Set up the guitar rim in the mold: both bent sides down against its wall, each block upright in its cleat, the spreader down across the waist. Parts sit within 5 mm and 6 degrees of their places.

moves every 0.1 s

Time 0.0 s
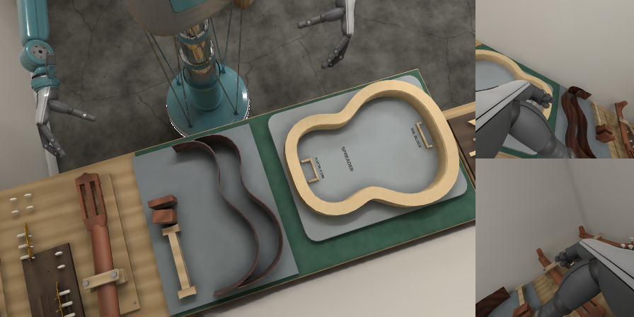C578 R393711311575541447446490416096t515488623i521606624m504606625e364681427 L545694366418538456444467576096t515512623i521394624m504394625e546700467

hold
L500500499
L499499497500501500500
L497497492499503499500
L496496487499504498500e508495488
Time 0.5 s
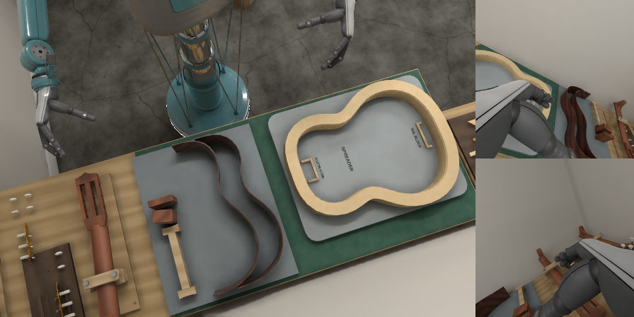C578 R393711312575541447446490416096t515488623i521606624m504606625e364681427 L545694365418538457445468577096t515512623i521394624m504394625e546700465

L494494482498506498500e512493484
L493492478498508497500e515490479
L492490474499509496500e517487474
L491489472499509494500e518484471
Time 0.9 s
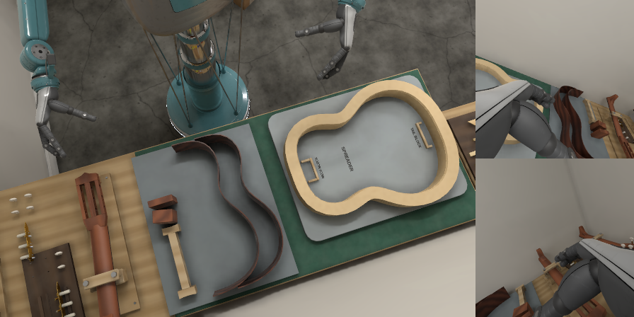C578 R393711312575541447446490416096t515488623i521606624m504606625e364681427 L542690355415541466453472584096t515512623i521394624m504394625e552696456

L491489470499510493500e519480470
L493488470499510491500e520475468
L496487470499509490500e520471468
L499488470500509489500e520467469
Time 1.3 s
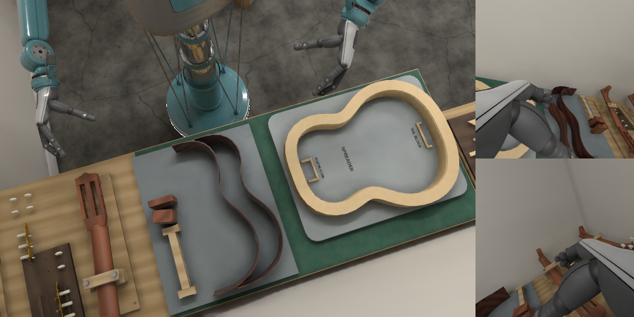C578 R393711311575541447446490416096t515488623i521606624m504606625e364681428 L539686343417551478463478590096t515512623i521394624m504394625e561685442

L504487472501508487500e519462470
L510486474501506485500e517459473
L515484476501504485500e515457476
L521483478501502485500e513456478
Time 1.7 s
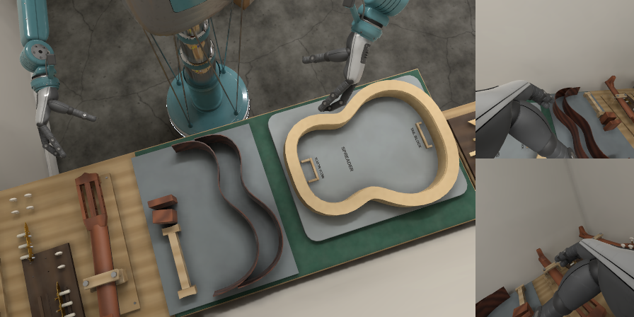C578 R393711311575541447446490416096t515488623i521606624m504606625e364681427 L543681332427567487468484593096t515512623i521394624m504394625e568668430

L527481481501501484500e511455482
L531478484501499484500e509455486
L533476487501498484500e506457489
L534474491500497485500e505460493
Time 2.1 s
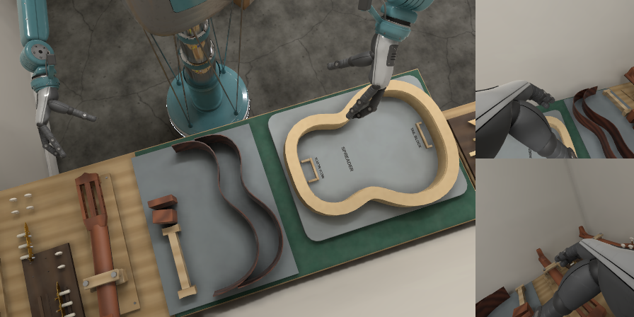C578 R393711311575541447446490416096t515488623i521606624m504606625e364681427 L556672325445582488465490593096t515512623i521394624m504394625e572649424

L534474493499497487500e503465496
L532475496499496489500e502469497
L527477498500496490500e501472500
L522480499500497492500e500477501
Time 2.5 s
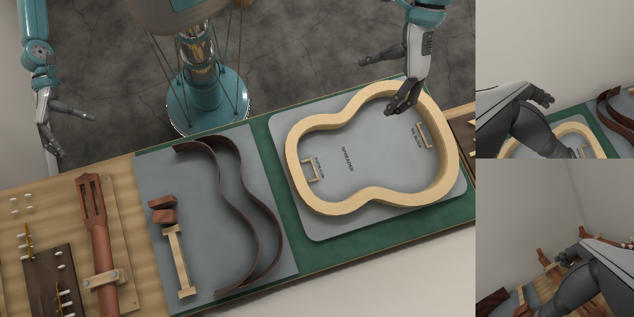C578 R393711311575541447446491416096t515488623i521606624m504606625e364681427 L570662323460591485459497591096t515512623i521394624m504394625e573635422

L517485500499497495500
L510491500499498497500
L505497500
L501499500500500499500
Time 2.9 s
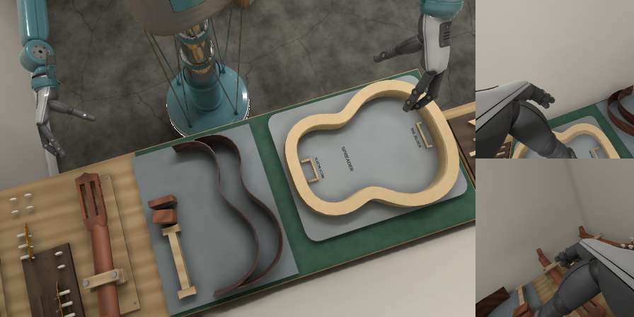C578 R393711311575541447446490416096t515488623i521606624m504606625e364681427 L575658323465592483457500590096t515512623i521394624m504394625e573631422

hold
hold
hold
R501500500
R505501499500499498500
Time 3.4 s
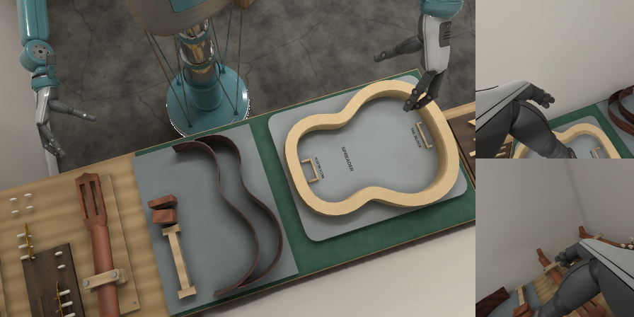C578 R393711311575541447446490416096t515488623i521606624m504606625e364681427 L575658323466593483457500590096t515512623i521394624m504394625e573631422

R511503498501498496500e504507497
R518504497502497495500e507510495
R525505496502496493500e508512492
R532505495502495490500e509514489
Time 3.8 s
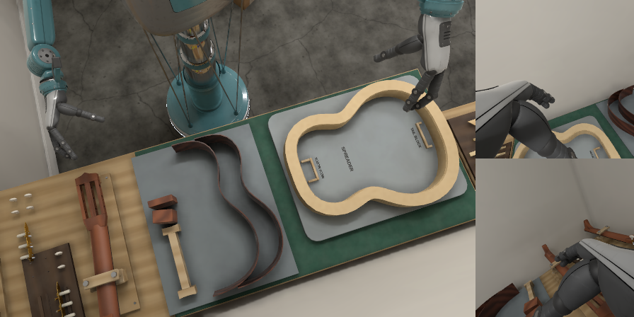C578 R400712310580536452449496414096t515488623i521606624m504606625e366685425 L575658322466593483457500590096t515512623i521394624m504394625e573631422

R539504494503493489500e510517486
R547503493504491487500e512519483
R554501493504490486500e515521480
R560498494504488485500e518522478
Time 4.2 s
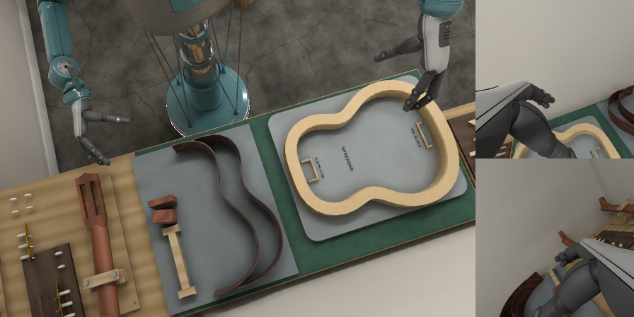C578 R420713308590522463461509409096t515488623i521606624m504606625e372693418 L575658322466593483457500590096t515512623i521394624m504394625e573631422

R566494496505486485500e520522475
R571489498505484485500e522521471
R575484501505482485500e524520468
R579478504505481486500e527519465
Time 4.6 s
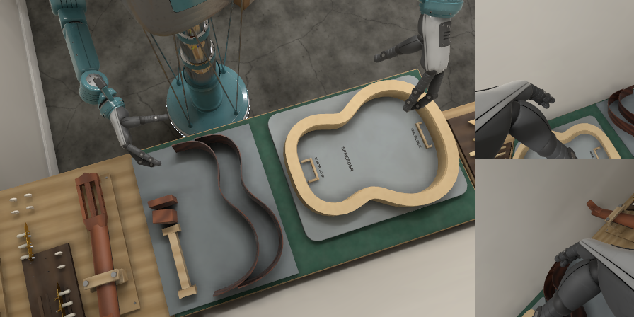C578 R451708308599502486486522403096t515488623i521606624m504606625e381702406 L575658322466593483457500590096t515512623i521394624m504394625e573631422

R581473508504479487500e529516462
R581468514504477489500e531513459
R580464520503475491500
R577461525502475494500
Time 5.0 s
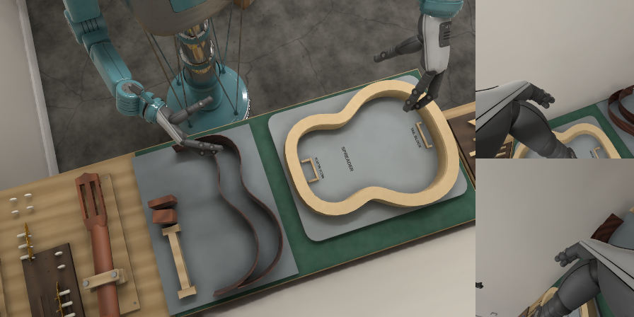C578 R486694315597485519523527406096t515488623i521606624m504606625e395708389 L575658322466593483457500590096t515512623i521394624m504394625e573631422

R573459530501474497500
R568459536500474500500e536495453
R562461540498475503500e535490453
R555465542496476506500e535485453
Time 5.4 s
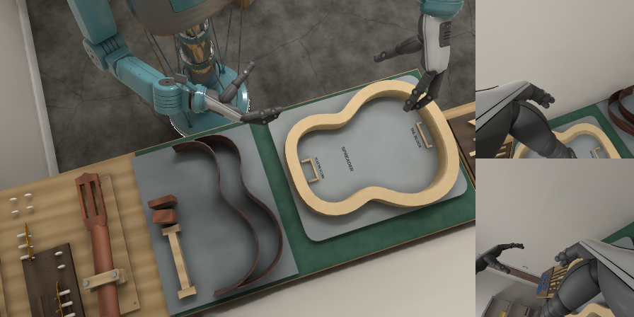C578 R515677331583484554556527422096t515488623i521606624m504606625e410707369 L575658322466593483457500590096t515512623i521394624m504394625e573631422

R547470543494477509500e535480454
R540476542492480513500e534475456
R534481539490483515500e533471458
R528487535489486516500e531466461
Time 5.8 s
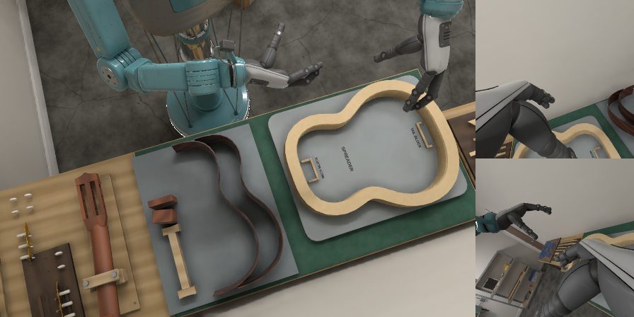C578 R532667349564503577572531438096t515488623i521606624m504606625e425697350 L575658322466593483457500590096t515512623i521394624m504394625e573631422

R522492529487489518500e528463464
R517497521485493519500e525460467
R513500513484497519500e522458470
R510502505484500518500e519457474
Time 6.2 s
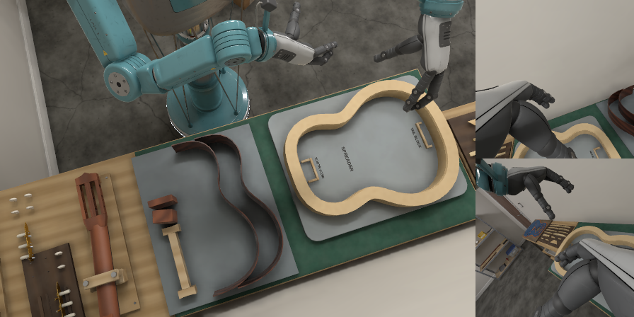C578 R539666359550535579570538439096t515488623i521606624m504606625e436680336 L575658322466593483457500590096t515512623i521394624m504394625e573631422

R506503497483503517500e517456477
R503502489482506516500e514456481
R501500483482508514500e512457484
R499498479483510513500e510458487
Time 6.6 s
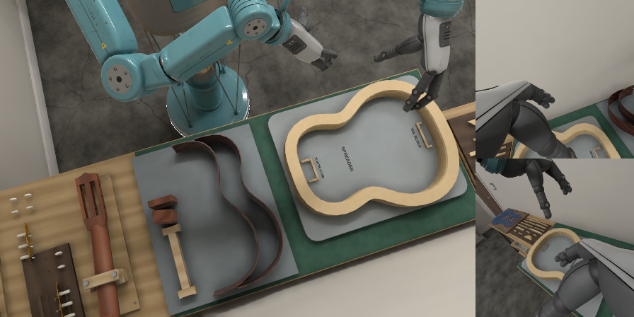C578 R541668355543565563556535425096t515488623i521606624m504606625e442661328 L575658322466593483457500590096t515512623i521394624m504394625e573631422

R498496476483511511500e508460490
R497492473484512509500e506462493
R495490472485512507500e504465495
R494488473486512506500e502467496
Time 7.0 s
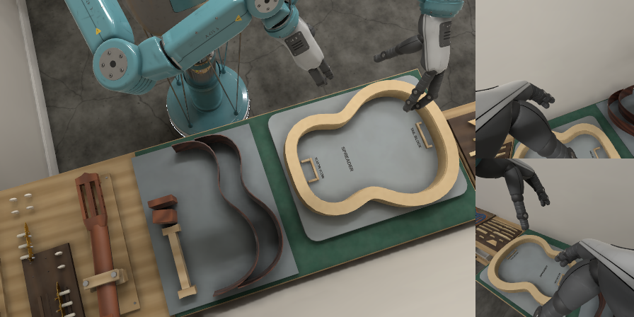C578 R539666343542583538537522410096t515488623i521606624m504606625e444645324 L575658322466593483457500590096t515512623i521394624m504394625e573631422

R494488474487512505500e502472498
R494487476488511504500e501476499
R494487479490509502500e499479499
R494489483492507502500e498481499
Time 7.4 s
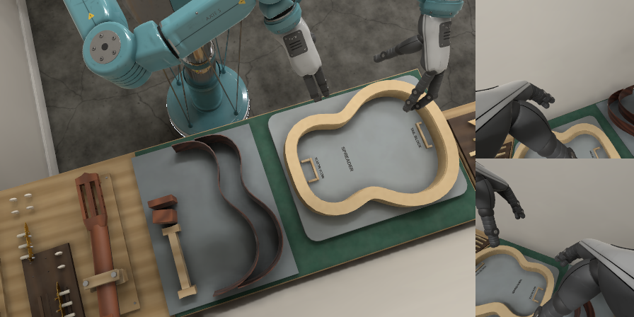C578 R537661331541590516521508402096t515488623i521606624m504606625e445634324 L575658322466593483457500590096t515512623i521394624m504394625e573631423

R495491486493506501500e500484500
R497493490495505501500
R498495494497503500500 L500499499
hold
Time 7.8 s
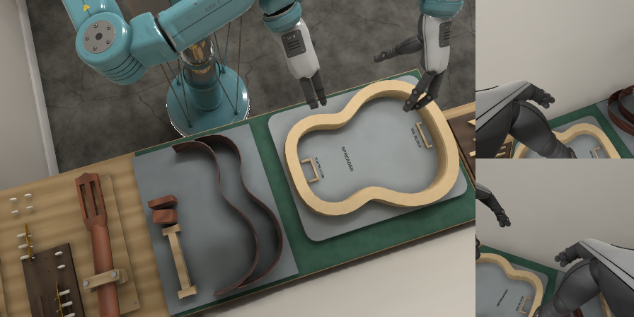C578 R535658326541591506514500401096t515488623i521606624m504606625e445630324 L575658322466593483457500590096t515512623i521394624m504394625e573631422

R500500499
hold
R500500500
hold
R500501500 L500502500
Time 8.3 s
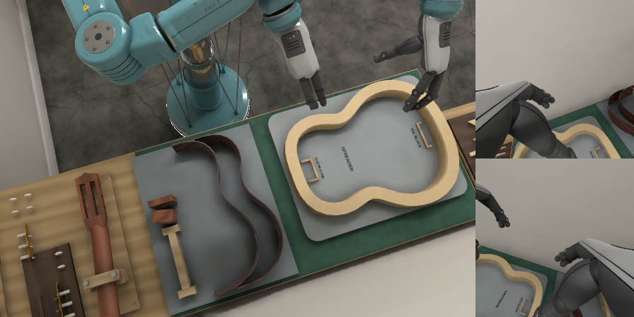C578 R535658326541591506514500401096t515488623i521606624m504606625e444630323 L575658322466593483457500590096t515512623i521394624m504394625e572631422

R500505500e503512501 L500505500e500508499
R500511500e504523501 L500510500e500517499
R500516500e505529501 L500516500e500523496
R501518500e505531501 L501519500e500527497
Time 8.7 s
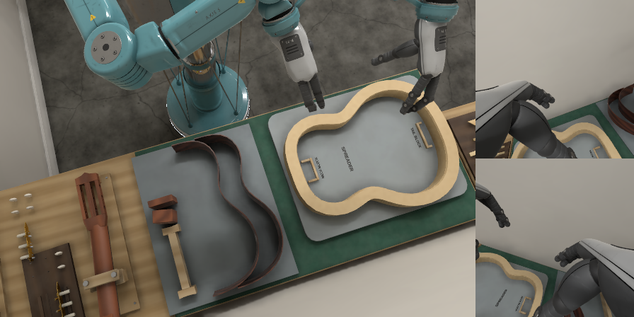C578 R535662326541591506514500401096t515488623i521606624m504606625e446638324 L575662322466593483457500590096t515512623i521394624m504394625e572637422

R500524500e505535501 L500523500e500531497
R500527500e504536501 L500527500e500532498
R500522500500500500500e504530501 L500523500e500526498
R500516500e503522500 L500517500e500520498
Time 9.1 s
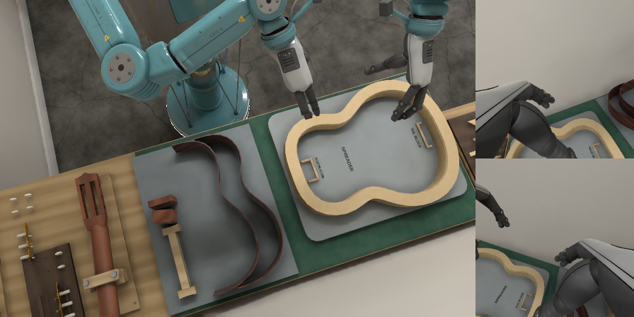C578 R535672326541591506514500401096t515488623i521606624m504606625e447652324 L576672322466593483457500590096t515512623i521394624m504394625e573650421

R500515500e503520500 L500515500e501518498
R500518500e503524500 L499518500e501521498
R500518500e503523500 L500517500e501521498
R500517500e503522500 L500517500e501520498
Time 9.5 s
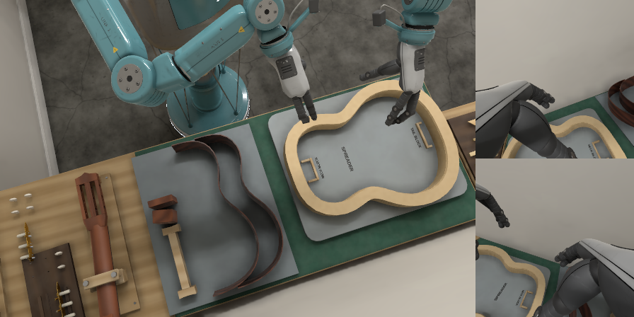C578 R535679326541591506513500401096t515488623i521606624m504606625e448662324 L575679322466593484457500590096t515512623i521394624m504394625e573659420

R500516500e503521500 L500516500e501519498
R500516500e504521500 L500516500e501519498
R500517500e504522500 L500517500e501520498
R501517500e504522500 L500517499e501520498
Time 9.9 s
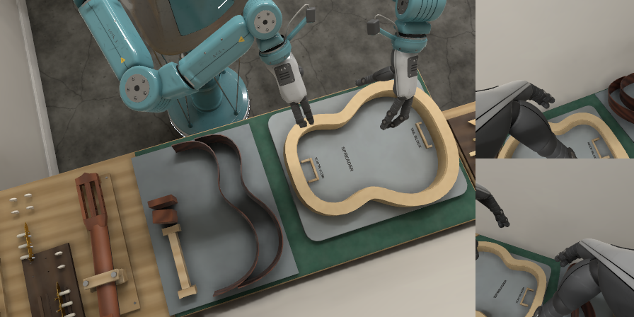C578 R535686326541591506513500401096t515488623i521606624m504606625e449671324 L575686322466593483457500590096t515512623i521394624m504394625e573668420

R501518500e504522499 L500518500e501521498
R500517500e504522499 L500517500e502521498
R500519500e504525499 L500520500e502523498
R500520500e504526500 L500520500e502523498
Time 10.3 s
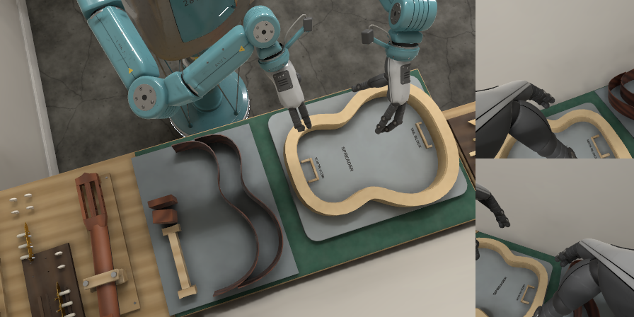C578 R535694326541591506514500401096t515488623i521606624m504606625e450681323 L575694322466593483457500590096t515512623i521394624m504394625e574677419

R500518499e504524500 L500518500e502522498
R500517500e504523499 L501516500e502520497
R500520500e504525499 L500519500e502523497
R500520500e505525499 L500519500e502523497
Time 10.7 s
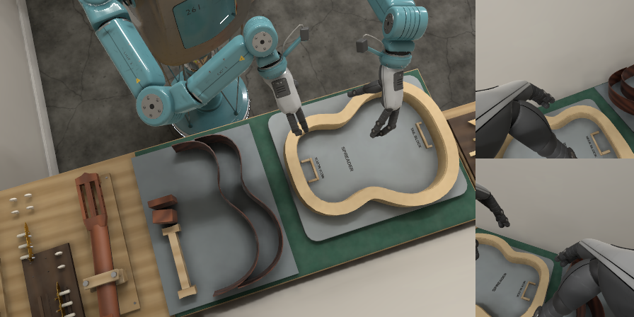C578 R535701326541591506513500401096t515488623i521606624m504606625e452692323 L576701322466593484457500590096t515512623i521394624m504394625e575687419

R500519500e505526500 L500520500e503523498
R500518500e506525500 L500518500e503522498
R500519500e506526500 L500519500e503524497
R500520500e506527500 L500520500e503525497
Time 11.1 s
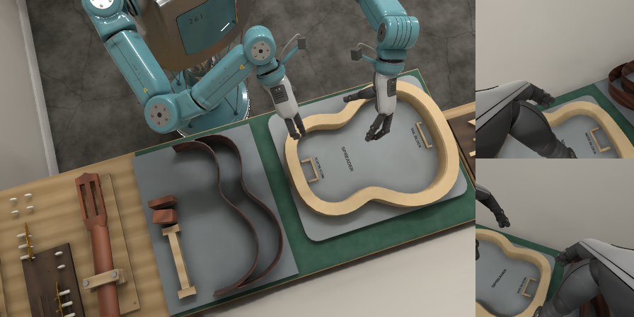C578 R535710326541591506513500401096t515488623i521606624m504606625e454703323 L576710322466593483457500590096t515512623i521394624m504394625e576697418

R500520500e506528500 L500521500e503526497
R500520500e507528500 L500520501e503526496
R500519501e508528501 L500519501e503526496
R500516500e508524499 L500515500e502524495
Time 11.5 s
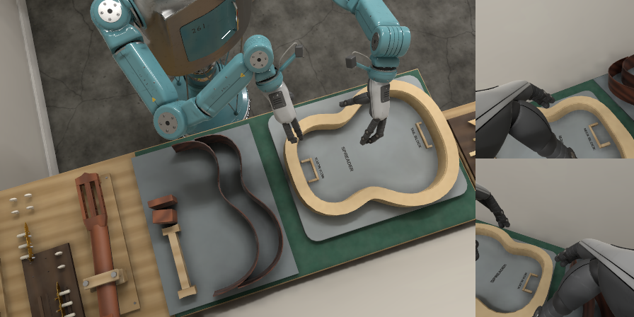C578 R535719326541591506513500401096t515488623i521606624m504606625e457715323 L576719322466593483457500590096t515512623i521394624m504394625e578708417

R500512500e506516497 L500511500e502520495
R499506500e503507497 L499506500e500513496
R499502501e501501498 Le499506497
L499500501
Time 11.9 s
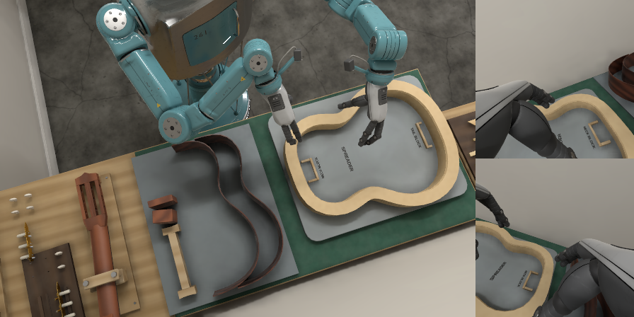C578 R535722326541591506513500401096t515488623i521606624m504606625e458720322 L575722322466593483457500590096t515512623i521394624m504394625e578714415

hold
hold
hold
R500500500
B500504495
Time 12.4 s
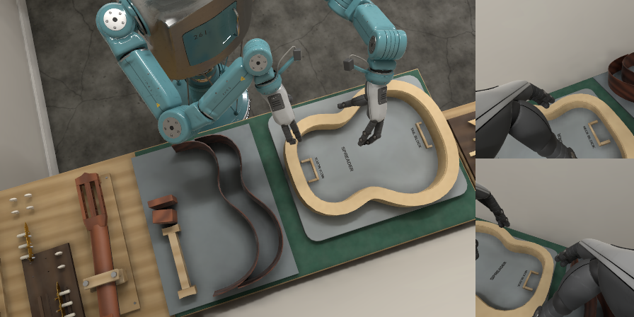C578 R535722326541591506513500401096t515488623i521606624m504606625e458720322 L575722322466593483457500590096t515512623i521394624m504394625e578714415

B500509487
B500516478
B499522470
B499528462
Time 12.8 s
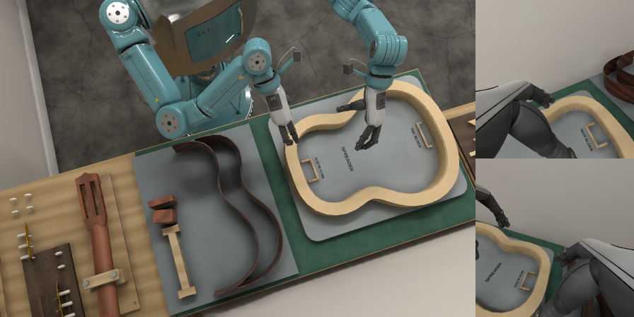C578 R533722325541591503507500400096t515488623i521606624m504606625e456720326 L573722319465593486462500593096t515512623i521394624m504394625e582715411

B500533455
B501538448
B501542441
B500546436
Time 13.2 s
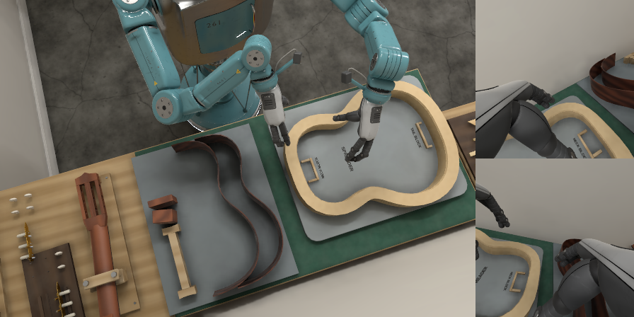C578 R529722324541591497491500400096t515488623i521606624m504606625e453720336 L568722311463593492478500597096t515512623i521394624m504394625e591714401

B501549431
B501552427
B501555424
B502556422
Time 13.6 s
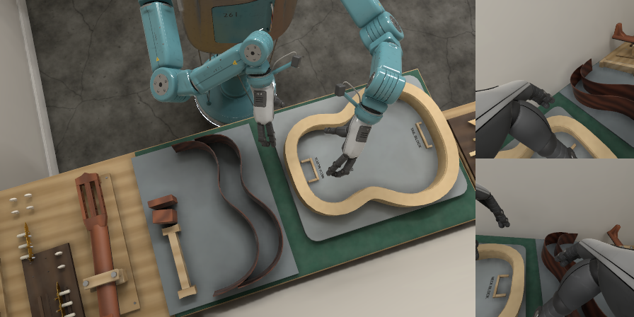C578 R522722323539591487469500405096t515488623i521606624m504606625e451720352 L557722302462593500500500600096t515512623i521394624m504394625e600714384

B502557421
B502557421
B502557421
B502556422
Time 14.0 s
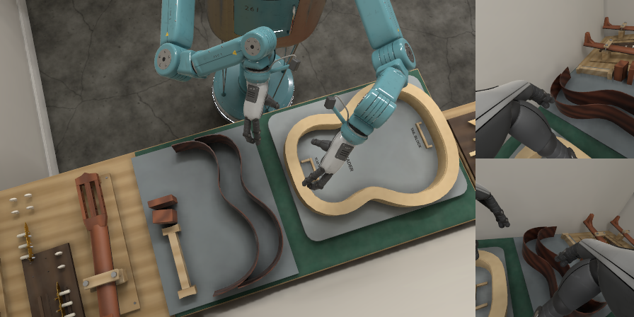C578 R515722323535591478447500415096t515488623i521606624m504606625e454720369 L544722294463593509525500597096t515512623i521394624m504394625e606714364

B501554425
B501552428
B501549432
B501545437
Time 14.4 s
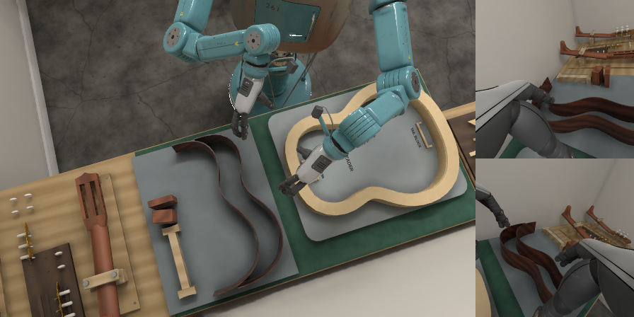C578 R509722325529591471429500430096t515488623i521606624m504606625e460720384 L531722291466593517546500589096t515512623i521394624m504394625e606714344

B501541443
B500536449
B500531456
B500526464
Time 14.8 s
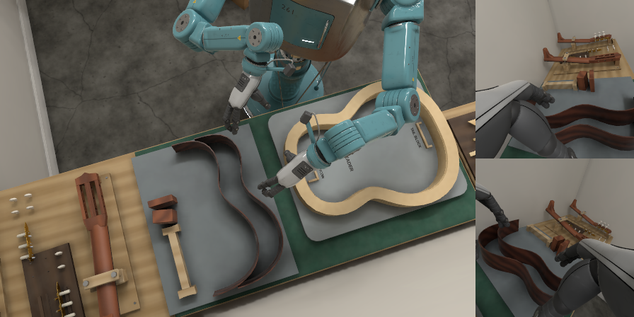C578 R505722327524591466418500442096t515488623i521606624m504606625e465720394 L521722290470593523560500580096t515512623i521394624m504394625e604714330

B499521472
B499515480
B500508488
hold
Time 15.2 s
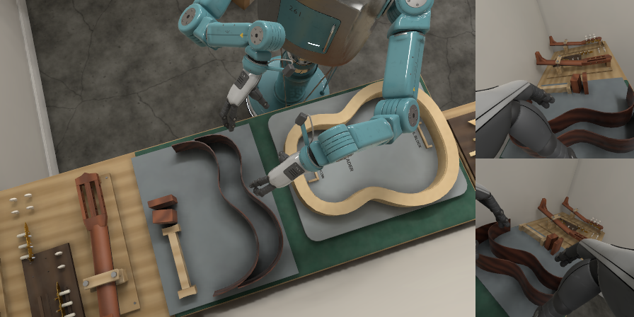C578 R504722328522591465415500448096t515488623i521606624m504606625e469720397 L517722290471593525565500576096t515512623i521394624m504394625e602714325

hold
hold
hold
hold
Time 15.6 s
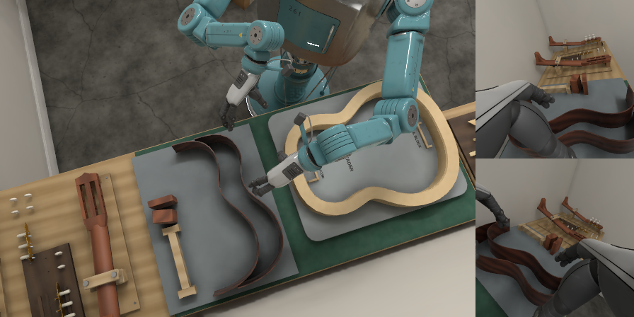C578 R503722329522591465415500448096t515488623i521606624m504606625e468720397 L516722290471593524565500576096t515512623i521394624m504394625e602715325

hold
R498506498t500501500i500499500m500499500e496498502 L498506498t500499500i500501500m500501500
R497512495t500506501i500494501m500493500e492496504 L497512495t500494501i500506501m500507500
R495517493t500512501i500489501m500488500e490496506 L495517493t500489501i500511501m500512500
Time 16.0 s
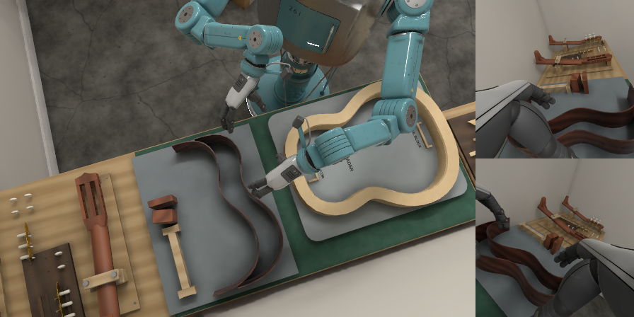C578 R503725327521591465415500448094t515492624i521601625m504602625e467719398 L515725289471593525565500576094t515508624i521399625m504398625e602715325

R495519493t500515501i500486501m500488500e490496506 L494519492t500485501i500514501m500512500
R495519492500501500500t500513500i500488500m500488500e491496505 L494520492500501500500t500487500i500512500m500512500
R495520492t500512500i500489500m500488500e493497504 L495520491t500488500i500511500m500512500
R494520492t500513500i500489500m500488500e495502504 L494519491t500488500i500511500m500512500
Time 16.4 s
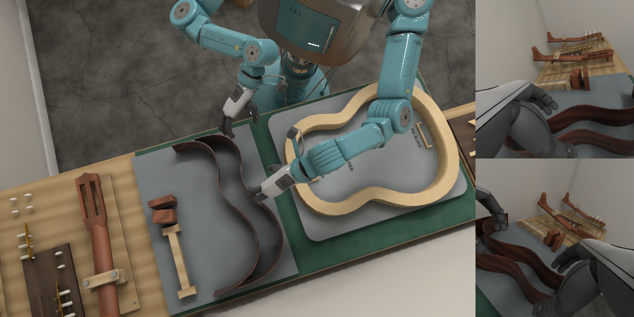C578 R500734324521591465414500449061t515509624i521585626m504586625e463717400 L513734285472593525566500575061t515491624i521415626m504415625e600718326

R494520492t500513500i500489500m500488500e498506504 L494520492t500487500i500511500m500512500
R495520492t500510500i500488500m500488500 L494520492t500489500i500512500m500512500
R495520492500501500500t500509500i500488500m500488500 L494520491t500491500i500512500m500512500
R495521492t500508500i500494500m500495500 L494520492t500492500i500506500m500505500
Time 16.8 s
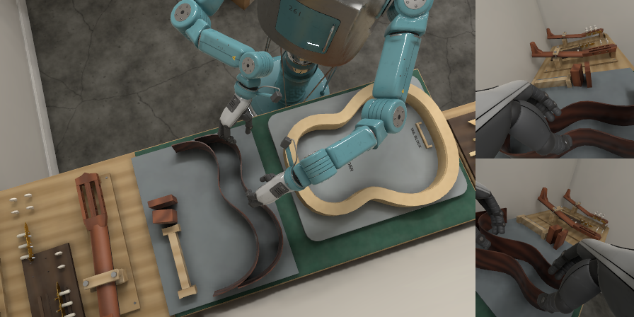C578 R498742320521591465414500449033t515522625i521570626m504571625e463720402 L510742282472593525566500575033t515478625i521430626m504429625e597720327

R495520492t500503500i500495500m500495500 L495520492500501500500t500497500i500505500m500505500
R496517493t500503500 L495517493t500496500
R496513495t500505499i500494499m500497499 L496514494t500495499i500506499m500503499
R498508497t500502500i500499500m500499500 L498508496t500498500i500501500m500501500
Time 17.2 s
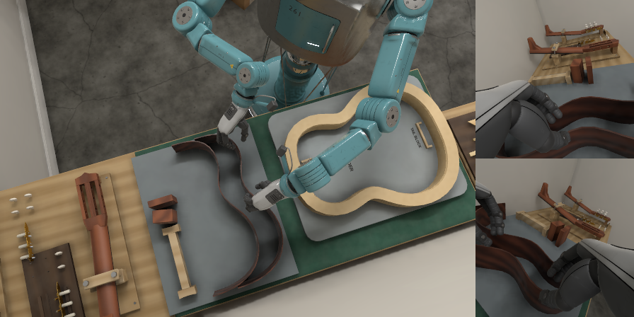C578 R496749318521591465414500449023t515527624i521565625m504567625e464724403 L508749279472592526567500575023t515473624i521435625m504433625e593721328

R499503499i500501500 Li500499500
L500500500
hold
R500501500 L500502500
R500508500499501500500 L500508500
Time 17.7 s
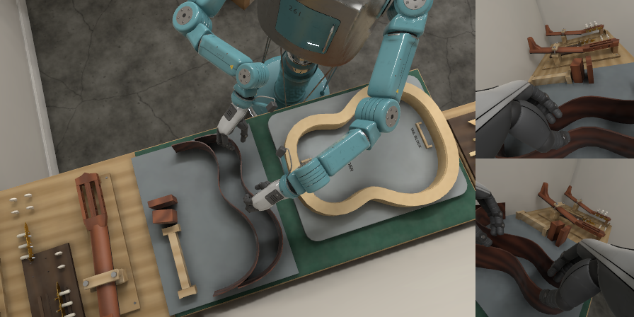C578 R496749317521591465414500449025t515527625i521567626m504567625e464724403 L508749279472593525567500575025t515473625i521433626m504433625e593722329

R501517500498501499500 L500516500
R501523500e499510505 L500523500
R500525500 L500525500
R500523500 L501524500
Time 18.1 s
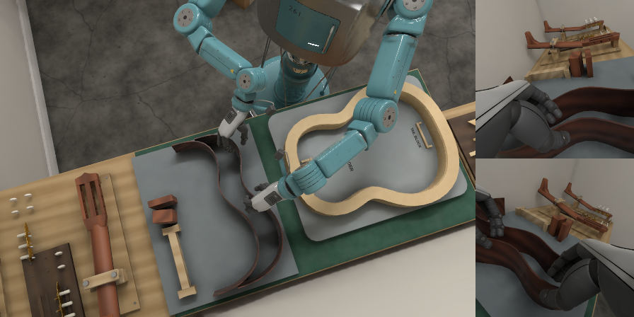C578 R496758317521590463413500450025t515527625i521567626m504567625e464729405 L508758279472593525567500575025t515473625i521433626m504433625e593726330

R500519500 L500518500
R500511500 L500511500
hold
hold
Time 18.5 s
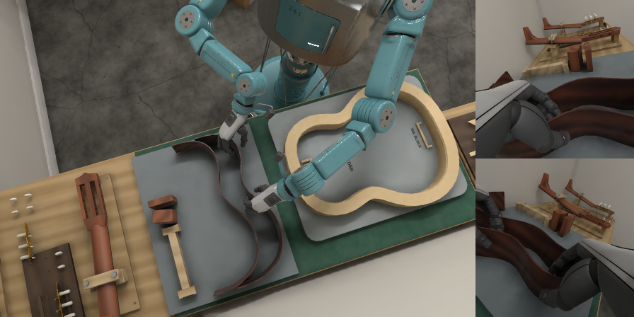C578 R496763317521590463413500450025t515527625i521567626m504567625e464731406 L508763279472593525567500575025t515473625i521433626m504433625e593728331

hold
Rt500506500i500495500m500495500 Lt500494500i500506500m500505500
hold
Rt500505500i500494500m500495500 Lt500495500i500506500m500505500
Rt500505500i500494500m500495500 Lt500495500i500506500m500505500
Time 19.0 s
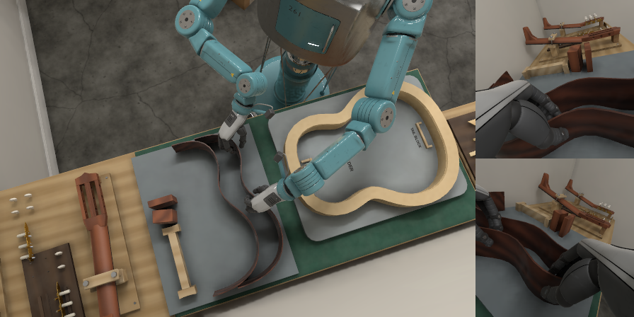C578 R496763317521590463413500450014t515533625i521561626m504562626e464731406 L508763279472593525567500575013t515467625i521440626m504438626e593728331

Rt500505500i500494500m500495500 Lt500495500i500506500m500505500
Rt500505500i500494500m500494500 Lt500495500i500506500m500506500
Rt500505500i500494500m500494500 Lt500495500i500506500m500506500
Rt500505500i500494500m500494500 Lt500495500i500505500m500506500
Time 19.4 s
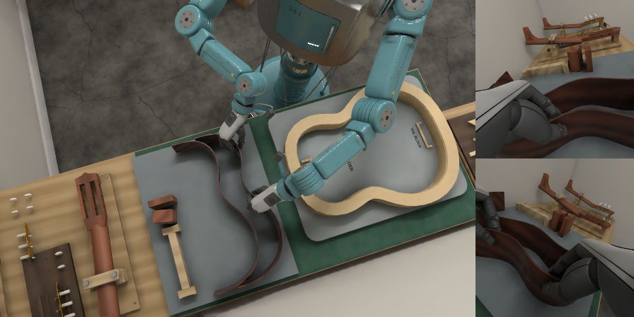C578 R496763317521590463413500450002t515538625i521554626m504555626e464731406 L508763279472593525567500575001t515462625i521446626m504445626e593728331

Rt500502499i500497499m500497499 Lt500495500i500502499m500505500
Rt500508497i499494497 Lt500493497i499507497m500502498
Rt501515494i499491495m500497497 Lt501487495i499510496m500504497
Rt502520492i499488495m500495497 Lt502480491i499512494m500505496
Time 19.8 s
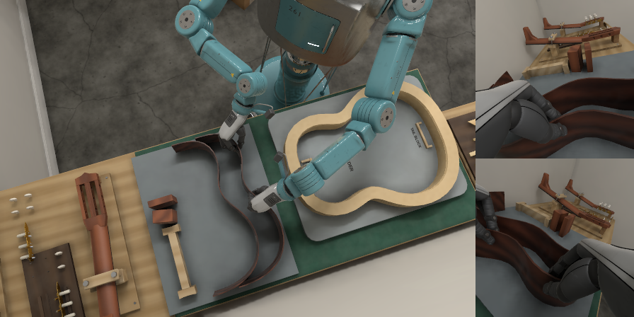C578 R496763317521590463413500450000t515540624i521553625m504554625e464731406 L508763279472593525567500575000t515462625i521450626m504448624e593728331

Li499510495m500504498
R500495500t502518493 L500496500i499510495
R500487500 L500488500t502481492i499510495
R500476500 L500476500i499510495
R500466500 L500464500
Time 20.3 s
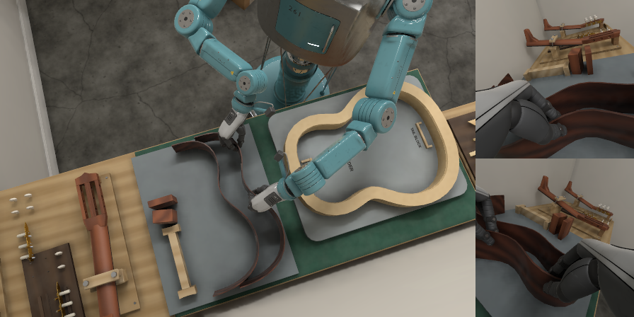C578 R496758317521590463413500450000t515540624i521552625m504553625e464729405 L508758279472593525566500575000t515462624i521450625m504449624e593726330

R500459500e497478492 L500456500
R500456500e498475491 L500454500
R496457499500497500500e496476494 L500456500500498500500
R490462496500493500500 L500461500500494500500
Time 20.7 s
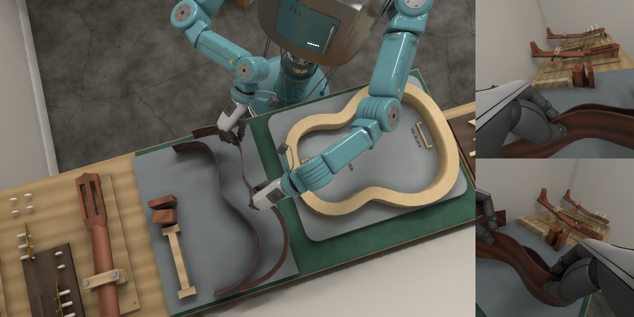C578 R496742317522590463414500449000t515540624i521553626m504553625e463720402 L508742279472593525566500575000t515462624i520450625m504449624e592717328

R482473493500488500500 L499473500500488500500m501502499
R477489490500484500500 L499489501500484500500
R476500488500481500500 L500500502500482500500
R479504488500481500500 L503504504500481500500
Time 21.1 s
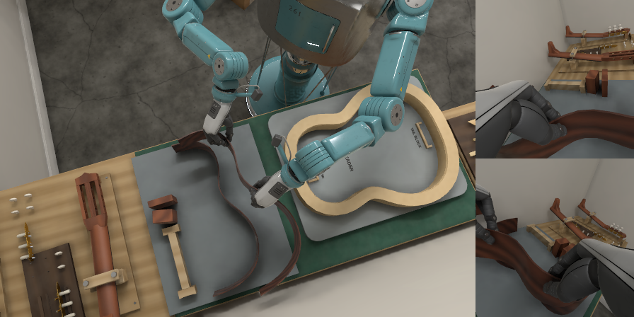C578 R489733314528591468425500434000t515540624i521552625m504553625e457716405 L508733279467593519551500586000t515462624i520450625m505449624e593716327

R484504489499481500500 L507504506500481500500e511508499
R489505489499481500500 L511504508500481500500
R493504489499481500500 L513503510500482500500
R497504490500482500500 L514503510500483500500
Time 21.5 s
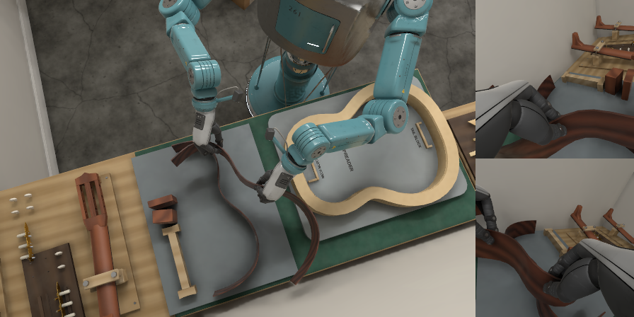C578 R483735309537590478450500414000t515540624i521552625m504553625e455716407 L512735281463593508521500598000t515462624i520450625m505449624e598720327

R499504493500485500500 L513503509500485500500
R500502495499490500500 L509503507500489500500
R500501497499494501500 L505502504500494500500
L502500502
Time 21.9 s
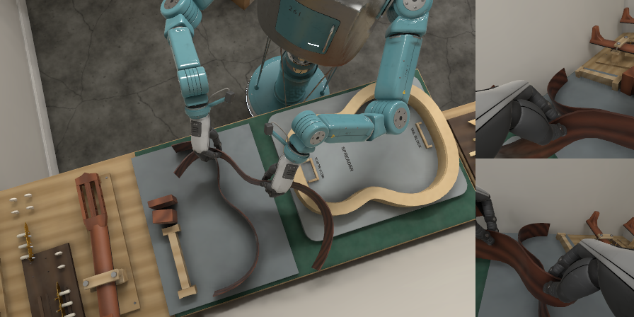C578 R482736307540590484465499406000t515540624i521553626m504553625e457716406 L516736284462592501505501600000t515462624i520450625m505449624e600723327

hold
R500500500
hold
B499498503
B497494510
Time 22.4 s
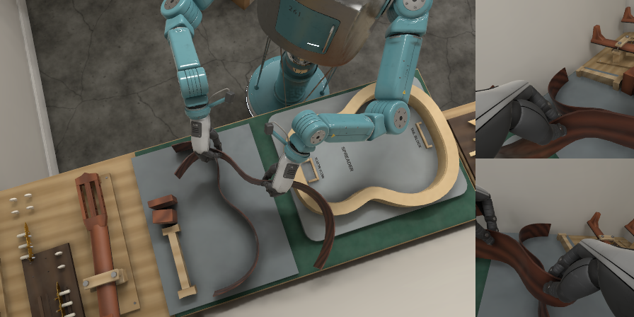C578 R483736306540590484465499406000t515540624i521553626m504553625e457716405 L517736284462592501504500600000t515462624i520450625m505449624e600723328

Lt503480492i500509495m499501499 B494489520
B491483530
B488477540
B485472550
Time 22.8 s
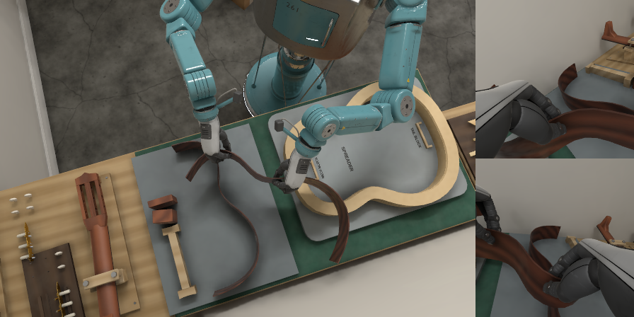C578 R491736306541590488474499404000t515540624i521553626m504553625e456716402 L526736287462592498495500600000t515460624i521448625m504447625e606723338

B483467558
B482464564
B481461569
B480458573
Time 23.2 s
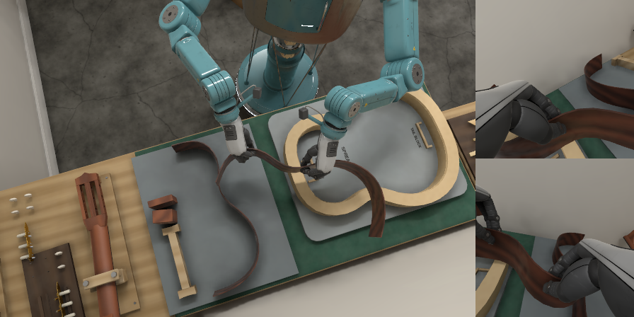C578 R509736308543590496493499400000t515540624i521553626m504553625e456716395 L547736296463592490476501597000t516460624i521448625m504447625e615723362

B479456575
B478456577
B479456577
B480457575
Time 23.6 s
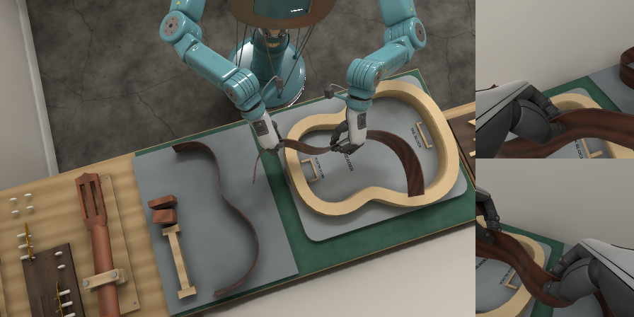C578 R529736316542590506517499401000t515540624i521553626m504553625e457716388 L570736313466592482454501589000t516460624i521448625m503447625e620723393

B480459571
B481462567
B483465561
B485470554
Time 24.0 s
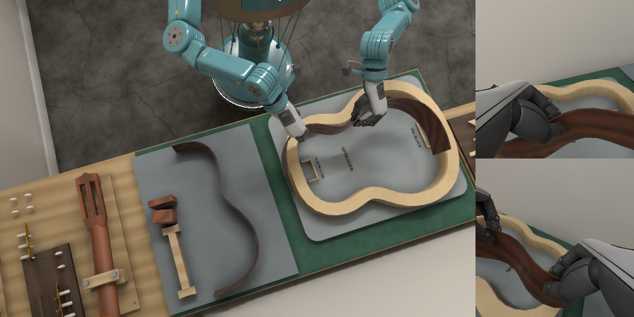C578 R545736326540590515537499407000t515540624i521553626m504553625e460716381 L585736332471592475436501577000t516460624i521448625m503447625e618723420

R500501499501500500500 B487475546
B489479537
B492485527
B495491516
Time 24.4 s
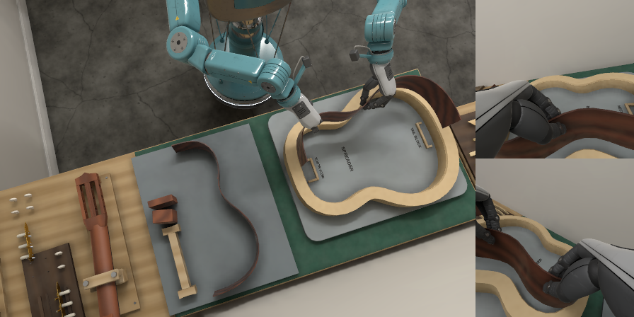C578 R554736333538590521548500412000t515540624i521553626m504553625e462716377 L592736344474592472427501569000t516460624i521448625m503447625e615723435

Ri499487494m501496498 B498497506
Lt502482493i498513495
R500500500
hold
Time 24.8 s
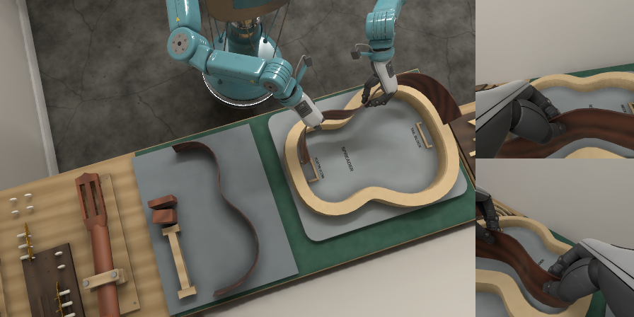C578 R555736333537590521549500413000t516540624i523553625m505553625e463716377 L593736345475592472426501568000t515460624i520447626m503447625e614723436

hold
R501507500499500500500 L501507500499500500500
R502516499498499500500 L501515500498499500500
R502522498498499499500 L502522500498499499500
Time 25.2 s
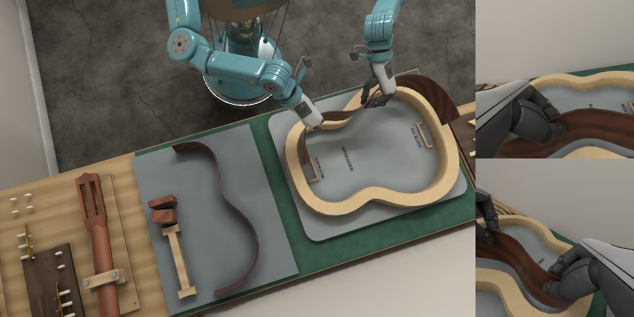C578 R555740333537591520549499413000t516540624i523553625m505553625e462717377 L593740345475592470426501567000t515460624i520447626m503447625e614725438

R502524498498499499500 L502523500498499499500
R501523499498499499500 L501523500
R501522500 L501521500499499500500
R500521500 L500520500
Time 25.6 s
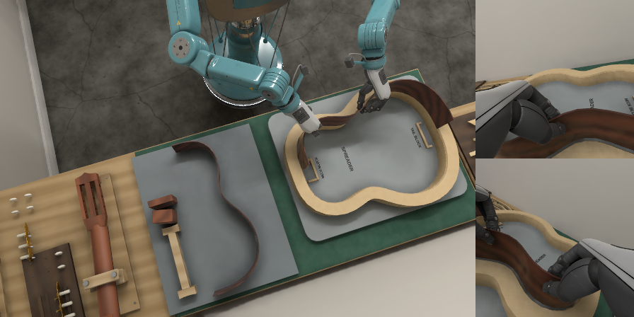C578 R555748332538591518550496413000t516540624i523553625m505553625e462723379 L594748344476592468425503567000t515460624i520447626m503447625e614731440

R500520500 L500520501
R500518500 L500518500
R500515500 L500515500
R500510500 L500509500
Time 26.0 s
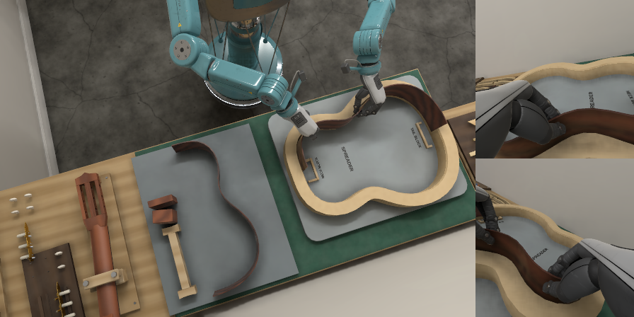C578 R555757332538591518550496414000t516540624i523553625m505553625e462726380 L594757344476592468425504566000t515460624i520447626m503447625e613735442

hold
hold
hold
R500501501 L500501500t501482493i500514494
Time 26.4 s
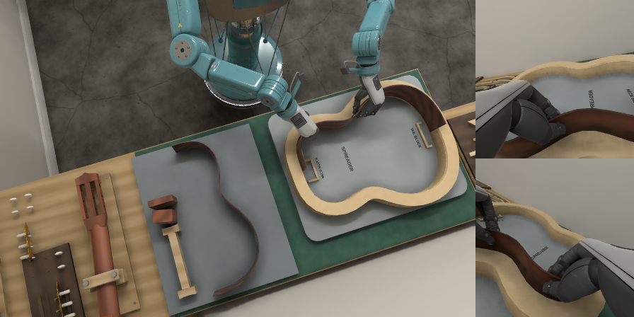C578 R556758332538591518550496413000t516540624i523553625m505553625e462727380 L594758344476592468425504566000t515460624i520447626m503447625e613735442

R500503501499500500500 L500503500499501500500
R499505501 L500504501
R499506502 L500505502499500499500
R499506502 L499505502
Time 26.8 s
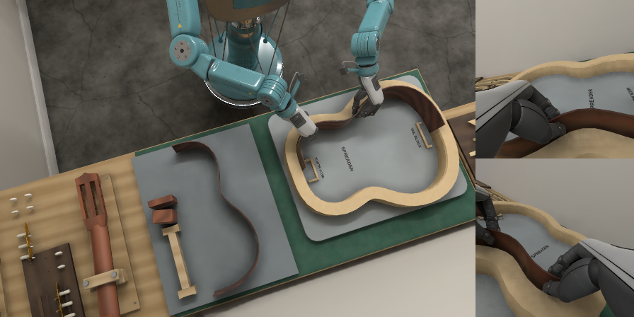C578 R555760333538591517550495413000t516540624i523553625m505553625e461728381 L594760345477591467425505566000t514460624i520447626m503446625e614736443

R499506502 L499505502
L500503501
hold
hold
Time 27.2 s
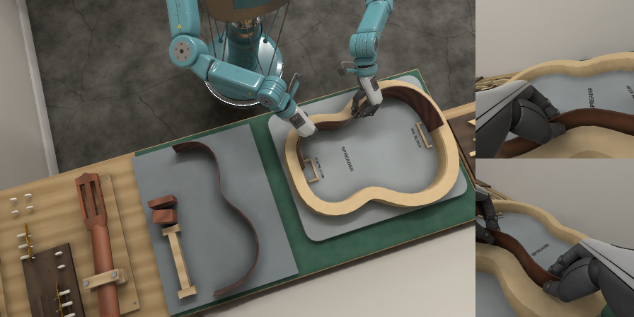C578 R555761333538591517550495413000t516540624i523553626m505554625e461729381 L594761345477591467425505566000t515460624i520447626m503446625e613737444

Rt501516494m500496499 L500500501t501484494i500512495m501503499
Rt501507498i498494498m500498500 Lt500493498i500506498m500501500
R499499501t500499500i500501500m500500499 L501499501t500501500i499500500m499500500
R499497501t500499500m500501499 L501497501t500501500i499499500m500499500e504496500
R500492501t500498500i501501500m500501500 L500492501t500502500i500499500m500498500
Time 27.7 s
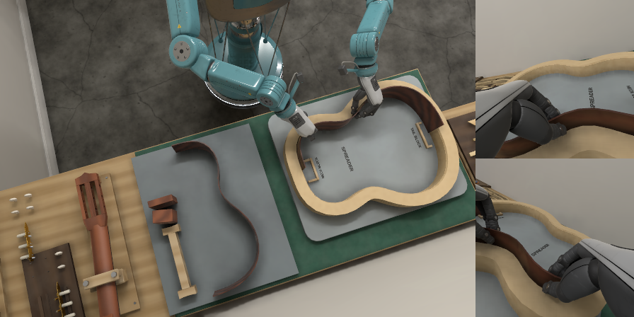C578 R555761333538591517550495413002t516539624i523555626m505556625e461729381 L594761345477591467425505566001t515462624i520446626m503445625e614736444

R500483501499500499500t500498500i500501500m500502500 L499483500t500502499i500498499m500498499
R499470500t500496500i500503500m500503500e497484494 L499470500t500503500i500496500m500496500
R494461498500502500500t500490500i499511499m500509500 L498459500499502500500t500509500i500489499m500491500
R481467492501508500500t499490500i499511499m500509500 L495453503496506499500t500509501i501489500m501490501
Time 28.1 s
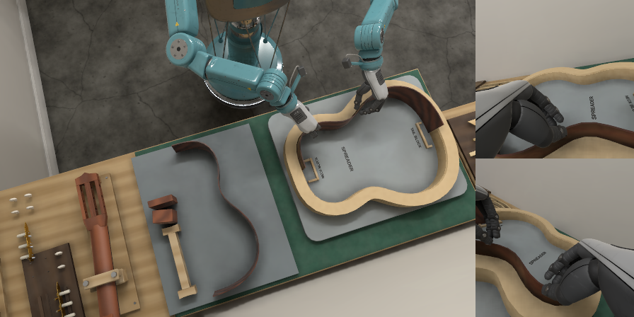C578 R554750333539591516549494413011t516534624i523560626m505560625e459723379 L594749345476591466426506567010t515466624i520441626m503440625e615731442

R466481487501514500500i499507499 L491453505493510498500t500507500
R457494483501518500500i499502500 L489457506491513497500i501497500
R455500483501519500500 L488461507490515497500m500499500e513490508
R456503483502519500500 L488463508489516497500e513490509
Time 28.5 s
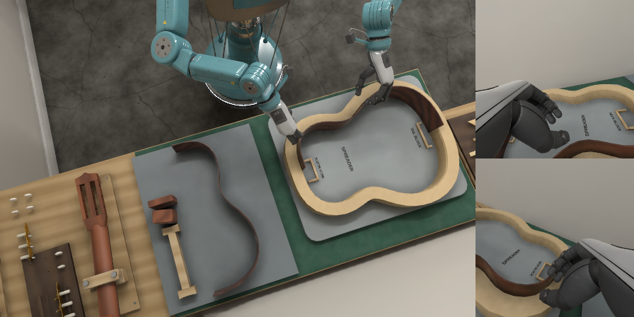C578 R538745326542590508527496404024t515527624i522567625m505566625e448723379 L589730347473588460440517578024t515472624i521433625m504433626e619727443

R456502483501519500500 L487464508489515497500
R456502484501519500500 L486465508490515497500
R457502485501518501500m499500500 L485465507490516497500
R459501485501518501500 L485466508489516497500
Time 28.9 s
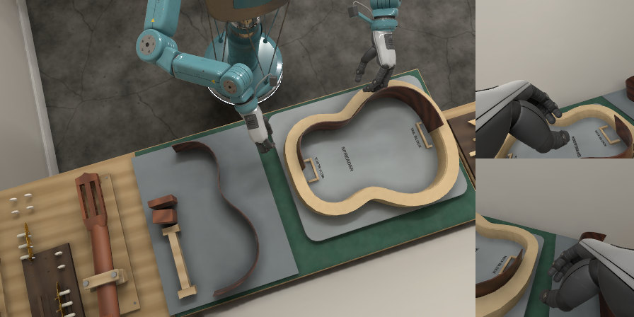C578 R519746319543590497499497400025t515527624i521567625m504566625e437724381 L583715351467582453460533586024t515472624i521433625m504433626e623723446

R460501485501519500500e482497504 L484467509489515498500
R460500486501519500500e483496503 L483469509490515498500
R460500486501519500500e486496503 L483469508490515497500
R463500487501518500500 L483471508490515497500
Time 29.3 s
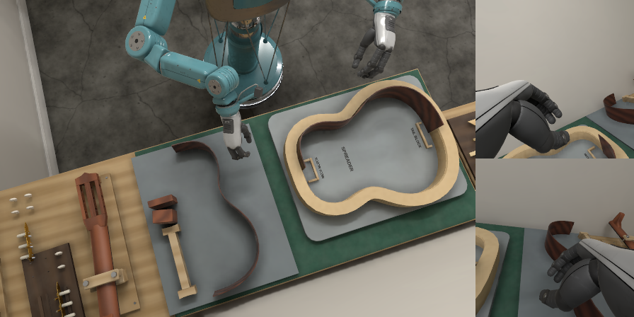C578 R504746313541590488475499403025t515527624i521567625m504566625e430723383 L576703354461577450478545586024t515472624i521433625m504433626e625720447

R466500489501516501500 L485474508491513498500
R474500491501512501500 L489480506493510499500
R483500494501508500500 L492487503495507499500
R492501497 L496494501
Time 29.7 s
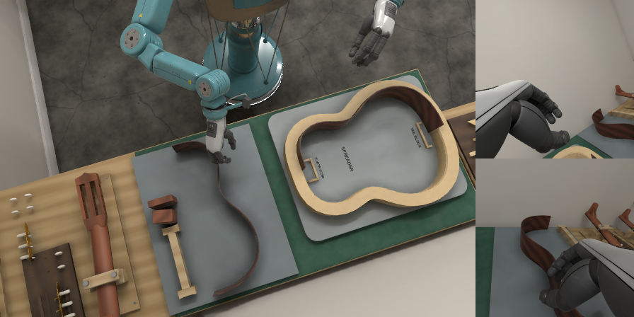C578 R490746308538591481454500411025t515527624i521567625m504566625e427722384 L570692357454572448496557582024t515472624i521433625m504433626e626718446

L499498501
R500500500
hold
B501501500
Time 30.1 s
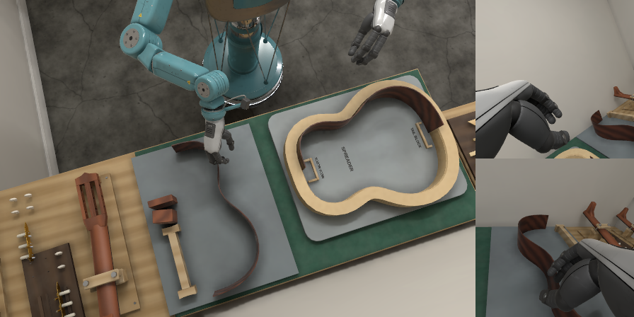C578 R489746308538591480453500412025t515527624i521567625m504566625e427722384 L570691357453571448496557582024t515472624i521433625m504433626e626718446

R500500500500501500500 B506504496
B516509490
B528515483
B539520477
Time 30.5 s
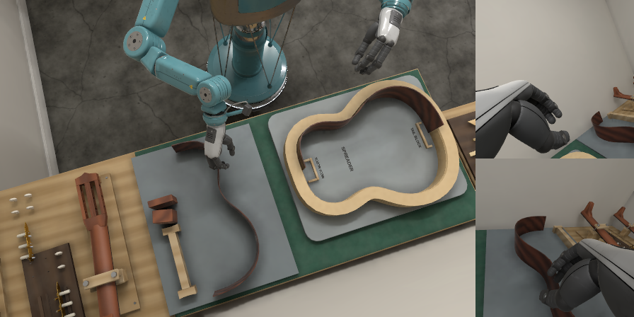C578 R490746302537591478449500414025t515527624i521567625m504566625e430722381 L572691348452571450499557582024t515472624i521433625m504433626e630718438

B547524473
B551527470
B553528469
B553527469
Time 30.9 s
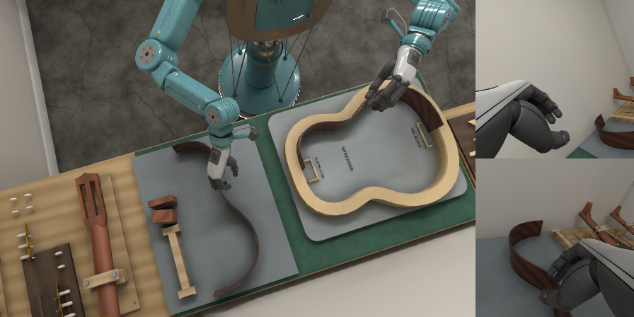C578 R492746286534591475441500419025t515527624i521567625m504566625e439722371 L578691324447571454507557582024t515472624i521433625m504433626e644718409

B550525471
B544522474
B535518479
B524513485
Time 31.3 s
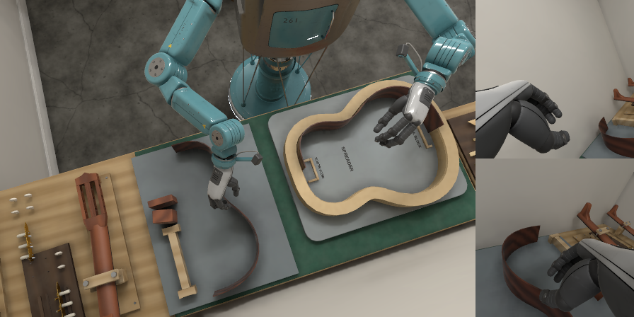C578 R492746273532591473435500424025t515527624i521567625m504566625e446722361 L581692304444572459513557581024t515472624i521433625m504433626e653718383

B513508492
hold
hold
hold
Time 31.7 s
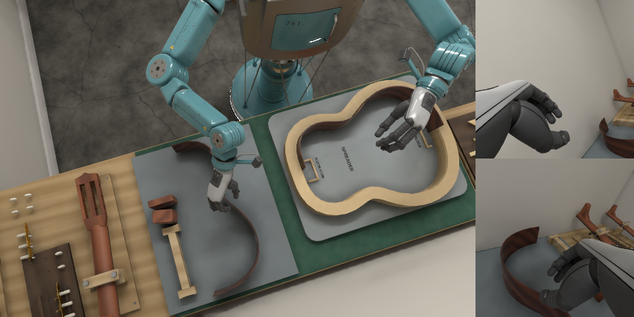C578 R491746273532591473435500424025t515527624i521567625m504566625e447722360 L581691303443571459514557581024t515472624i521433625m504433626e654718378

hold
hold
hold
hold
R499506500
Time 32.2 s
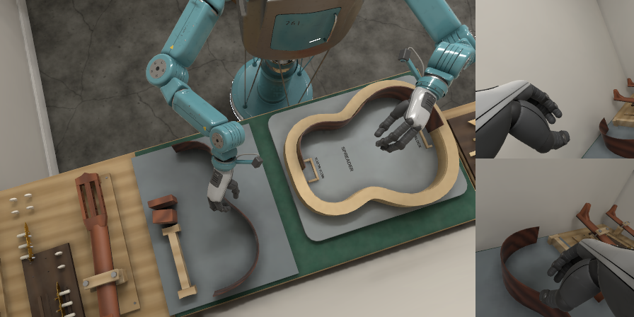C578 R492746272532591473435500424025t515527624i521567625m504566625e447722360 L581691303443571459514557581024t515472624i521433625m504433626e654718378

R499514500
R498522500
R498526500
R499526500
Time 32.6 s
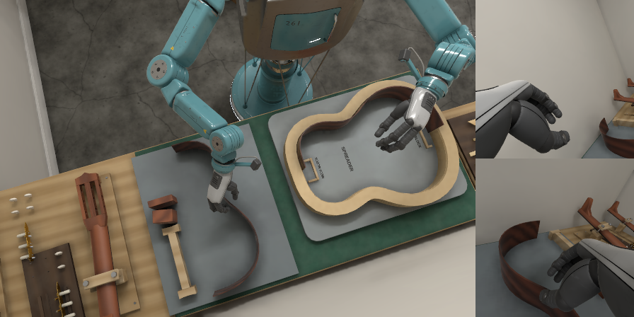C578 R491754272532591473435500424025t515527624i521567625m504566625e447726361 L581691303443571459514557581024t515472624i521433625m504433626e654718378

R500523500
R500519500
R500515500
R500508500
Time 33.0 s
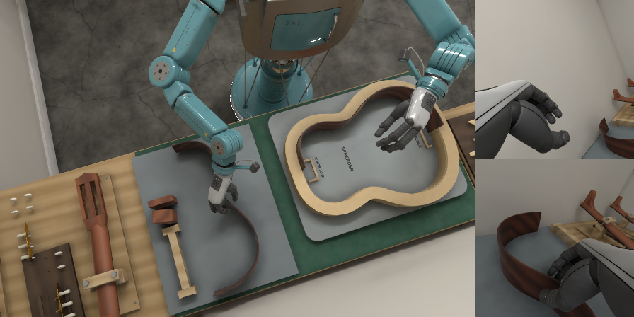C578 R491763272532591473435500424025t515527624i521567625m504566625e447729363 L581691303443571459514557581024t515472624i521433625m504433626e654718378

R500503500
hold
hold
Rt500505500i500495500m500495500
hold
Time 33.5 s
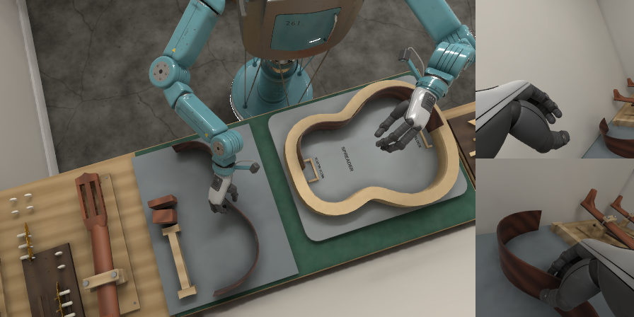C578 R491763272532591473435500424020t515529624i521564625m504564626e447729363 L581691303443571459514557581024t515472624i521433625m504433626e654718378

Ri500495500m500495500
Rt500504500i500495500m500494500
Rt500504500i500495500m500495500
Rt500504500i500495500m500494500
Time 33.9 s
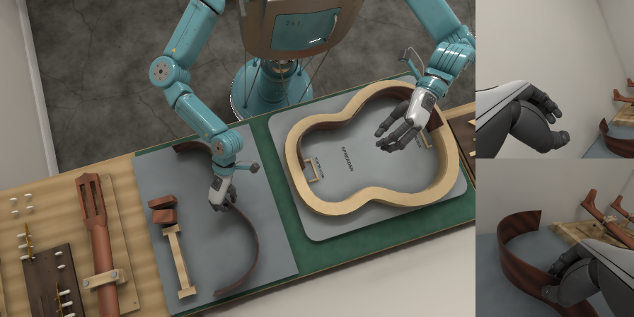C578 R491763272532591473435500424008t515534624i521558626m504557626e447729363 L581691303443571459514557581024t515472624i521433625m504433626e654718378

Rt500504500i500495500m500494500
Rt500504500i500494500m500494500
Rt500504500i500494500m500499500
Rt500504500
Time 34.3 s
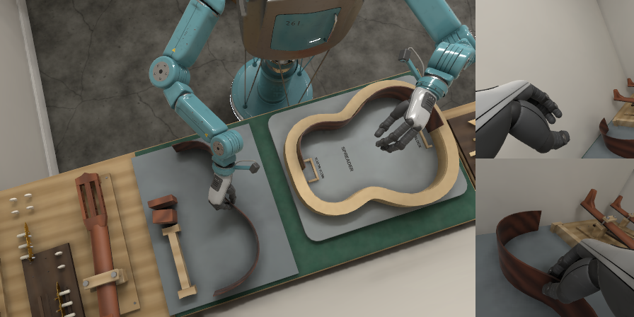C578 R491763272532591473435500424001t515537625i522553626m504553626e447729363 L581691303443571459514557581024t515472624i521433625m504433626e654718378

Rt500506498i499496498m501496498
Rt501512495i499492496m501493497
Rt502518492i498488494m501492496
Ri499489495
Ri499489495m500493497
hold
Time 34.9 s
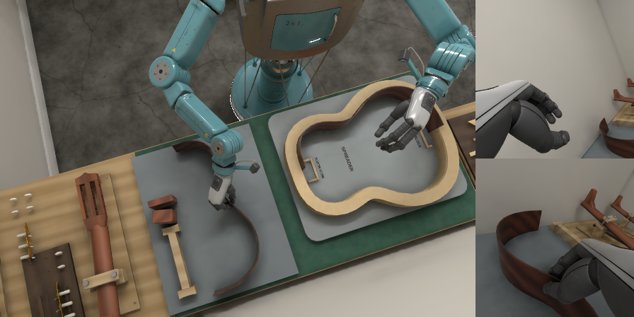C578 R491764272532591473435500424000t515539624i521551625m504552625e447729363 L581691303443571459514557581024t515472624i521433625m504433626e654718378

hold
R500491500 L499500501499501500500
R500482500 L498499503498502500500
R500470500e497486495 L497498505497503500500
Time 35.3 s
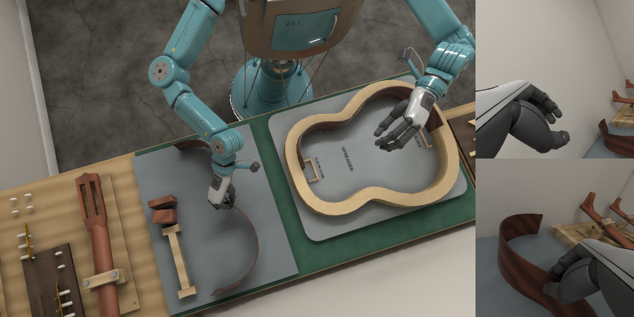C578 R491759272532591473435500424000t515539624i521552625m504551626e447728362 L580691304443571459515559579024t515472624i521433625m504433626e655718379

R500461501 L495498506496505500500
R500455501500499499500 L494498507494507500500
R501454503501499498500 L493497508493508500500
R503456507504499494500 L492497510492508500500
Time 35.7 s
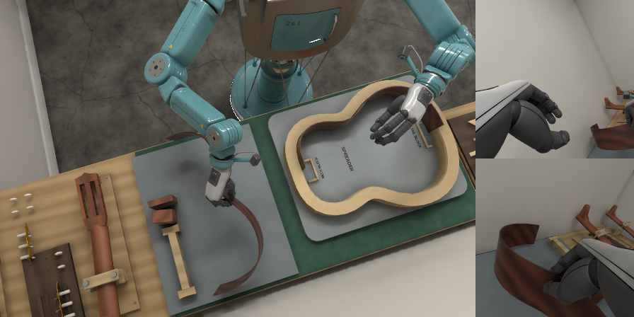C578 R491740273535590474435503424000t516540623i521552625m504551625e446721360 L577690307438567459523566572024t515472624i521433625m504433626e655720380

R505461512506499489500 L492497510492508500500
R506472515507499485500 L492496510492509499500
R506483517508498484500 L491496510492509499500
R507489517509498483500e492497505 L491497510492509500500
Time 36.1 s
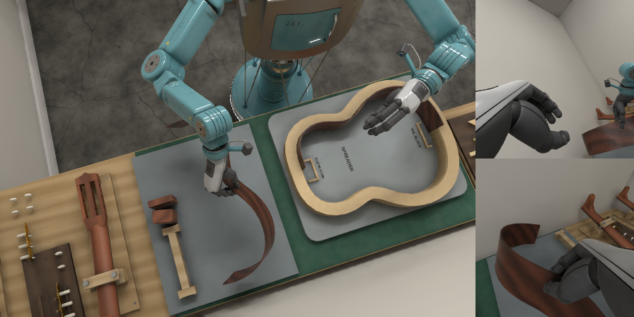C578 R495729280554583484440525424000t516540623i521552625m504551626e445717359 L573688311434563459532573560024t515472624i521433625m504433626e656722381

R507490517509498483500 L491497510492509500500
R507490517509498483500 L492496510492509500500
R506491518509498483500 L491496510492509500500
R506491518509498483500 L491496510492508500500
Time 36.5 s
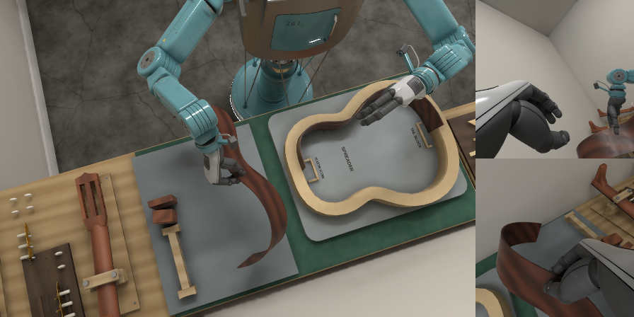C578 R498724288574568496452548427000t516540623i521553625m504551625e442718362 L569686316429558460539580546024t515472624i521433625m504433626e656724381

R507491518509498483500 L491497510492508500500
R509490517508498484500t501516494i499487495 L492497510492509500500
R509490516508498484500 L492497510492509500500
R510488516509498483500 L491496510492509500500
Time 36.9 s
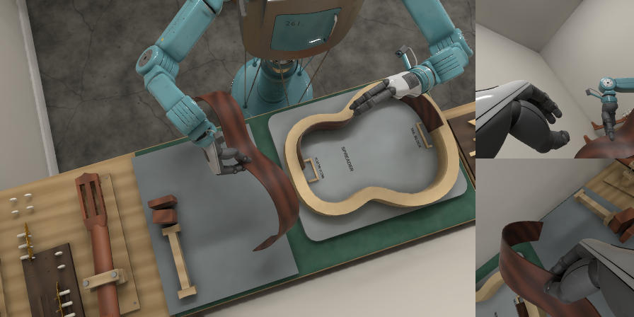C578 R503719296588548506468567433000t515540624i520552626m504551625e440720364 L566685320424553463544584531024t515472624i521433625m504433626e654726381

R511487515509498483500 L491496510492509499500
R512485514509498483500 L491497509492509499500
R514483514509498483500 L491497509492509500500
R515482513509498483500 L492496509492509500500
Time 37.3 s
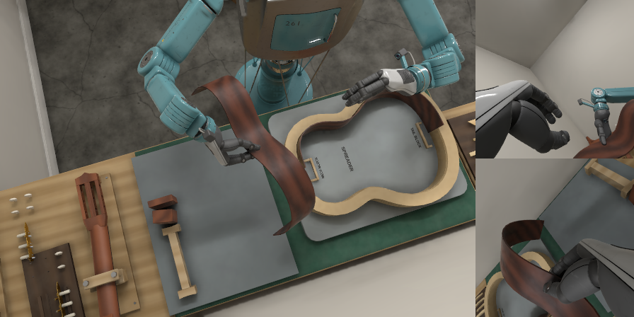C578 R509712302597523513488581443000t515539624i520552626m504551625e440723365 L562683324419549467547587514024t515472624i521433625m504433626e650728379

R516481512508498483500 L492496510492509500500
R516481512508498483500 L491497510492509500500
R516481512509498483500 L491497510492508500500
R517481513509498483500 L491496510492508499500
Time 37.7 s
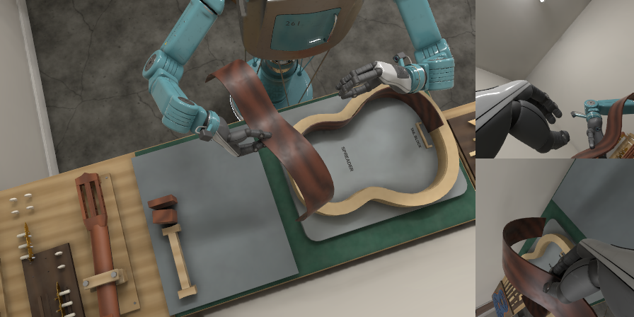C578 R516703308599496516511588454000t515539624i520552626m504551625e443727365 L558681329416546472548587497024t515472624i521433625m504433626e644731376

R518480513509498483500 L491496510492509499500
R518480513509498483500 L492496509492509500500
R517481512508498483500 L492497508492508500500
R516482512508498484500 L493497507494507500500
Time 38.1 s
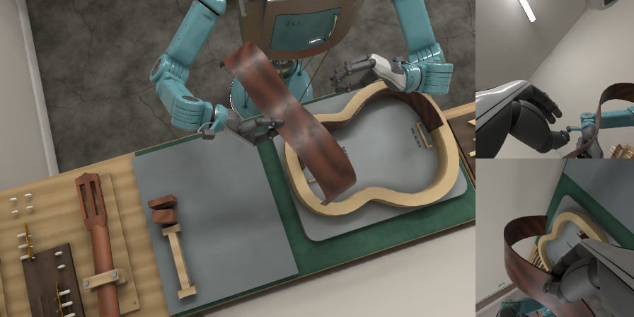C578 R522694313595473517531588464000t515539624i520552626m504551625e446732365 L554680332413544477548586483024t515472624i521433625m504433626e639731373

R515483511507499485500 L494497506495505500500
R512487509506499489500 L496498505496504500500
R508491506504499492500 L497499503497503500500
hold
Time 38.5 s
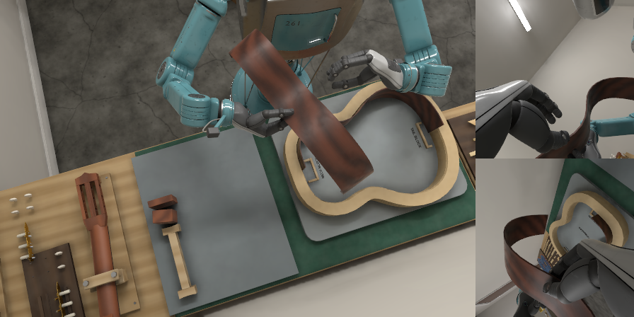C578 R527688316588455515547584472000t515539624i520552626m504551625e450737365 L552679334412542480546585474024t515472624i521433625m504433626e635731372

R501499500
hold
hold
L494502497502498500500t500502500i500499500m500498500
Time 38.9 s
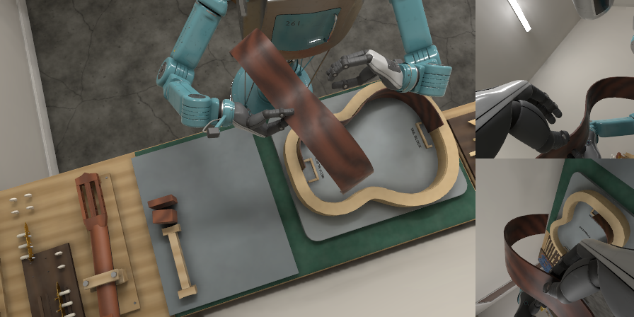C578 R527688316588455515547584472000t515539624i520552626m504551625e450737365 L552679334412542480546585474024t515473624i521433625m504433626e635731372

L487503493504497501500
L479505489505496502500i500499500
L475507486505496503500e488502497
L476508486503497502500
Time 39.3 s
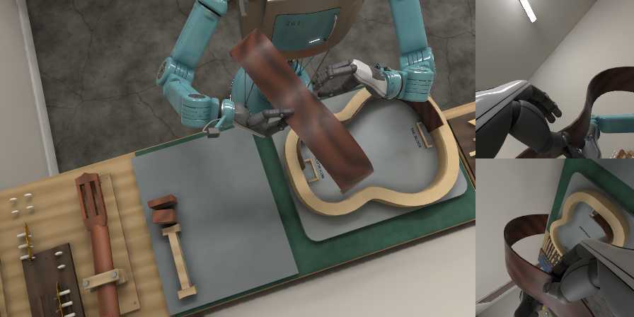C578 R527687316588455515547584472000t515539624i520552626m504551625e450737365 L543681329412541478545588483028t515474624i521432625m504431626e632732371

L480507487
L484506488
L488504490
L494502495
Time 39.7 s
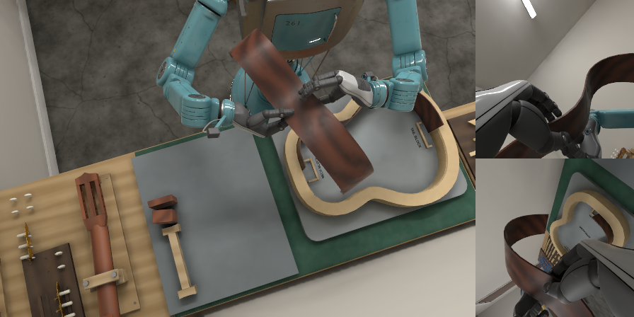C578 R527688316588455515547584472000t515539624i520552626m504551625e450737366 L537684325412541478545588483028t515474624i521432625m504431626e625731369

L498501499
hold
hold
Lt500498500i500503500m500503500
Lt500496500i500505500m500506500
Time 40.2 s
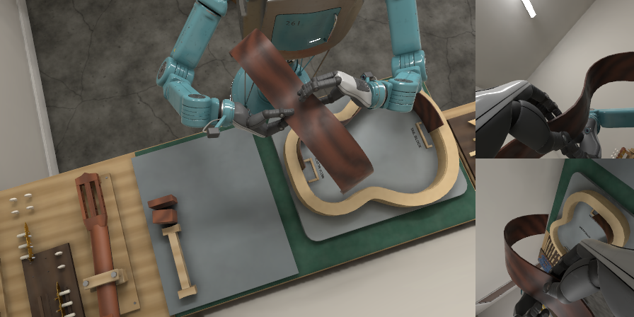C578 R527688316588455515547584472000t515539624i520552626m504551625e450737366 L537684325412541478545588483025t515473624i521434625m504433626e625732369

Rt500516494m501495498 Li500505500
Lt500496501i500505500m500506500
Li500505500m500506500
Lt500496500i500505500m500506500
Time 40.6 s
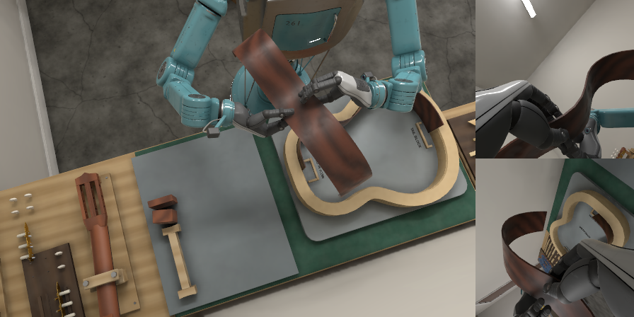C578 R527688316588455515547584472000t515539624i520551625m505551626e450737366 L537684325412541478545588483014t515469625i521440625m504441626e625732369

Lt500494500i500505500m500506500
Lt500494500i500505500m500506500
Lt500494500i500506500m500506500
Lt500494500i500506500
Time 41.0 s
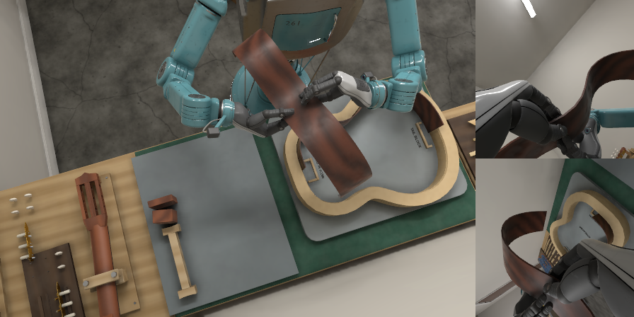C578 R527688316588455515547584472000t515539624i520551625m505551626e450737366 L537684325412541478545588483001t515463625i521446626m504447626e625732369

Lt500496499i500502499m500502499
Lt501489496i499505497m500504497
Lt502483493i499509495m501506496
Lt502481492i499510494m501507496
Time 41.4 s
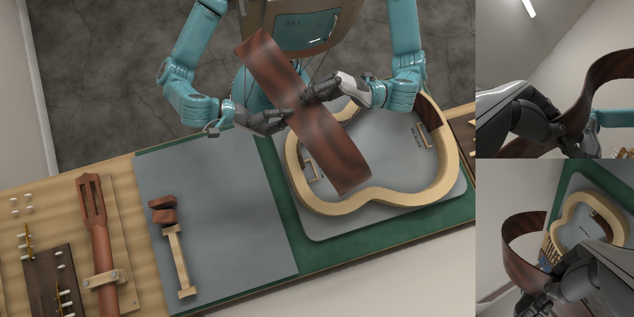C578 R527688316588455515547584472000t515539624i520551625m505551626e450737365 L537684325412541477545588483000t515461624i521448625m504447625e625732369

Lt502481493i499511495m501508496
Rt501513495i500491496m500496497 Lt502482493
R499500500t500504499i500497499m500499499
Rt500499500i500501500m500501500
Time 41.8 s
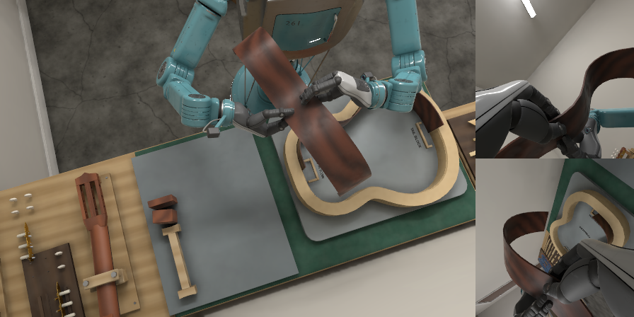C578 R527688316588455515547584472000t515538624i521552626m505552626e450737366 L536684325412541477545588483000t515461624i520448625m505448625e625732369

R499501500t500499500i499501500m500501500
R498501499t500498500i499501500m500502500
R494502495t500498500i500502500m500503500
R488504490t500495500i500507499m500507500
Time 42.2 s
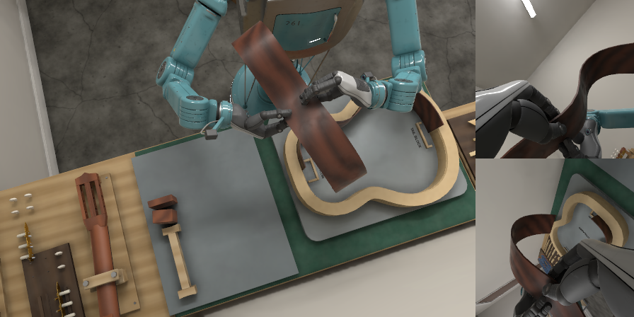C578 R525688315588455515547584472005t515535624i520556626m504554626e450737366 L537684325412541478545588483000t515461624i520448625m505449625e625732369

R477508483t500489500i501515500m500513500
R470512477498500501500t500485500i501518499m500513499
R476514477493499506500t500486500m500514500
R487514481489498510500t500493500i500506500 L501500500501499500500
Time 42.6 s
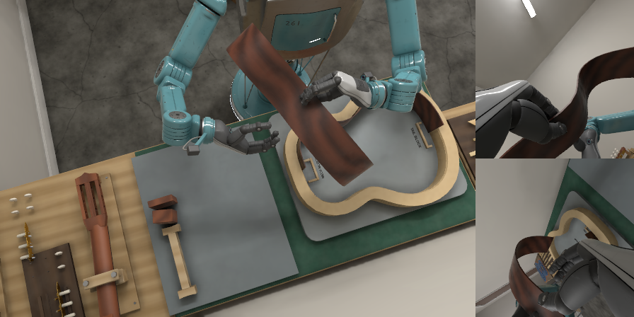C578 R516693307589459518545584469034t515522624i521572625m504569625e449734365 L536684325412541478545588483000t516461624i520447625m505450625e625732369

R497513485487498512500 L503502499502498499500
R502512489486499513500m500502500 L506504498504497498500
R504511491486499513500 L510508495508495497500
R504511491486498513500 L514511493511493495500
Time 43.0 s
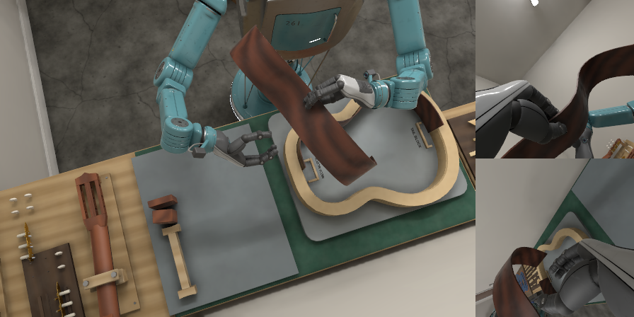C578 R516700302595483527529582451040t515519624i521574626m504574625e450729361 L540687323415547476549587494000t516461624i520447625m505450625e629731370

R504510491486498513500 L516514492512492494500t500482493i500513495m500505498
R504510491486499512500 L517515492513491493500
R504510491486499512500 L517516492514490493500
R505510492486498513500 L518515491514490493500
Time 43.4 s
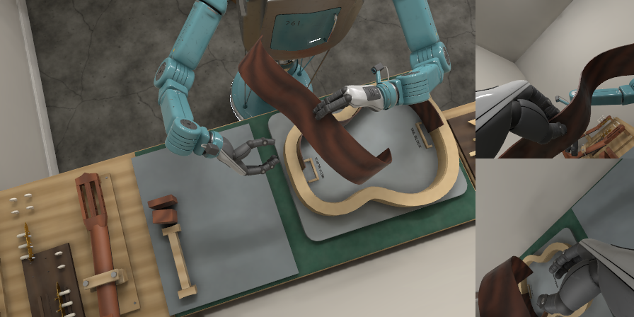C578 R518705298595507531516574435040t515519624i521574626m504574625e451725358 L547694319424560476557580518000t516461624i521448626m504449626e639728372

R505509492486498513500 L518515491514491493500
R506508492486498513500 L518516491514491493500
R508506492486498513500 L517516490514490493500e516485504
R510504492486498513500 L517516489514490493500
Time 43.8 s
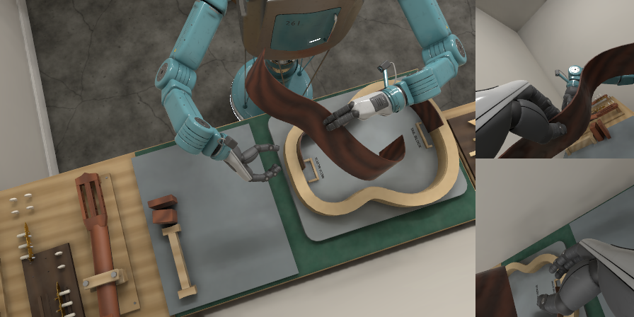C578 R520709294590532530505561421040t515519624i521574626m504574625e453722356 L555702315434572479560568542000t515461624i521448626m504449626e647723374

R512502493487498513500 L517516487514491493500
R513500493487498513500 L517517486514491493500
R514498493487498514500 L518518484514491492500
R516496493487498514500 L518519482514490492500
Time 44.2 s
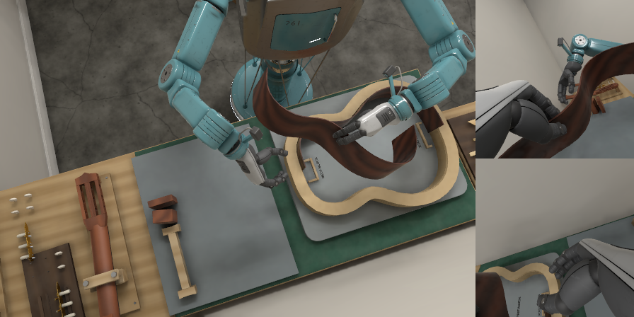C578 R526710291580554525497545411040t515519624i521574626m504574625e457717353 L563710309444582487559550563000t515461624i521448625m504449626e649718374

R517495494488499514500 L518519481513490493500
R517495494488499514500 L517519480513491493500t500482493i499511495m500507496
R517495494488498514500 L517519479514491493500
R517496494488498514500 L518519479514490493500
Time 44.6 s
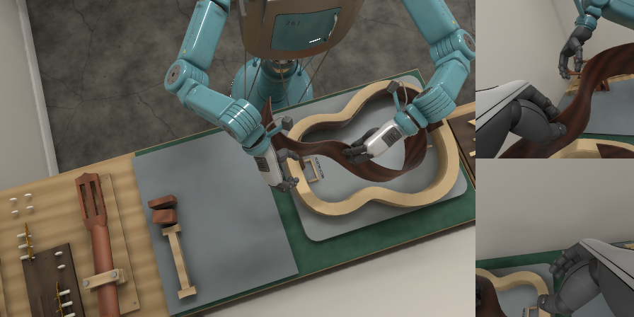C578 R533709288566573515492527404040t515519624i521574626m504574625e463711349 L571719301454589498553529579000t515461624i521448625m504449626e647714372

R517496494487498514500 L518520479514490493500
R518496494487498514500 L518519479513490493500
R517496494488498514500 L516518481513491493500
R515497495489498512500 L515517483512492493500
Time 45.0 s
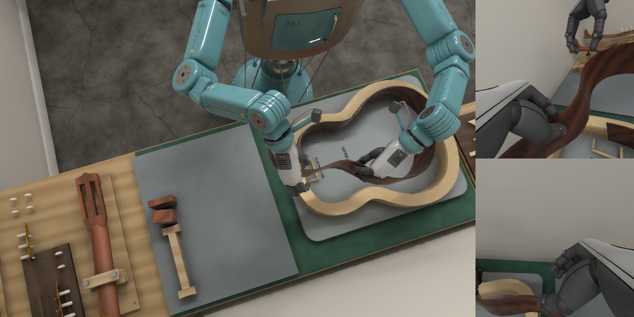C578 R539707285549587502491508401040t515519624i521574626m504574625e469706346 L579727293463592511544507590000t515461624i521448625m504449626e642710368

R511498497492499509500 L511513486509494495500
R507499498495499506500 L507508490505496497500
R504499499497500503500 L504503495502498498500
hold
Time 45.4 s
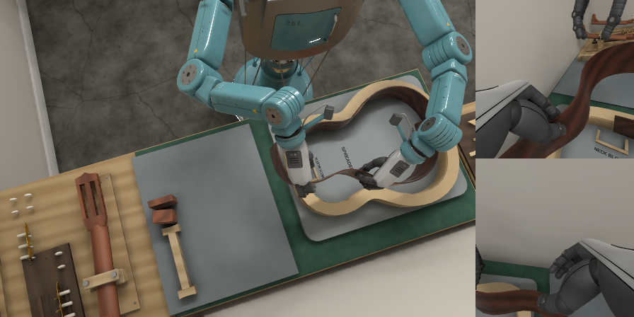C578 R542707284542591496491500400040t515519624i521574626m504574625e472704345 L582730289466593515539499592000t515461624i521448625m504449626e638707366

R500500500500500500500
hold
hold
R502505499501499502500
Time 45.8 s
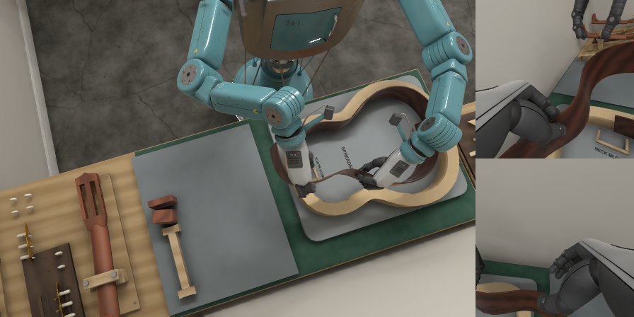C578 R542707284542591497492500400040t515519624i521574626m504574625e473704345 L582730289466593515539499592000t515461624i521448625m504449626e638707366

R504511497502498504500
R505520494503498506500
R505526494503498507500
R503527497502498505500
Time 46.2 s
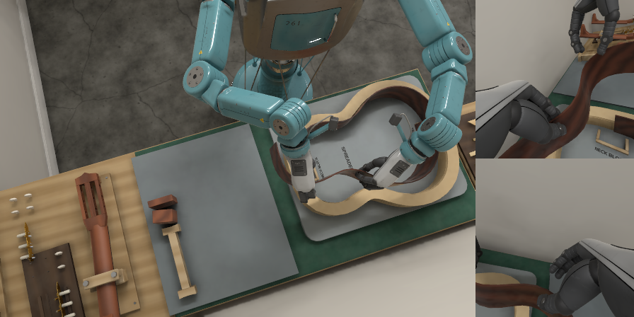C578 R543717282534594502495504400040t515519624i521574626m504574625e476705345 L582730289466593515539499592000t515461624i521448625m504449626e638707366

R500524500
R498520500e493509502
R498516500
R499509500
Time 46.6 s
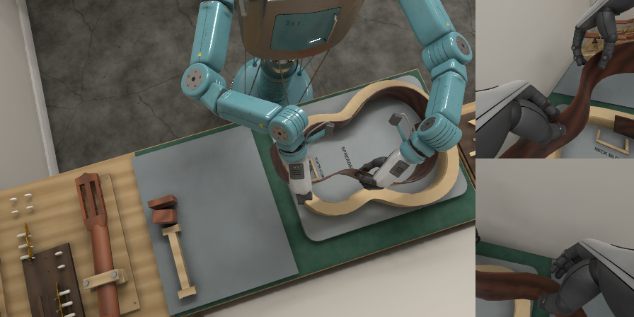C578 R543725282533594502495504400040t515519624i521574626m504574625e475709345 L582730289466593515539499592000t515461624i521448625m504449626e638707366

hold
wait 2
Rt500505500i500494500m500495500
hold
Rt500505500i500494500m500495500
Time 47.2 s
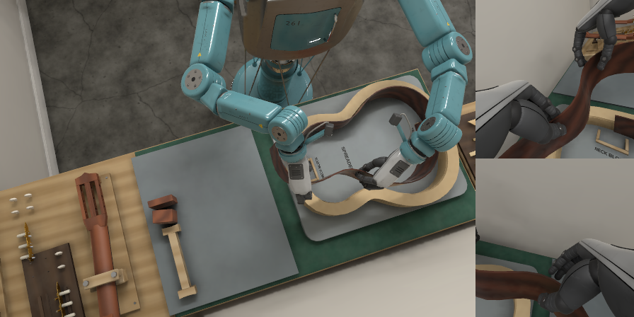C578 R543725282533594502495504400033t515523624i521570626m504571625e474709345 L582730289466593515539499592000t515461624i521448625m504449626e638707366

Rt500504500i500494500m500495500
Rt500504500i500494500m500495500
Rt500504500i500494500m500495500
Rt500504500i500494500m500495500
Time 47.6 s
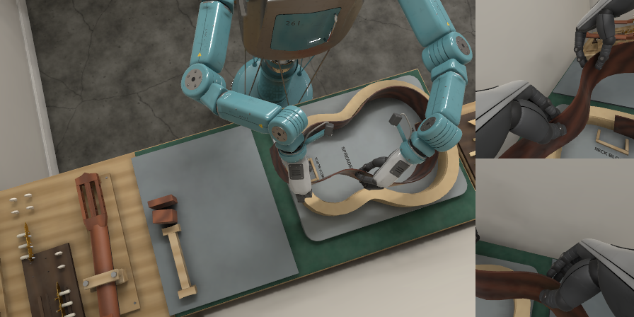C578 R543725282533594502495504400021t515527624i521563626m504565625e474709345 L582730289466593515539499592000t515461624i521448625m504449626e638707366

Rt500504500i500494500m500495500
Rt500504500i500494500m500495500
Rt500504500i500494500m500495500
Rt500505500i500493500m500494500
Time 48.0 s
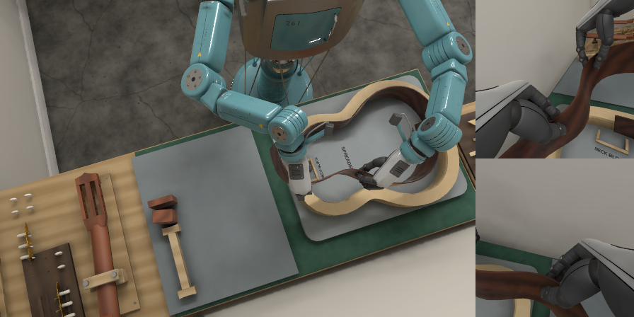C578 R543725282533594502495504400011t515531624i521556626m505559626e474709345 L582730289466593515539499592000t515461624i521448625m504449626e638707366

Rt500505500m500494500
Rt500505500m500494500
Rt500505500
R503500500t500503499i500495498m500499499 L503500500
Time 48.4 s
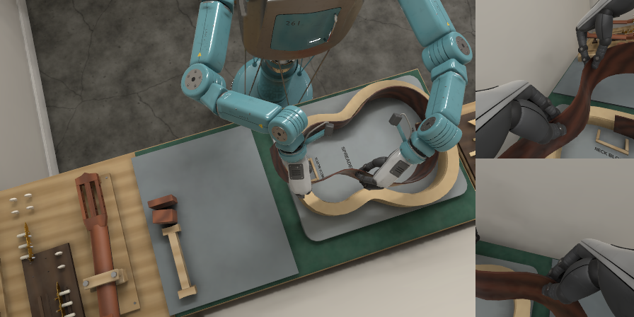C578 R543725282533594502495504400000t515536625i521552626m504552626e474709345 L582730289466593515539499592000t515461624i521448625m504448626e638707366

R509502498500499499500t501510496i499490496m500498497 L508501499500499499500
R518504495499498498500t502516494i499487495m500495497 L517502498500498498500
R527507493499497498500t502518493i499487495 L527502497499497497500
R535508491499496497500i498486494 L535503496499496497500
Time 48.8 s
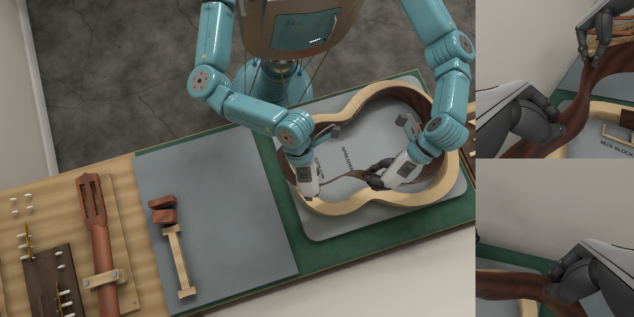C578 R550726280535594502498503400000t515537624i522549625m504551625e480710345 L589731288468594514537499593000t515461624i521448625m504448626e641707367

R541509490498496496500t502518493m500496498 L540503495499496496500e515496508
R541510489498496496500 L540504495499496496500e514495507
R537509489498496496500 L537503495499496496500
R529506491499497497500 L530502496499496497500
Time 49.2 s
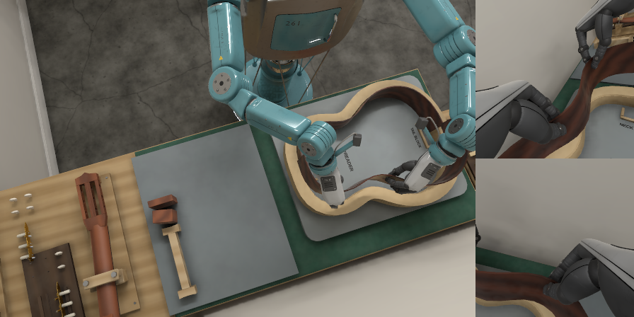C578 R567730275540592503504501400000t514537624i517549625m504550624e494710344 L605733286472595510531499595000t515461624i521448625m504448626e646706370

R520504494499498498500 L521501497499497498500
R512502496 L512501499
R504501498499500499500 L505500500500500499500
hold
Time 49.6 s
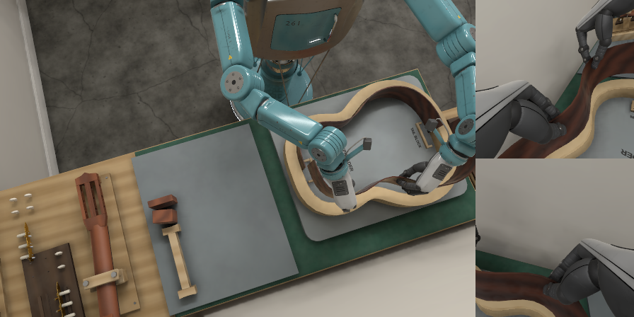C578 R574732274542591503506500400000t514537624i517549625m504550624e500709345 L611734285474596509529499596000t515461624i521448625m504448626e648706371

hold
hold
R500507498 L501507499500499500500
R500514497500499500500 L501514499
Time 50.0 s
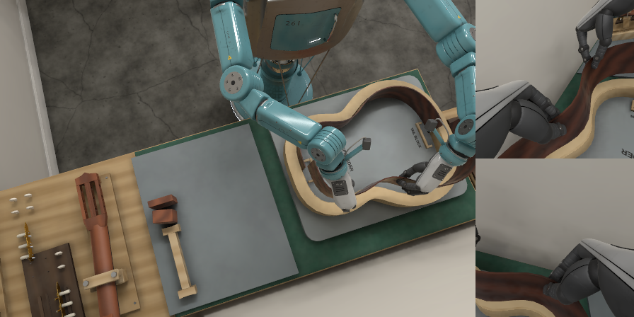C578 R574732273542591503506500400000t514537624i517549625m504550624e500710345 L611734285474596509528499596000t515461624i521448625m504448626e648707371

R500519498 L501519499
R500521500 L501521500t500482493i499510496m501508495
R499521501 L500522501
R499521501 L500521501
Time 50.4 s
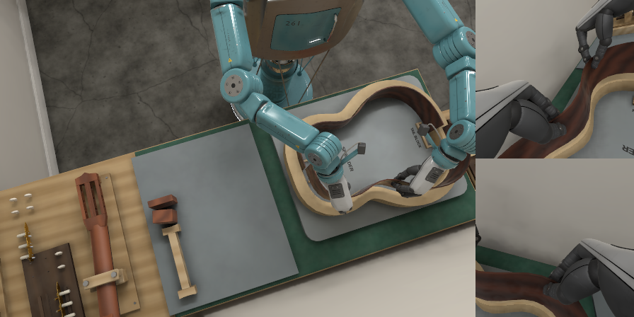C578 R574741273542591503507500400000t514537624i517549625m504550624e499714346 L611743285474596509528499596000t515461624i520448625m504448625e648711372

R499521500 L500520501
R500521500t502518493i502486494m500497499 L500520501
R500520500e499506501 L501520500
R500519500 L501518500
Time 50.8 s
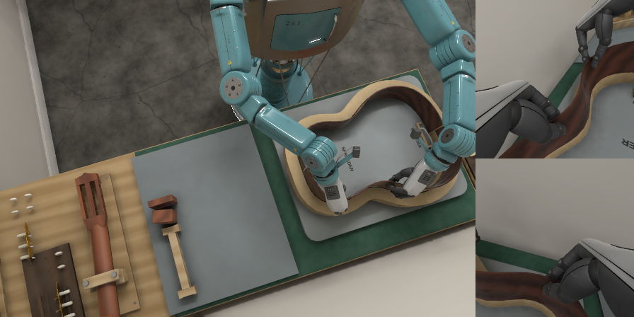C578 R574750273542591503507500400000t516537624i524549625m504550625e499718346 L612752285474596509528499596000t515461624i520448625m504448625e648716373

R500517500i496489496 L499517500
R500515501 L499515500
R500509501 L500509500
R500503500i498488495
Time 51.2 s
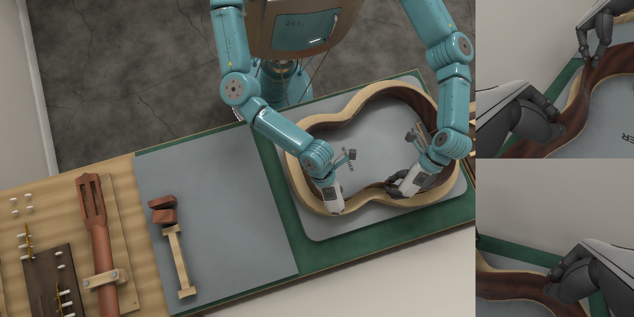C578 R574756273542591503507500400000t515537624i521549625m504550625e499721347 L611758285474596509528499596000t515461624i520448625m504448625e648719374

L500499500
hold
hold
R499502500 L501502500
R499504500501500501500 L501504500501500500500
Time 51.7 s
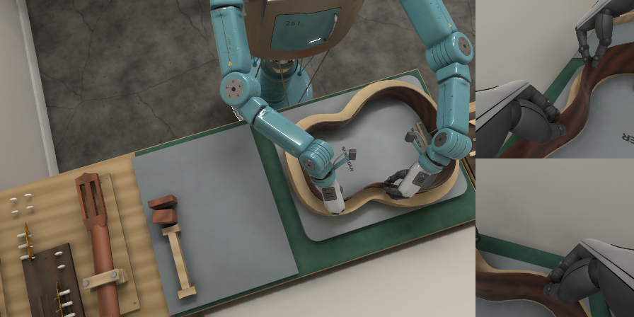C578 R574756273542590503507500400000t514537624i519549625m504550625e499721347 L611759285474596509528499596000t515461624i520448625m504448625e647719374

R500506499 L501505500
R500506498 L501505499
R500506499501500500500 L501505499
R499505499 L501505499501500500500
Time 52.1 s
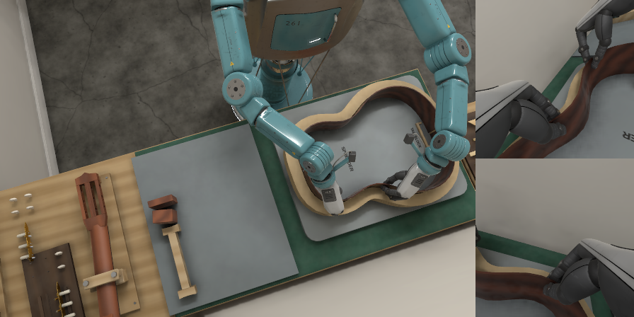C578 R574759273542591504507502400000t514537624i519549625m504550625e501721348 L611761285474596510528498596000t515461624i520448625m504448625e647720373

L501503499
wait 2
Rt502513496i501491497m500498499 Lt500488496i500507498m500505498
R499499499t500503500i500498500m500499500 L501499499t500497499i500502499m500501499
Rt500499500i499501500m500501500 Lt500501500i500499500m500499500
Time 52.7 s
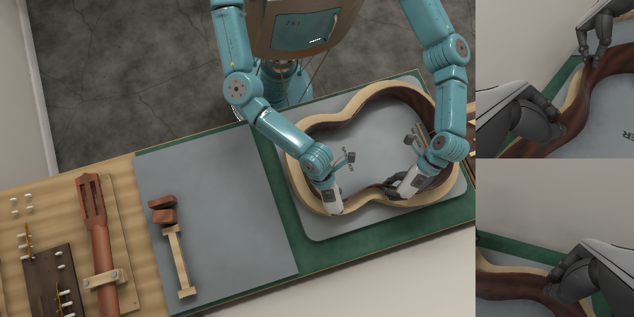C578 R574760273542591505507502400000t514537624i520549625m503550625e501721348 L612762285473596510528498596000t515461624i520448626m504448625e646720373

R499497500t500499500i499502501m500502500 L501498500t500501500i500498500m500499500
R500492500t500499499m500503500 L501495500t500501500i500498500m500498500
R501483500t500499499i499505501m500503500 L500492500t500502500i500497500m500497500
R500469500500499500500t500494499i499509500m500509500 L499485500t500506500i500493500m500492500
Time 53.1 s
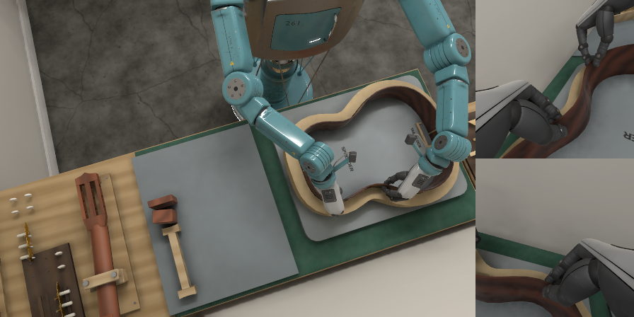C578 R574756273542591505507502400004t514534624i519552626m503553625e501720347 L612760285474596510528497596004t515464625i520445625m504446625e646719373

R497459499499497501500t501488500i500515500m500513500 L499478500t500511499i500488500m500487500e504487499
R489464497496492504500t501485500i502518499m500516500 L498471501t500515500i500484500m500487500
R482476495494487506500t501483500i502519499m500518500 L495468502499502499500t500517500i500482500m500485500
R478487494493484506500t501483500i502518500m501516500 L488477505497505496500t500518500i500482500m500484500
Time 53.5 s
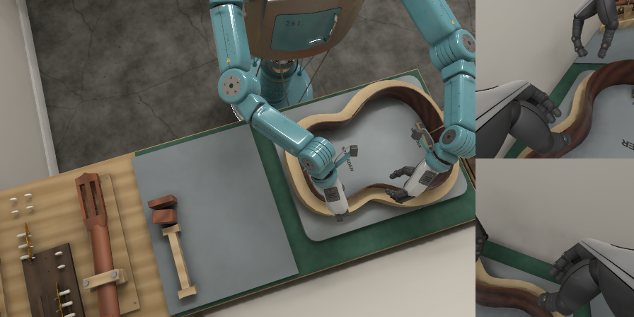C578 R569742271537593504518497402038t515519624i520571625m503571625e497713345 L611748285474596510529498596036t515479625i520428626m504430625e647713372

R477492493493484506500t500482500i501518500m501518500 L481489507495508494500t500517500i501483500m500482500
R477495493493484507500t500484500i501516500m500516500 L479498508495509493500t500511500m500486500
R478495493493484507500t500491500m500511500 L479502508495509493500m500492500
R477495493492484507500t500498500 L478504509494510493500
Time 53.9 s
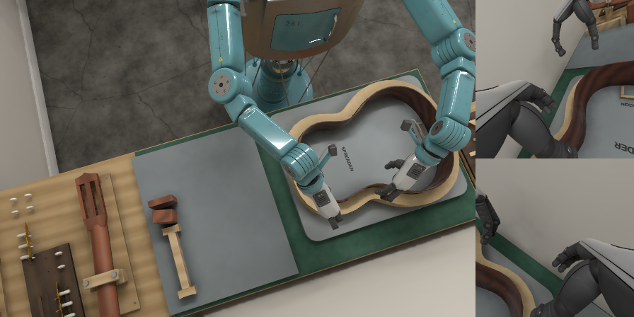C578 R559739268527596502541490410078t515499624i521592625m504592625e492712344 L603746288485599505540501591069t515495625i521411626m504411625e648713372

R477495493492483507500 L477504508494510493500
R476495494493483507500 L475503507495510493500
R477496495493484507500 L473502507495509493500
R476497496493484507500 L470501506495509493500
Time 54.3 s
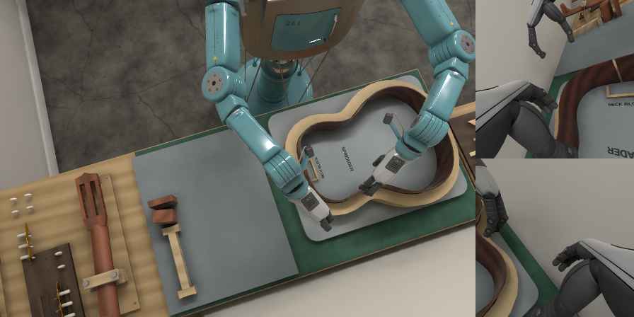C578 R549737266517598496563486424078t515500624i521593625m504593625e487710344 L593747291496600498553504584070t515496625i521411626m504411625e646714371

R476497498493483507500 L469500505494510493500e489496493
R475497499492483507500 L466500504494510493500
R475497501492484507500 L464499503494509493500
R475498502493484507500 L462498502495509494500
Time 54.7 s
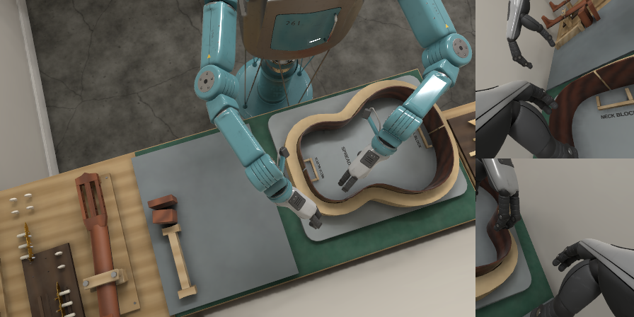C578 R539736265510599489579486441078t515500624i521593625m504593625e482709344 L581747292504599490564505577070t515496625i521411626m504411625e640713368

R475498503493484507500 L462497501495509494500
R475498503492484507500 L462497500495508494500
R475498503493483507500 L461496500495508494500
R474499503493483507500 L462497500495508494500
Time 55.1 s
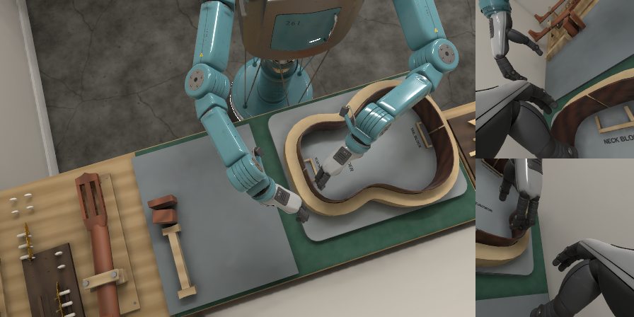C578 R527735266503598479594490466078t515500624i521593625m504593625e476708345 L563746292513597481575503567070t515496625i521411626m504411625e629711363

R474499503493484507500e485495502 L464497500495508494500
R476499503493485507500 L469497500496507495500
R478498503494486506500 L474497500497506496500e479491495
R483498502495489505500 L481498501498504497500
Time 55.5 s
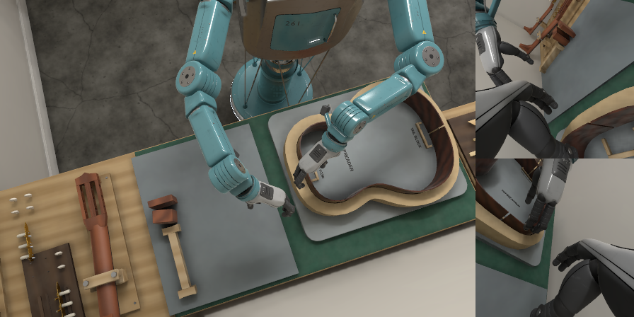C578 R516734267500595469599497489078t515500624i521593625m504593625e471707346 L549745292518595474581501558070t515496625i521411626m504411625e618708360

R489499502497493503500 L488499500498503498500
R495500501499497502500 L494500500
R498501500500499501500
hold
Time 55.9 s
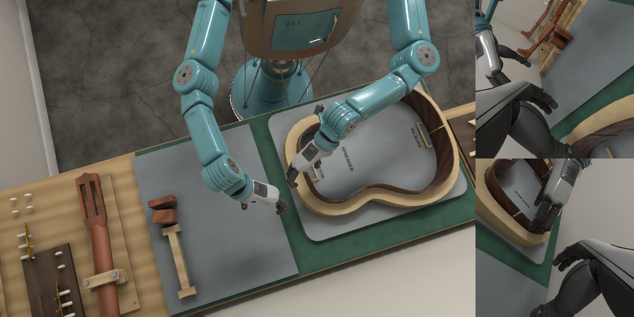C578 R513734267499594466600500496078t515500624i521593625m504593625e470706346 L546744292519594472583500556070t515496625i521411626m504411625e615707360

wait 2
Lt500502500i499497500m500505499
Lt500507500i497492500m500522491
Lt500512499i495487499m501541469
Lt500513498i495487498m502537456
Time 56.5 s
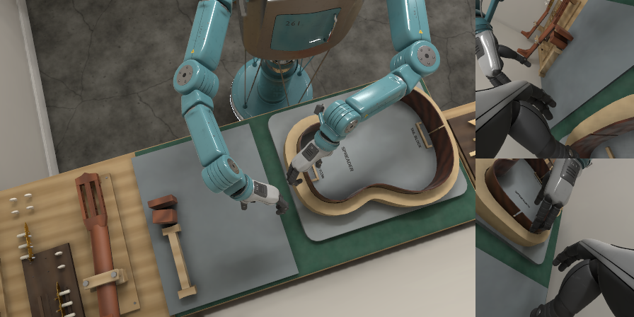C578 R513734267499594466600500496078t515500624i521593625m504593625e470706346 L546744292519594472583500556069t515503625i518402625m504437613e615707360

Lm502520462
hold
Lm500501493
Lt500501500
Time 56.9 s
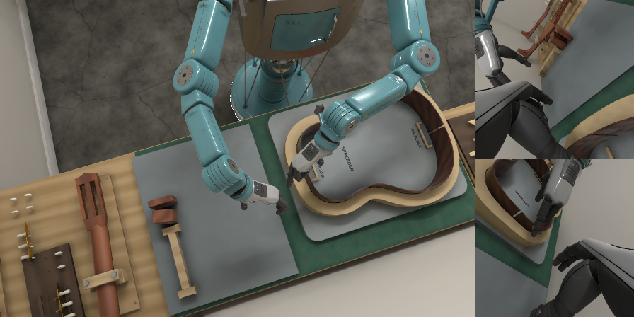C578 R513734267499594466600500496078t515500624i521593625m504593625e470706346 L546744292519594472583500556071t515512623i515394624m506457575e615707360

hold
B500499499
B502493496
B507482489
B511471481
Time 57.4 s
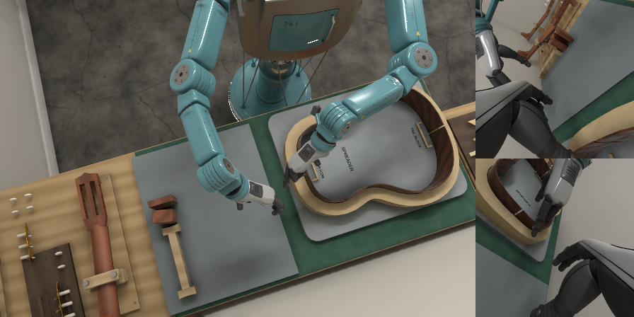C578 R508734266498594466600500494078t515500624i521593625m504593625e465706345 L541744291518594471584501555072t515512623i515394624m506457575e611707357

B515461474
B518452468
B520446464
B520442462
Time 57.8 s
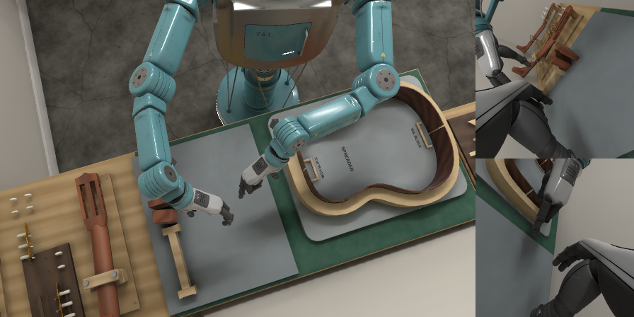C578 R477734261495594466599500486078t515500624i521593625m504593625e436706344 L512744283516594470588500548072t515512623i515394624m506457575e583707341

B521441462
B521443463
B519447465
B517452468
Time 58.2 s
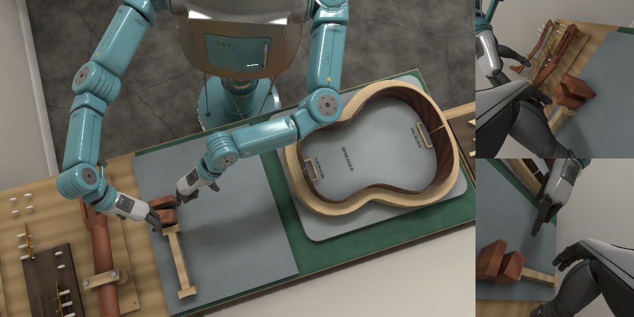C578 R425734258491594467596500473078t515500624i521593625m504593625e401706345 L463744275512594468593500536072t515512623i515394624m506457575e546707326

B515460473
B511470480
B507481487
hold
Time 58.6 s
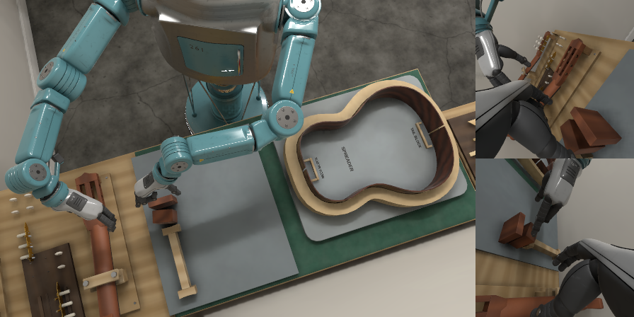C578 R399734260489594468594500467078t515500624i521593625m504593625e381706348 L438744274510594467596500530072t515512623i515394624m506457575e524707319

hold
R503499500
hold
hold
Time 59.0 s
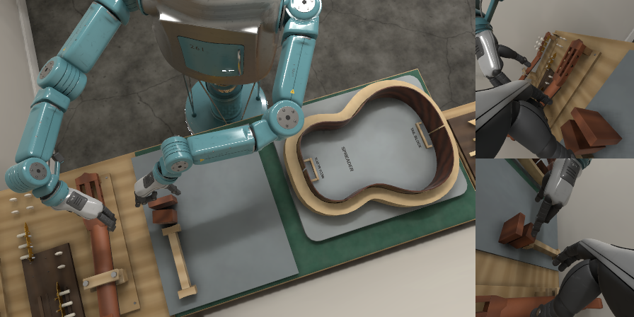C578 R400734260489594468594500467078t515500624i521593625m504593625e381706348 L439744274510594467596500530072t515512623i515394624m506457575e525707319

hold
hold
L499507500
L498515500
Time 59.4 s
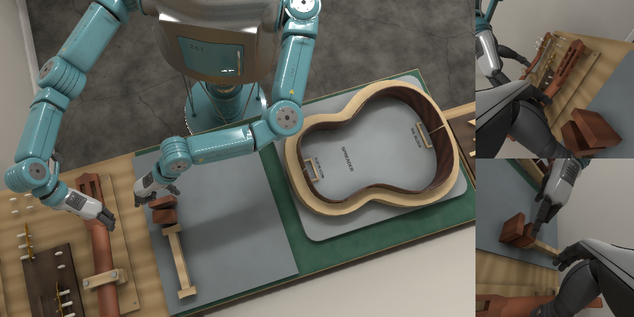C578 R400734260489594468594500467078t515500624i521593625m504593625e381706348 L438745274510594467596500530072t515512623i515394624m506457575e524708319

L497524500
L497529500
L498528500
L500524499
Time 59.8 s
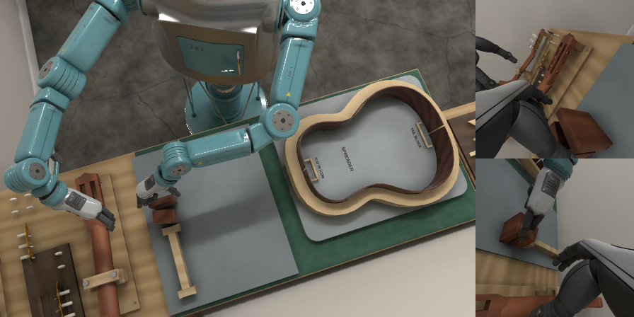C578 R400734260489594468594500467078t515500624i521593625m504593625e381706348 L437756274510594467596500529072t515512623i515394624m506457575e523714320

L500520500
L500516500
L500509500
hold
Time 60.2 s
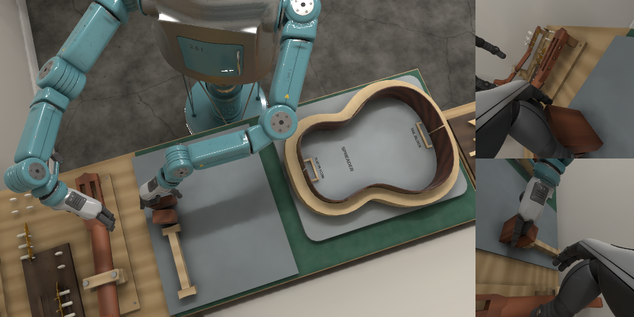C578 R400734260489594468594500467078t515500624i521593625m504593625e381706348 L437763274510594467596500529072t515512623i515394624m506457575e523717321

hold
L500500500
Lt500492502i500503501
Lt501490501i500505501
Lt500492501i500504501
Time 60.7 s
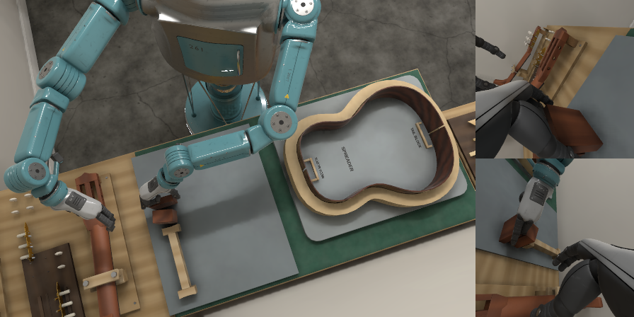C578 R400734260489594468594500467078t515500624i521593625m504593625e381706348 L437763274510594467596500529064t515506624i515397625m506457575e523717321

Lt500495500i500506501
Lt500495500i500507501
Lt500495500i500506500
Lt500495500i500504500
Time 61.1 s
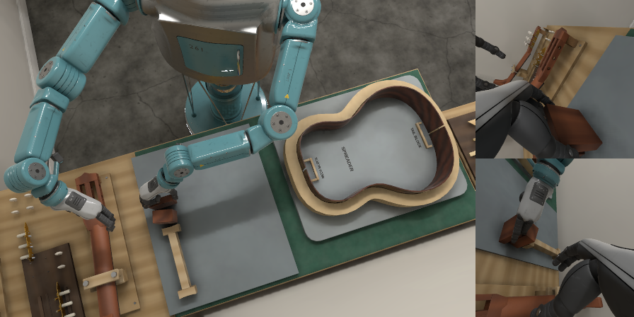C578 R400734260489594468594500467078t515500624i521593625m504593625e381706348 L437763274510594467596500529052t515498624i515406626m506457575e523717321

Lt500495500i500504500
Lt500495500i500505500
Lt500499500i500501500
Lt500487500i500512501m500500498
Lt501474498i501525499m500500497
Lt502465496i502534497m500500497
Lm500500497
Lt502464494i502535496m500500497
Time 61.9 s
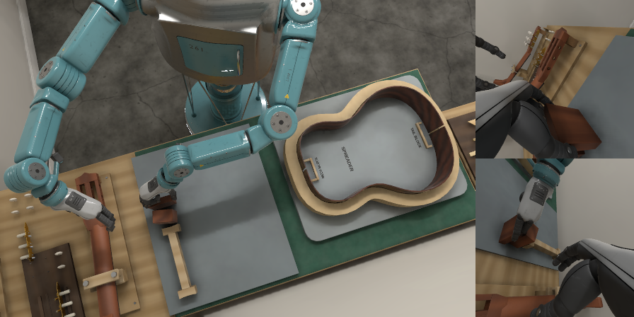C578 R400734260489594468594500467078t515500624i521593625m504593625e381706348 L437763274510594467596500529046t515494625i515410626m506457571e523717321

Lm500500497
Lm501500497
L500499500
R502501500500499500500 L500492500t502465494m500500497
R505501501 L500481500
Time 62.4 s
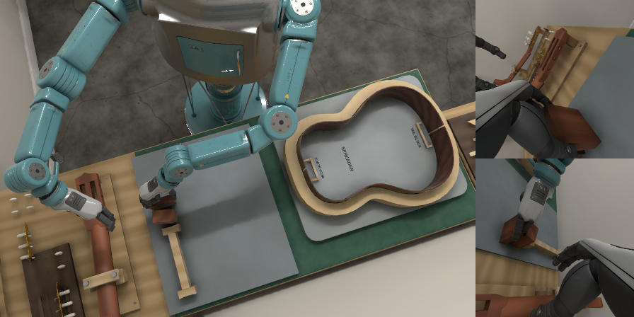C578 R400734260489594468594500467078t515500624i521593625m504593625e381706348 L437763274510594467596500529046t515494625i514410625m507456567e523717321

R507502501500498500500 L500467500m500500497
R508502501500497500500 L501455500e501474495
R511503501500496500500 L504448500500499500500e502470495
R515504502500496500500 L511450498500496500500m500499499e506472496
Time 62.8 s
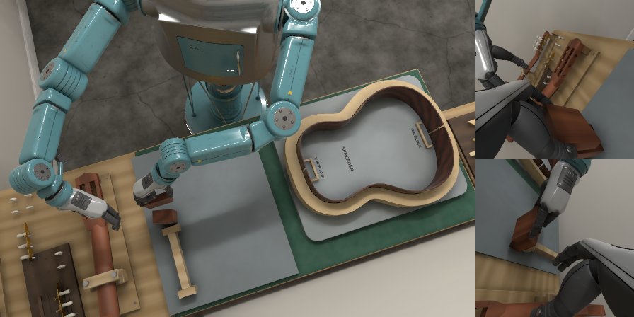C578 R404735260490594467596500471078t515500624i521593625m504593625e382707348 L438744274510594467595500530046t515494624i514410625m507456564e524707319

R518504502500495500500 L528466496500491500500
R520505502500494500500 L544485493500485500500
R521506502500494500500 L553499491500482500500
R522506502500494500500 L554506490501481499500
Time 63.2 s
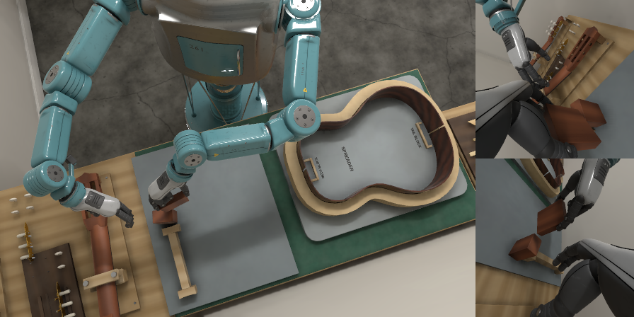C578 R412737261493594467598500479078t515500624i521593625m504593625e384709347 L455736272516594470588501548046t515494624i514410625m507456563e536704318

R522505503500493500500 L553507491501481499500
R522505503500493500500 L553507491500481500500e537501503
R522506503500493500500 L554505490500481500500
R523506502500493500500 L555503488500481500500
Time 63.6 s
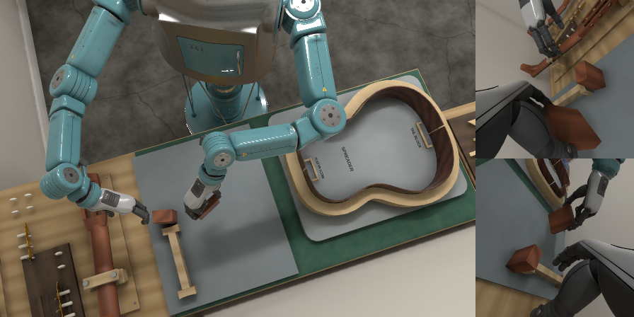C578 R422740262496594466599500489078t515500624i521593625m504593625e388711345 L478739268524594476571500570046t515494624i514410625m507455563e552705319

R522506502500493500500 L554500487500481499500
R522506502500493500500 L553498486500481499500
R520506502500494500500 L553494485500480500500t501465494i504535496
R520505502500494500500 L553492484501480500500e521493507
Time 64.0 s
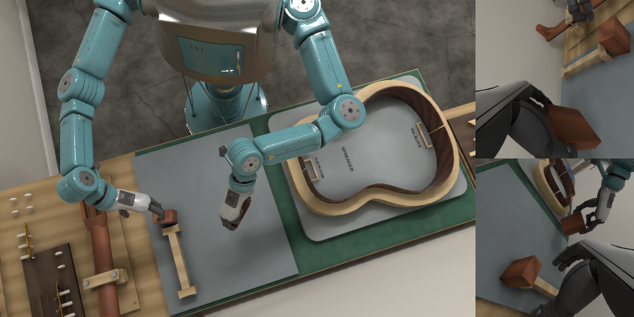C578 R431742263499594466600500499078t515500624i521593625m504593625e393712343 L501738262530594483548500588046t515494624i515410625m507455563e564705322

R518505502500495500500 L552490483500481500500e519491507
R516504502500495500500 L551490483500481499500e515492506
R512503502500496500500 L549490483500481499500e511495505
R510502501500497500500 L545490484500483500500e509494504
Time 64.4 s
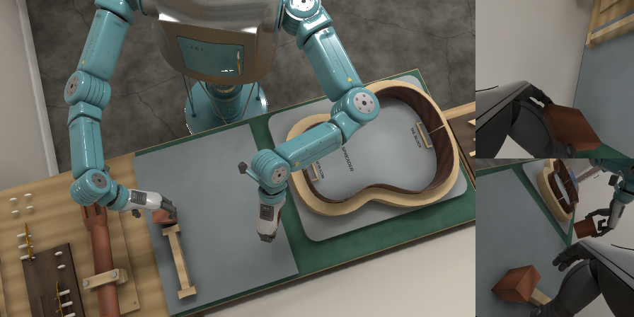C578 R438744264502594466600500506078t515500624i521593625m504593625e397713342 L523734255533594493521500598046t514494624i516409626m507455563e571702324

R507502500500498500500 L535493489500487500500
R505501500 L523495493500492499500
L511497496500496499500
R501500501
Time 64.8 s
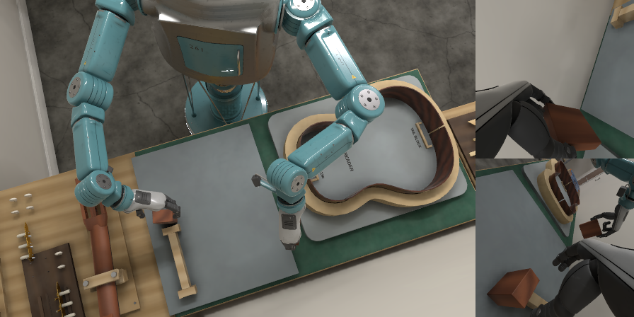C578 R440744264502594466600501508078t515500624i521593625m504593625e398713341 L534731252534594498508499600046t514494624i516409626m507455563e573700325

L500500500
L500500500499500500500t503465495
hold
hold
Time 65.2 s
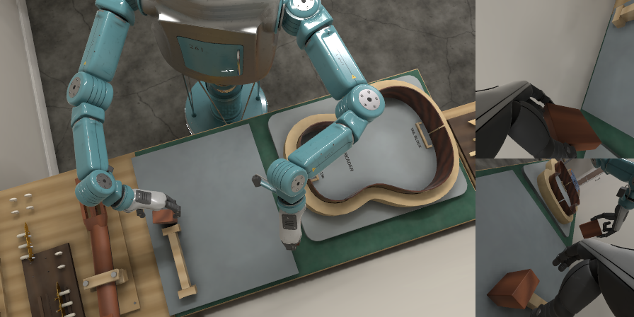C578 R441745264502594466600500508078t515500624i521593625m504593625e398713341 L535731252534594497507500600046t514494624i516410626m507455563e573701325

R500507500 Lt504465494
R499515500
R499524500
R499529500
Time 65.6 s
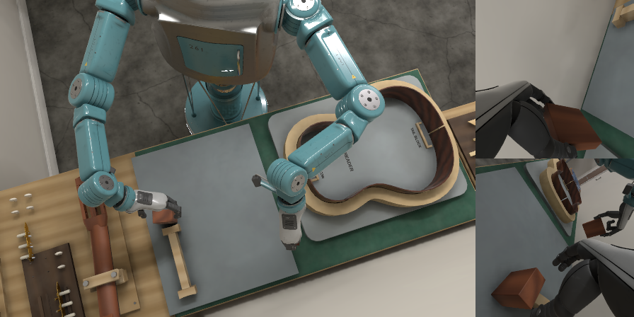C578 R440750264502594466600500508078t515500624i521593625m504593625e398716342 L535731252534594497507500600046t515494624i516409626m507455563e573701325

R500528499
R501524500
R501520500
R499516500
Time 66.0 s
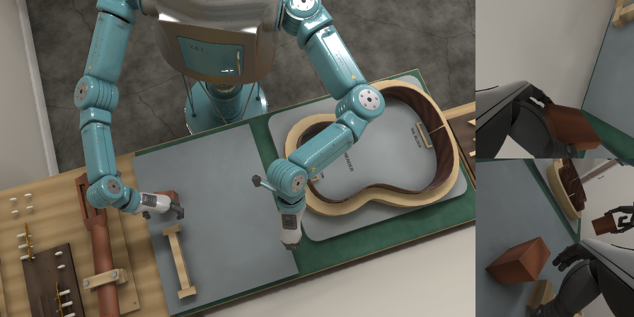C578 R441761264502594466600500508078t515500624i521593625m504593625e399721343 L535731252534594497507500600046t515494624i516409626m507455563e573701325

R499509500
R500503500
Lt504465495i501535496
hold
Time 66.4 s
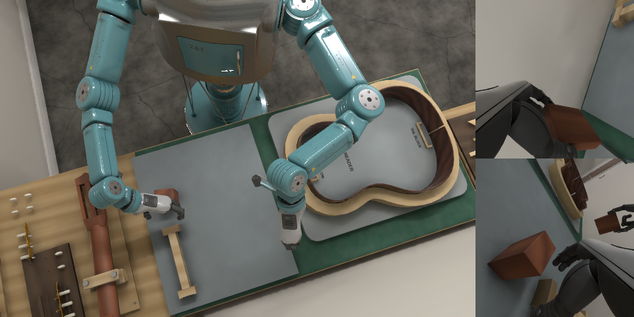C578 R440763264502594466600500508078t515500624i521593625m504593625e399722343 L534731252534594497508500600046t515494625i516409626m507455563e573701325

R500498500
R500492500
R500484500
R500476500e495487498
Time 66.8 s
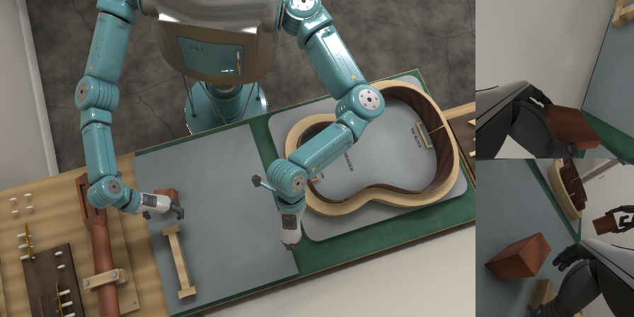C578 R441760264502594466600500508078t515500624i521593625m504593625e399721343 L534731252534594497508500600046t516494625i515410625m507455563e573701325

R500471500
R500473500
R500479500
R500489501
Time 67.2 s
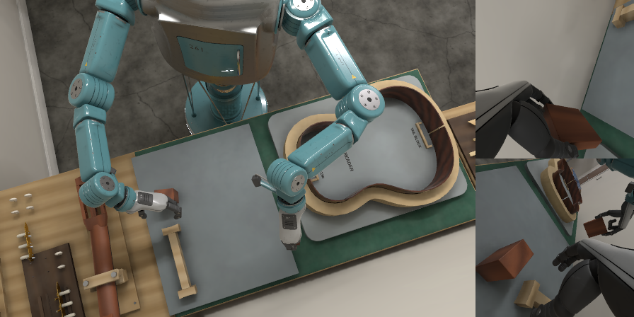C578 R440749264502594466600501508078t515500624i521593625m504593625e398715342 L535731252534594497508500600046t516494625i515410625m507455563e573701325

hold
hold
Lt501465494
R500500501
R501499507
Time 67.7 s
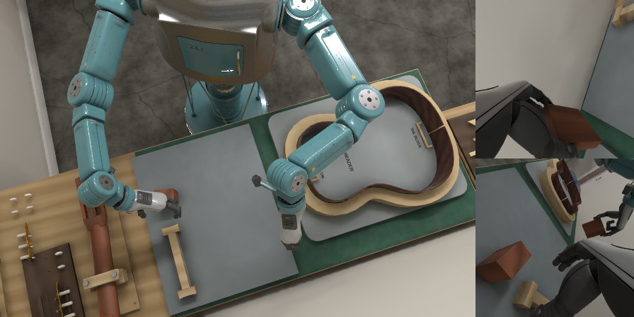C578 R440748264502594466600500508078t515500624i521593625m504593625e397715342 L535731252534594497507500600046t516494625i515410625m507455563e573701325

R501498515
R500496525500499500500
R500495532
R500496530
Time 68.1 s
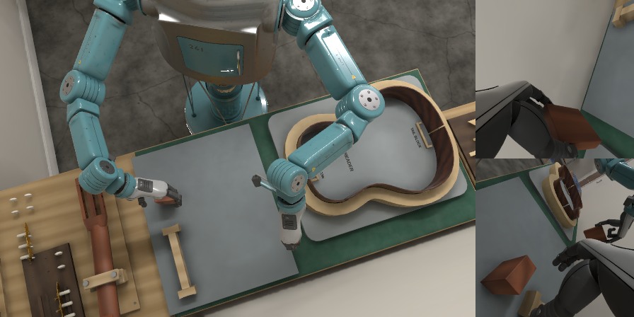C578 R441747274502594465600501509078t515500624i521593625m504593625e388720347 L534731252534594497508500600046t516494625i515410625m507455563e573701325

R500497522
R501498511501499499500
hold
hold
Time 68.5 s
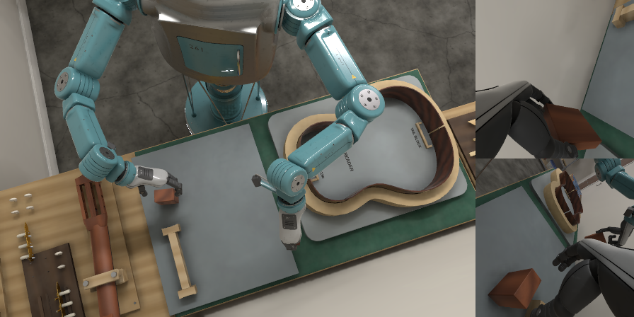C578 R441746280503594466600500509078t515500624i521593625m504593625e384722350 L535731252534594497507500600046t516494625i515410625m507455563e573701325

hold
R500507500
R500514500
R499522500
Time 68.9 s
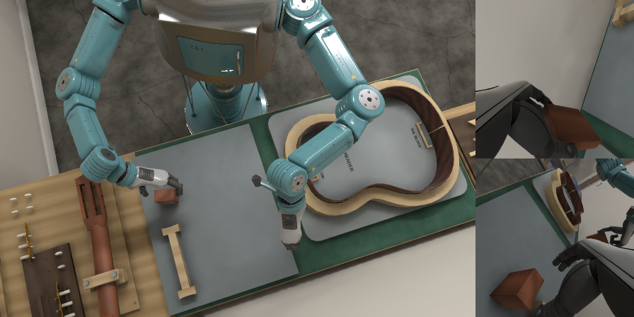C578 R441749280503594466600500510078t515500624i521593625m504593625e385723350 L535731252534594497507500600046t516494625i515410625m507455563e573701325

R499526500e498509505 Lt500465494
R500526500
R500523500
R500519500
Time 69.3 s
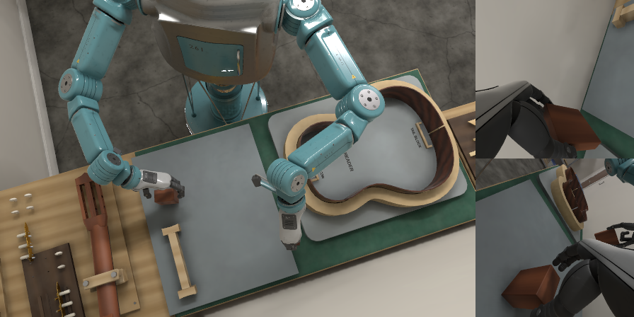C578 R441759280503594466600500509078t515500624i521593625m504593625e384727352 L534731252534594497508500600046t514494624i515410625m507455563e573701326

R500515500
R500509500
hold
hold
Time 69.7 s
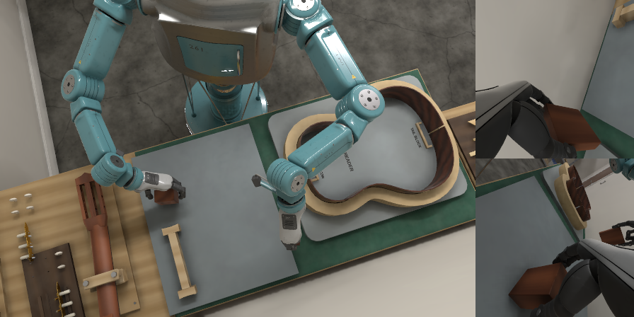C578 R441764280503594466600500510078t515500624i521593625m504593625e385729353 L534731252534594497508500600046t514494624i515410625m507455563e573701326

hold
Rt500506500i500494500m500495500
hold
Rt500505500i500494500m500495500
Rt500505500i500494500m500495500
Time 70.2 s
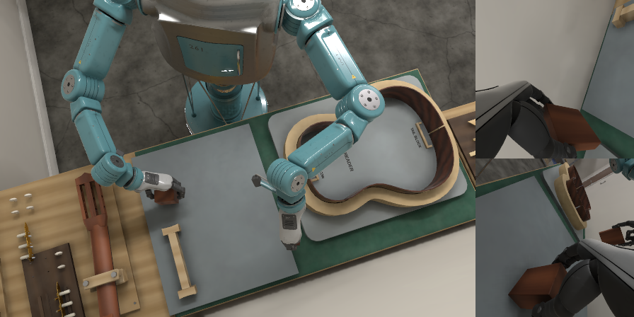C578 R441763280503594466600500510066t515506624i521587625m504588625e385729353 L534731252534594497508500600046t514494624i515410625m507455563e573701326

Rt500505500i500494500m500495500
Rt500505500i500494500m500495500
Rt500505500i500495500m500495500
Rt500499500i500500501m500495500
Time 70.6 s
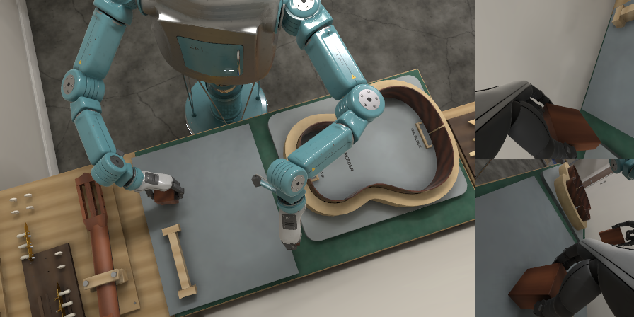C578 R441763280503594466600500510057t515509624i521581625m504582625e385729353 L534731252534594497508500600046t514494624i515410625m507455563e573701326

Rt500501500m499500500
Rt501513499i500492499m500497499 Lt503465495
Rt502527496i500483497m500493498
Rt502535493i499478496m501489498
Ri499479496
Rt502534493i499477496m500487498
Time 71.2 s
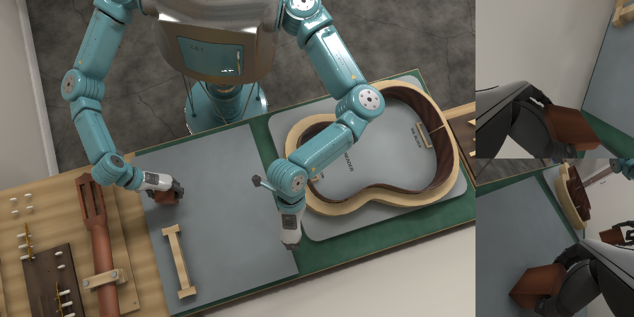C578 R441763280503594466600500510054t515511624i521580626m504580625e385729353 L535731252534594497507500600046t514494625i515410625m507455563e573701326

hold
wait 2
R500492500
R500482500
R500468500
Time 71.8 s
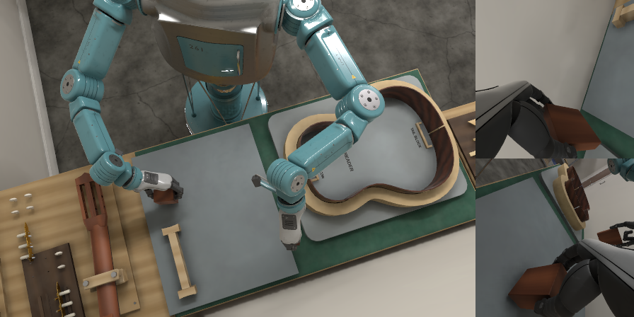C578 R441760279503594466600500510054t515511624i521580626m504580625e385728352 L534731252534594497507500600046t514494625i515410625m507455563e573701326

R500457501
R500448500500501500500
R500449500500503500500
R500464499500509500500
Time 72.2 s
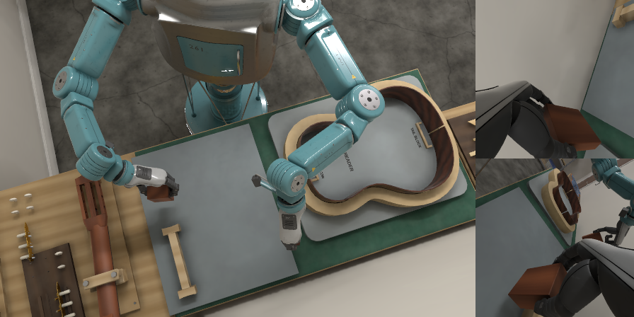C578 R441740280503594466600500507054t515511624i521580626m504580625e384719349 L535731252534594497507500600046t514494625i515410625m507455563e573701326

R500483498500515500500
R499498497500519500500
R499506497500519500500
R499509497500519500500e493503505
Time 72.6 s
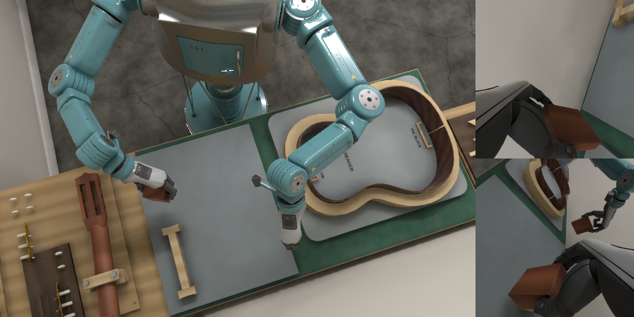C578 R440737278494594467598500482054t515511624i521580626m504580625e382718350 L534731252534594497508500600046t514494625i515410625m507455563e573701326

R498509497499519500500
R498508497499519500500
R499509498500518500500
R499508497500518500500
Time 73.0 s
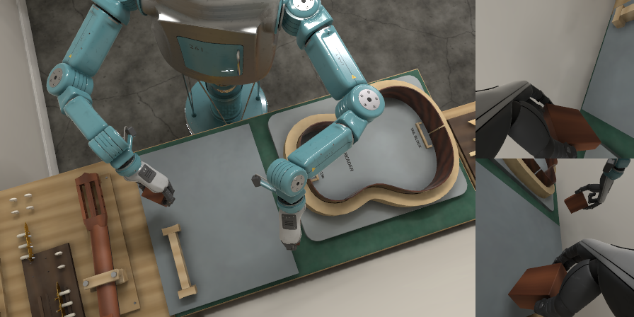C578 R439740277485594468591500459054t515511624i521580626m504580625e381720351 L534731252534594497508500600046t514494625i515410625m507455563e573701325

R499507496500519500500
R499505495500519499500
R500503494500519499500
R500500493500519500500 Lt504465494
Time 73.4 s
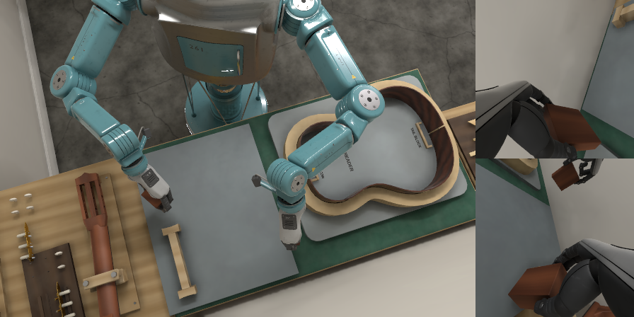C578 R438743275477594475574500433054t515511624i521580626m504580625e383721350 L534731252534594497507500600046t514494625i515410625m507455563e573701325

R500497491500519501500
R500494489500519500500
R500492488499518500500
R500490487499518500500
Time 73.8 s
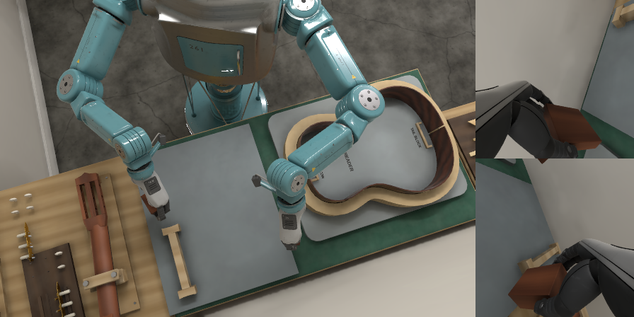C578 R438742272472594481555500416054t515511624i521580626m504580625e389719346 L535731252534594497507500600046t516494624i515410625m507455563e573701325

R500489487500519500500
R501489487500519500500
R501490487500519500500
R500489486500519500500
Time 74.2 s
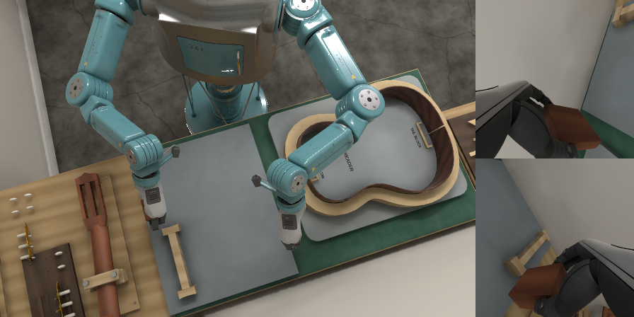C578 R438737266467594491526500404054t515511624i521580626m504580625e398714342 L534731252534594497507500600046t516494624i515410625m507455563e573701325

R500489487500518500500
R500490488499517501500
R500491488499516501500
R500493491500513500500 Lt501465495
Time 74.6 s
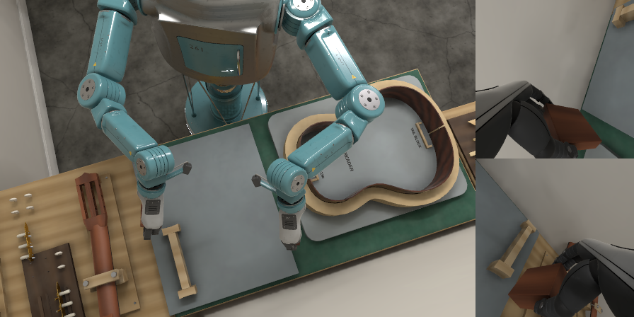C578 R438733261466594500500500400054t515511624i521580626m504580625e409708338 L534731252534594497507500600046t516494624i515410625m507455563e573701325

R500495494500508500500
R500497497499504500500
hold
hold
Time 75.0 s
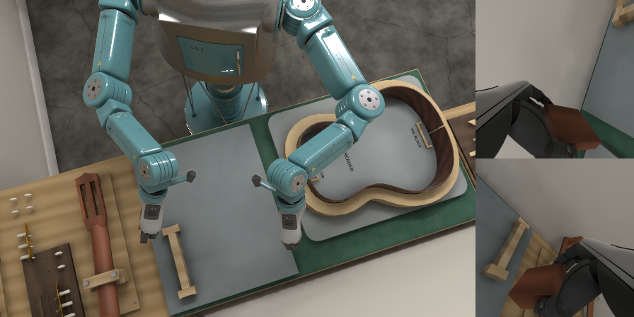C578 R438732259466594502492499400054t515511624i521580626m504580625e413706337 L534731252534594497508500600046t515494625i515410625m507455563e573701325

B499501501
B496505504
B490513511
B483522519
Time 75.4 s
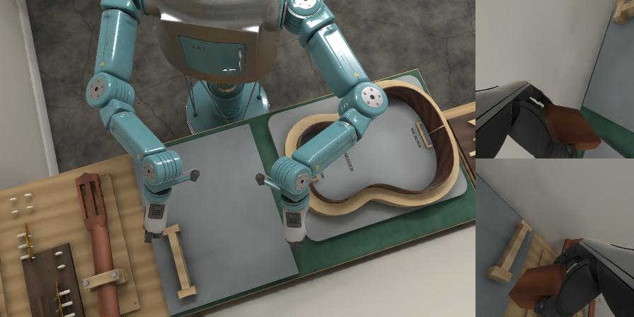C578 R442732260466594502494500400054t515511624i521580626m504580625e417706338 L539732254534594498506500600046t515494625i515410625m507455563e577701328

B476531527
R503498502500500501500 B471537533
B466542538
B462546542
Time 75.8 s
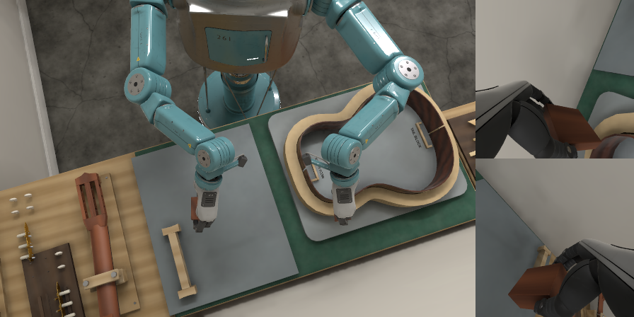C578 R477732267466594498504500400054t515511624i521580626m504580625e443706342 L573732270534594501496500600046t515494625i515410625m507455563e603701349

R500499501 B460549544
B460549544
B461548543
B463545541
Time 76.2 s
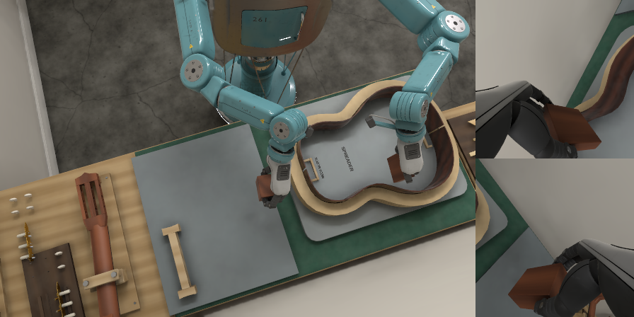C578 R522732283466594494517500402054t515511624i521580626m504580625e478706352 L618732299534594506482500598046t515494625i515410625m507455563e636701381

B467541537
B472535532
B478528525
B484520518
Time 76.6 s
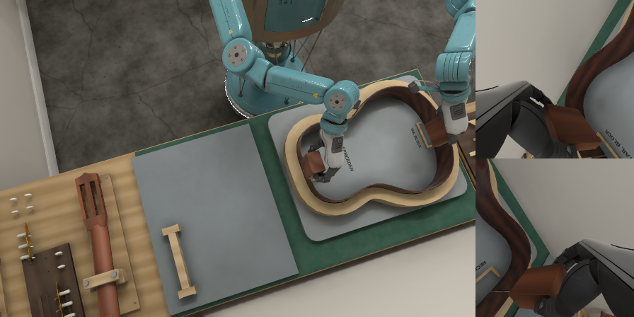C578 R554731298466594490527499404054t515511624i521580626m504580625e503706363 L647731325533594509473500596046t515494625i515410625m507455563e657701407

B491511510
hold
Rt502535492m501488497
hold
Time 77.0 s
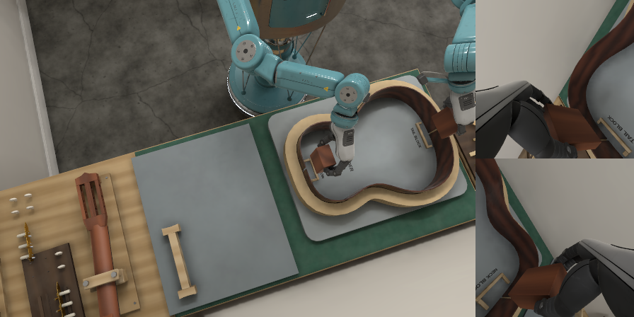C578 R558732301467594490529499404054t515511624i521580626m504580625e507706365 L651732329533594510471500596046t515494625i515410625m507455563e660701412

hold
hold
hold
hold
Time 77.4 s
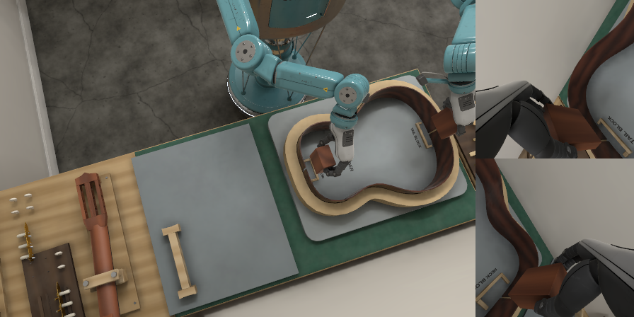C578 R558732301467594490529499404054t515511624i521580626m504580625e507706365 L651731329533594510471500596046t515494625i515410625m507455563e660701412

R500506500 L503506502
R501514501 L506513504
R500523501501501500500 L507522505501499500500
R499528500 L507528505
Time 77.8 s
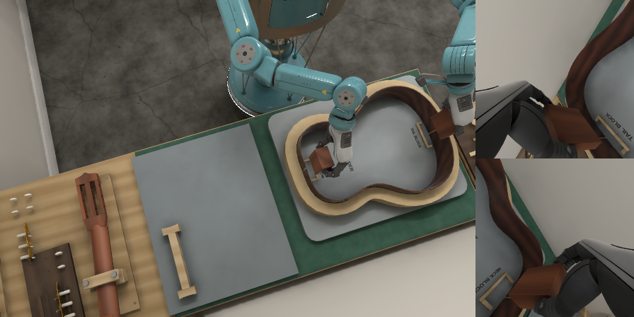C578 R559737301467594490529500404054t515511624i521580626m504580625e506709365 L653737330533594510470500595046t515494625i515410625m507455563e662703413

R498530500 L506529504
R498527500 L504528502
R497525499 L503527501
R497525499 L503526501
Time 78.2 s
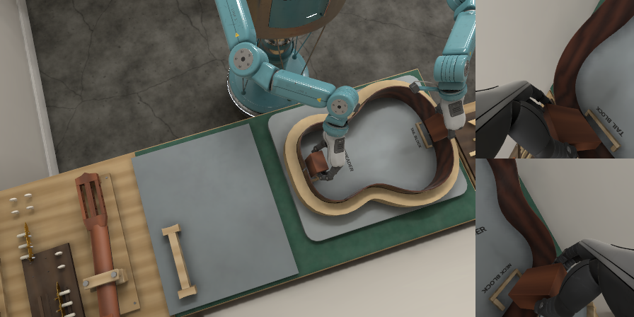C578 R558749301467594491528500404054t515511624i521580626m504580625e505716366 L655749331533594511470500595046t515494625i515410625m507455563e663709416

R498522499 L503522501
R498517499 L502517501
R499509500 L501509500
L500503500
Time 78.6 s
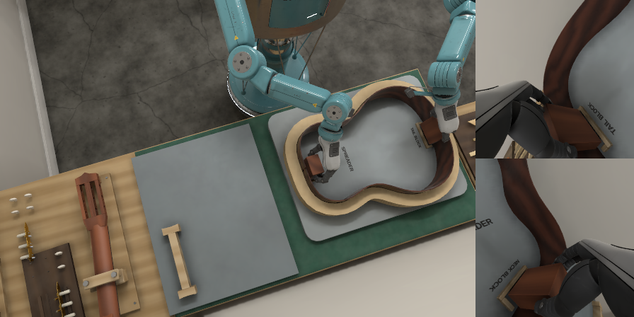C578 R557757301467594491528500404054t515511624i521580626m504580625e504720367 L656756332533594511470499595046t515494625i515410625m507455563e663712417

hold
hold
R500500500
R498502500500501500500 L502501501
R497503499 L503503501
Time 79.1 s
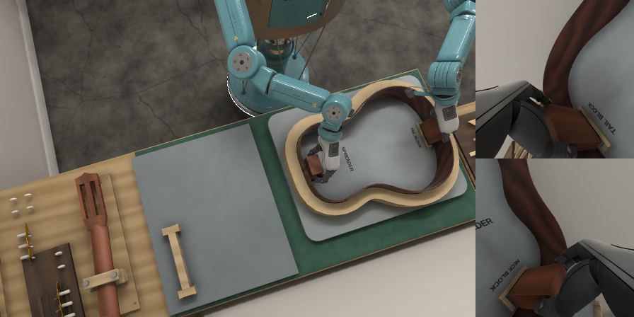C578 R556757301467594491527500404054t515511624i521580626m504580625e504720367 L657757332533594511470500595046t515494625i515410625m507455563e663712417

R497504499 L503504501
R498505500 L501505500
R499506500 L500506500e500500500
R500505500 L500506500e500499500
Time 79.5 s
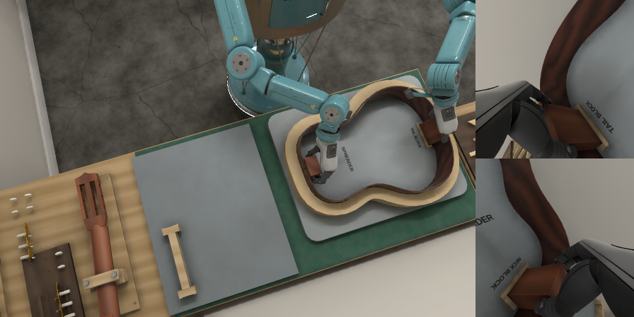C578 R556760300467594491527500404054t515511624i521580626m504580625e503721367 L657759332533594511470500595046t515494625i515410625m507455563e664713417

R500505500 L500505500
R500505500 L500505501
hold
L500501500
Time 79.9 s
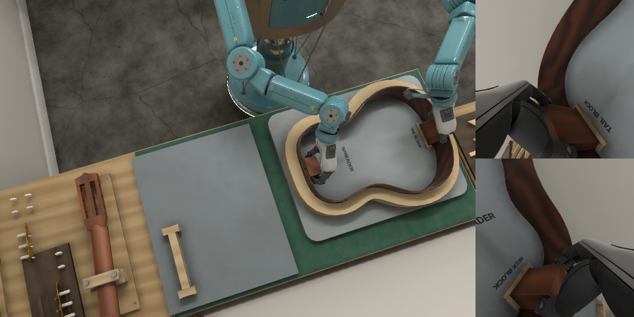C578 R556761300467594491527500404054t515511624i521580626m504580625e503722367 L657761332533594511470500595046t515494625i515410625m507455563e664713417

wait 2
R501500500t502527495i499483497m500491498 Lt501473497i503527498
Rt500509499i500494499m500497499 L499499500t500491500i501509501
R501499500t500499500i500501500m500501500 Lt500501500i500499500
R500497500t500499500i500501500m500501500 L499498499t500501500i499499500
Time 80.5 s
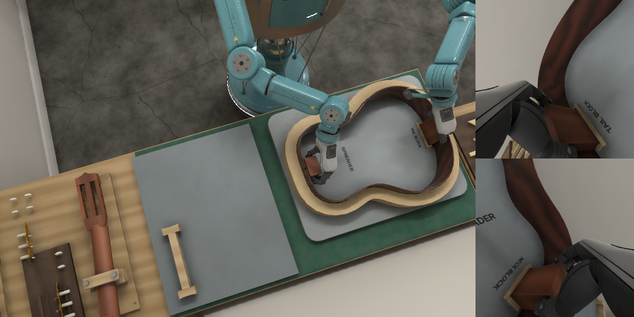C578 R556761300467594491527500404056t515509624i521581625m504581625e503722367 L657761332533594511470500595049t514496624i515408626m507455563e664713417

R500491500t500499500i500502500m500502500 L500492500t500501500i499499500
R499483500t500499500i500502500m500502500 L501483500t500502500i500498500
R497470500t500495500i500505500m500505500 L500469500500501500500t500506500i500495500m500500502
R493460500500500499500t500491500i500510500m500510500e492480493 L498460497500503500500t500512500i500490499m500501506
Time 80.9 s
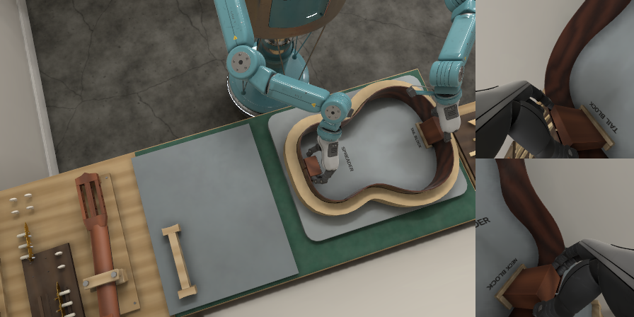C578 R556754300467594491527500404062t515507624i521584626m504584625e503719366 L657754332533594510471500596054t514499624i515405625m507456564e664710417

R477463500498499496500t500493500m500508500 L493468490500509499500t501510500m500502507
R459472500496499493500t500497500 L487484483500515499500i501497500m500501507
R448482500495498490500 L484497479500518500500m500500505
R445486501495498490500 L484502478500519500500i500501500
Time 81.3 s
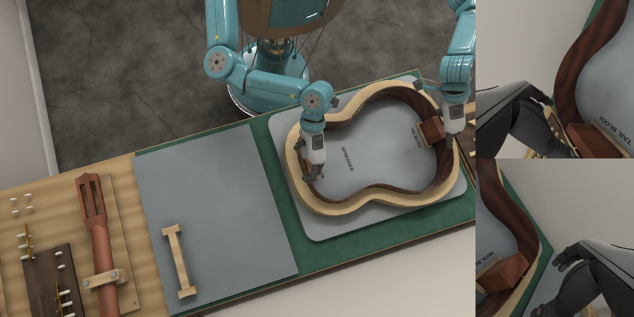C578 R544742300474596486529494404077t515500624i521592626m504592625e484718364 L653745327535594505486500599066t515509624i515397625m507457571e662707414

R445487505495498490500t501501500 L484504479500520500500m500499502
R446486509495498490500e437506517 L484503479499519500500
R446485512495498491500 L483502479499519500500
R448483516495498492500 L483501480499519500500
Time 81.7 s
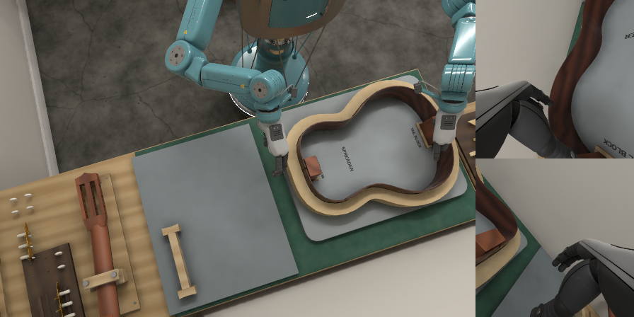C578 R518735303491597476530480407076t515501624i521592626m504592625e457722371 L645746316535594494518500598067t515509624i515398625m507456574e658708410

R450482519496498492500 L484501480500519499500
R451481520496499492500 L484500479500519499500
R454482519497499492500 L483499480499519500500
R458484518497499493500 L484499482499517500500
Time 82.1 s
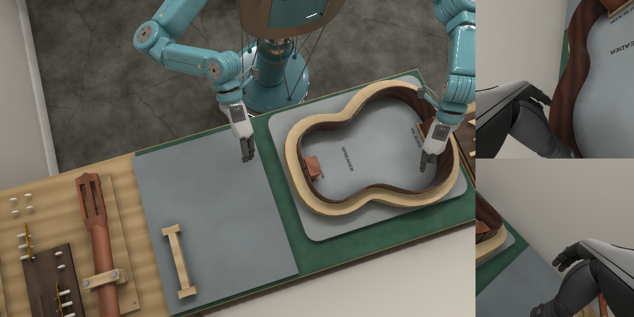C578 R498727311503595470529470409076t515501624i521592626m504592625e435720386 L638746307532593484545500590067t515509624i515398625m507456574e652708404

R468487514497499495500 L489500487500513500500
R479491509498499497500 L493499491500509500500
R490496504 L497500495
R497499501
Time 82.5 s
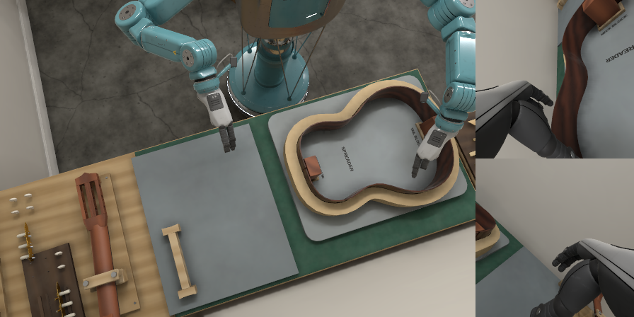C578 R488723316509594467529466411076t515501624i521592626m504592625e425715396 L634746302529593480557500582067t515509624i515398625m507456574e647708401

hold
hold
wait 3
R499501500
hold
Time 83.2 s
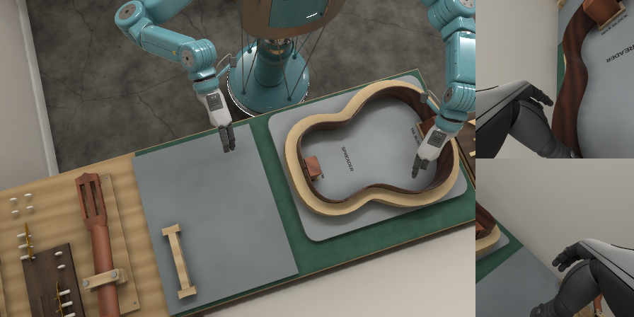C578 R488723316509594467529466410076t515501624i521592626m504592625e425715396 L634746302529593480557500582067t515509624i515398625m507456574e647708401

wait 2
Li501500500m500500501
Lt500501500i502499500m499499512
Lt500502500i504497500m498486535
Lt500503500i505497500m498463546
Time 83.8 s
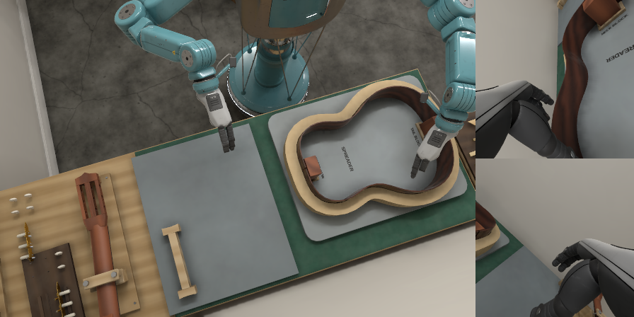C578 R488723316509594467529466410076t515501624i521592626m504592625e425715396 L634746302529593480556500583072t515510624i518395624m505450601e647708401

Li504498500m499443535
Lm500459515
Lm500476501
Lm500488499
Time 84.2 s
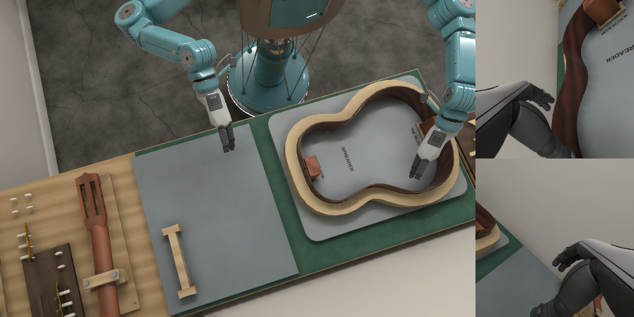C578 R488723316508594467529466410076t515501624i521592626m504592625e425715396 L634746302529593480556500583096t515512623i521394624m504399625e647708401

hold
B502498497
Lm500499500 B507493488
B515485476
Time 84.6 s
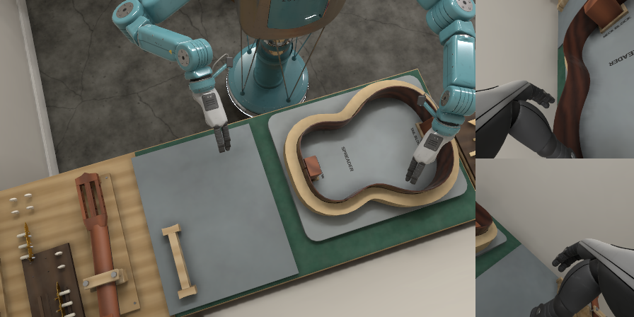C578 R483723315507594467526466410076t515501624i521592626m504592625e423715397 L629746298529593479559500581096t515512623i521394624m504394625e645708397

B522478464
B529471452
R499501499500500499500 B534465443
B537460436
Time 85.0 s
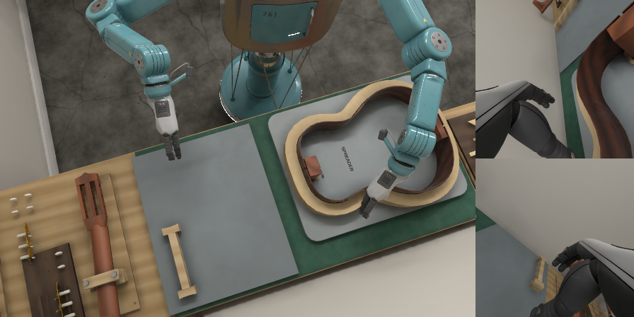C578 R449723310503594466512466407076t515501624i521592626m504592625e404715400 L590746270525593475571500571096t515512623i521394624m504394625e624708369

B540456431
R499500500 B542454427
B542454426
B541455427
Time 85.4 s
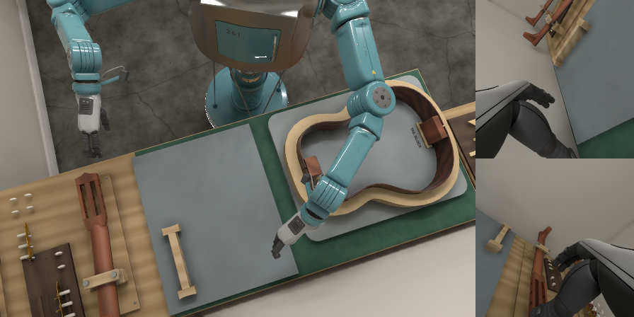C578 R398723313495594466490466407076t515501624i521592626m504592625e376715411 L527746242519593470585500553096t515512623i521394624m504394625e583708332

B540457431
B537461437
B532466444
B527472454
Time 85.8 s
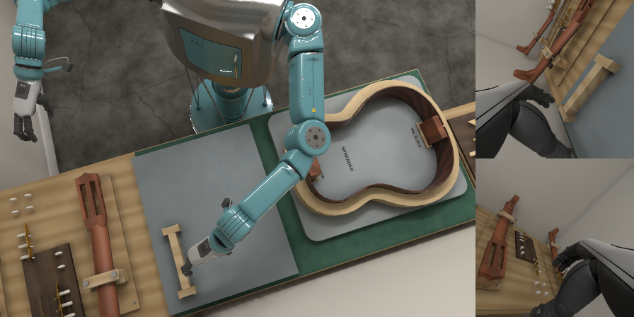C578 R358723324489594467473466410076t515501624i521592626m504592625e353715426 L471746231513593467593500536096t515512623i521394624m504394625e541708307

B521479465
B514486476
B506494488
hold
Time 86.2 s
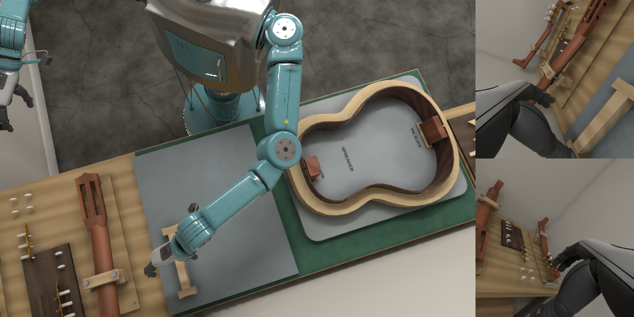C578 R345723330487594468467466412076t515501624i521592626m504592625e345715433 L452746230511593466595500530096t515512623i521394624m504394625e523708299

hold
hold
hold
hold
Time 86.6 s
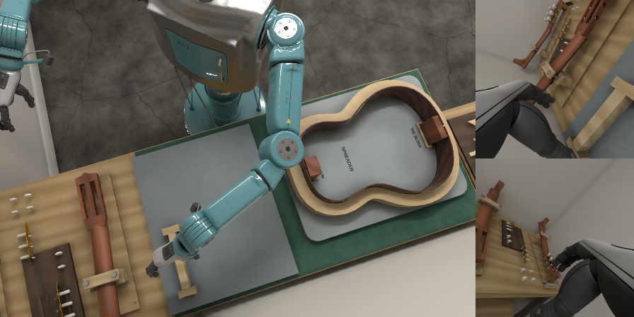C578 R346723330487594468467466412076t515501624i521592626m504592625e346715433 L453746230511593466595500530096t515512623i521394624m504394625e524708300

hold
hold
hold
L499507500t500497501i500503501m500504500
L498516501t500491501i500509501m500510500
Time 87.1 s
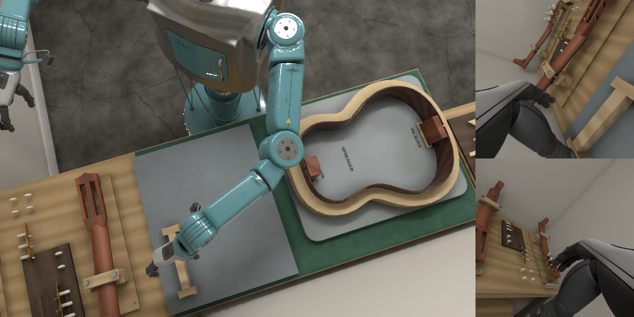C578 R346723330487594468467466412076t515501624i521592626m504592625e346715433 L453747230511593466595500530096t515511623i521395624m504395625e523708300

L496528501t500489501i500512501m500512500
L494536501500501500500t500488500i500512500m500512500
L494539502t500489500i500511500m500512500
L496537501t500488500i500511500m500512500
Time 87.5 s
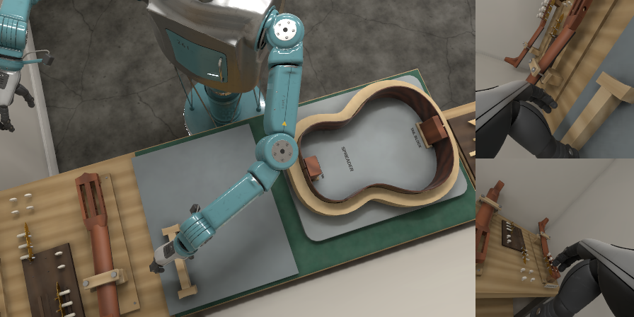C578 R346723330487594468467466412076t515501624i521592626m504592625e346715433 L451761230511593466595500530071t515497624i521411626m504410625e521715301

L498531501t500487500i500511500m500512500
L499525500t500494500i500506500m500507500
L500520500t500492500i500504500m500502500
L500516500t500501500m500502500
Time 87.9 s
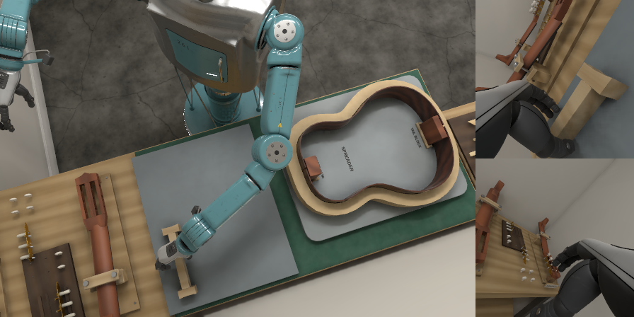C578 R346723330487594468467466412076t515501624i521592626m504592625e346715433 L451772230511593466596500530050t515485625i521421626m504421625e519720302

L500509500t500497500i500504500m500504500
L500503500t500493499i500506499m500503499
Lt501480497i500513498m500506499
Lt499500500i500501500m499500500
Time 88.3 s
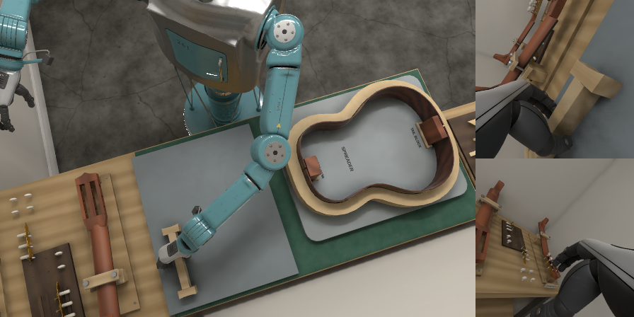C578 R346723330487594468467466412076t515501624i521592626m504592625e346715433 L451775230511593466596500530034t516476624i521429625m504425624e518721303

Lt499503501i500500501m500501501
Li500502501m500504501
Lt500501500
Li500506500m500505500
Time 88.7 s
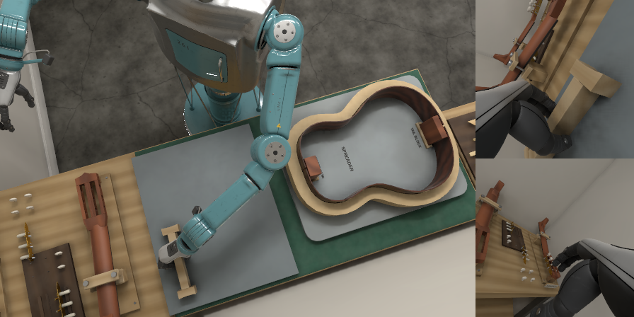C578 R346723330487594468467466412076t515501624i521592626m504592625e346715433 L451775230511593466596500530034t515479624i521432626m504429625e518721303

Li500506500m500505500
Li500506500m500505500
Li500506500m500505500
Li500500499m500505500
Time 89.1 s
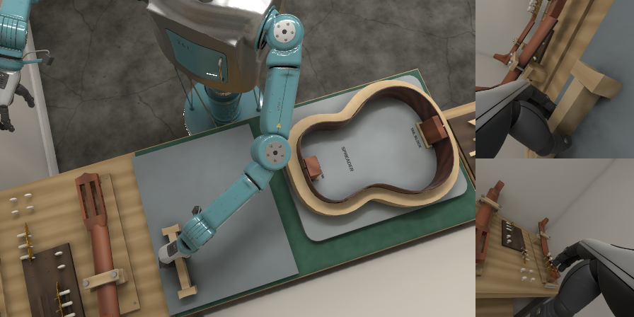C578 R346723330487594468467466412076t515501624i521592626m504592625e346715433 L451775230511593466596500530027t515479624i521438626m504435625e518721303

Lm500505499
Li500498500m500505500
Lm500505500
Lt500497500m500500499
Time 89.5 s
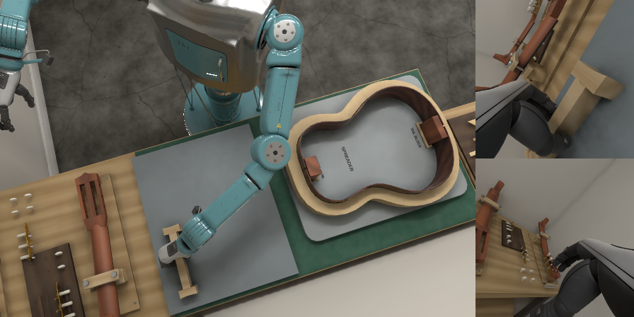C578 R346723330487594468467466412076t515501624i521592626m504592625e346715433 L451775230511593466596500530026t515479624i521437625m504440626e518721303

Lt501493499i500503499m500500499
Lt501487498i500507498m500501499
Lt501486497i500508497m500504498
Lm500505498
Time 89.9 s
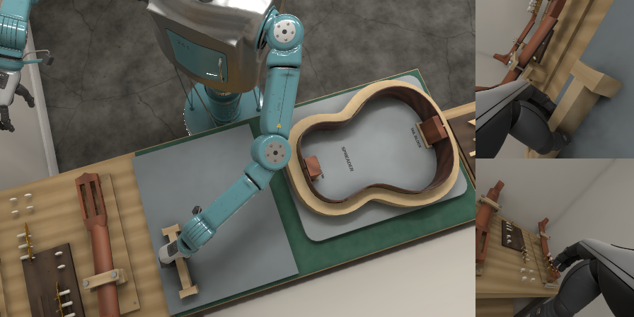C578 R346723330487594468467466412076t515501624i521592626m504592625e346715433 L451775230511593466596500530020t515474624i521440625m504440625e519721303

Lt501487497i499508498m500507498
hold
hold
L500492500
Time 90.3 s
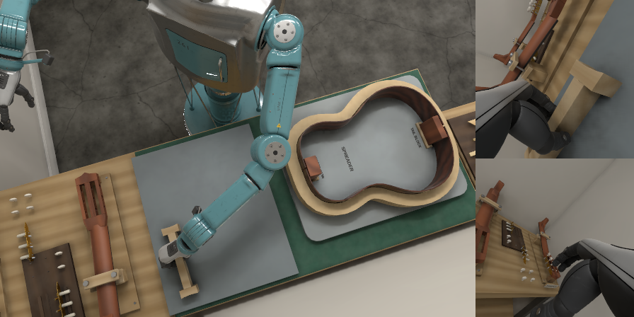C578 R346723330487594468467466412076t515501624i521592626m504592625e346715433 L451775231511593466596500530019t516474624i520440625m504440625e518721303

L500482500
L500467499
L500455500e507478494
L503448502500501500500e511474494
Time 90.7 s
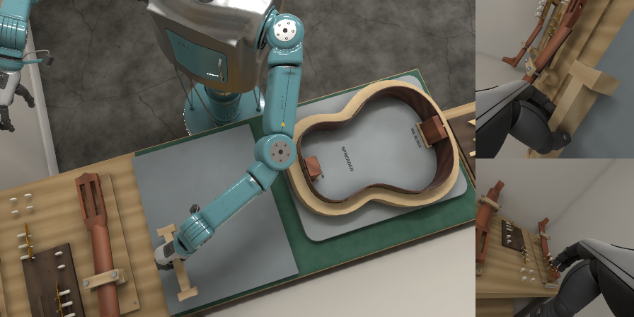C578 R346723330487594468467466412076t515501624i521592626m504592625e346715433 L451762230510593466596500530019t516475624i520440625m504441625e521716301

L509450505500503500500t499487497e516477495
L524465510500509500500
L538482517500514500500
L548495521500517500500
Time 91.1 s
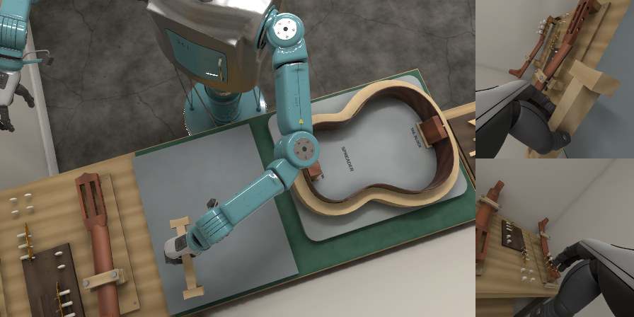C578 R346723330487594468467466412076t515501624i521592626m504592625e346715433 L462747236505593464599500515019t515475624i520440625m504441625e534710300

L550499523500519500500
L547497524501519500500
L542493522501517500500
L533493517501513499500
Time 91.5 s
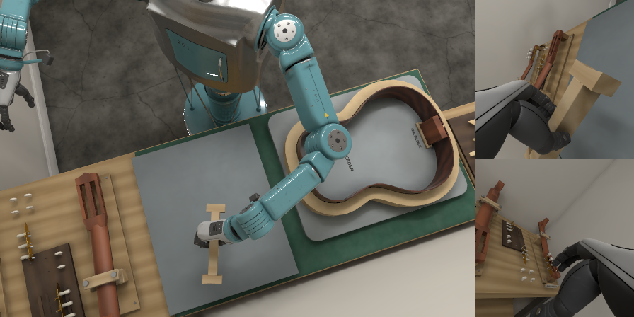C578 R346723330487594468467466412076t515501624i521592626m504592625e346715433 L481745245496593464599500490019t515475624i520440625m504441625e555712305

L522495511501508499500
L510498506501504500500
L503500502
hold
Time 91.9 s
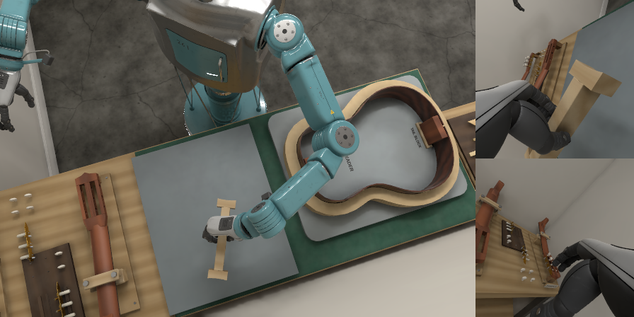C578 R346723330487594468467466412076t515501624i521592626m504592625e346715433 L485744247494593465599500484019t515475624i520440625m504441625e559712307

hold
B499500501
B493503508
B483506522
B471510537
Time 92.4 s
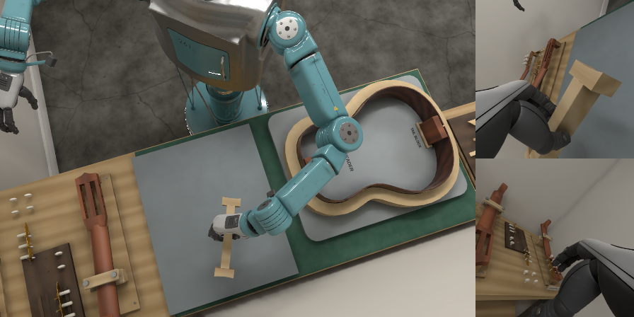C578 R351724328488594468470466411076t515501624i521592626m504592625e348715431 L492744249496594465599500487019t515475624i520440625m504441625e565712312

B460513550
B452516560
Lt498487497m501506497 B447517566
B445517568
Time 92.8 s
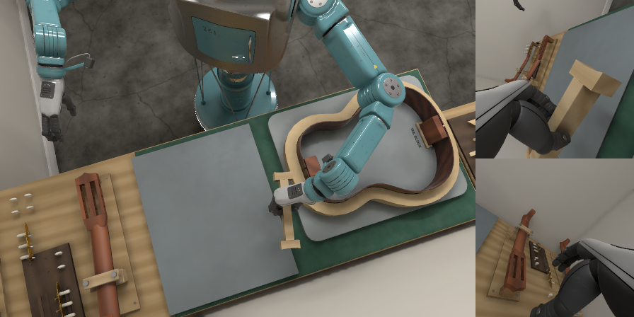C578 R383723322494594466486466407076t515501624i521592626m504592625e362715423 L537744270502593465600500505019t515475624i520440625m504441625e597712344

B446517567
B451515563
B458513554
B467511542
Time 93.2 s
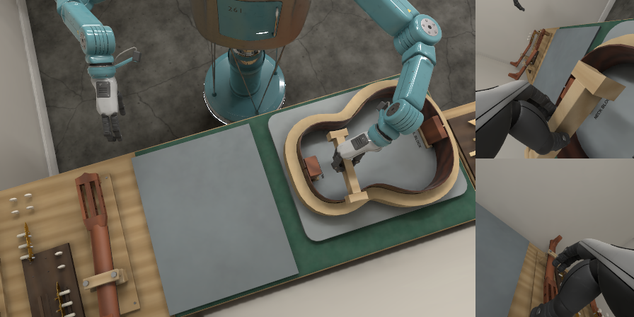C578 R419723323500594466505466406076t515501624i521592626m504592625e378715417 L579744302508593465597500524019t514475624i520441625m505440625e624712386

B477508529
B489504514
L499500498500500499500
hold
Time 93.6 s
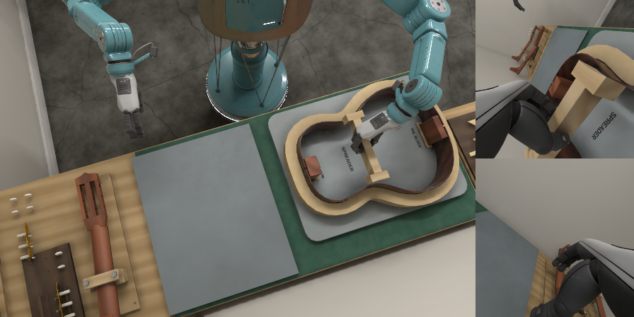C578 R429723325502594466510466407076t515501624i521592626m504592625e383715416 L590744312511593466595500530019t514475624i520441625m505440625e630712399

Lt501487497i500506498m500507497
hold
hold
hold
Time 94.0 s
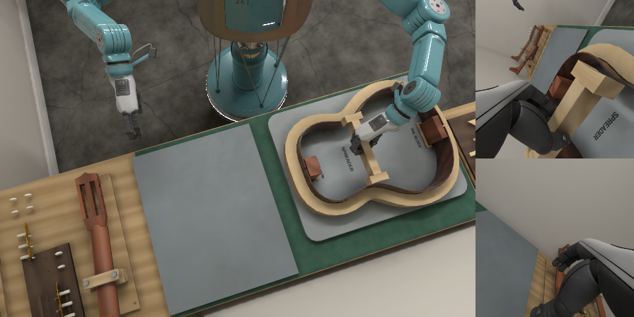C578 R428723324502594466510466407076t515501624i521592626m504592625e383715416 L590744311511593466596500530019t515475624i521441625m504441625e630712398

L498505500
L498510500
L498512500
L498511500
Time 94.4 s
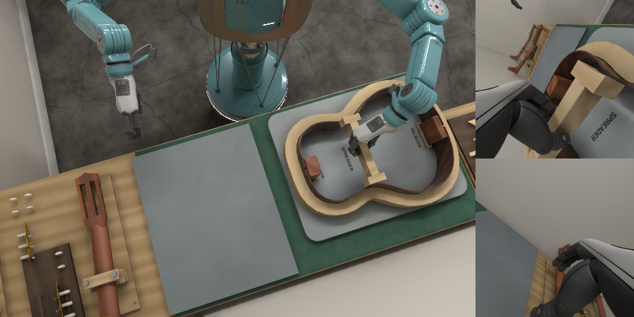C578 R428723324502594466510466407076t515501624i521592626m504592625e383715416 L589748311511593466596500530019t515475624i521441625m504441625e630713398

L499510501
L500509500500500501500
L500508500
L499507500
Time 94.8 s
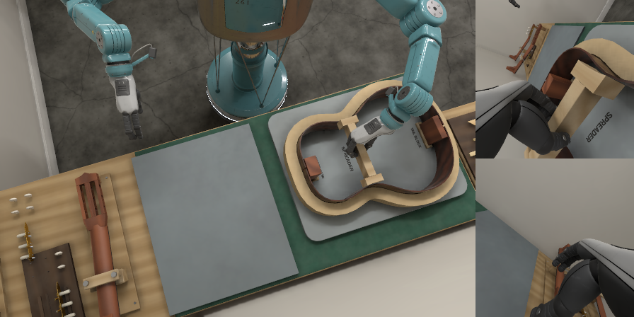C578 R428723324502594466510466407076t515501624i521592626m504592625e383715416 L589752312510593466595500530019t515475624i521441625m504441625e630715399

hold
hold
hold
L501503501
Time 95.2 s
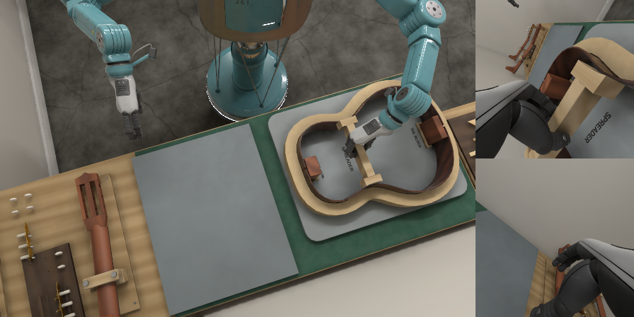C578 R428723324502594466510466407076t515501624i521592626m504592625e383715416 L589753311510593466596500530019t515475624i521441625m504441625e630715399

L502508501501501499500
L502514501
L500518500
L500521500
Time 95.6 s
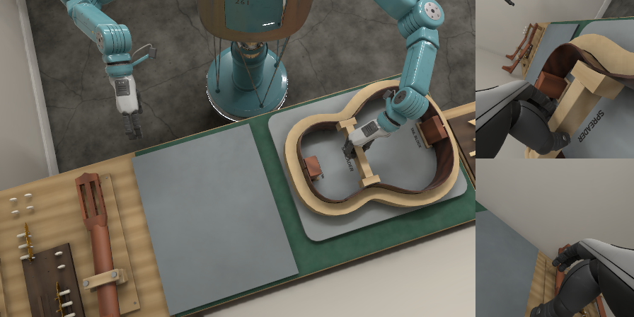C578 R428723324502594466510466407076t515501624i521592626m504592625e383715416 L589758312511594467596499529019t515475624i521441625m504441625e629717399

L500522500
L500522500
L500521500
L500517500
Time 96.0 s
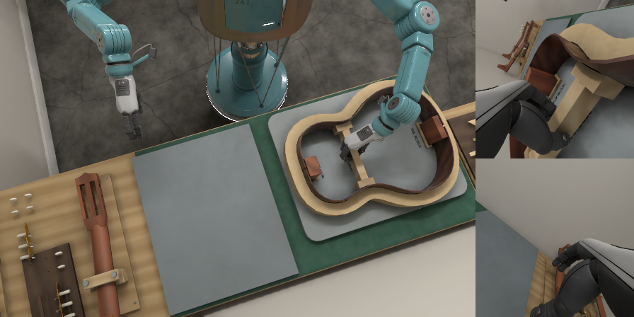C578 R428723324502594466510466407076t515501624i521592626m504592625e383715416 L589768312511594467596499529019t515475624i521441625m504441625e628721400

L499513500
L497509500
L497507500
L498503499
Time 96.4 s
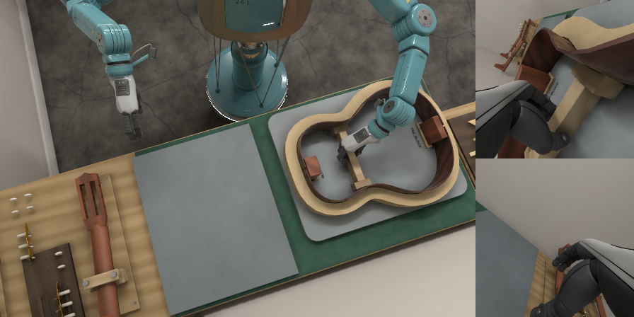C578 R428723324502594466510466407076t515501624i521592626m504592625e383715416 L588773312511594467596499529019t515475624i521441625m504441625e627723400

hold
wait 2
Lt501493499i500503499m500503499
L500500501t501500500i500501500m500501500
L500499501t500501500i500499500m500499500
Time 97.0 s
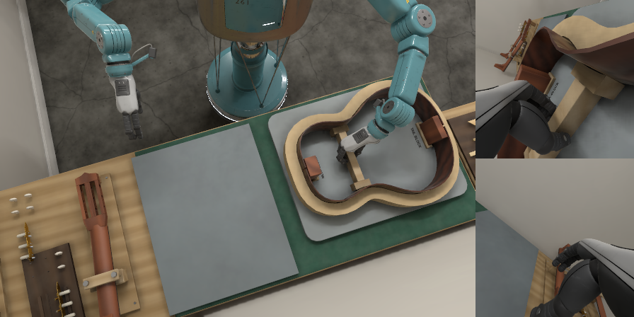C578 R428723324502594466510466407076t515501624i521592626m504592625e383715416 L588773311511594466596499529021t515476624i521440625m504440625e627723399

L500498501t500501500i500498500m500498500
L500493500t500501500i500497500m500497500
L500486499t500502500i500497500m500497500
L500474499t500507500i500489500m500488500e504487499
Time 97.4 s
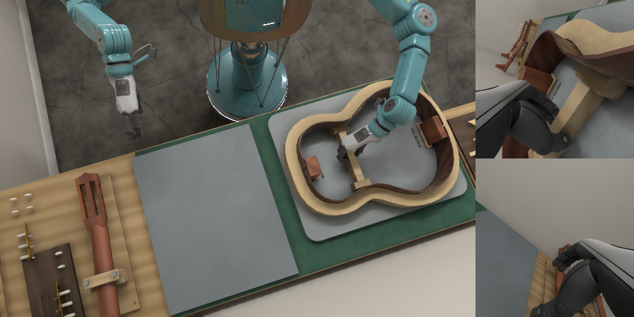C578 R428723324502594466510466407076t515501624i521592626m504592625e383715416 L588769312511594466596499529025t515478624i521437625m504437625e628722399

L500463500t500507500i500488500m500487500e505482498
L500454500t500504500
L499451502t500499500m500496500
L497451508i500498500
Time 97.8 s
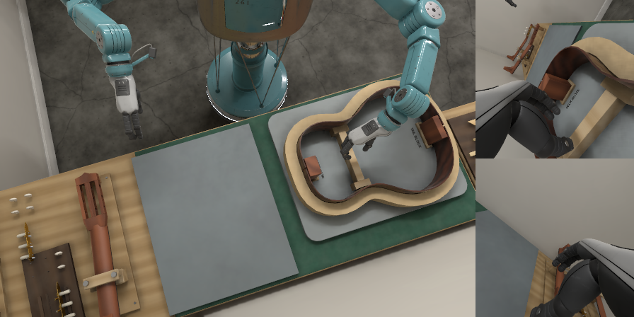C578 R428723324502594466510466407076t515501624i521592626m504592625e383715416 L588751312511594466596499529043t515483624i521426625m504425625e629714398

L495454516
L492462527
L489470536
L488478539
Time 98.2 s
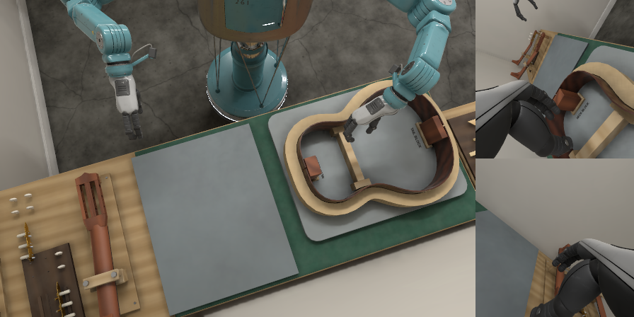C578 R428723324502594466510466407076t515501624i521592626m504592625e383715416 L585735322511593466596499529042t515482624i521425625m504425625e634709403

L489481536
L491486528e510492516
L494491518e506492510
L497496509
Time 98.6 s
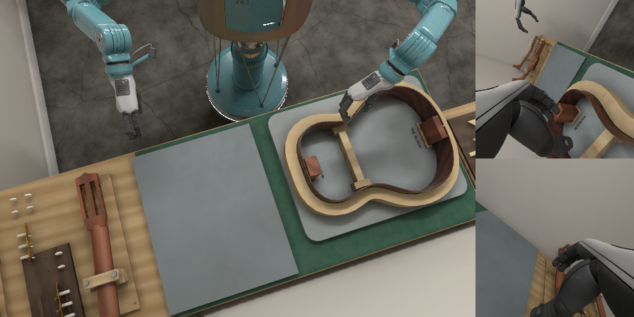C578 R428723325502594466510466407076t515501624i521592626m504592625e383715416 L581728335511593466596499529042t515482624i521425625m504425625e638705410

hold
hold
hold
hold
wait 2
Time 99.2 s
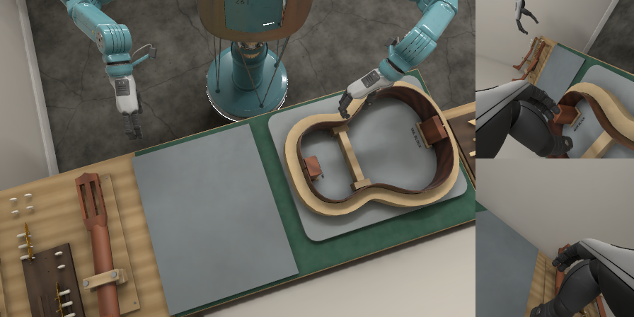C578 R428723324502594466510466407076t515501624i521592626m504592625e383715416 L581728335511594467596499529042t515482624i521425625m504425625e639705410

L499500499
hold
hold
hold
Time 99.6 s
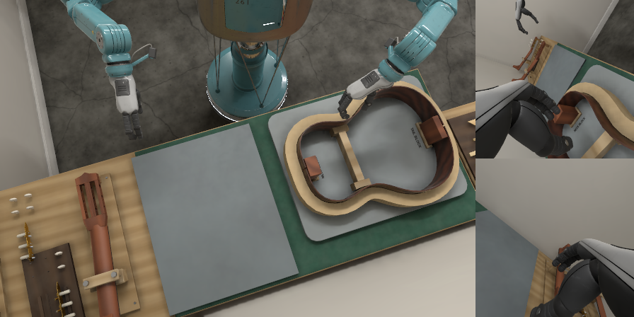C578 R428723324502594466510466407076t515501624i521592626m504592625e383715416 L581728335511594467596499529042t515482624i521425625m504425625e638705410

hold
hold
hold
hold
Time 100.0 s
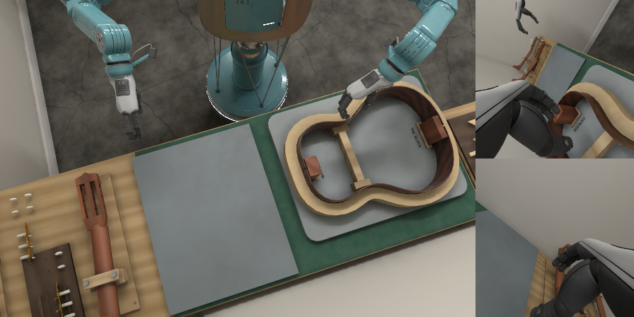C578 R428723324502594466510466407076t515501624i521592626m504592625e383715416 L581728335511594467596499529042t515482624i521425625m504425625e638705410

hold
hold
hold
hold
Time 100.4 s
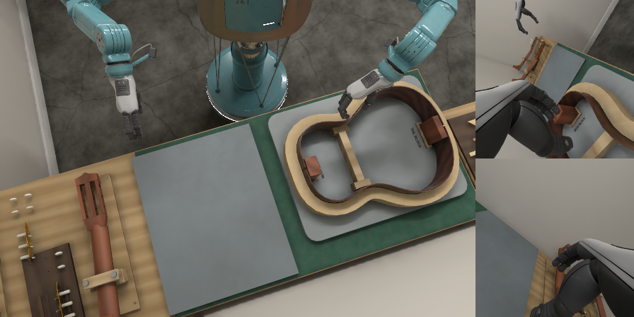C578 R428723324502594466510466407076t515501624i521592626m504592625e383715416 L581728335511594467596499529042t515482624i521425625m504425625e638705410

done
